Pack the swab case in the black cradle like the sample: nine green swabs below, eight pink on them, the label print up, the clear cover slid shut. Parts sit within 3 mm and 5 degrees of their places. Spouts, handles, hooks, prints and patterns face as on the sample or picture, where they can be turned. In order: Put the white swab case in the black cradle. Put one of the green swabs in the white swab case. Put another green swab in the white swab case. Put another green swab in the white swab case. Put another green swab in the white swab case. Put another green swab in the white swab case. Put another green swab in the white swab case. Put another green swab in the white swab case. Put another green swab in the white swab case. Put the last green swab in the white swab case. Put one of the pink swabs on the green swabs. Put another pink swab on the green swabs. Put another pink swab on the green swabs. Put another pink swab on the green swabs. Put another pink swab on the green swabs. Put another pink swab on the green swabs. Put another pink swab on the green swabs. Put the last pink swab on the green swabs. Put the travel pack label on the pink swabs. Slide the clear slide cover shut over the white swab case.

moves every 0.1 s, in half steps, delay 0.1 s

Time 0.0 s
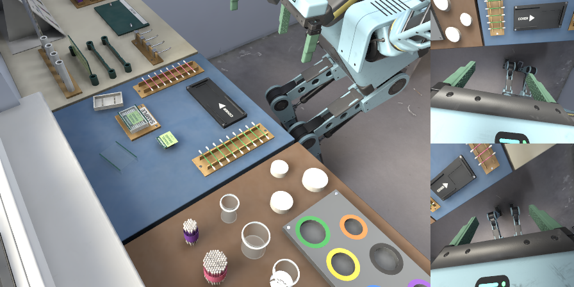C551 R511623489500600500469500595110e498590561 L548617417501600500469501595110e617570383

hold
B502502502
B506507507
B512513513
B518519520
B523525525
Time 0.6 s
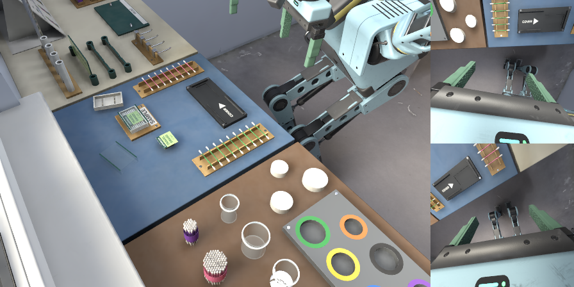C551 R510623481500600500467500594110e496590555 L548617411501600499467501594110e618570380

B526529529
B529533533
B531535535
B531535535
B530534534
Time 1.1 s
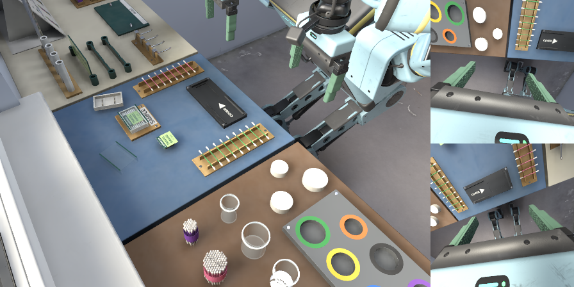C551 R505623446500600500456500590110e483590521 L552617381501600500455501590110e624570360

B528532533
B525528530
B522524525
B517519519
B512513513
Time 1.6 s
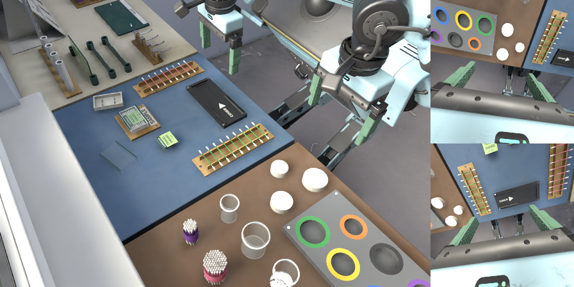C551 R505624414500600500446500584110e474590484 L559617355501600500446500584110e634570341

B506506507
hold
hold
hold
hold
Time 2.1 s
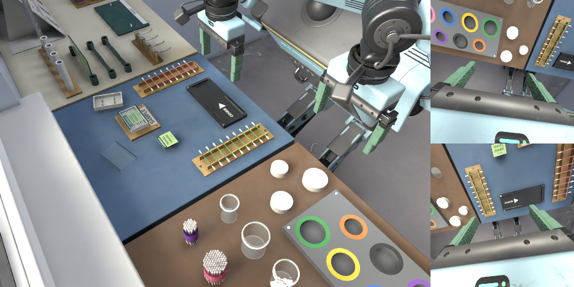C551 R505623410500600500444500583110e473590476 L560617351501600500444501583110e636570337

hold
E491502
E468507
E435515
E402523
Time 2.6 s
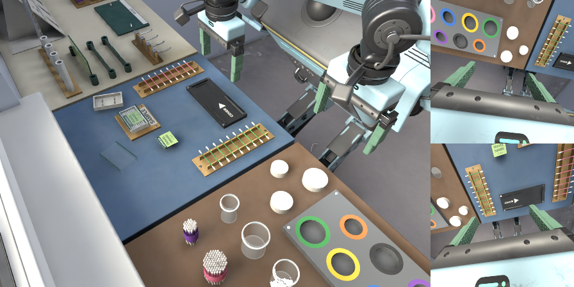C551 R505623410500600500444500583110e473590476 L560617351501600500444501583110e636570338

E378528
E368530
E372529
E390525
E421519
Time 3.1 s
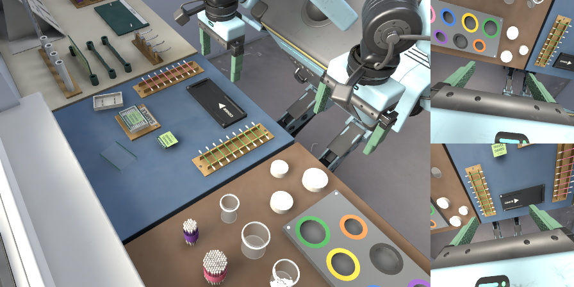C551 R505623410500600500444500583110e473590476 L560617351501600500444501583110e636570337

hold
hold
hold
hold
hold
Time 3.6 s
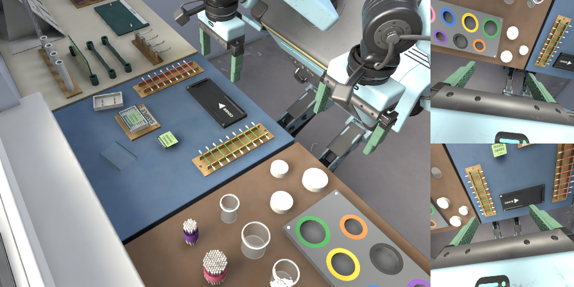C551 R505623410500600500444500583110e473590476 L560617351501600500444501583110e636570337

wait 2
R490504503500502500460
R476510507500506500500
R453518513500508500500
R435526518500508500500
R419532521500508500500
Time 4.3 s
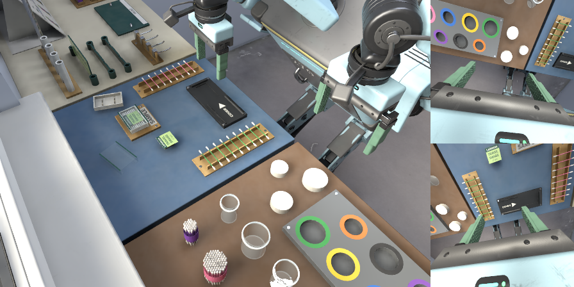C551 R498626412500600500448500585073e471592479 L561617351501600500444501583110e636570337

R410536525500510500500
R406536527500512500500e483526545
R406536525500512500500
R408536525500512502500
R408536525502512502500
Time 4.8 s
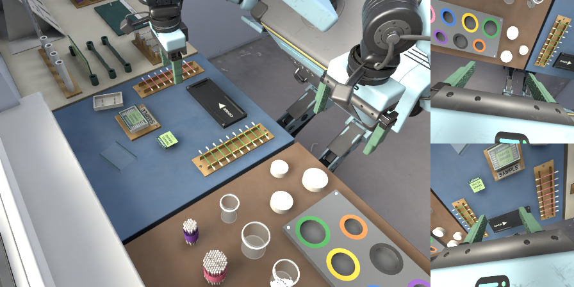C551 R473636418500600500457500590070e465601491 L560617351501600500444501583110e636570337

R406536525500510502500
R406536525500510500500
R408538527500512500500
R408538525500512502500
R408536525500510502500e496516506
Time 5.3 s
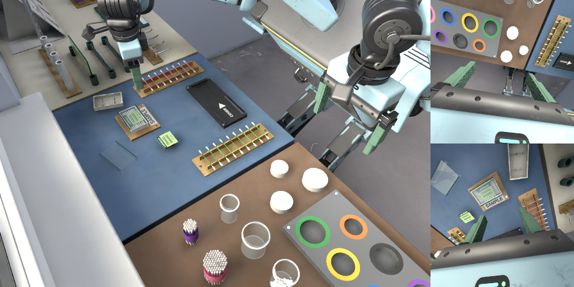C551 R447646425501600500467500594070e463609498 L560617351501600500444501583110e636570337

R408536525502508500500e498510498
R417542523500508502500
R429550520500508502500
R451558513
R474560507500502500500
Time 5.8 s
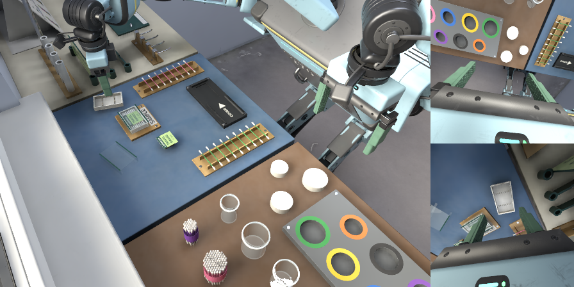C551 R425658431500600500475500597070e462614498 L560617351501600500444501583110e636570337

R490548503
R498532500
hold
R500504500
hold
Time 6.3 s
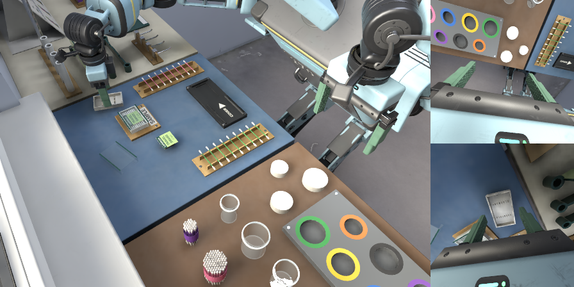C551 R422668432500600500475500597070e461620498 L560617351501600500444501583110e636570337

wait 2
R500510498500500502491
R498522500500502502500
R498528500
R500526500
R500516500
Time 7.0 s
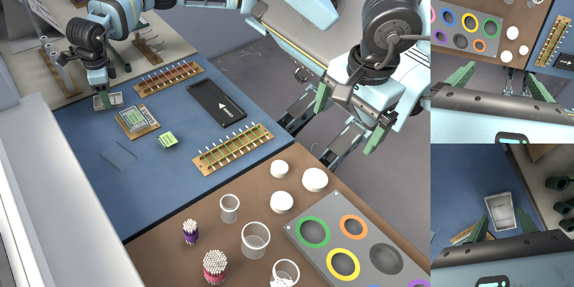C551 R422671432499600500476500597061e461621498 L560617351501600500444501583110e636570337

hold
hold
R500500500500500500487
hold
hold
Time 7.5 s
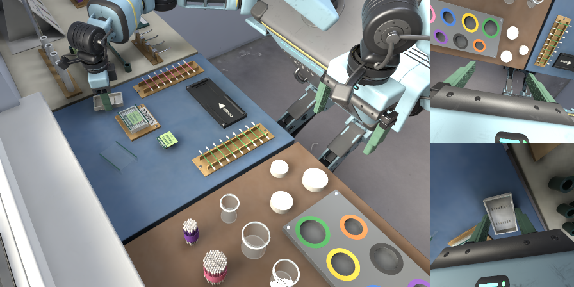C551 R422673432499600500476500597051e461622498 L560617351501600500444501583110e636570337

hold
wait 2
R500488500
R500472500
R500452500500504500500
R502438500500508500500
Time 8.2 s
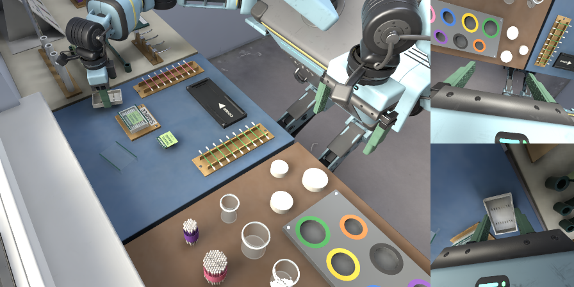C551 R422669432499600500477500597051e461621498 L560617351501600500444501583110e636570337

R512438499500518500500
R528450500500528500500
R556470501500536500500e504480528
R582488503500542500500e504488538
R598496503500546500500e504490538
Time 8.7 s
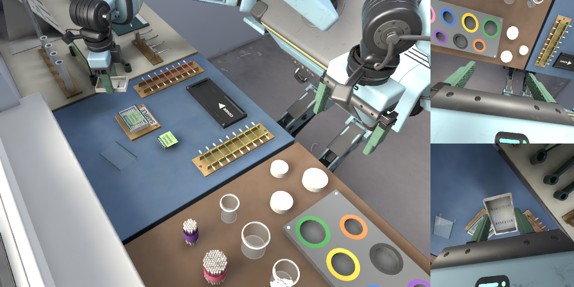C551 R431657432499600500501500600051e462615501 L560617351501600500444501583110e636570337

R606500502500548498500
R606500502500550498500
R606500502500550498500
R606500502498550498500
R606500504498548498500e504488504
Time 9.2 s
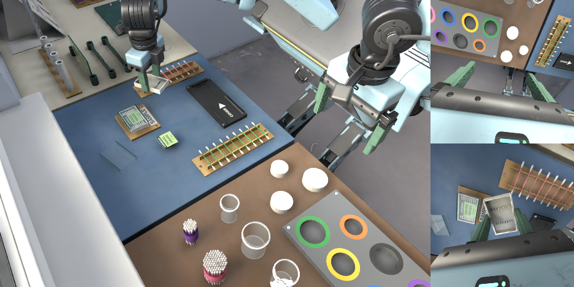C551 R460657433499600501546500589051e463613508 L560617351501600500444501583110e636570337

R602506504500546498500e504482498
R596512501500544498500
R586520501500538498500
R576520500500532500500
R570526502500522498500
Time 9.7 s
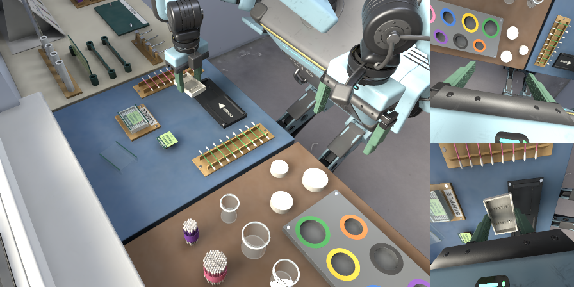C551 R486660434500600501577500564051e463610507 L560617351501600500444501583110e636570338

R562528501498512498500
R546522501
R532514500500502500500
R516506501
hold
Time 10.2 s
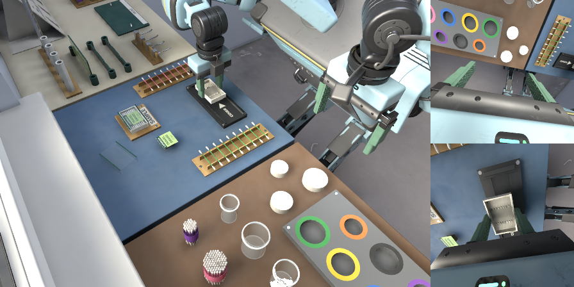C551 R499666434500600500582500557051e463610502 L560617351501600500444501583110e636570338

R500500500
hold
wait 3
R495504510498500500500
R493506518494500502500
R491508526492500504500
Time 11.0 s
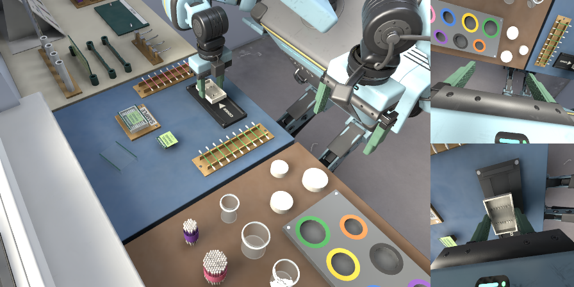C551 R498666435500600500582500557051e463611503 L560617351501600500444501583110e636570338

R488510527492500504500e506506544
R491514526494500504500e506506540
R493516520496500504500
R495516510
R498512504
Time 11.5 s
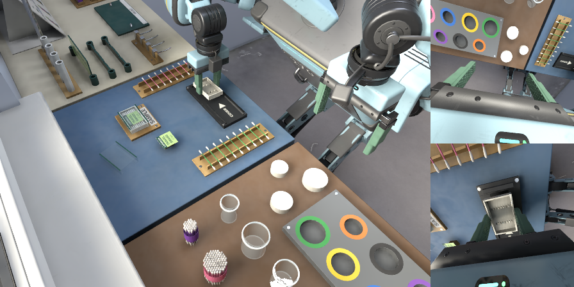C551 R496670441497600493582507557051e464613514 L561617351501600500444501583110e636570337

R504508504
R508502504
R506500502502500496500
R502502502504500492500
R502502502507500490500
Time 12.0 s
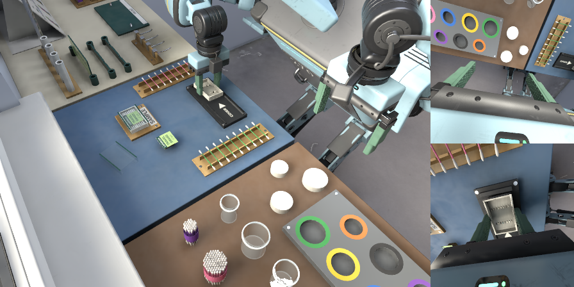C551 R496671442497600493582506556051e464614515 L560617351501600500444501583110e636570338

R500502502506500492500
R498502506
R494502508
R496502506504500500500
R496504504506500502500
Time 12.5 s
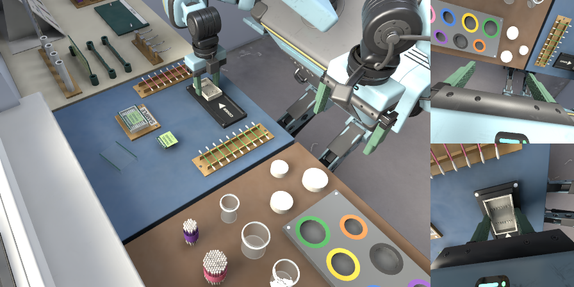C551 R496672443502600497583500556051e463615515 L561617351501600500444501583110e636570338

R498504502506500504500
R498504502
R498504502
R498504502502500500511
hold
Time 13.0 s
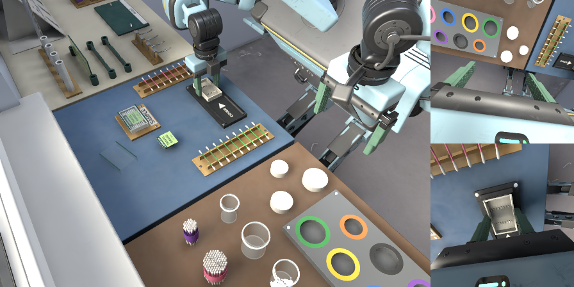C551 R496672443501600500583500556051e463615513 L561617351501600500444501583110e636570338

hold
hold
hold
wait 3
R500488500
R500474498
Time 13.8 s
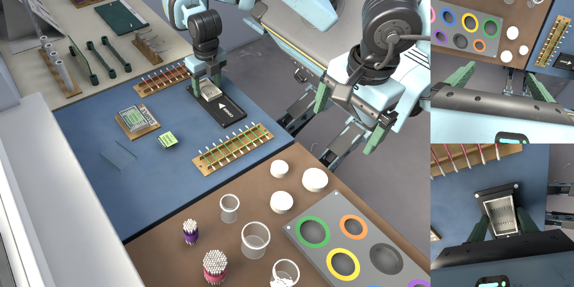C551 R496672443501600500583499556062e463615513 L560617351501600500444501583110e636570338

R504460494e504472496
R511452487500500502460
R526464469500500502460
R543486452500500500460
R558500437500500498467
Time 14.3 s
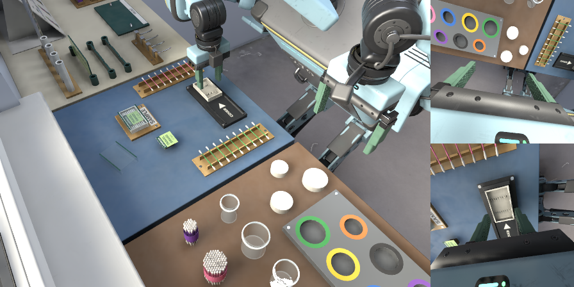C551 R498663440500600500583500556046e464609508 L561617351501600500444501583110e636570337

R566506428e508480388
R568508424e516478387
R568508424498500502500
R568510424
R566510426
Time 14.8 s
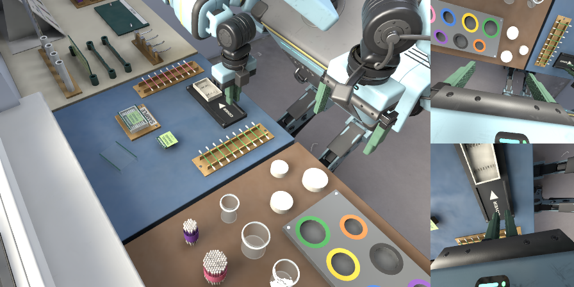C551 R516664420499600501583500556013e467604478 L560617351501600500444501583110e636570338

R562508429
R554506439e538496426
R538506458
R523504475
R511500489
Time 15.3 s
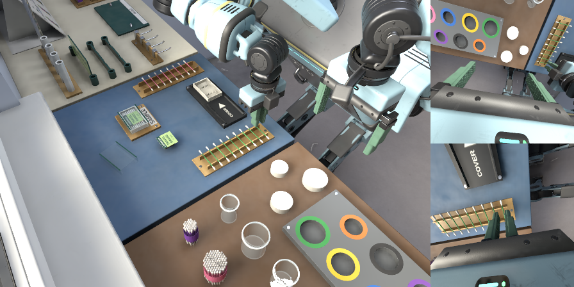C551 R531666403499600500583500556013e476604456 L561617351501600500444501583110e636570337

hold
hold
hold
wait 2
R498512500
R498524502500500498500
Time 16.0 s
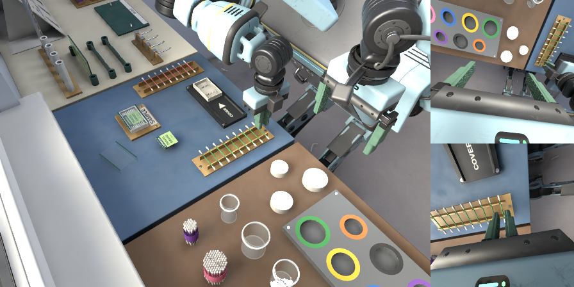C551 R533666401499600500583501556013e477604454 L560617351501600500444501583110e636570337

R498528502
R500526502
R500516500
hold
hold
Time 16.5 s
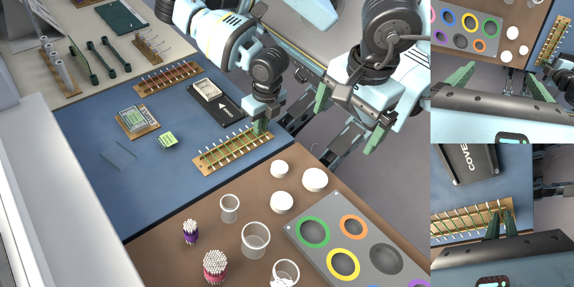C551 R532672402500600500583500556013e476607454 L560617351501600500444501583110e636570337

R500500500500500500488
hold
hold
hold
R500498500
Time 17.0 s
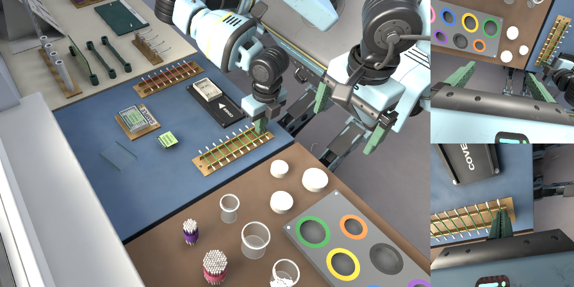C551 R532672402500600500583500556001e476607454 L560617351501600500444501583110e636570337

R498486500
R494474504
R481464517
R466462532
R445476553e466488574
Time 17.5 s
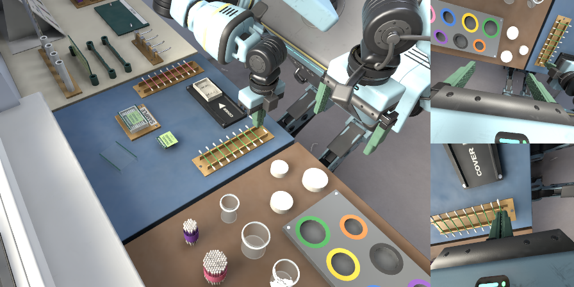C551 R529666404500600500583500556001e475605457 L561617351501600500444501583110e636570337

R428494568e456500598
R420500574e460510606
R420502574e466514612
R420502574e476518611
R422502574e484518613
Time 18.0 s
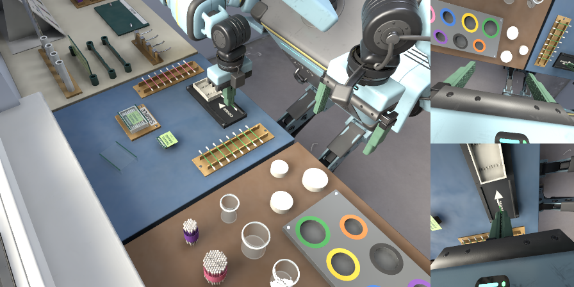C551 R509664423501600499583500556001e465606483 L560617351501600500444500583110e636570337

R426502570
R434502562
R453502543
R470500526
R485500511
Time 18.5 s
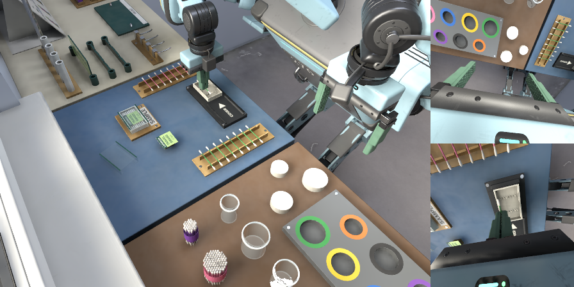C551 R493665439501600499583500557001e463611509 L560617351501600500444501583110e636569337

hold
hold
hold
hold
R502508500
R502516502500500502500
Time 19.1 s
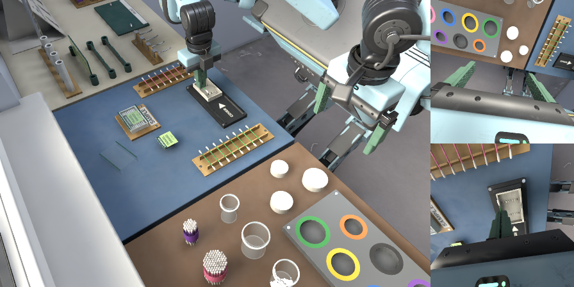C551 R491665440501600500583500556001e463612512 L560617351501600500444501583110e636569337

R502518502
R502516502500500500510
R500510500500500500507
hold
hold
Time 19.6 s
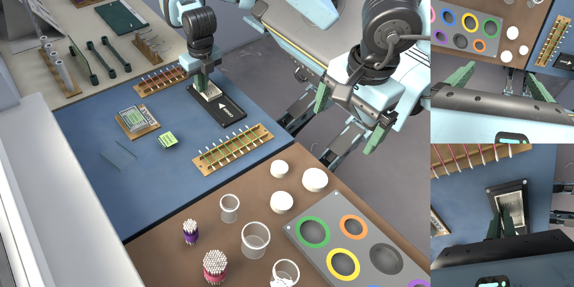C551 R492669440500600500583500556006e463613511 L560617351501600500444501583110e636569337

R502498500
R502486500
R504474496
R515470481e501476476
R532474464500500500506e501472446
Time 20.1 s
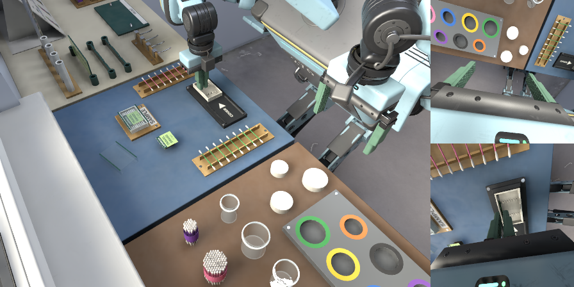C551 R493665439500600500583500556006e463612511 L560617351501600500444501583110e636569337

R549488443e500472420
R562502427
R570510422
R571510418
R571510418e528490385
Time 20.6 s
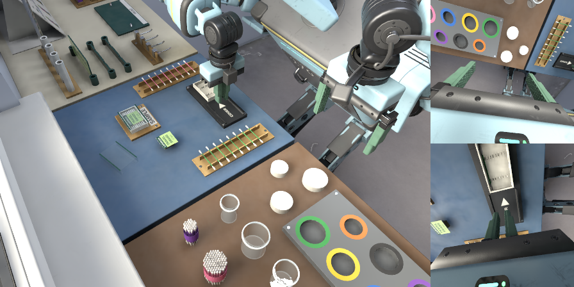C551 R508664421499600500583500556012e464606488 L560617351501600500444501583110e636570338

R571510420e534492394
R566508426e537498404
R558508435e539500418
R543506452
R526504471
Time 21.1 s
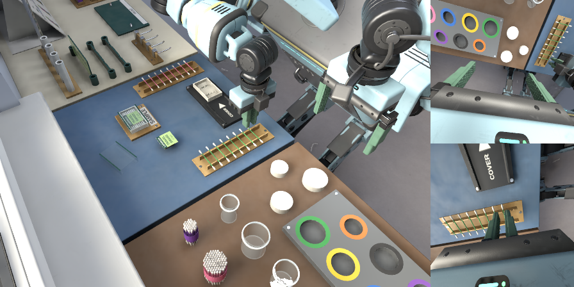C551 R526666401499600501583500556012e474605459 L560617351501600500444501583110e636570337

R511500487
hold
R500500500
hold
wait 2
R500512500
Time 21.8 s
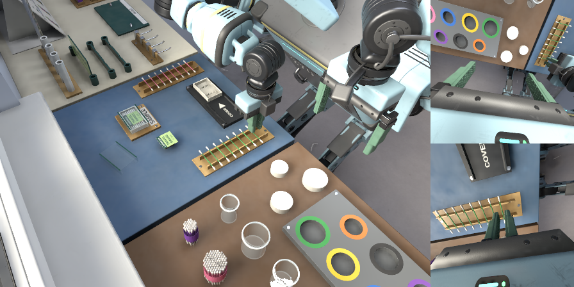C551 R528666399499600500583500556012e476605455 L560617351501600500444501583110e636570337

R500522500500500498500
R500526500
R500524502
R500514500
R500504500
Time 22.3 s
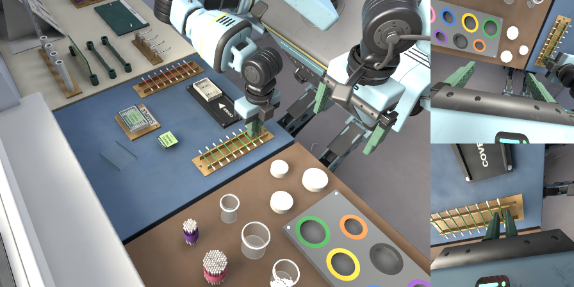C551 R528672399500600500583500556012e475608454 L560617351501600500444501583110e636570337

hold
R500500500500500500488
hold
hold
hold
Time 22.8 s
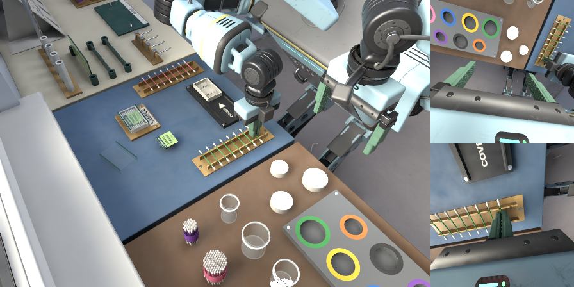C551 R528672399500600500583500556001e475608454 L560617351501600500444501583110e636570337

R500498500
R500488500
R496474504
R483464519
R468464536
R451478557
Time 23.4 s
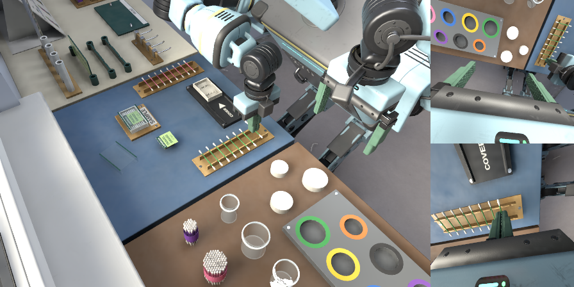C551 R526667400500600500583500556001e474606457 L561617351501600500444501583110e636570337

R438492575e461498594
R431500582e462500608
R431502582
R431502582
R431502580
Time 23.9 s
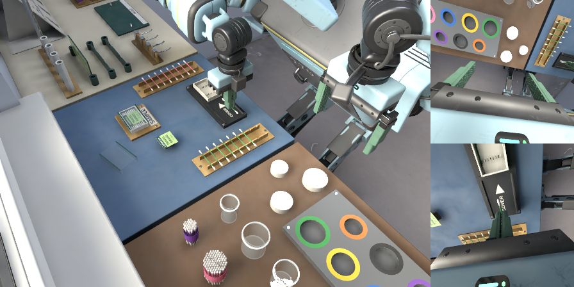C551 R510664420500600499583500556001e465606483 L560617351501600500444500583110e636570337

R436500575
R442500567e503512592
R459500548e506504566
R474500531
R489502513
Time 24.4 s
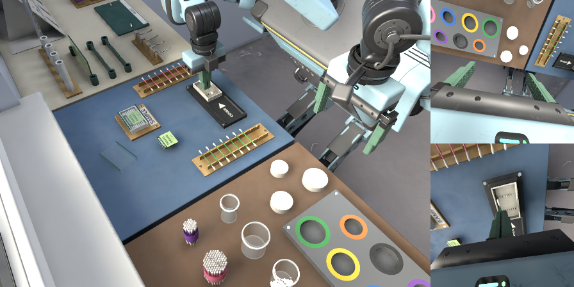C551 R494665439501600499582500557001e463610510 L560617351501600500444501583110e636570337

hold
R500500500
hold
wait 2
R502508500
R502516500500502502500
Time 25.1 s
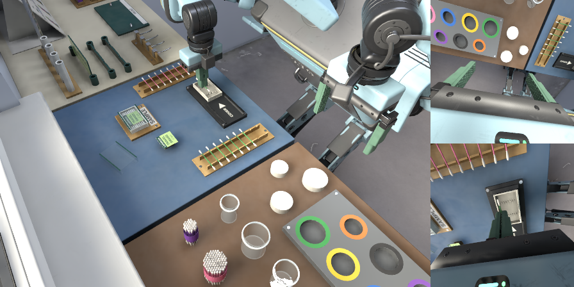C551 R493665441501600500582500557001e464611512 L560617351501600500444501583110e636570337

R500518500
R500516500500500500510
R500510500500500500507
hold
hold
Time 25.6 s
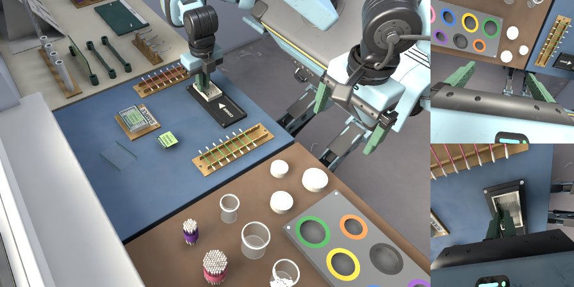C551 R493669441500600500583500556006e463613512 L560617351501600500444501583110e636570337

R500498500
R500488500
R502476494
R513470479
R526472459502500500506
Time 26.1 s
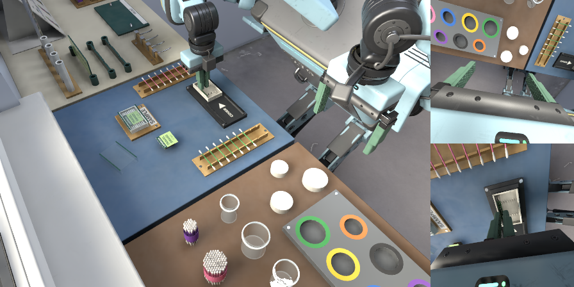C551 R493665440500600500583500556006e463612511 L560617351501600500444501583110e636570337

R544488438e499474416
R555504421e502482396
R559510411e508488386
R559510409e518490385
R561510411498500500500e524494393
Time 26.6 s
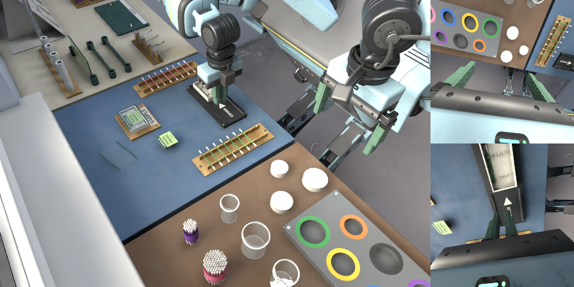C551 R506664420499600501583500556012e464606487 L560617351501600500444501583110e636570338

R561510413e532500396
R555508417e537500404
R548508427e537502420
R535506448e529502444
R522504469
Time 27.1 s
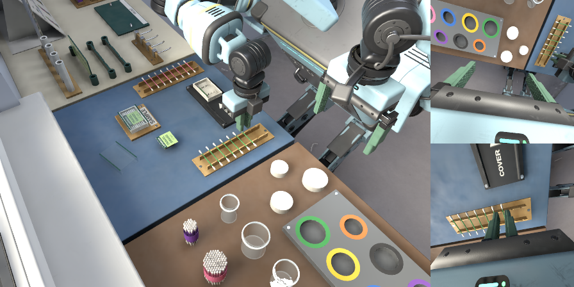C551 R522666398499600501583500556012e473606459 L561617351501600500444501583110e636570338

R509500484
R502502496
hold
hold
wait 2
R500510502
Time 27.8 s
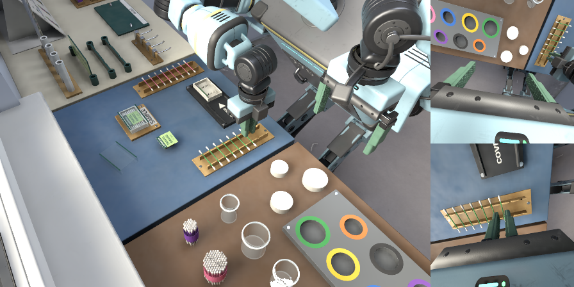C551 R523667395499600500583500556012e476606455 L560617351501600500444501583110e636570337

R500520502500498498500
R500526502
R500524502
R502514500
hold
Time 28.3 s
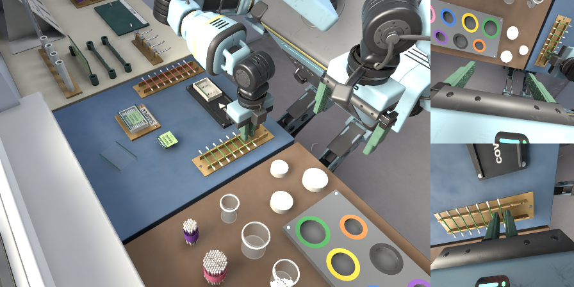C551 R523672396500600500583499556012e475609455 L560617351501600500444501583110e636570337

R500500500
R498500500498500500488
hold
R500500500500500500500
hold
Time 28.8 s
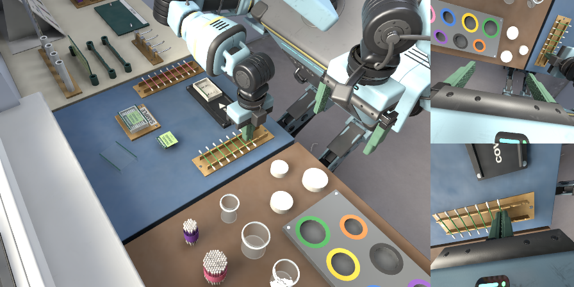C551 R523672395500600500583500556001e475609455 L560617351501600500444501583110e636570337

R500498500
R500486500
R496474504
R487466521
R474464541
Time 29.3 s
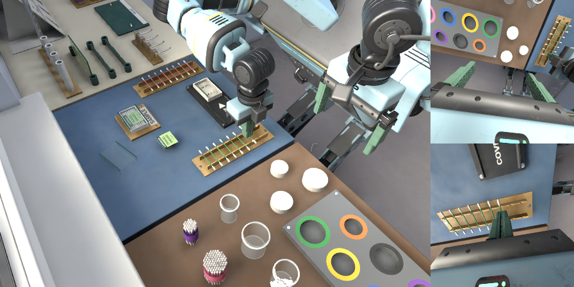C551 R523668396500600500583500557001e475608456 L561617351501600500444501583110e636570337

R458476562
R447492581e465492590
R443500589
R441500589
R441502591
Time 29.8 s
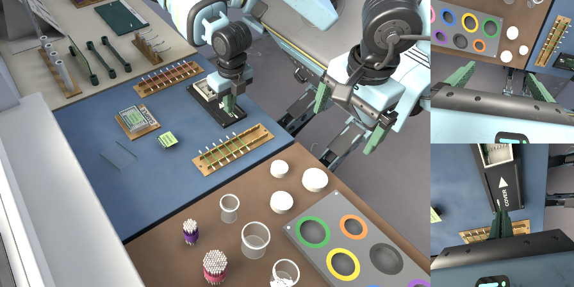C551 R510664416500600499582500557002e467606477 L560617351501600500444500583110e636570337

R443502589
R445500583e496510608
R452500573
R465500552
R478502533
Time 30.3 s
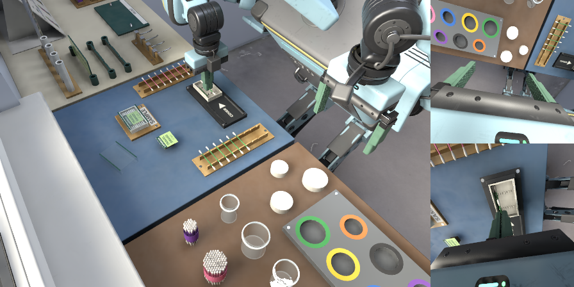C551 R495664438501600499583500556001e463610507 L560617351501600500444500583110e636570337

hold
R498500504
R500500500
hold
hold
R500508500
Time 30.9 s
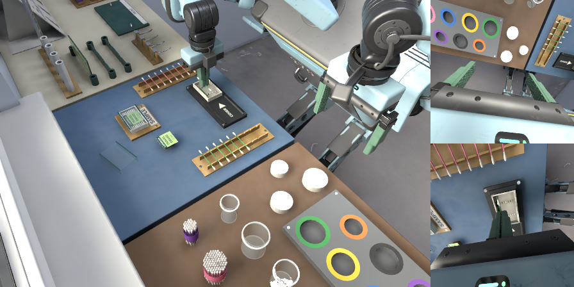C551 R493665441500600500582500557001e464611513 L560617351501600500444501583110e636570337

R502516500502502502500
R502520500
R500516500500500500510
R500510500500500500507
R500504500500500500500
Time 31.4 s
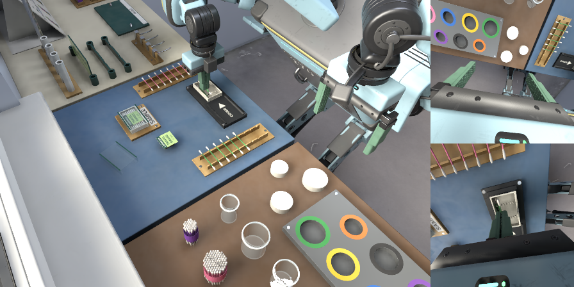C551 R494668441500600500583500556006e463613512 L560617351501600500444501583110e636570337

hold
R500496500
R500486500
R502476494
R511470477
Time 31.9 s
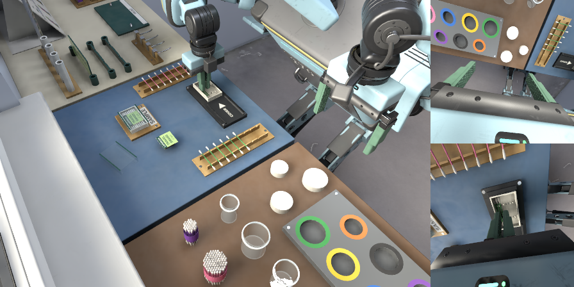C551 R494668441500600500583500556006e463613512 L560617351501600500444501583110e636570337

R523474455500500500506e499472446
R534488432e499476416
R543502414e502486394
R549510405e508488386
R549512405
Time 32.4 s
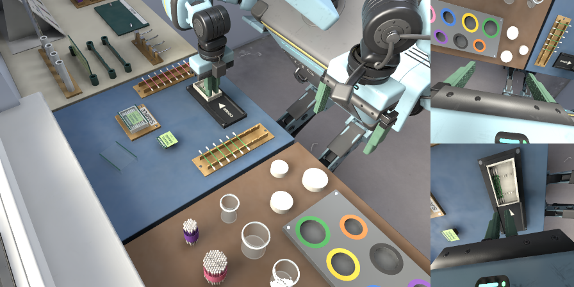C551 R501663427500600501583500556012e463607494 L560617351501600500444501583110e636570338

R549510405
R549510405
R545510410
R540508422e537502420
R529506444e529498446
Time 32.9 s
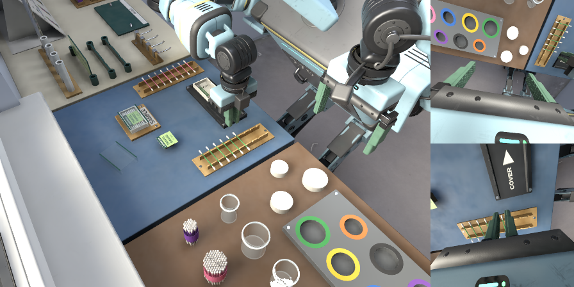C551 R514666401500600501583500556012e471607464 L560617351501600500444501583110e636570338

R516504465
R507502484
hold
hold
hold
hold
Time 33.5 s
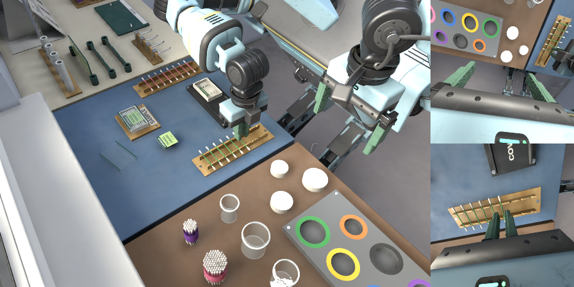C551 R519667392500600500583500556012e475607455 L560617351501600500444501583110e636570337

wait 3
R498500502
hold
R500500500
hold
R500502500
R502512500
R502522502498498500500
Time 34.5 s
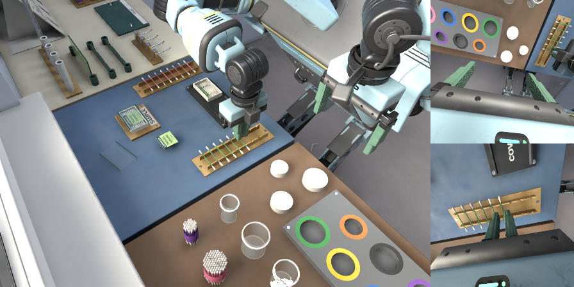C551 R519667392500600500583500556012e475607455 L560617351501600500444501583110e636570337

R502524502
R500522500
R500514500
hold
R500500500
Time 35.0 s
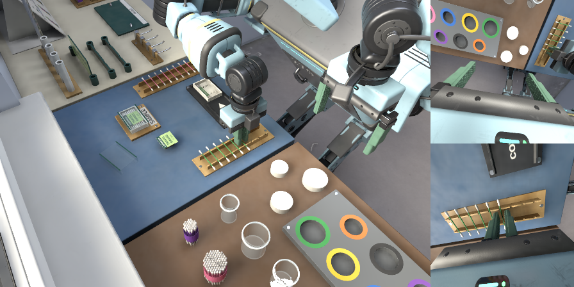C551 R519672392500600500582500557012e474610455 L560617351501600500444501583110e636570337

R500500500500500500488
hold
hold
hold
R500498500
R500486500
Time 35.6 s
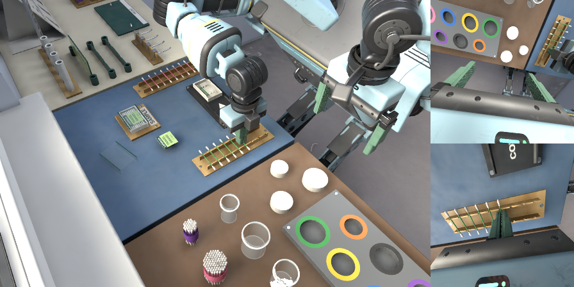C551 R519672392500600500582500557001e474610455 L560617351501600500444501583110e636570337

R498474504
R489466521
R480464543
R466476568
R457492586e465490590
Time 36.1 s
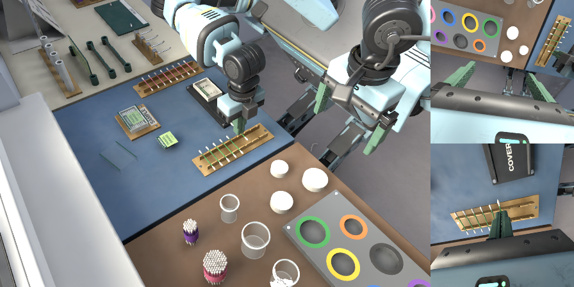C551 R517665397500600499582501557001e472607461 L561617351501600500444501583110e636570337

R453500595
R452500597
R452502597
R455502596
R457500590502502500500e496508608
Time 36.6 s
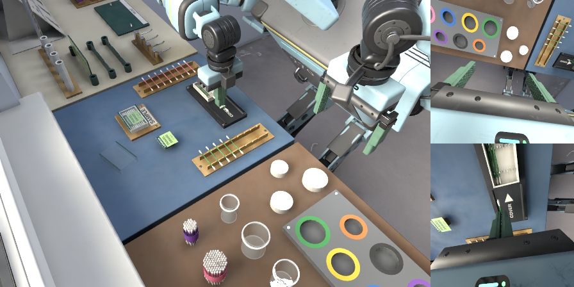C551 R504664423500600499582501557001e464608489 L560617351501600500444500583110e636570337

R461500580
R473500557
R482502535
R491502516
R498500504
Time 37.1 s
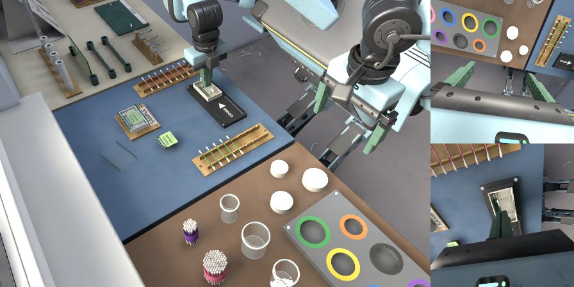C551 R495665441500600499583501556001e464611512 L560617351501600500444501583110e636570337

hold
hold
hold
R500512500
R500524502
R500528502
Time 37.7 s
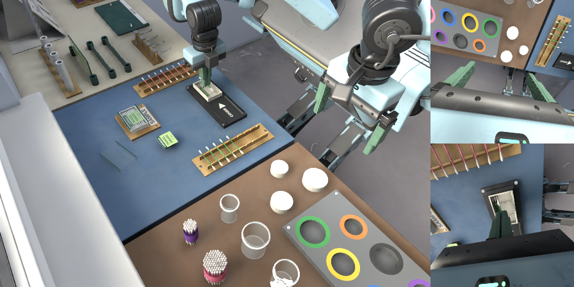C551 R495666442500600500583500556001e464611513 L561617351501600500444501583110e636570337

R500524502500498500510
R500514500500498500507
hold
hold
R500498500
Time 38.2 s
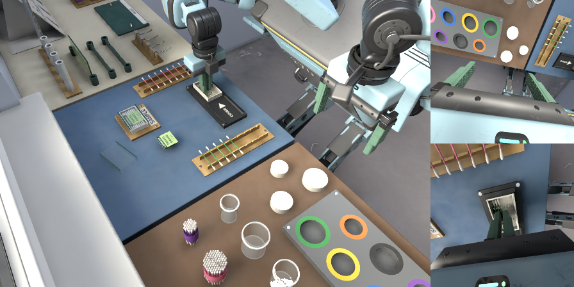C551 R495671442500600500582500557006e463614513 L560617351501600500444501583110e636570337

R500488500
R500478498
R503466488
R507460476500500500506e504468472
R519474453
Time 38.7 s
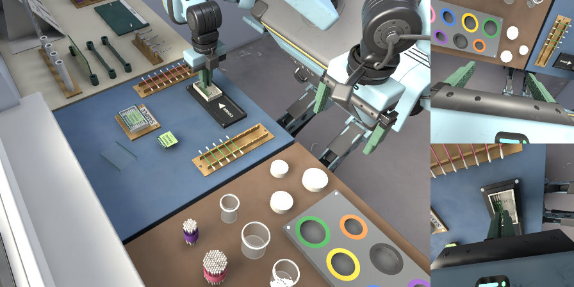C551 R495665440500600500582500557008e463612512 L560617351501600500444501583110e636570337

R526492429
R531504416
R533508410
R535510408e514492397
R535510408e522494397
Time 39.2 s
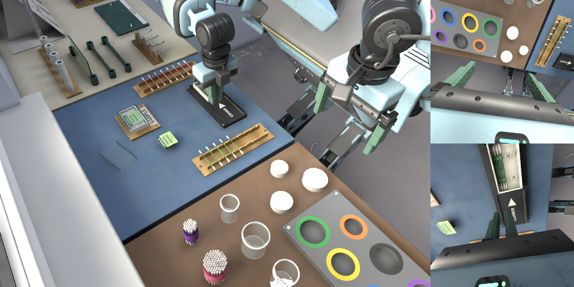C551 R503664420500600500582500557012e464607489 L560617351501600500444501583110e636570338

R535508408e525500403
R535510410e531504406
R531510418e533502420
R526508427
R519504449
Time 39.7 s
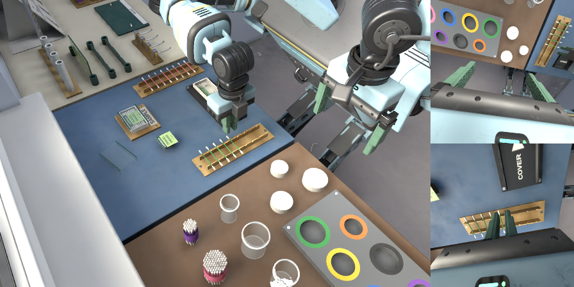C551 R512666395500600500582500557012e471607463 L560617351501600500444501583110e636570337

R512502471
R505500486
R500500496
hold
hold
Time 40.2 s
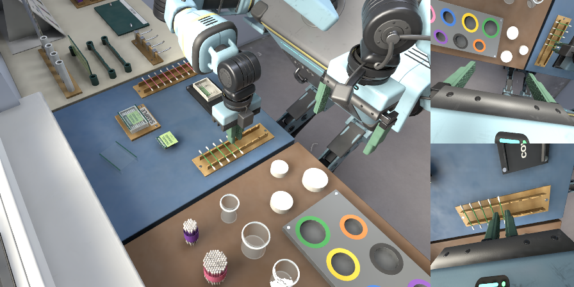C551 R514666389500600500582500557012e475608455 L560617351501600500444501583110e636570337

hold
R500512500
R500522498
R500526498
R500524500
R500514500
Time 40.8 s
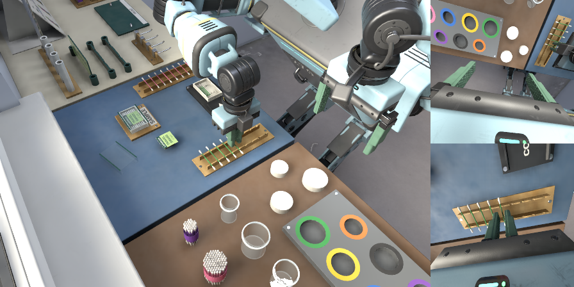C551 R514670389500600500582500557012e475610455 L560617351501600500444501583110e636570337

R500504500500502500500
hold
R500500500500500500488
hold
hold
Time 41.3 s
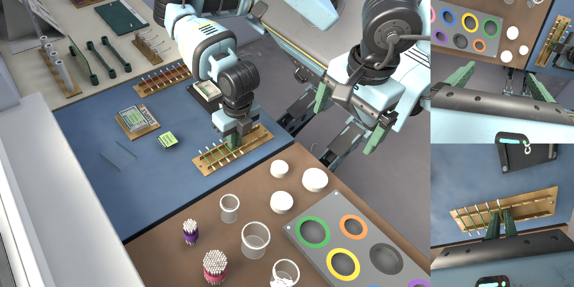C551 R514672389500600500583500556004e475611455 L560617351501600500444501583110e636570337

hold
R500498500
R500486500
R498472506
R491464526
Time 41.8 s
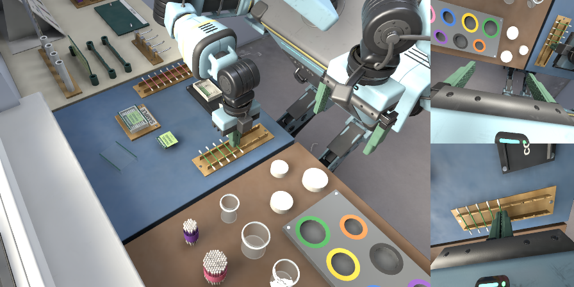C551 R514670389500600500583500556001e475610455 L560617351501600500444501583110e636570337

R483464549
R474478575
R467494594e465494588
R464500602e466498600
R464500604e472504605
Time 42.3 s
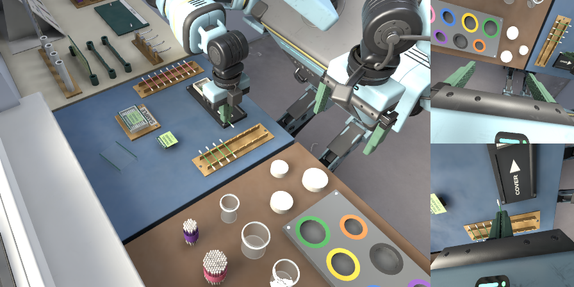C551 R508664408500600499583500556001e468607470 L560617351501600500444500583110e636570337

R464500604e478508611
R464500604e488510611
R466502598e496508612
R469502586
R478500563
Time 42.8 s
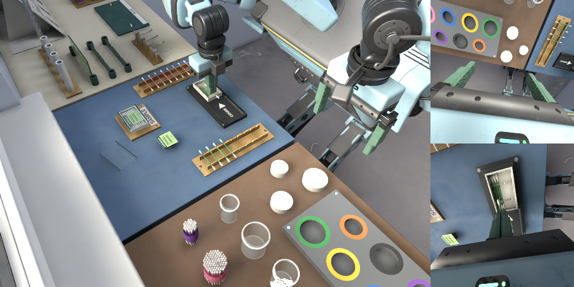C551 R498664435500600499583500556001e463608501 L560617351501600500444500583110e636570337

R486500537
R493500516
R498500504
hold
R500500500
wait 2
R500512500
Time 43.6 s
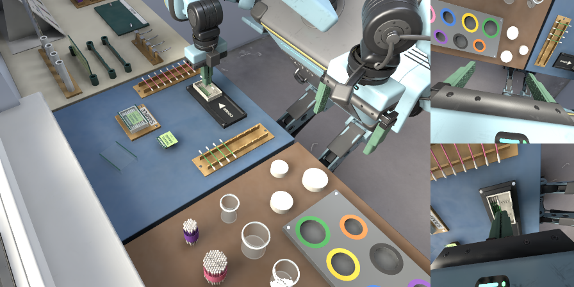C551 R496664443500600500583500556001e464611513 L560617351501600500444501583110e636570338

R500526500
R502530502
R502524502500498500510
R500512500500498500507
hold
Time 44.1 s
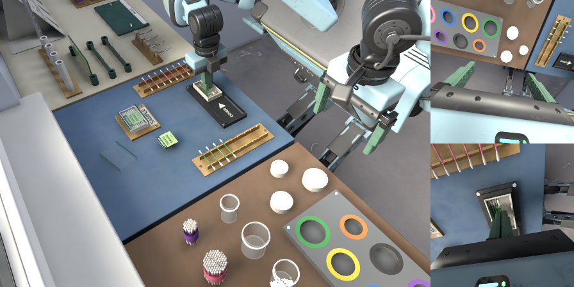C551 R496670443500600500582500557006e463614513 L560617351501600500444501583110e636570338

hold
hold
hold
hold
hold
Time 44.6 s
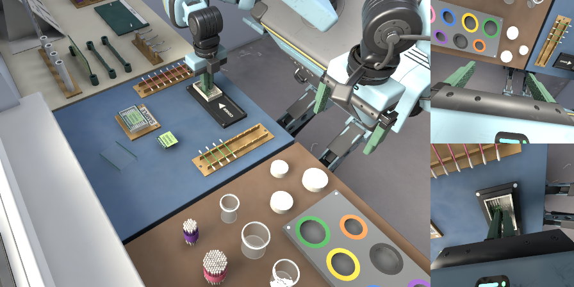C551 R496670443500600500582500557006e463614513 L560617351501600500444501583110e636570338

hold
R500490500
R500476498
R503464486
R508460472502500500506e500470470
R513476447e497472440
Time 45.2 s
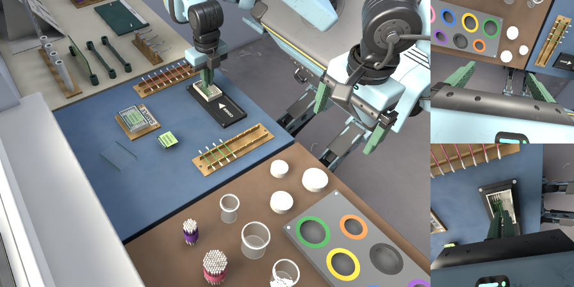C551 R496665441500600500582500557008e464612512 L560617351501600500444501583110e636570338

R518494423e497480414
R523506409
R525510403
R525512403498502500500
R524508401e522498401
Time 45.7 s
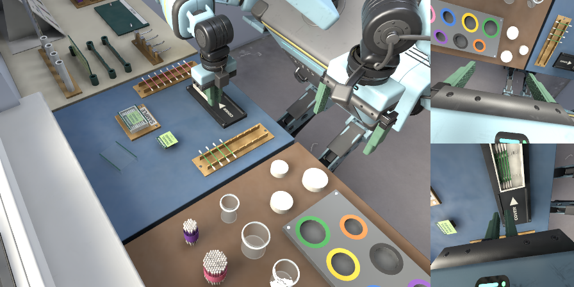C551 R502664418500600501582499557012e464607488 L560617351501600500444501583110e636569337

R526508401e527498403
R525508403e529504411
R521508411e531508420
R518508423e532506432
R513506447
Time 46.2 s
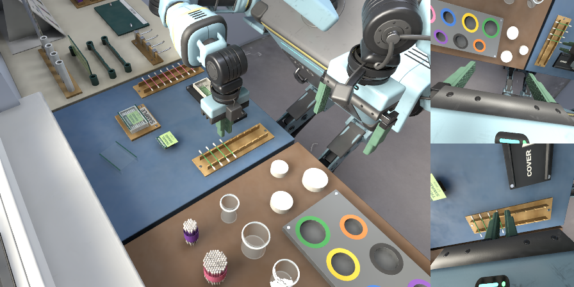C551 R508666392500600501583499556012e471608462 L560617351501600500444501583110e636570338

R508502468
R503500484
hold
hold
hold
hold
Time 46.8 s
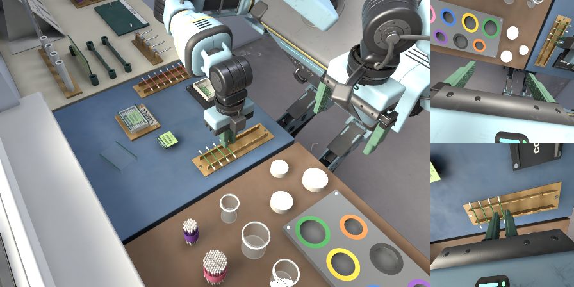C551 R510666386500600500583500556012e475609454 L560617351501600500444501583110e636570337

R500512500
R500522500
R500526500
R500522500
R500514500
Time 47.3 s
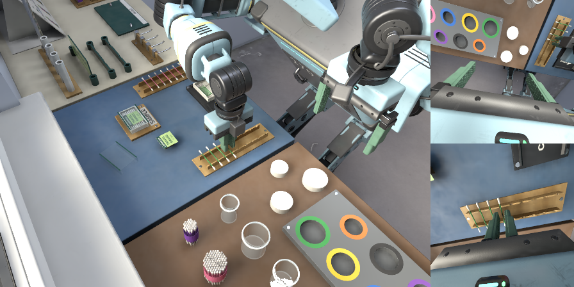C551 R510671386500600500583500556012e475611454 L560617351501600500444501583110e636570337

hold
hold
R500500500500498500488
hold
hold
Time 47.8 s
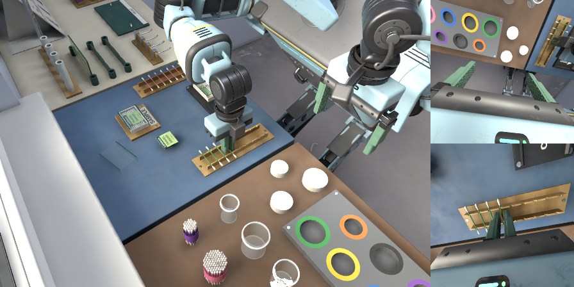C551 R510672386500600500582500557003e475612454 L560617351501600500444501583110e636570337

hold
R500498500
R500488502
R498478504
R495468518
R492462536
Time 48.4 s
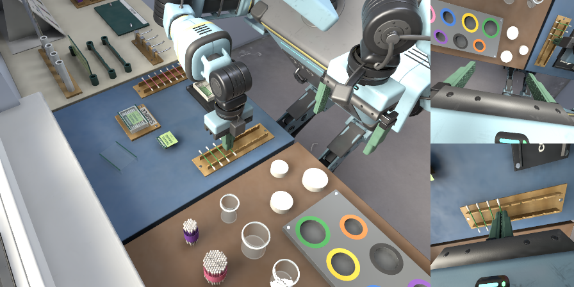C551 R510670386500600500582500557001e475611455 L560617351501600500444501583110e636570337

R485472561
R479490583
R479498593e467492586
R479500595e471492593
R479502597
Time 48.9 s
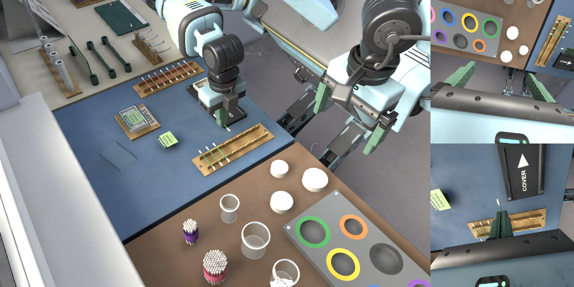C551 R506664404500600500582500557001e468607471 L560617351501600500444501583110e636570337

R477502597
R477500597
R479500595
R481500585e501504592
R482500573
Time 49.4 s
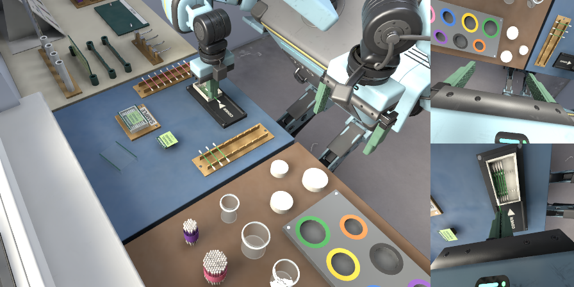C551 R499664431500600500582500557001e463609499 L560617351501600500444500583110e636570337

R487500551
R494502532
R497500514
hold
R500500500
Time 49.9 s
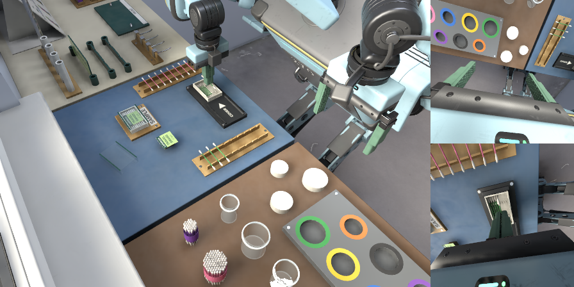C551 R497665443500600500582500557001e464610513 L560617351501600500444501583110e636569337

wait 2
R500512500500502500500
R500526500
R500528500
R500524500500500500510
R502514500500500500507
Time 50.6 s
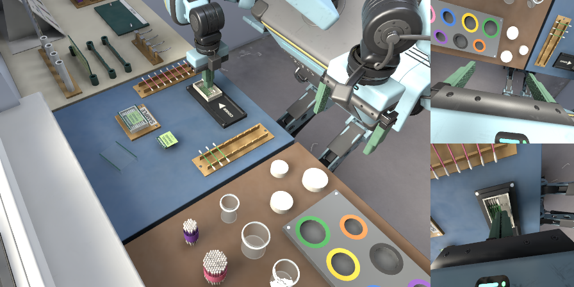C551 R497669443500600500583500556001e464613513 L560617351501600500444501583110e636569337

hold
hold
R500498500
R500488500
R500476498
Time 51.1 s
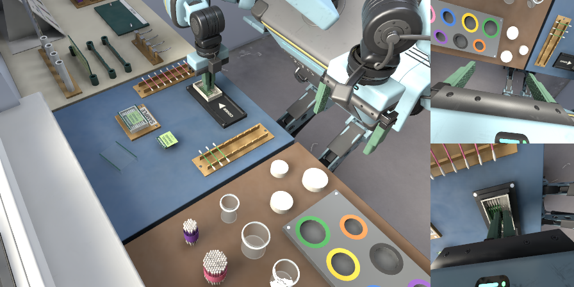C551 R497670443500600500583500556006e463613513 L560617351501600500444501583110e636569337

R501464486
R502460468500500500506e502468470
R507476440
R513494417
R513506403
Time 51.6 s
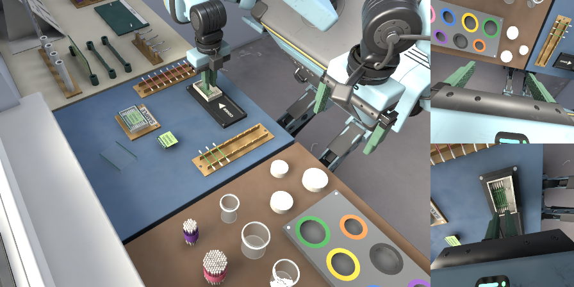C551 R498662434500600500583500556012e464608505 L561617351501600500444501583110e636570337

R514508399
R514510397e514494401
R514510397
R514508397
R514508399
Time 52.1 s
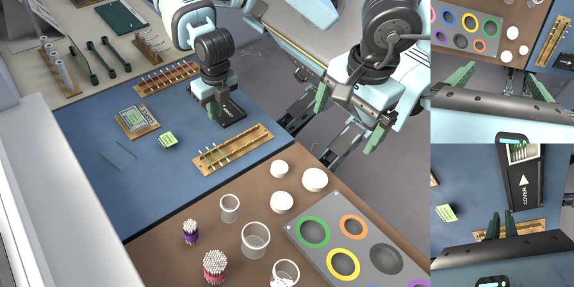C551 R502665406500600501583499556012e466607476 L561617351501600500444501583110e636569338

R513508405
R511508416
R507506438
R504504464
R501500484
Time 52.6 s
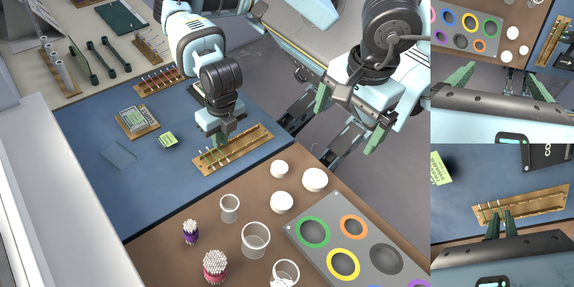C551 R505666384500600501583499556012e475610455 L561617351501600500444501583110e636570337

hold
hold
R498500500
hold
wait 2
R502512500
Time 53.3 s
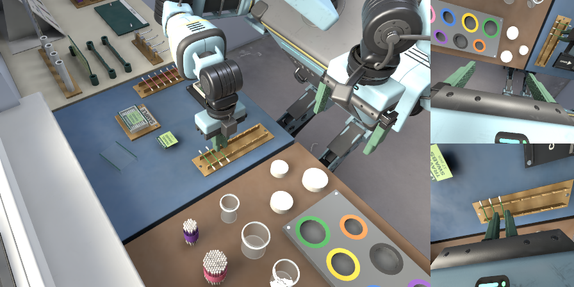C551 R505666383500600500583500556012e475610454 L560617351501600500444501583110e636570337

R502522500
R502526500
R502524502
R502516502
hold
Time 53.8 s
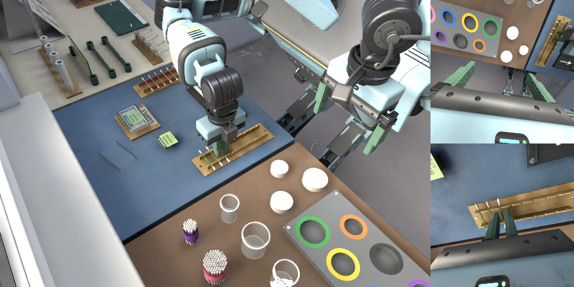C551 R505672383500600500583500556012e475613453 L560617351501600500444501583110e636570337

hold
R500500500500500502488
hold
R500500500500500500500
hold
R498498500
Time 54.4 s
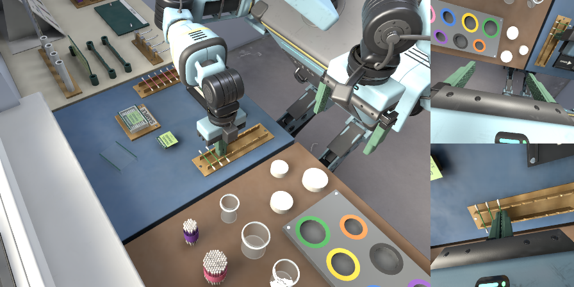C551 R506672383500600500583500556001e475613453 L560617351501600500444501583110e636570337

R500488500
R500476504
R497466520e493476522
R494462540e484472537
R492474566e475478559
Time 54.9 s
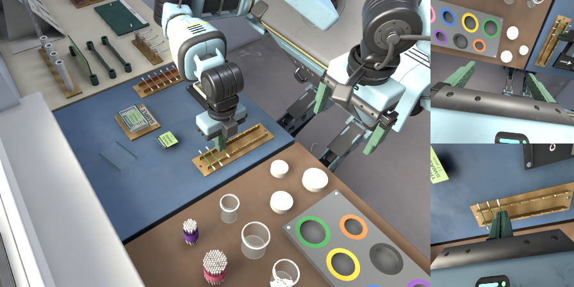C551 R505668385500600500583500556001e474610455 L560617351501600500444501583110e636569337

R489492588
R486498599
R488500602
R488502602
R488502602e481500597
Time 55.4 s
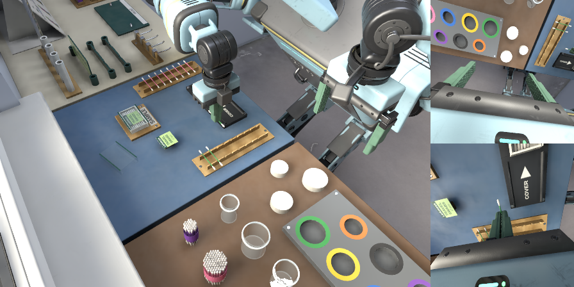C551 R502664408499600499583501556001e466607476 L560617351501600500444500583110e636570337

R488502602e486500601
R488502602e492508602
R489502594e499508598
R490500580
R493500558
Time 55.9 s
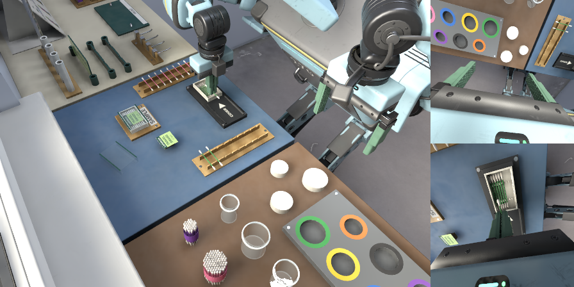C551 R499665435499600499583501556001e463608504 L560617351501600500444501583110e636570337

R496500534
R499500516
R500500504
hold
hold
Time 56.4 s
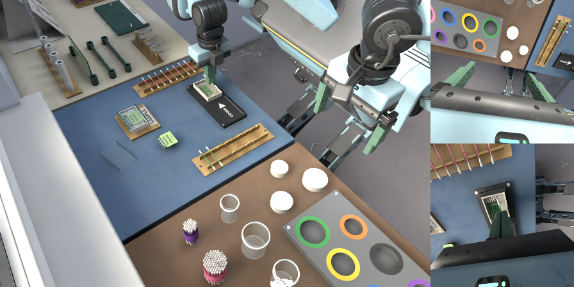C551 R498665444499600500583500556001e464610513 L560617351501600500444501583110e636570337

hold
R498508500500500498500
R498516500
R500518500
R500516500500498500510
R500510500500498500507
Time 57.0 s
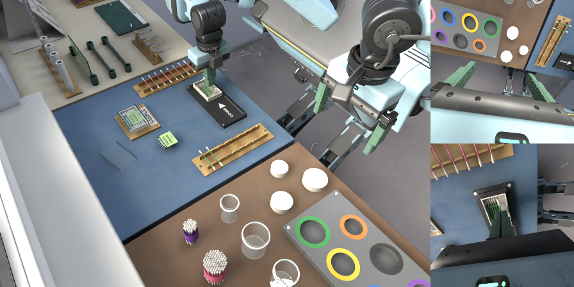C551 R498667444500600500583500556001e464612513 L560617351501600500444501583110e636570337

R500502500
R500488498
R500476494
R501470476
R501472454500500500506
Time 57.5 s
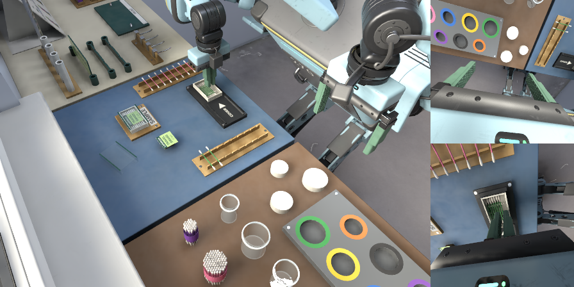C551 R498666444500600500582500557006e464611513 L560617351501600500444501583110e636570337

R502486428e498476426
R505500408
R506506398
R506508396
R504508396498502500500
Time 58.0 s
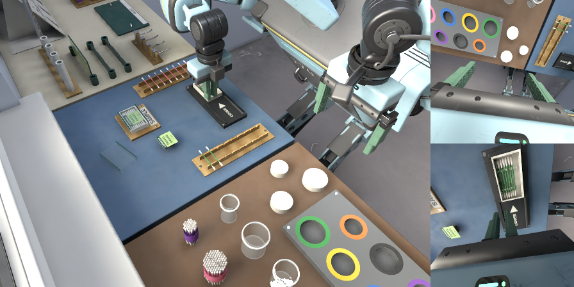C551 R499663423501600501582499557012e464607491 L560617351501600500444501583110e636570337

R504508394
R506510394e527502407
R504510396
R503506404
R503506416
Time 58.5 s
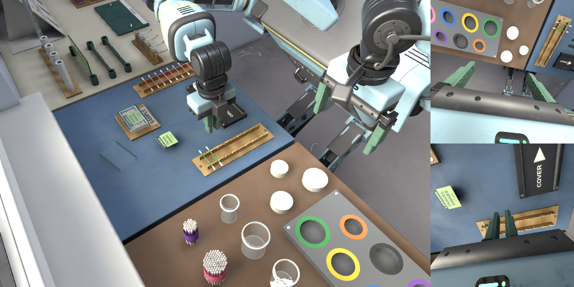C551 R500665394501600500583499556012e470609465 L560617351501600500444501583110e636570338

R501504438
R500504462
R499500484
R500500496
hold
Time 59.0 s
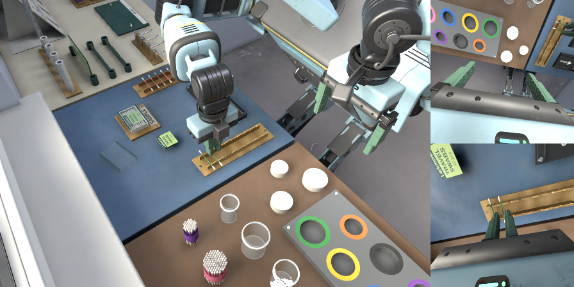C551 R501666380501600500583499556012e476611453 L560617351501600500444501583110e636570338

hold
hold
R500512500500500502500
R500524500
R502528502
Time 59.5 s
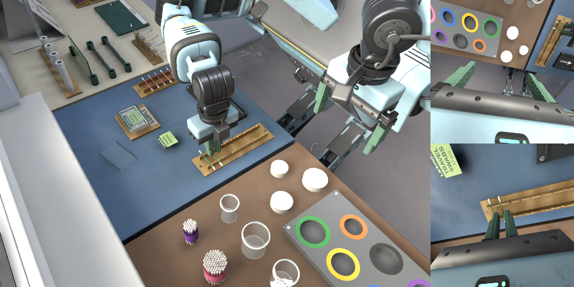C551 R501668379500600500583500556012e476611453 L560617351501600500444501583110e636570337

R500524502
R500514500
R500504500500500502500
hold
R500500500500500500488
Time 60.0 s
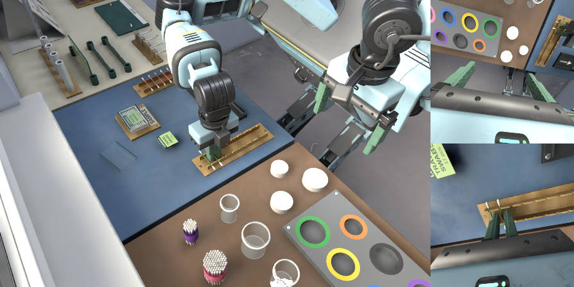C551 R501672380499600500583501556012e476613452 L560617351501600500444501583110e636570337

hold
hold
hold
R500498500
R500488500
R500474504
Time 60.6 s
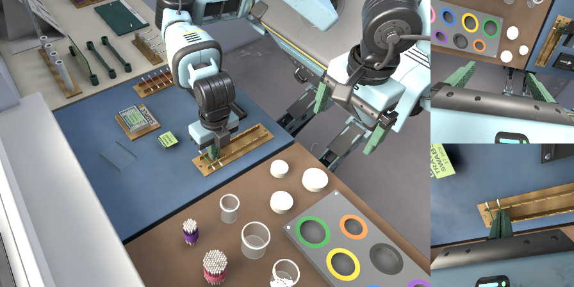C551 R501672380499600500583501556001e476613452 L560617351501600500444501583110e636570337

R499464524
R497464546
R496476572e471478560
R497492594e465482582
R496500604
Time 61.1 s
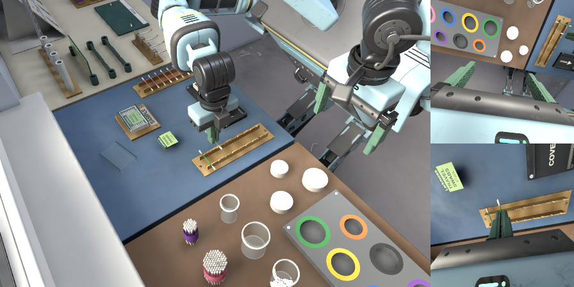C551 R501664389499600499583501556001e472608461 L560617351501600500444500583110e636570337

R496502606
R498500606
R498500608
R496500608e486500603
R494502606e494500604
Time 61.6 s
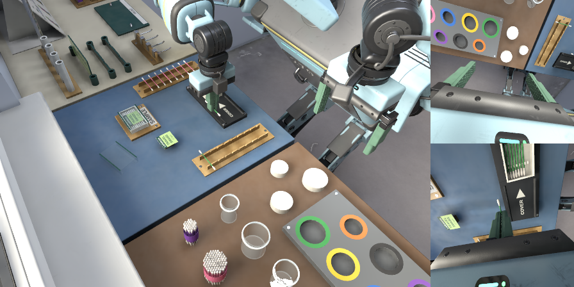C551 R500664418499600499583501556001e464608487 L560617351501600500444500583110e636570337

R497502598
R497502586
R497500562
R498500538
R499500516
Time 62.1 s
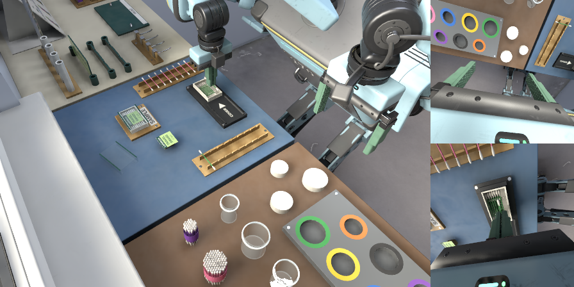C551 R499665443499600499583501556001e464609512 L560617351501600500444501583110e636570337

hold
R500500500
hold
hold
R500508500502500498500
R500516500
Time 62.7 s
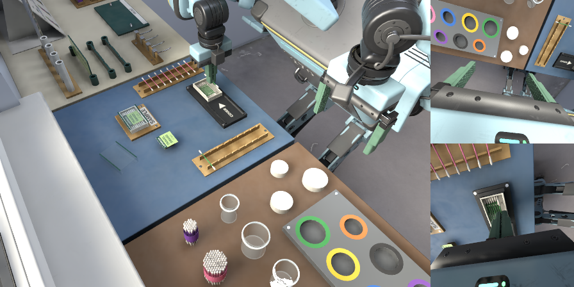C551 R499665445499600500583501556001e464610514 L560617351501600500444501583110e636570337

R502518500
R502516500500498500510
R500510500498498500507
hold
hold
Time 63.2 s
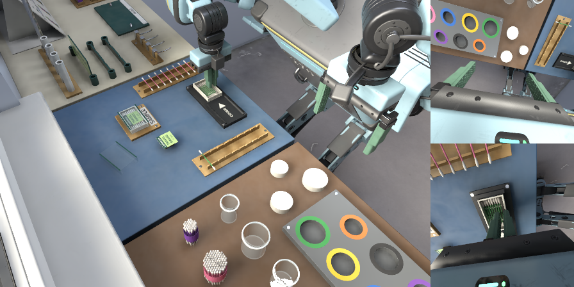C551 R499669445500600500582500557006e464612513 L560617351501600500444501583110e636570337

R500498498
R500486498
R500474494
R499470474e501474476
R497474450502502500506
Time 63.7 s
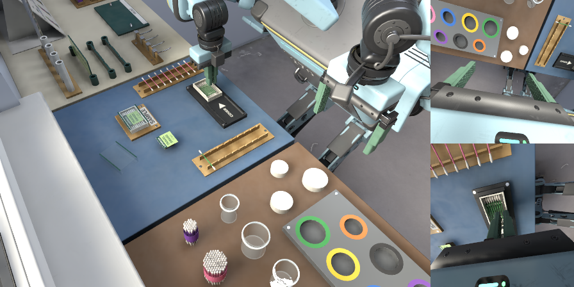C551 R499665444500600500582500557006e464611513 L560617351501600500444501583110e636570337

R496488422
R497502402500500500500
R498508392
R496508390e510496398
R496510392
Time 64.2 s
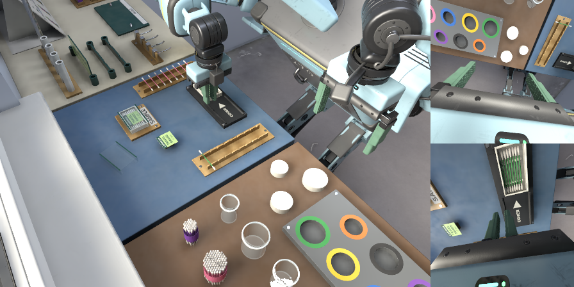C551 R498663419500600501583499556012e464607491 L560617351501600500444501583110e636570338

R496510390
R496510390
R496510392
R496508398
R495508410
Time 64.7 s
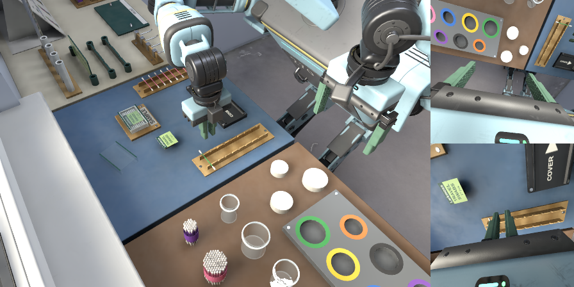C551 R497665389501600501583499556012e470609464 L560617351501600500444501583110e636569337

R496504434
R498504460
R499502482
hold
hold
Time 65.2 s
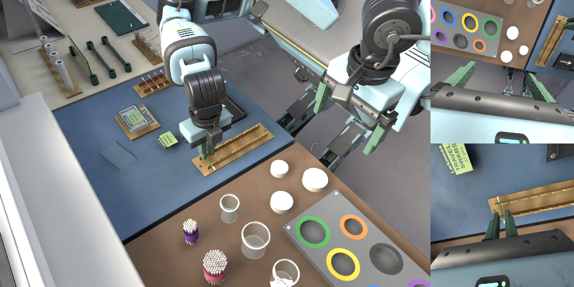C551 R497666377500600500583499556012e477612451 L560617351501600500444501583110e636569337

hold
hold
R498510500
R498522498500502502500
R498526500
R500522500
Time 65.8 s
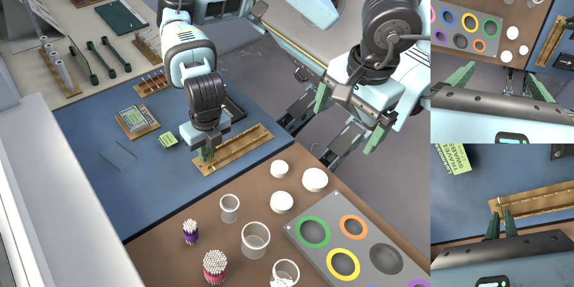C551 R496669376500600500583500556012e477613451 L560617351501600500444501583110e636569337

R500514500
hold
hold
R500500500500500500488
hold
hold
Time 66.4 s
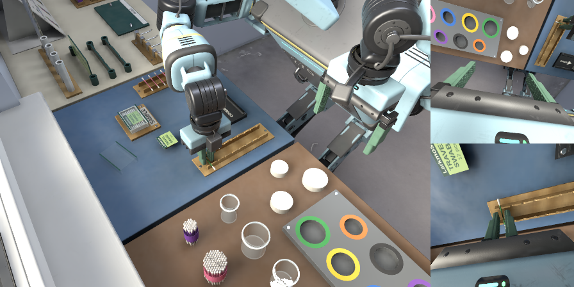C551 R496672376500600500583500556012e477614450 L560617351501600500444501583110e636569337

hold
R498498500
R498486502
R500472506e500478508
R503464526
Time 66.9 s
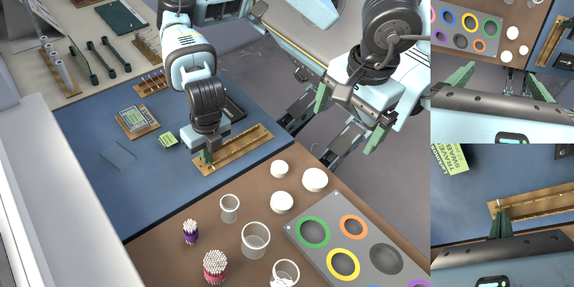C551 R496671377500600500583500556001e477614451 L560617351501600500444501583110e636569337

R503464550
R504476578
R504494598
R506500609
R506500610e469494594
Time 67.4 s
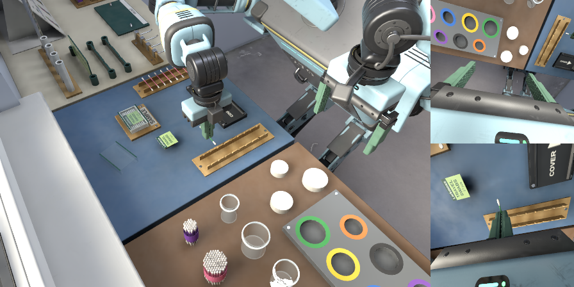C551 R497664393499600500583501556001e470608465 L560617351501600500444500583110e636570337

R506500610e474492599
R508500611e481498597
R506500610502498498500e487504597
R506502610e492506602
R506500603e498504600
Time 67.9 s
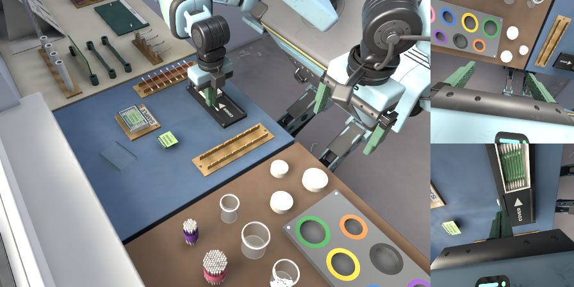C551 R499664423499600500583501556001e463607492 L560617351501600500444500583110e636570337

R505500592e505506590
R502500566
R502502540
R501500518
hold
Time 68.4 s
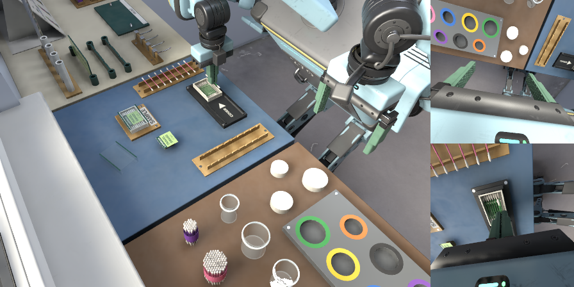C551 R500664445500600500583500556001e464609513 L560617351501600500444500583110e636570338

R500500500500500500500
hold
hold
R500510502
R502518502
R502520502
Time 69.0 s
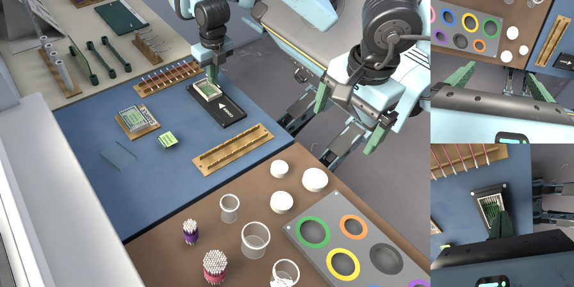C551 R500666446500600500583500556001e464610514 L560617351501600500444501583110e636570338

R500518500500500500510
R500510500500500500507
hold
hold
hold
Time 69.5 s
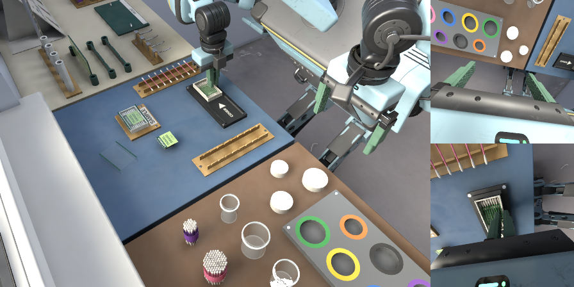C551 R500669446500600500583500556006e464612513 L560617351501600500444501583110e636570338

R498488500
R496474504500500500506
R483470521
R470476542e516500565
R454494566e527516592
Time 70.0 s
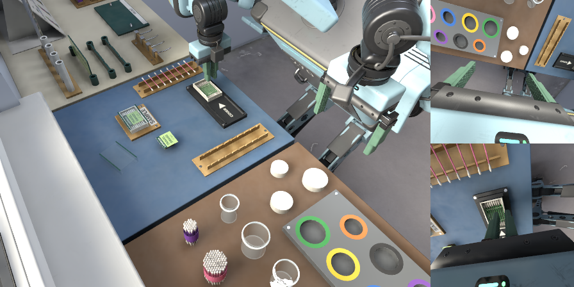C551 R497664449500600500583500556012e465611517 L561617351501600500444500583110e636570338

R443508581e538532610
R441514583e544542609
R446514575e547536591
R461510556
R476506533
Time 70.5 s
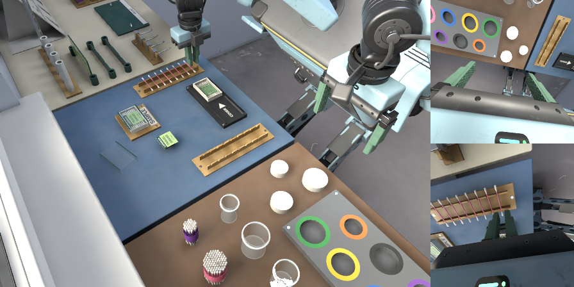C551 R483666469500600500583500556012e475618544 L560617351501600500444501583110e636570338

R487502513
hold
hold
hold
hold
R500512500
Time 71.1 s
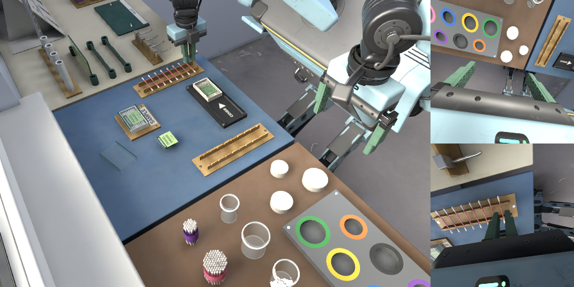C551 R481666472500600500583500556012e479620549 L560617351501600500444501583110e636570337

R500524500
R500528500
R500524498
R500514498
R500504500
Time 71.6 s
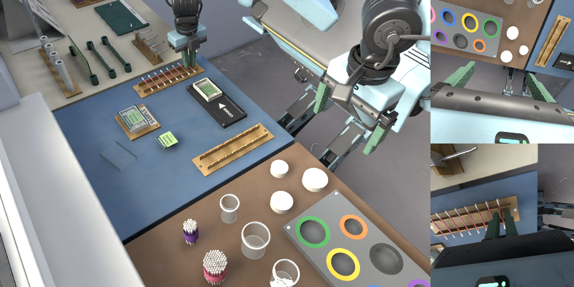C551 R481672472500600500583500556012e478622549 L560617351501600500444501583110e636570338

hold
R500500500500500500488
hold
hold
hold
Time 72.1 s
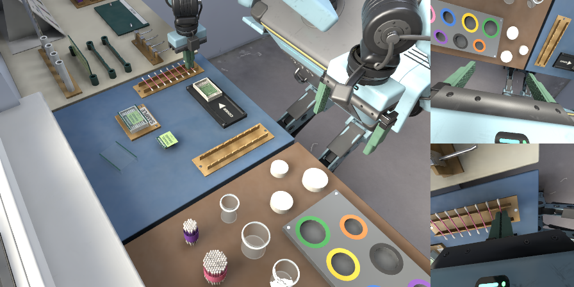C551 R481672472500600500583500556001e478622549 L560617351501600500444501583110e636570337

R500498500
R500486500
R502472494
R510464472
R517464449
R526480421e453464413
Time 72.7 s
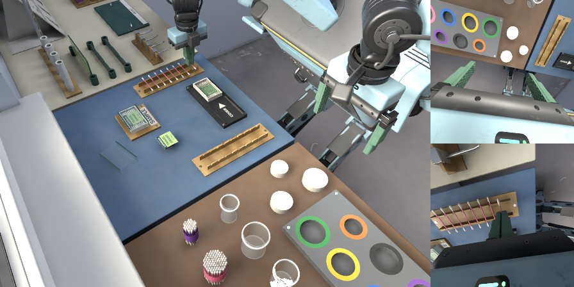C551 R482667469500600500583500556001e476620546 L560617351501600500444501583110e636570338

R535496404e450462393
R536502402e458466385
R533502412
R524500435
R514502461
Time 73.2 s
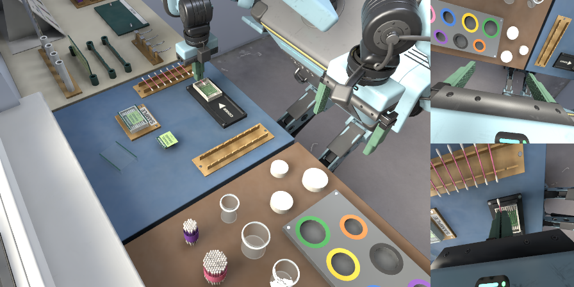C551 R490665445500600501583500556001e465611518 L560617351501600500444501583110e636570338

R507500482
hold
R500500500
hold
hold
R500508502
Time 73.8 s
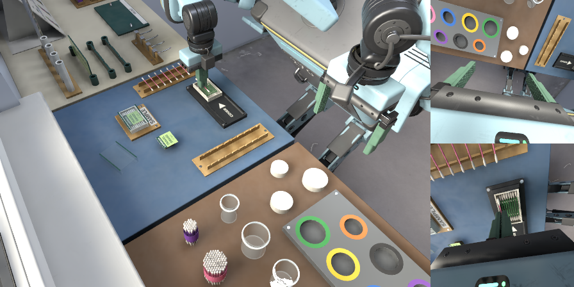C551 R492665440500600500583500556001e464611511 L560617351501600500444501583110e636570337

R500516502498500498500
R500520500
R498518500500500500510
R500510500502500500507
hold
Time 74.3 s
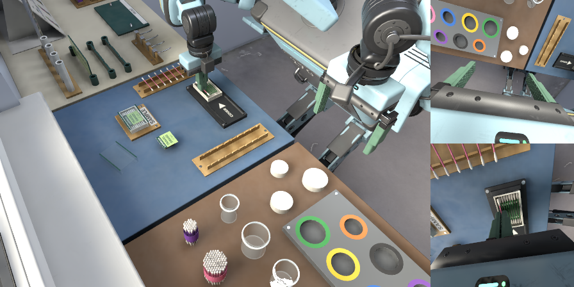C551 R492668440501600500583500556002e463613512 L560617351501600500444501583110e636570337

hold
R500498500
R498486502
R496474506500500500506
R487472523
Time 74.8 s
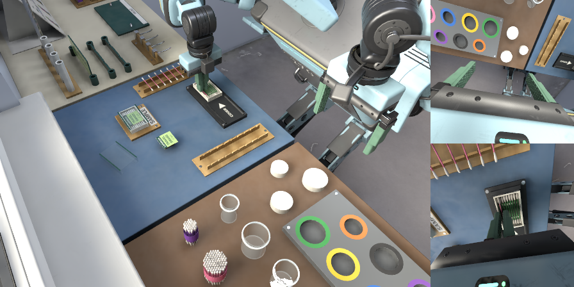C551 R492668440501600500583499556006e463612512 L560617351501600500444501583110e636570337

R473478545e515496557
R462494570e523510585
R453508586e532524602
R449514589
R453514582
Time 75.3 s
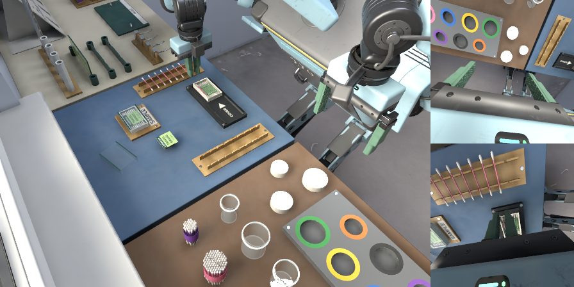C551 R484664455501600500583499556012e469614530 L560617351501600500444500583110e636570337

R467512558
R480506535
R491502516
hold
R500500500
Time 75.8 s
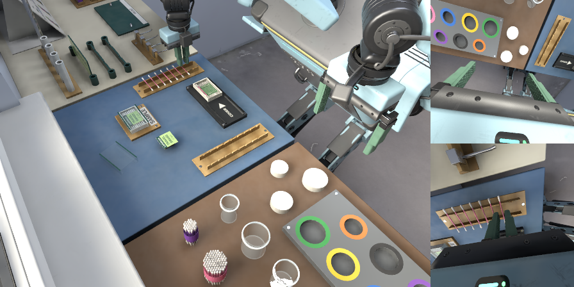C551 R476667469501600500583499556012e476620545 L560617351501600500444501583110e636570337

hold
hold
R500510500500500502500
R500522498
R502526498500500502500
R500524500
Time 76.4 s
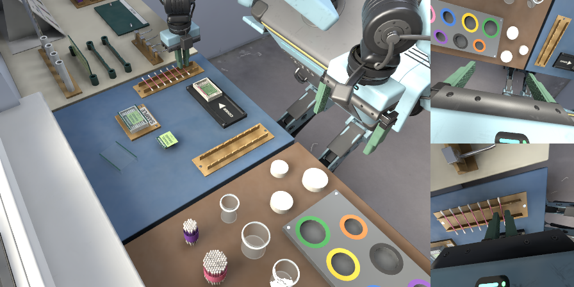C551 R476670469500600500583500556012e476621545 L560617351501600500444501583110e636570337

R500514500
R500504500
hold
R500500500500500500488
hold
hold
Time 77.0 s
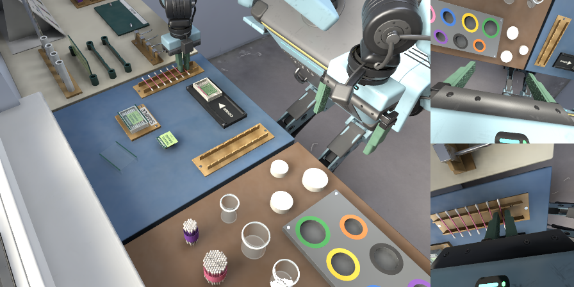C551 R476672469499600500583501556007e476622546 L560617351501600500444501583110e636570337

hold
R500498500
R502486498
R504474494
R513466477
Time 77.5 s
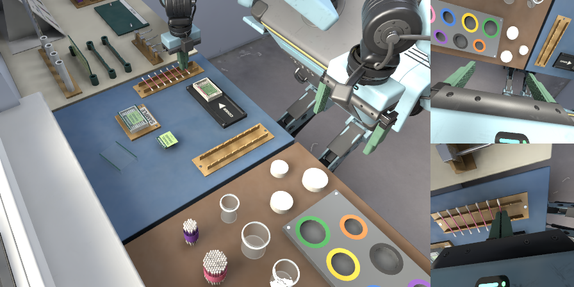C551 R476670468499600500583501556001e476621545 L560617351501600500444501583110e636570337

R526464457e475468453 Le500500502
R540478432e462466426
R551494415e457468401
R555502413e462472396
R548502423e474476400
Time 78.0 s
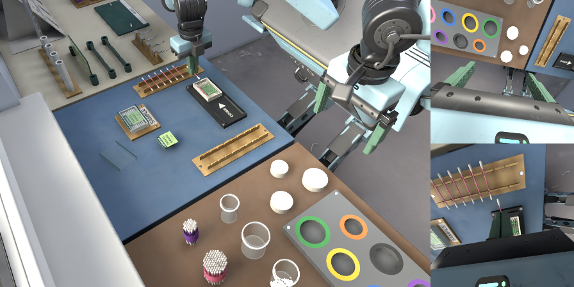C551 R486665452499600501583500557001e468614529 L560617351501600500444501583110e636569338

R535500444
R522502467
R511500485
R502500494
hold
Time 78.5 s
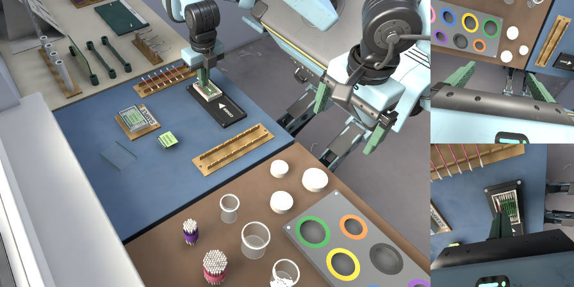C551 R493665441499600501583501556001e464610512 L560617351501600500444501583110e636570338

hold
hold
R500508502498500498500
R500516502
R500518502
R500516500500500500510
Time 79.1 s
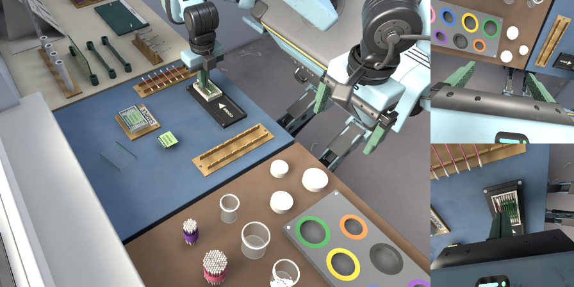C551 R493667441500600499583500556001e464612513 L560617351501600500444501583110e636570338

R500510500500500500507
R500504500
hold
R500498500
R500486500
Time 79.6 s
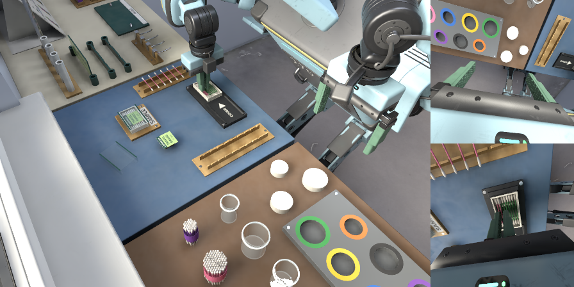C551 R493669441500600499583500556006e463613512 L560617351501600500444501583110e636570338

R496474504500500500506
R481472521
R464478540
R449494559e522510577
R436510575e529524592
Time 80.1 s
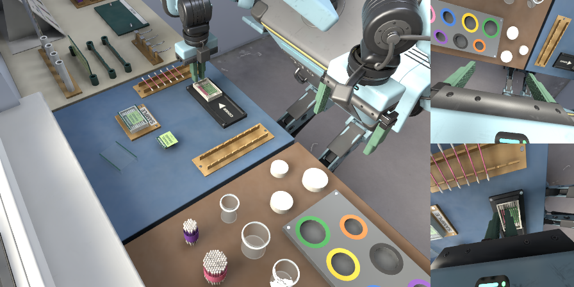C551 R488663447500600499583500556012e465612519 L560617351501600500444501583110e636570338

R434514576e533532588
R438514571e536524576
R455512552502500500500
R472506531
R487502513
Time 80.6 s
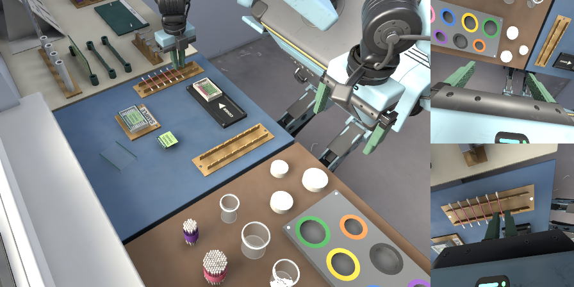C551 R473666465501600499583500556012e473618541 L560617351501600500444501583110e636570338

hold
R500500500
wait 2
R500512498
R500522498
R500526500
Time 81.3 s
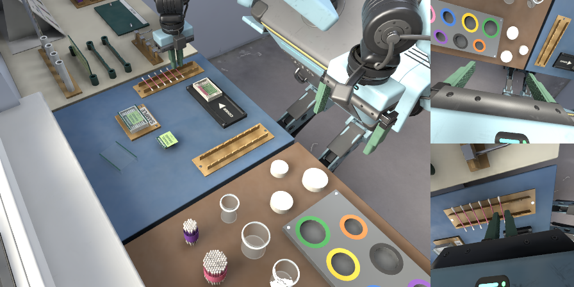C551 R472668466500600500583500556012e474619542 L561617351501600500444501583110e636570338

R500524500500500502500
R502514500
hold
hold
R500500500500500500488
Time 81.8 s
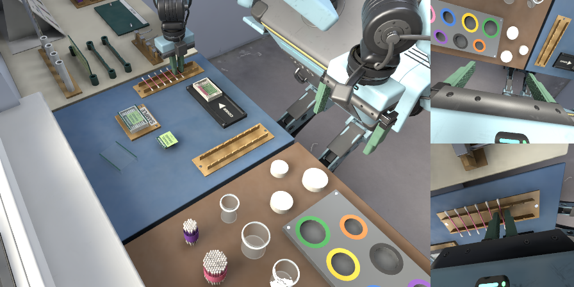C551 R472672465500600500583500556012e474621542 L560617351501600500444501583110e636570338

hold
hold
hold
R500498500
R500486498
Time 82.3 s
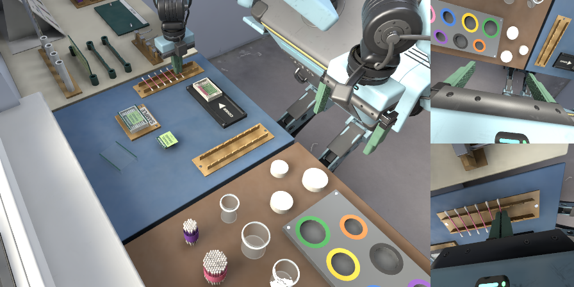C551 R472672465500600500583500556001e474621542 L560617351501600500444501583110e636570338

R504474494
R517466479
R536464462
R555478441e470472434
R568494428e467466412
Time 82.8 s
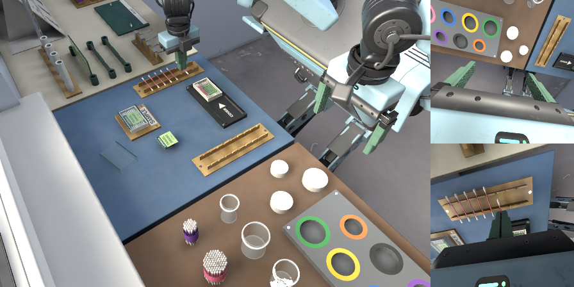C551 R477665459499600500583500556001e472618538 L560617351501600500444501583110e636570338

R570502426
R564502431
R547500451
R530500472
R515502487
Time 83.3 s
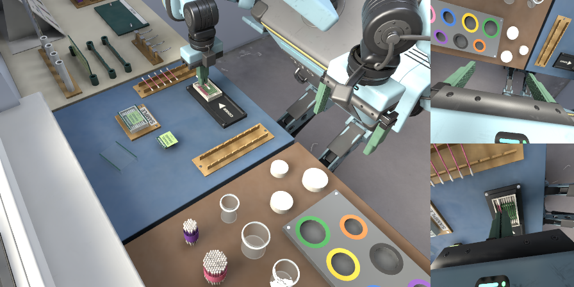C551 R493665442499600500583501556001e464611514 L560617351501600500444501583110e636570338

hold
hold
hold
hold
R500508500500500498500
R500514502
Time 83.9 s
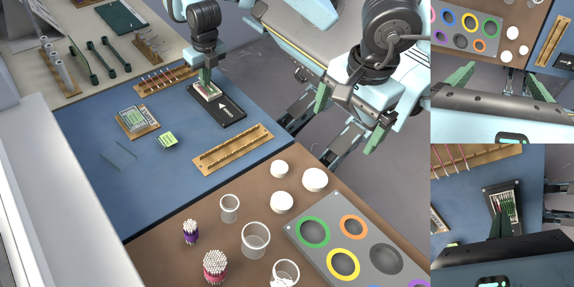C551 R495665441500600500583500556001e464611512 L560617351501600500444501583110e636570338

R498518502
R500516500498500500510
R500510500500500500507e500498502
R500502500
hold
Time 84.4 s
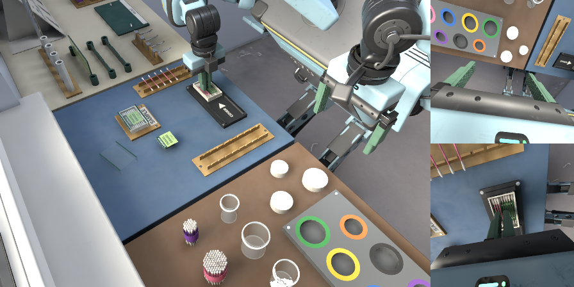C551 R494669442500600500583500556006e463613512 L560617351501600500444501583110e636569338

hold
R500490500
R496480502500500500506
R485472509
R473470521
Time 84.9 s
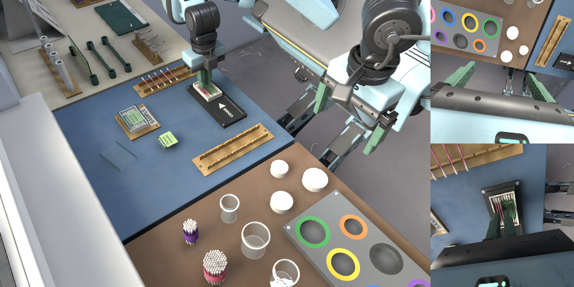C551 R494666442500600500583499556012e464611512 L561617351501600500444501583110e636569338

R456486536
R439504547
R429512554
R427512556e524522569
R433512552e525516561
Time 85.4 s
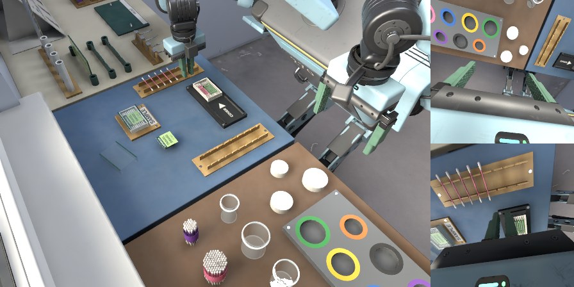C551 R479664454501600500583499556012e467615528 L560617351501600500444500583110e636569338

R443510545
R460508532
R477504519
R490502507
hold
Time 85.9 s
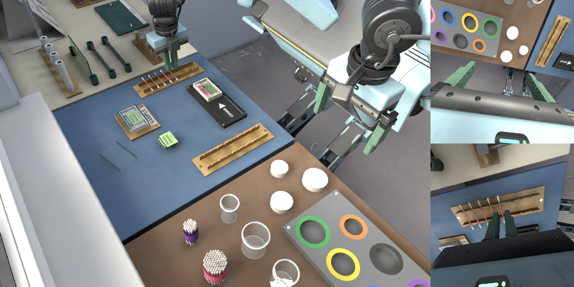C551 R467666463501600500583499556012e472619539 L560617351501600500444501583110e636570338

hold
hold
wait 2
R500510498
R500520498500500502500
R500526500
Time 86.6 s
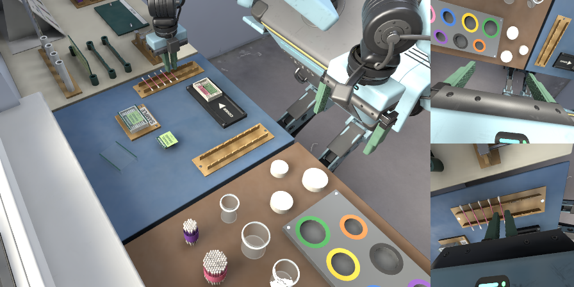C551 R467668462500600500583500556012e472619539 L560617351501600500444501583110e636569338

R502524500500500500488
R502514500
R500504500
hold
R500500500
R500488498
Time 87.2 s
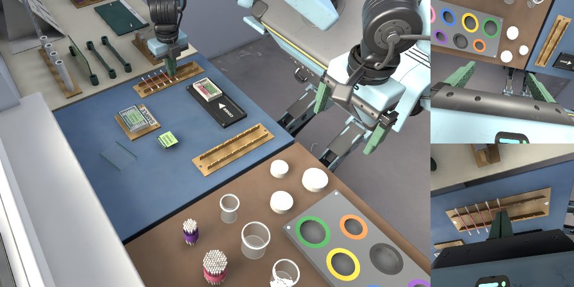C551 R467672462500600500583500556001e472621539 L561617351501600500444501583110e636569338

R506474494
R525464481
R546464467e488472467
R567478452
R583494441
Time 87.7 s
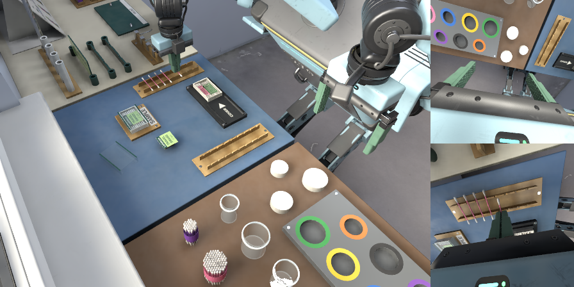C551 R473665458500600500583500556002e470617535 L560617351501600500444501583110e636570338

R588502437
R579502444e478478421
R558502459e487480439
R536502474
R517502489
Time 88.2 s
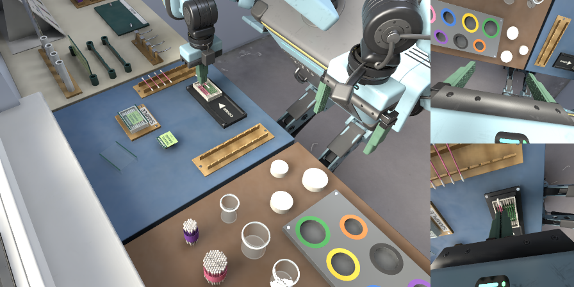C551 R493665444499600501583500556001e464611515 L561617351501600500444501583110e636569338

hold
hold
hold
hold
R498510500
R500520500498500500500
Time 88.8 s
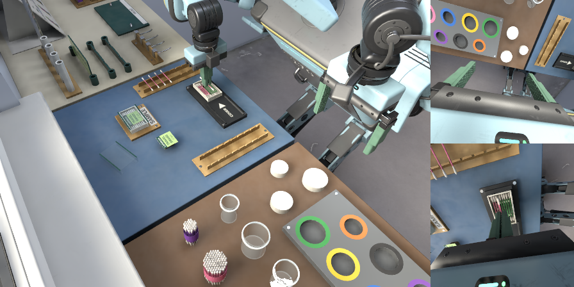C551 R495665442500600500583500556001e464610512 L560617351501600500444501583110e636570338

R500522502
R500520502500500500510
R500512500500500500507
R500502500
R500488500
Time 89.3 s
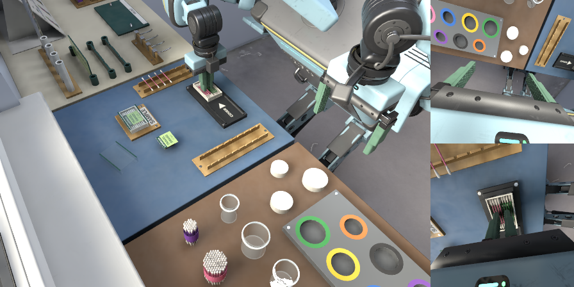C551 R495670442500600500583500556006e463613513 L560617351501600500444501583110e636570338

R498476502500500500506
R486468507
R469468514
R446484527e511504549
R428500538e515516561
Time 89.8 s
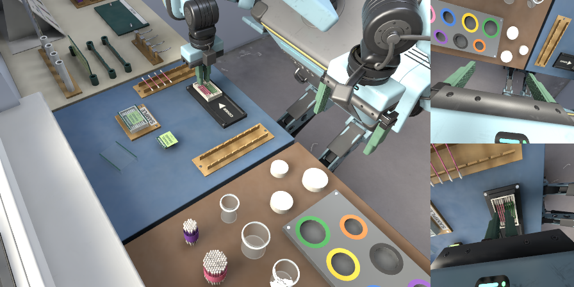C551 R492663444500600499583500556012e465611516 L561617351501600500444501583110e636570338

R415510543e518518563
R413514545
R420512542
R430510538
R450508527
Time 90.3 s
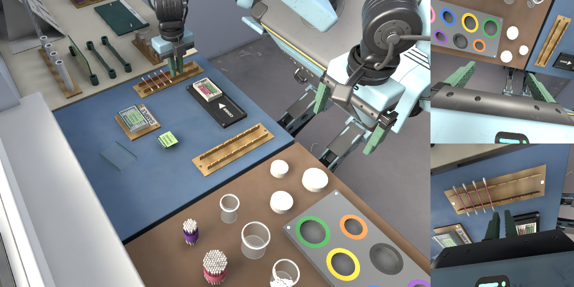C551 R470665455501600499583500556012e469617532 L560617351501600500444501583110e636570338

R469504514
R486502505
hold
hold
hold
R500500500
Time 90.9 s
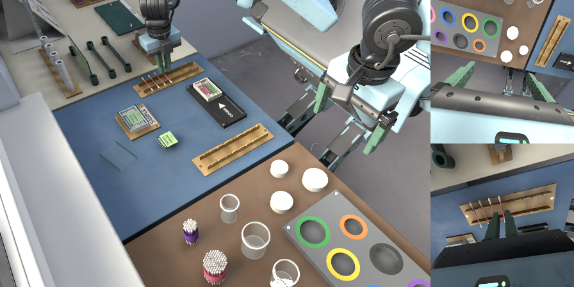C551 R463666459500600499583500556012e471619536 L560617351501600500444501583110e636570338

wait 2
R500510500502500500500
R502522500
R502526500502500500500
R500524500
R500514500
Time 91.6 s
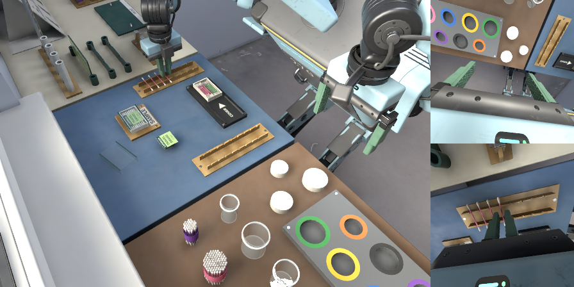C551 R463670459500600501583500556012e470620535 L560617351501600500444501583110e636570338

hold
hold
R500500500500500500488
hold
hold
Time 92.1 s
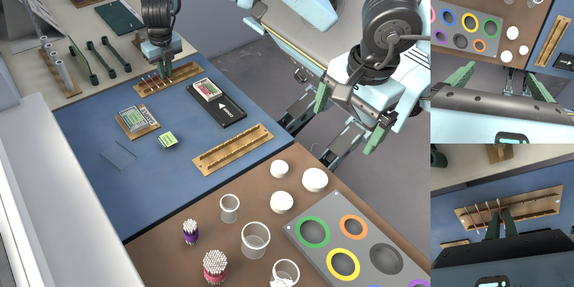C551 R463672459500600501583500556004e470620535 L560617351501600500444501583110e636570338

hold
R500498500
R500490500
R504478498
R517468491
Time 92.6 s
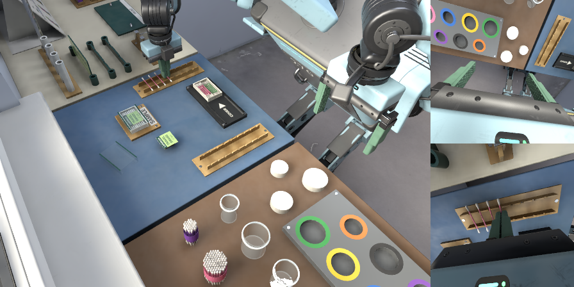C551 R463670459500600501583500556001e470620535 L560617351501600500444501583110e636570338

R533462482e497474484
R558474471
R576492462
R586500459
R588502459
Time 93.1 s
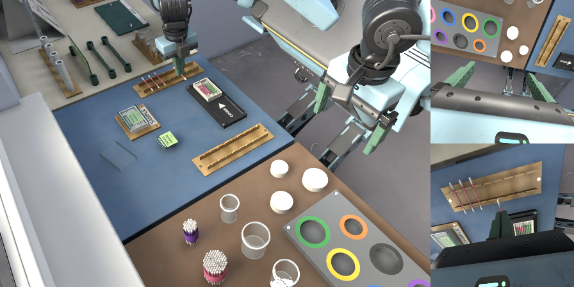C551 R477664452499600501583500556001e468615529 L560617351501600500444501583110e636570338

R582502461e483480443
R570502466e489476441
R549500477
R529500486498500498500
R512500493
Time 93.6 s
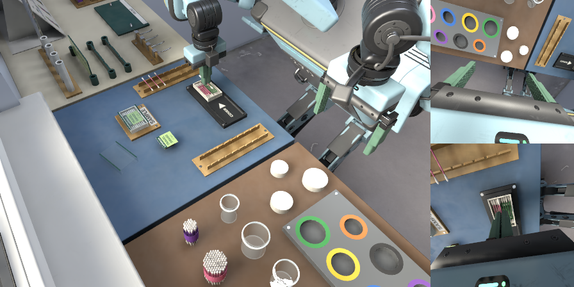C551 R496665444499600501583500556001e464610514 L561617351501600500444501583110e636570338

hold
R500500500
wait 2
R500510500
R500520500
R500522500
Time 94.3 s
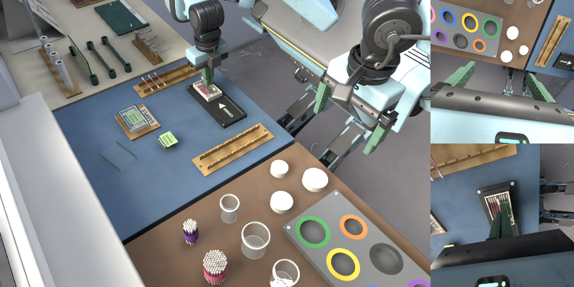C551 R496666443500600500583500556001e464611513 L561617351501600500444501583110e636570338

R500518500500500500510
R500512500500500500507
hold
hold
R500496500
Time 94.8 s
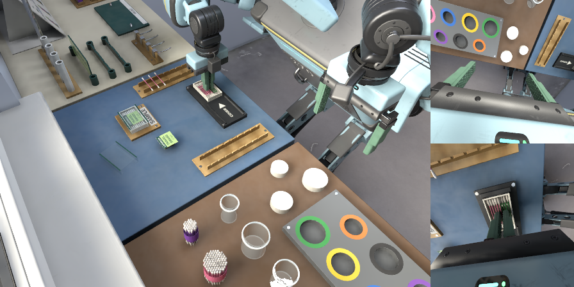C551 R496670443500600500583500556006e463613512 L560617351501600500444501583110e636570338

R500486500
R496476502500500500506
R482468507
R461468512
R437484522
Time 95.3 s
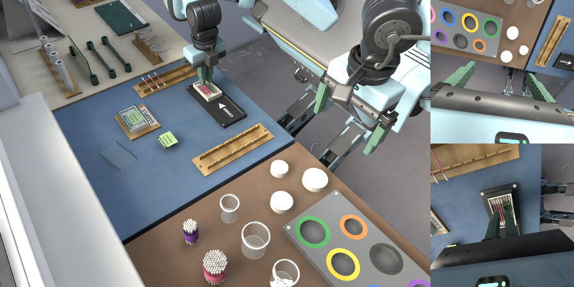C551 R494664444500600500583500556012e464611514 L561617351501600500444501583110e636570338

R414502529e513514557
R404512533
R402512535
R406512533502500502500
R418510529
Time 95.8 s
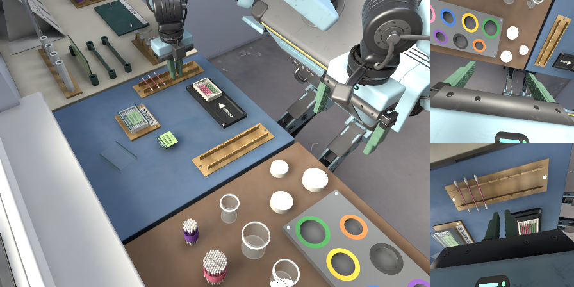C551 R470665452501600500583499556012e467615528 L560617351501600500444501583110e636570338

R443508521
R463504512
R484502505
hold
R500500500
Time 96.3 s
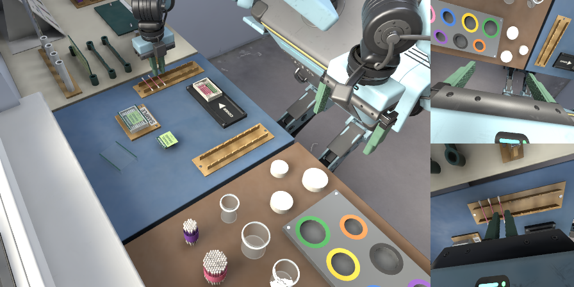C551 R458666456500600500583500556012e469618532 L560617351501600500444501583110e636570338

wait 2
R500512498
R500522498
R500528498498500500500
R500524500
R502514500e502496504
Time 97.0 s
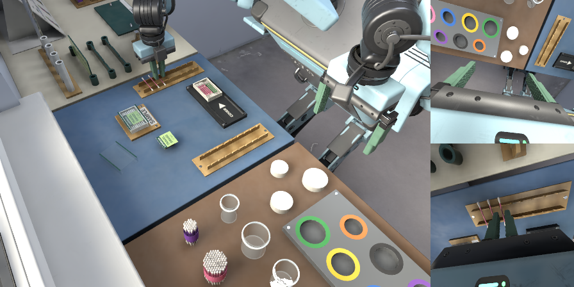C551 R458670456500600500583500556012e469620532 L560617351501600500444501583110e636570338

Re500496498
R500500500
R500500500500500500488
hold
R500500500
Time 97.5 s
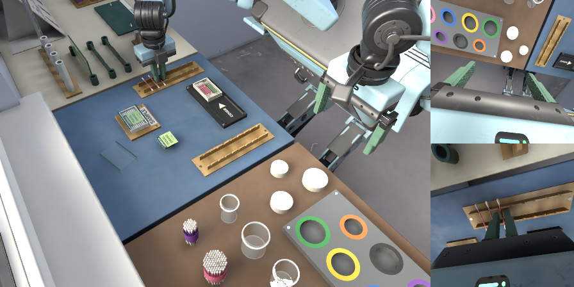C551 R458672456500600500583500556012e469620532 L560617351501600500444501583110e636570338

hold
R500498500
R500488500
R504476498
R520466493
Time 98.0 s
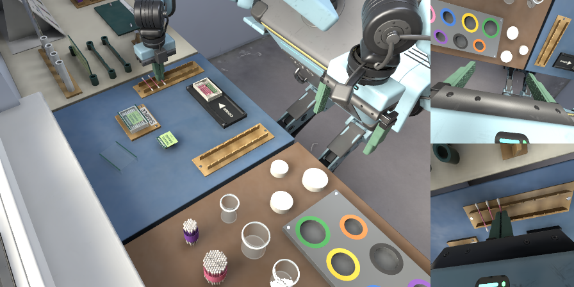C551 R458671456500600500583500556001e469619532 L560617351501600500444501583110e636570338

R543464486
R569476478
R590492471e492480469
R598500467e488478461
R598502467e487478451
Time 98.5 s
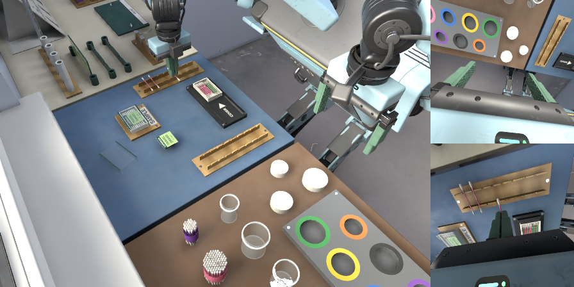C551 R473664451499600500583501556001e467615528 L560617351501600500444501583110e636570338

R592502471
R582500475
R559502481
R535500488
R516500495
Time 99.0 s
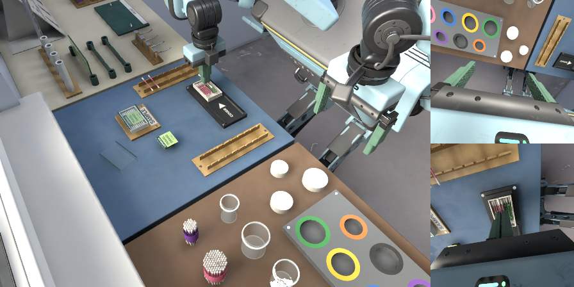C551 R495665444499600500583501556001e464611514 L561617351501600500444501583110e636569338

hold
hold
hold
hold
R500508502500500498500
R500518502
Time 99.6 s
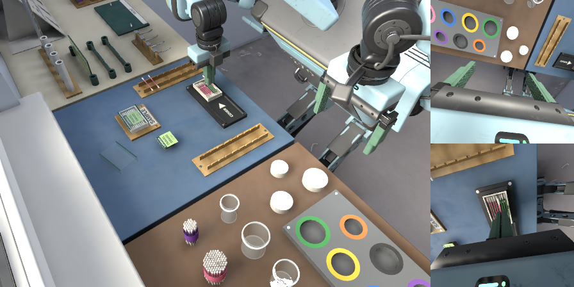C551 R498665443499600500583500556001e464610513 L560617351501600500444501583110e636569338

R500520502
R500516500500500500510
R500510500500500500507
R500502500
R498486500
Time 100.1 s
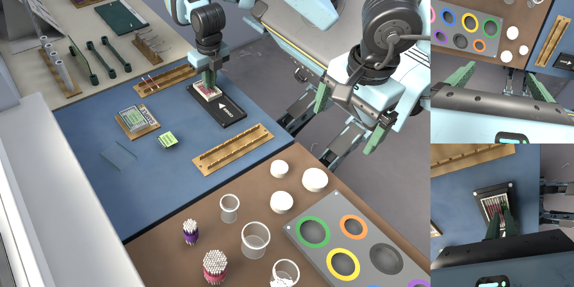C551 R498669444500600500583500556008e463613513 L560617351501600500444501583110e636569338

R494474502500500500506
R474472507
R447476511
R421490516e509508547
R403504521e511514549
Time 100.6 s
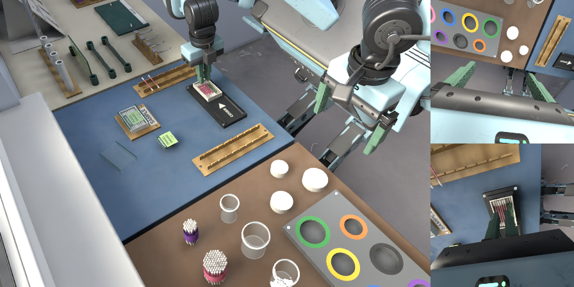C551 R492663445501600500583499556012e465612517 L561617351501600500444501583110e636569338

R394512524e511516547
R392514524
R399512522
R409510521
R435506514
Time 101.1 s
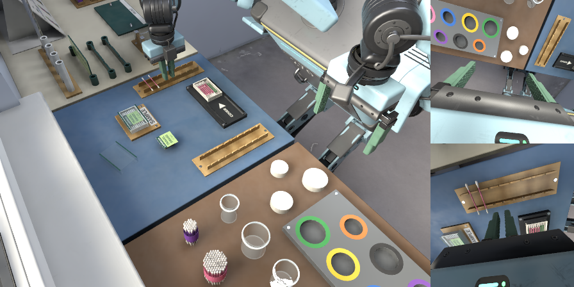C551 R464665451501600500583499556012e467616528 L560617351501600500444501583110e636570338

R460504508
R482502503
hold
hold
hold
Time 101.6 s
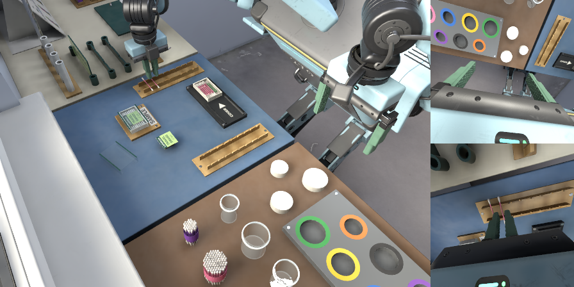C551 R454666453501600500583499556012e467618529 L560617351501600500444501583110e636570338

hold
hold
hold
R500500498
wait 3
R500510500500500502500
R500522498
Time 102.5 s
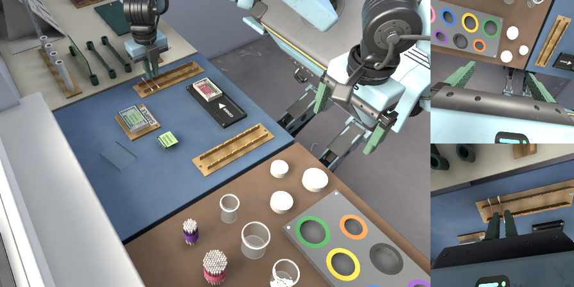C551 R454666453501600500583499556012e467618529 L560617351501600500444501583110e636570338

R502526498
R502524498
R500514500
hold
hold
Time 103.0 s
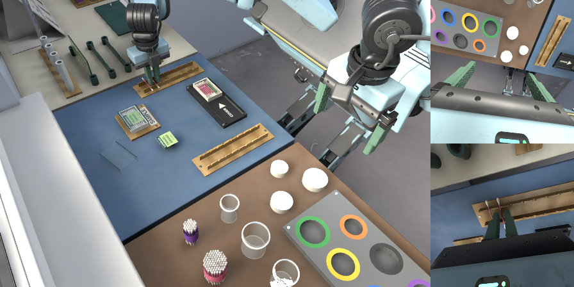C551 R454672453500600500583500556012e467620528 L560617351501600500444501583110e636570338

R500500500500500500488
hold
hold
hold
R500498500
R500486500
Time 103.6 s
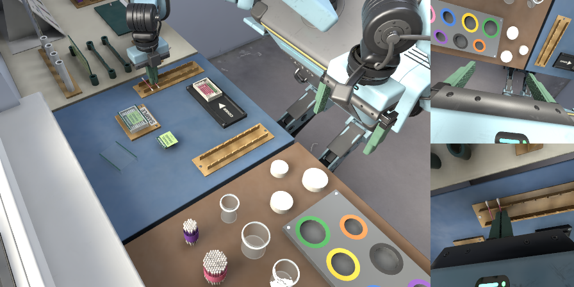C551 R454672453500600500583500556001e467620529 L560617351501600500444501583110e636570338

R506472498
R528464494
R553464489e498480494
R579478486e501480490
R599494482e497482484
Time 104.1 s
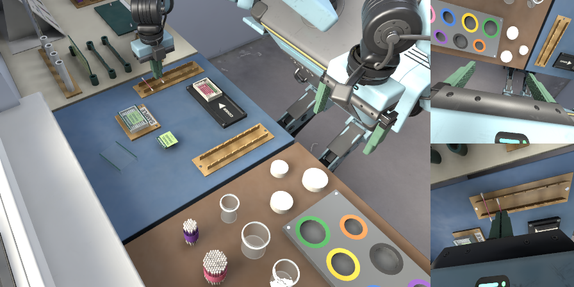C551 R460665451500600500583500556001e467617528 L560617351501600500444501583110e636570338

R609502480
R609502480
R603502480
R593502483
R569500488
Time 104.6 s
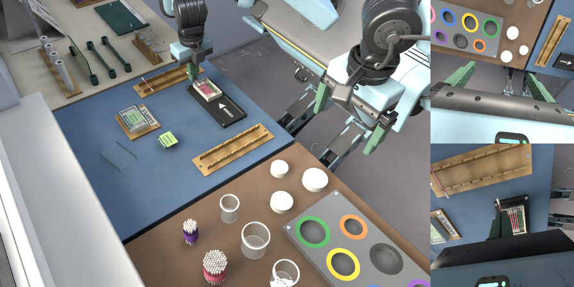C551 R488665446499600500583501556001e465613519 L560617351501600500444501583110e636569338

R540500492e497484478
R518500495
R506500498
hold
hold
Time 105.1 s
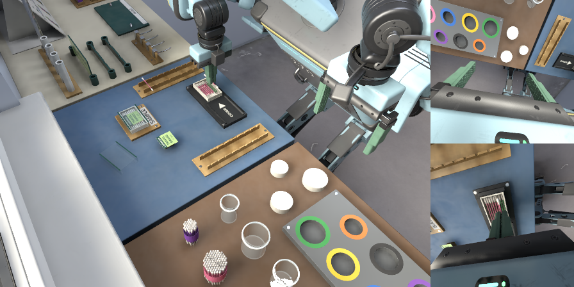C551 R499665445499600500583500556001e464610513 L560617351501600500444501583110e636570338

hold
hold
hold
R498500500
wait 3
R500508500
R502516500
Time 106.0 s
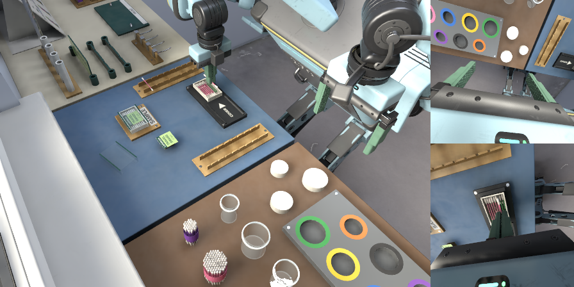C551 R498665445500600500583500556001e464610513 L560617351501600500444501583110e636570338

R502520500498500498500
R500516498498500498510
R500510500500500500507
hold
hold
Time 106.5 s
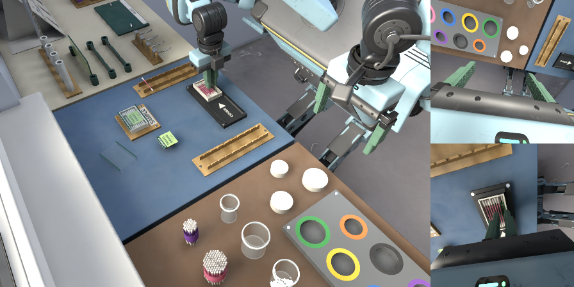C551 R499669444500600500583500556011e464612513 L560617351501600500444501583110e636570338

R500498500
R498488500
R494476500
R480470501
R460472504500500500506
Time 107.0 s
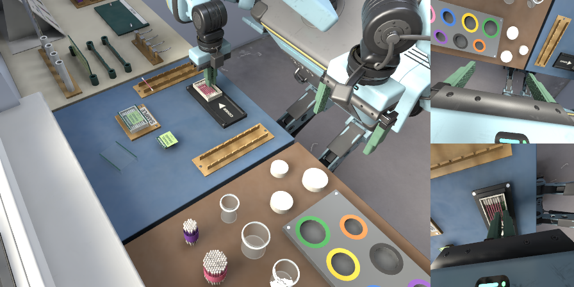C551 R498666444500600500583500556006e464611514 L560617351501600500444501583110e636570338

R434486506
R413502511
R403510513e508514535
R399512512
R399510510
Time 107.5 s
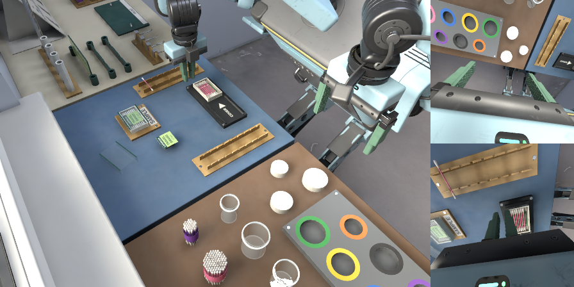C551 R479663447501600500583500556012e466614522 L560617351501600500444501583110e636570338

R401510511
R409510509502500502500
R421508510
R444506507
R466504504
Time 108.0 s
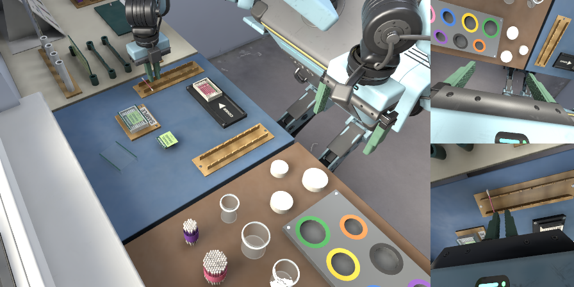C551 R454666449501600500583499556012e466617525 L560617351501600500444501583110e636570338

hold
R496500500
hold
hold
hold
R500510498
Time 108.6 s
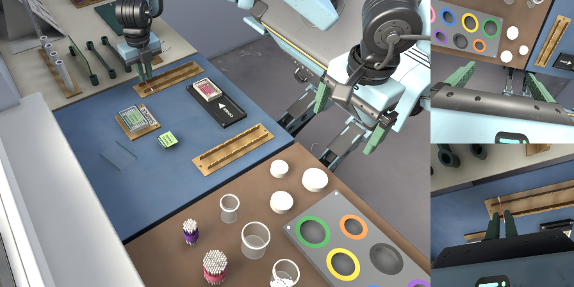C551 R449666450500600500583500556012e466618525 L560617351501600500444501583110e636570338

R500522498
R502526500e500500500
R502524500e500502500
R500514500
hold
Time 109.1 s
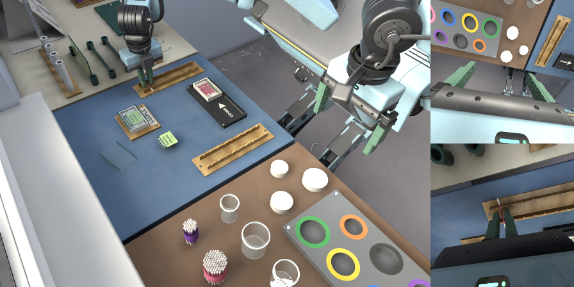C551 R449672450500600500583500556012e466619525 L560617351501600500444501583110e636569338

hold
R500498500500500500488
hold
hold
hold
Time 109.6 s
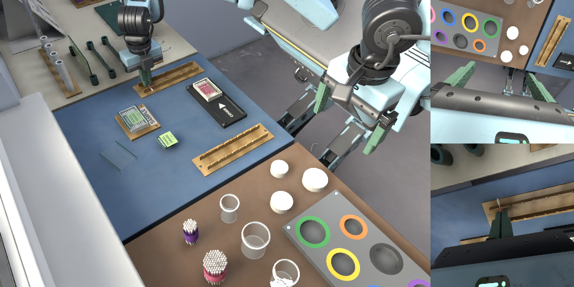C551 R449672450500600500583500556001e466619525 L560617351501600500444501583110e636569338

hold
R500490500
R504476498
R520466497
R542462496
R568474494
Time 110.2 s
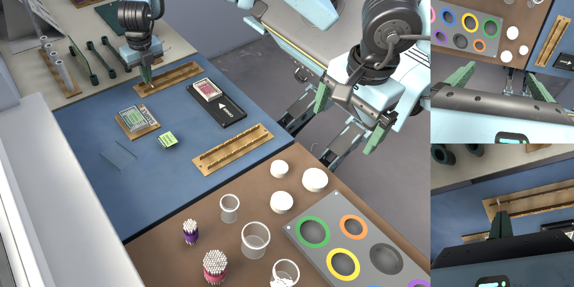C551 R451667449500600500583500556001e466618525 L560617351501600500444501583110e636569338

R589492491
R599500490e500488496 Le502500500
R601500490e499482490
R603500492
R601500492
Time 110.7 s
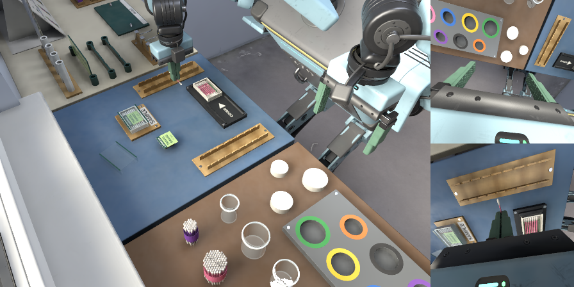C551 R475664447500600500583500556001e466614523 L560617351501600500444501583110e636569338

R593500491498500498500
R581500492
R558502495
R534500496
R516500497
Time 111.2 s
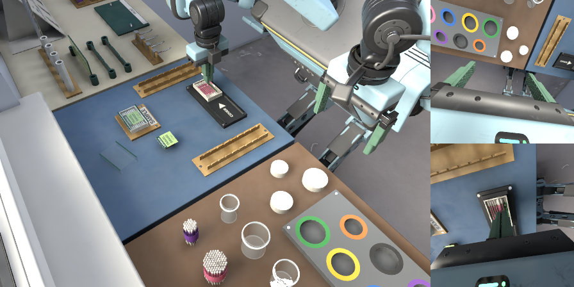C551 R498665445500600500583501556001e464611515 L561617351501600500444501583110e636569338

hold
hold
hold
hold
R500510500e500500500
R500518500e500500500
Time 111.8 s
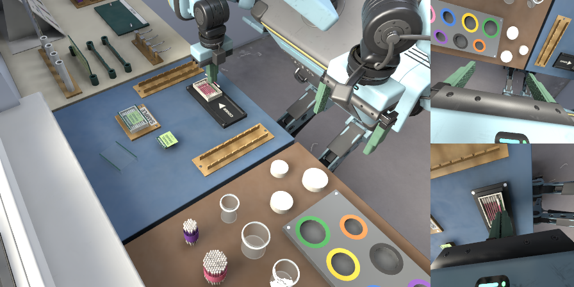C551 R500665445500600500583500556001e464611513 L560617351501600500444501583110e636569338

R500518502
R500516502500500500510
R500510500500500500507
hold
hold
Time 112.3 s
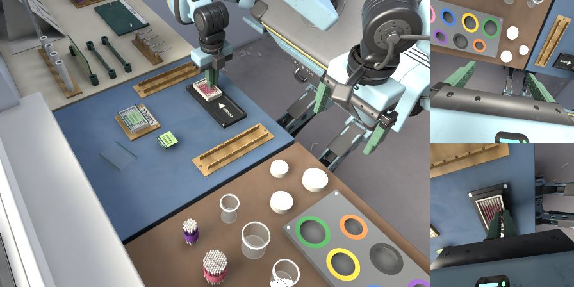C551 R500669445500600500583500556006e464612513 L560617351501600500444501583110e636569338

hold
R500494500
R498488498
R496478494500496500500
R493470490500490500500
R485474477500478500500
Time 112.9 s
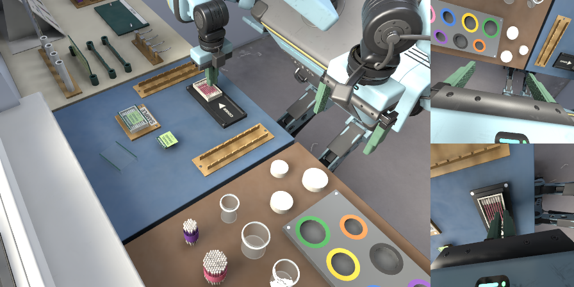C551 R499666445500600500582500557006e464611513 L560617351501600500444501583110e636569338

R478484463500466500540
R473496450500458500540
R467504444500452500540
R463504440500446502531e495504454
R463504438500442502500e497500450
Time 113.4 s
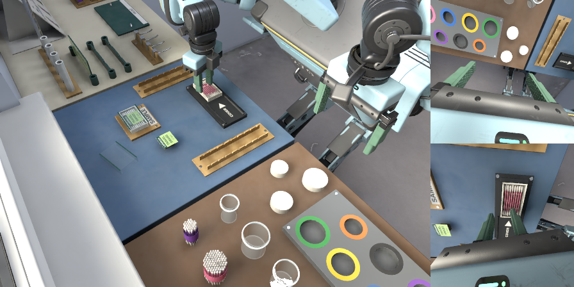C551 R493662434501600500559500581042e463611505 L560617351501600500444501583110e636569338

R464504436500442500500
R463506438500440500500
R463506438498438500500
R463504438498438502500
R463504438500442502500
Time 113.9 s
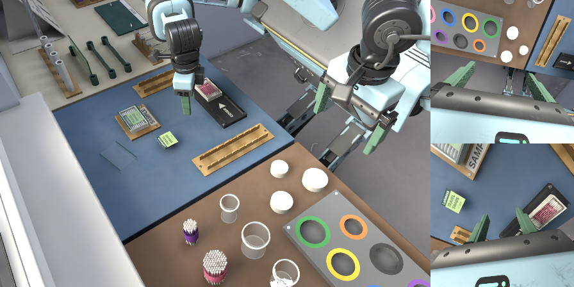C551 R483663416501600500506500600058e462614490 L560617351501600500444501583110e636569338

R463504438500444500500
R465504440500448500500
R467504444500454502500
R473504452498460502500
R478502463498468500500
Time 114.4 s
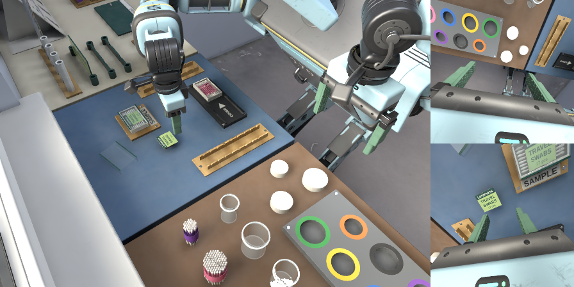C551 R473664400500600501457500590058e464617475 L560617351501600500444501583110e636569338

R485502475500484500500
R491500483
hold
hold
R500500500
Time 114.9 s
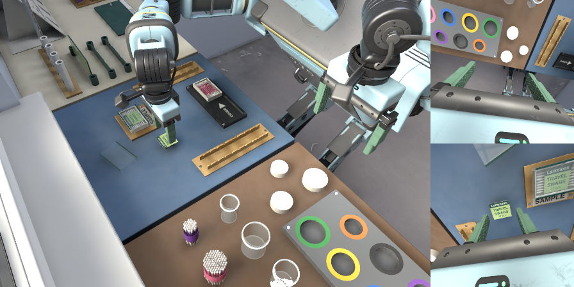C551 R469665393500600501444500583058e466617470 L560617351501600500444501583110e636570338

hold
hold
R502512498498498500495e500496500
R502524496e500502498
R502528498e498514500
R502526498
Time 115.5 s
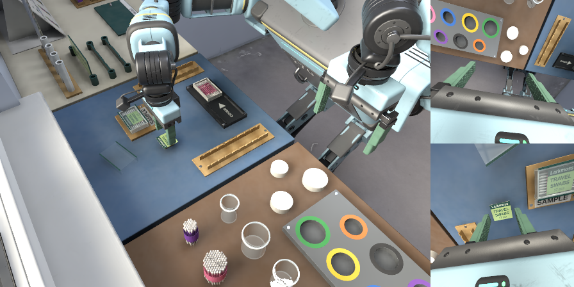C551 R469667393500600500443500582053e466617470 L560617351501600500444501583110e636569338

R500516500
R500504500
hold
R500500500500500502491
hold
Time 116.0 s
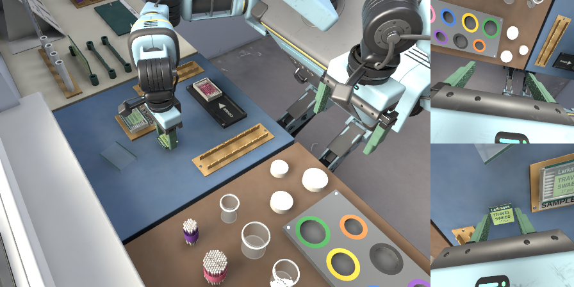C551 R470671393500600499443501582053e466620470 L561617351501600500444501583110e636570338

R500500500500500500500
hold
hold
hold
R500488500
R500474500
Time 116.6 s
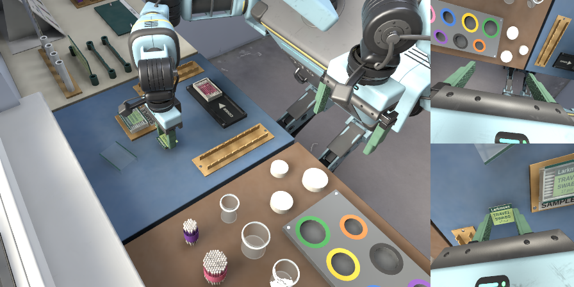C551 R470671393500600500443500582046e466620470 L560617351501600500444501583110e636570338

R506458508
R513454523
R525468549
R536486574
R543496587
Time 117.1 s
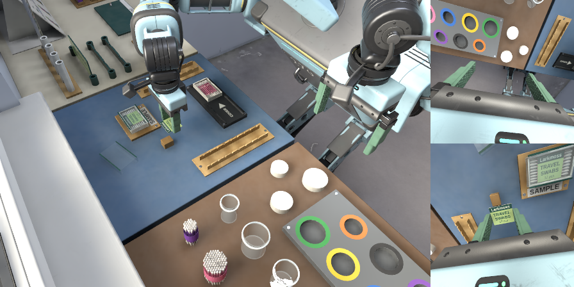C551 R474662400499600499443500582046e465615475 L561617351501600500444500583110e636570338

R549500593e487494581
R551502595502502498500e492496578
R549502593e496496576
R545502587
R542502578500500498500
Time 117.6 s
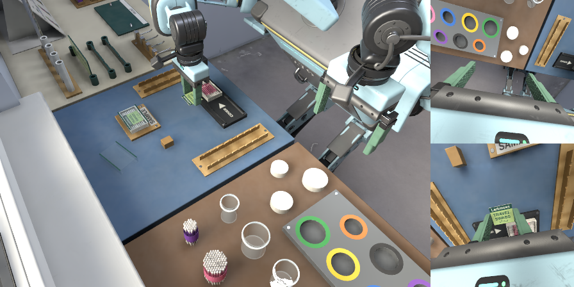C551 R487662426499600500444500583046e462614496 L560617351501600500444500583110e636570338

R536504568
R531504558
R524504543
R516504529
R507502514
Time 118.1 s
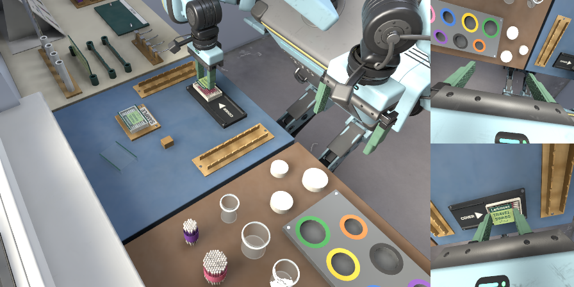C551 R495663441500600499444500583046e463615510 L560617351501600500444501583110e636569338

hold
R500500500
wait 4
R500508500
R502516502
R502522502500498500500
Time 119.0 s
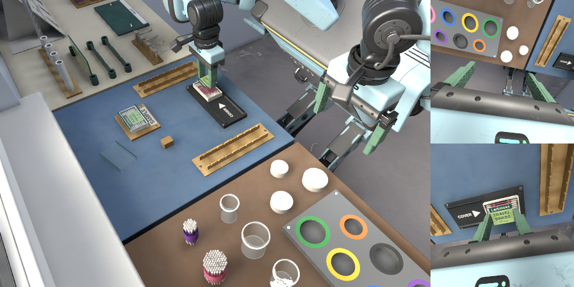C551 R496664443500600500444500583046e463616512 L560617351501600500444501583110e636569338

R500526502e500508502
R500522500e500504500
R500516500500500500504
hold
R500500500
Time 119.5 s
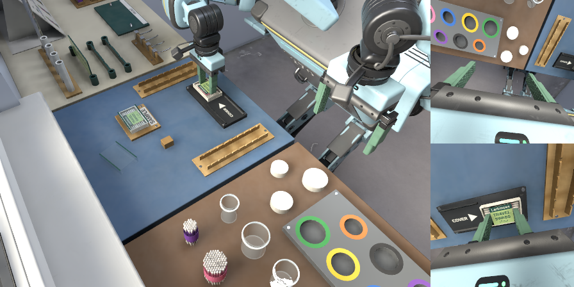C551 R496669443500600500443500582050e462618512 L560617351501600500444501583110e636569338

R500486500
R496474496500502500500
R483464483500512500500
R470462466500524500500
R451476445500534500500
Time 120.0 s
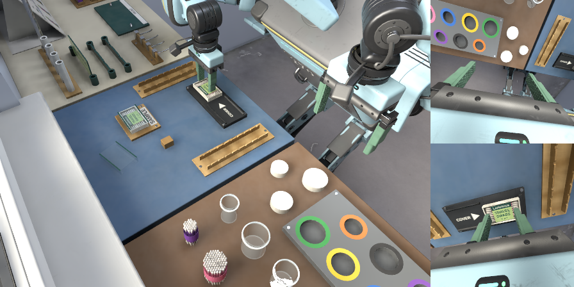C551 R494665441500600500446500584050e463616511 L561617351501600500444501583110e636569338

R434492428502540500525e495492450
R426498420502544500500e497488442
R424496418500548502500
R424496420498550502500
R426500420500552502500
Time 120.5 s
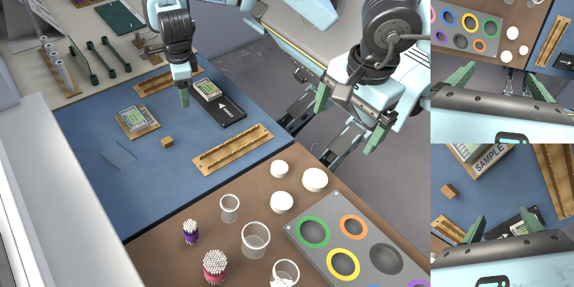C551 R477660422501600501483499598075e462613497 L560617351501600500444501583110e636569338

R424500418500554502500
R424498418500554502500e515492419
R424498420500552502500
R428496422498548502500
R438500430498540502500
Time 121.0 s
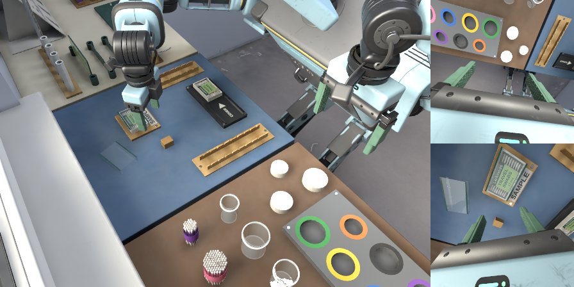C551 R457659400501600501532499595075e465613475 L560617351501600500444501583110e636569338

R445498441500532504500
R451502447500528504500
R459516454500526502500
R464530462500524502500
R475534475500516502500
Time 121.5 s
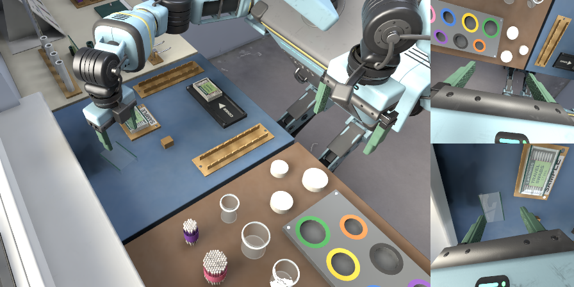C551 R442660384501600501560499580075e475615452 L561617351501600500444501583110e636569338

R489532489
R496524498
hold
hold
hold
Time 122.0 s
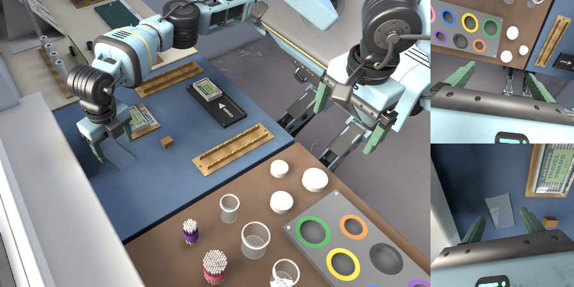C551 R439667380500600501566499575075e480619445 L560617351501600500444501583110e636569338

hold
R502512496498500500492
R502524492498498500500
R502528494
R502524496500498500500
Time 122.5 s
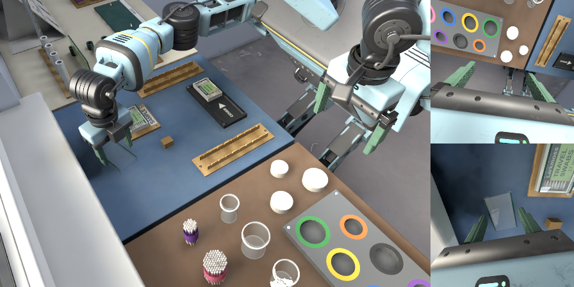C551 R439670379500600500565500576067e479620445 L560617351501600500444501583110e636569338

R500516500
R500506500
hold
R500500500500500500486
hold
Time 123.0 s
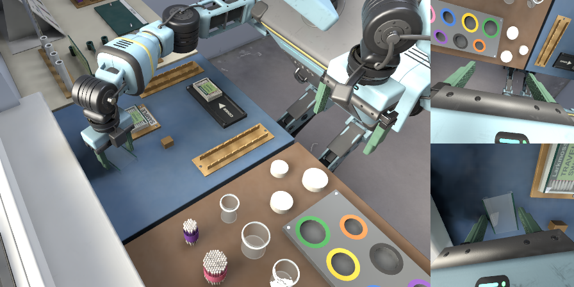C551 R439673379500600500565500576067e479622445 L560617351501600500444501583110e636569338

hold
hold
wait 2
R500488500
R500472500
R500452498
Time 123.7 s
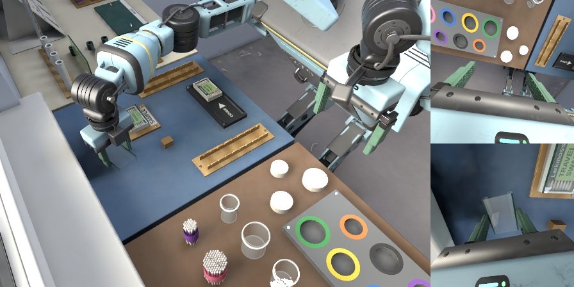C551 R439671379500600500565500576056e479622445 L560617351501600500444501583110e636569338

R502440500500502500500
R516444507500504500500
R529456518500506500500
R541476526500506500500
R550492531500506498500
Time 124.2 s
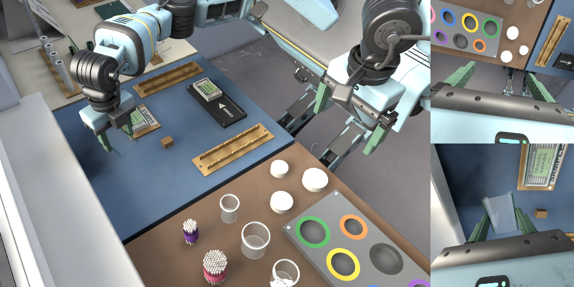C551 R444658382499600500567501574056e477614449 L560617351501600500444501583110e636569338

R556502533500506498500
R568502542500508498500e468490566
R579500549500510498500e472488567
R587500553500510498500e478488565
R591500555500512498500
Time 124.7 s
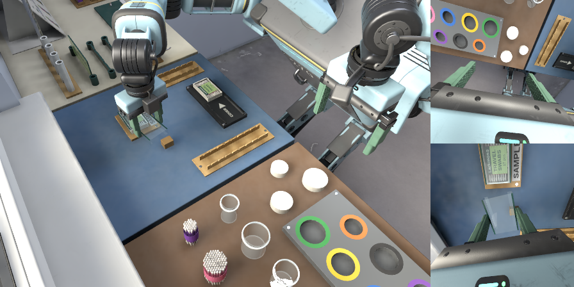C551 R462658393500600500573500569056e468611468 L560617351501600500444500583110e636571338

R593502555500512498500
R591504555500510498500
R591502555500510498500
R591502555502510498500e498484528
R591500553502508498500
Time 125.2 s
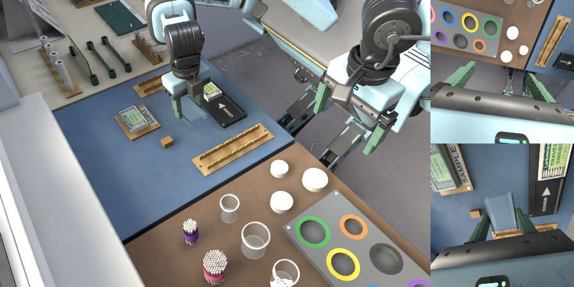C551 R487659409500600500579500561056e464609482 L560617351501600500444501583110e636570338

R591502553500508498500
R581508549500506498500
R568514540
R543520524
R519524511e500504496
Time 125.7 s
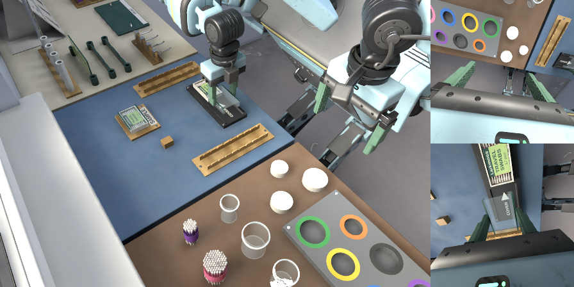C551 R508661422500600500582500557056e464606485 L561617351501600500444501583110e636570338

R506518502
hold
hold
R500500500
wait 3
R498510502500502500500
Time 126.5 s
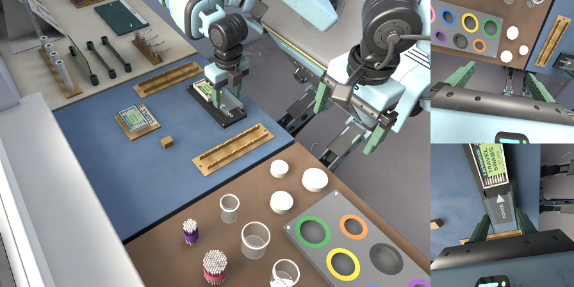C551 R510664422500600500582500557056e464607485 L560617351501600500444501583110e636570338

R498518504
R498522504
R500522502498502502500
R500520502
R500516500500500500500
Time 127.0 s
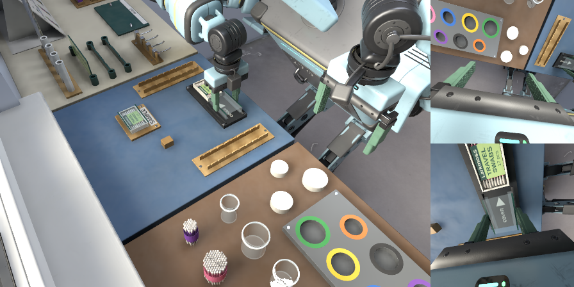C551 R509669423500600500583500556056e464610485 L560617351501600500444501583110e636570338

R500510500
R500504500
hold
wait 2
R498502504
R493502510
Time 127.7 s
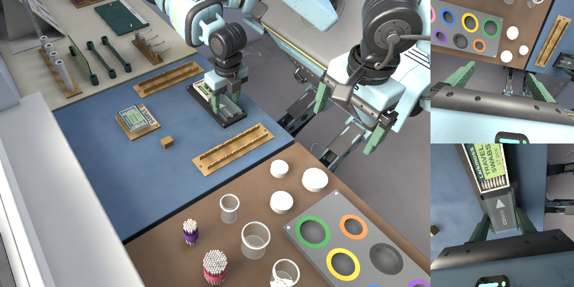C551 R509671423500600500583500555056e463611485 L561617351501600500444501583110e636570338

R491502514
R489502515
R487502519
R482502527
R476502535
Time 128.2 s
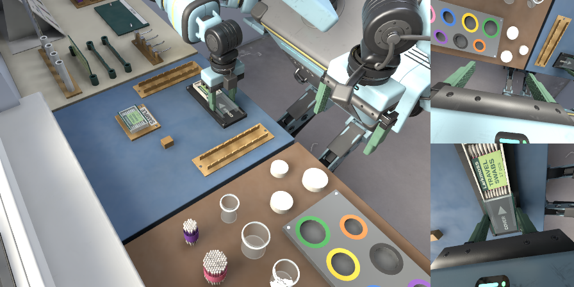C551 R506671427500600499583501556057e463612490 L561617351501600500444500583110e636570338

R474502541
R472504542
R472504542
R474502541
R474502539
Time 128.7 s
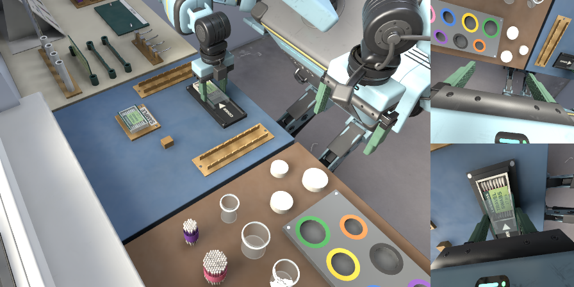C551 R500671437500600499583501556057e462614504 L561617351501600500444500583110e636570338

R478502533
R485502525
R489502515
hold
R498504504
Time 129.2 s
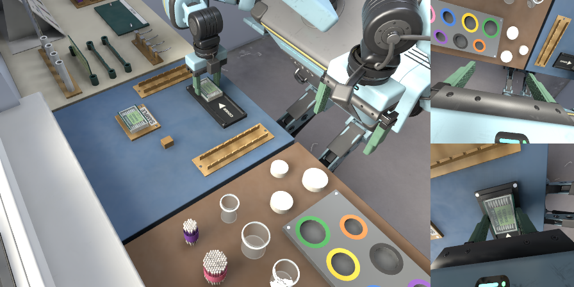C551 R496671443500600499583500556057e463616513 L561617351501600500444500583110e636570338

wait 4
R498504504502500500516
hold
hold
hold
R500496498
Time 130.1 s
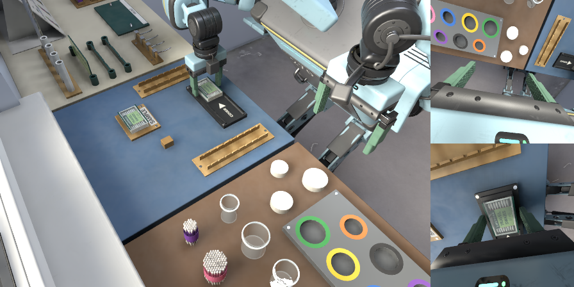C551 R495672444500600500583500556072e463616514 L560617351501600500444501583110e636570338

R500484500
R498470502500500500538
R494450506
R483434513
R468430526e516472545
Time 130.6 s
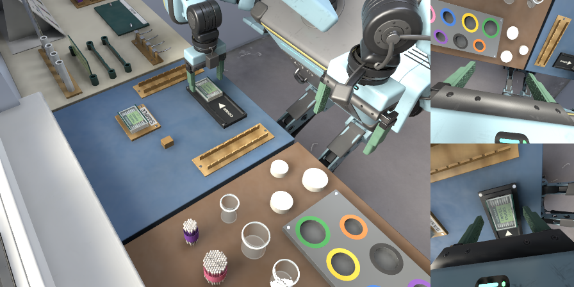C551 R495665444500600500583500556093e464613515 L560617351501600500444501583110e636570338

R454434539
R443440551
R439446555
R439448553
R443452549
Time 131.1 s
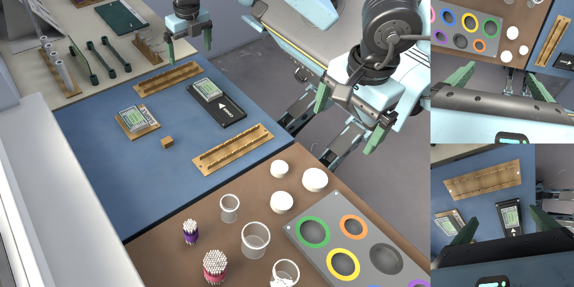C551 R482647455500600499583500556110e469610529 L560617351501600500444501583110e636569338

R458464536502502502500
R475480523
R487490509
hold
R500500500
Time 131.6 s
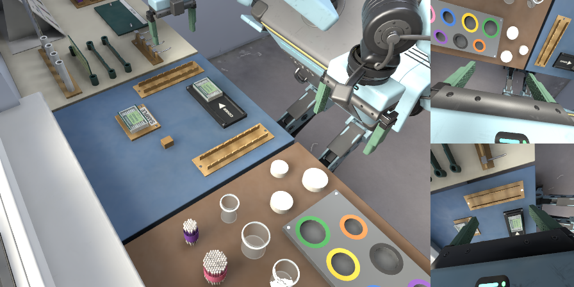C551 R472639464500600500583500555110e472611536 L560617351501600500444501583110e636569338

hold
hold
hold
hold
hold
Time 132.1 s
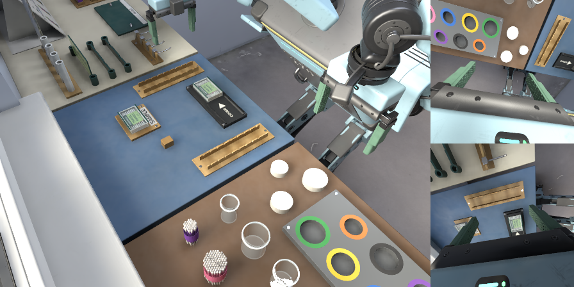C551 R472639464500600500583500555110e472611536 L560617351501600500444501583110e636569338

hold
hold
hold
hold
hold
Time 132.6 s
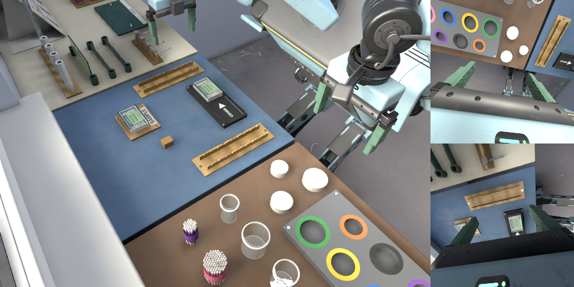C551 R472639464500600500583500555110e472611536 L560617351501600500444501583110e636569338

done
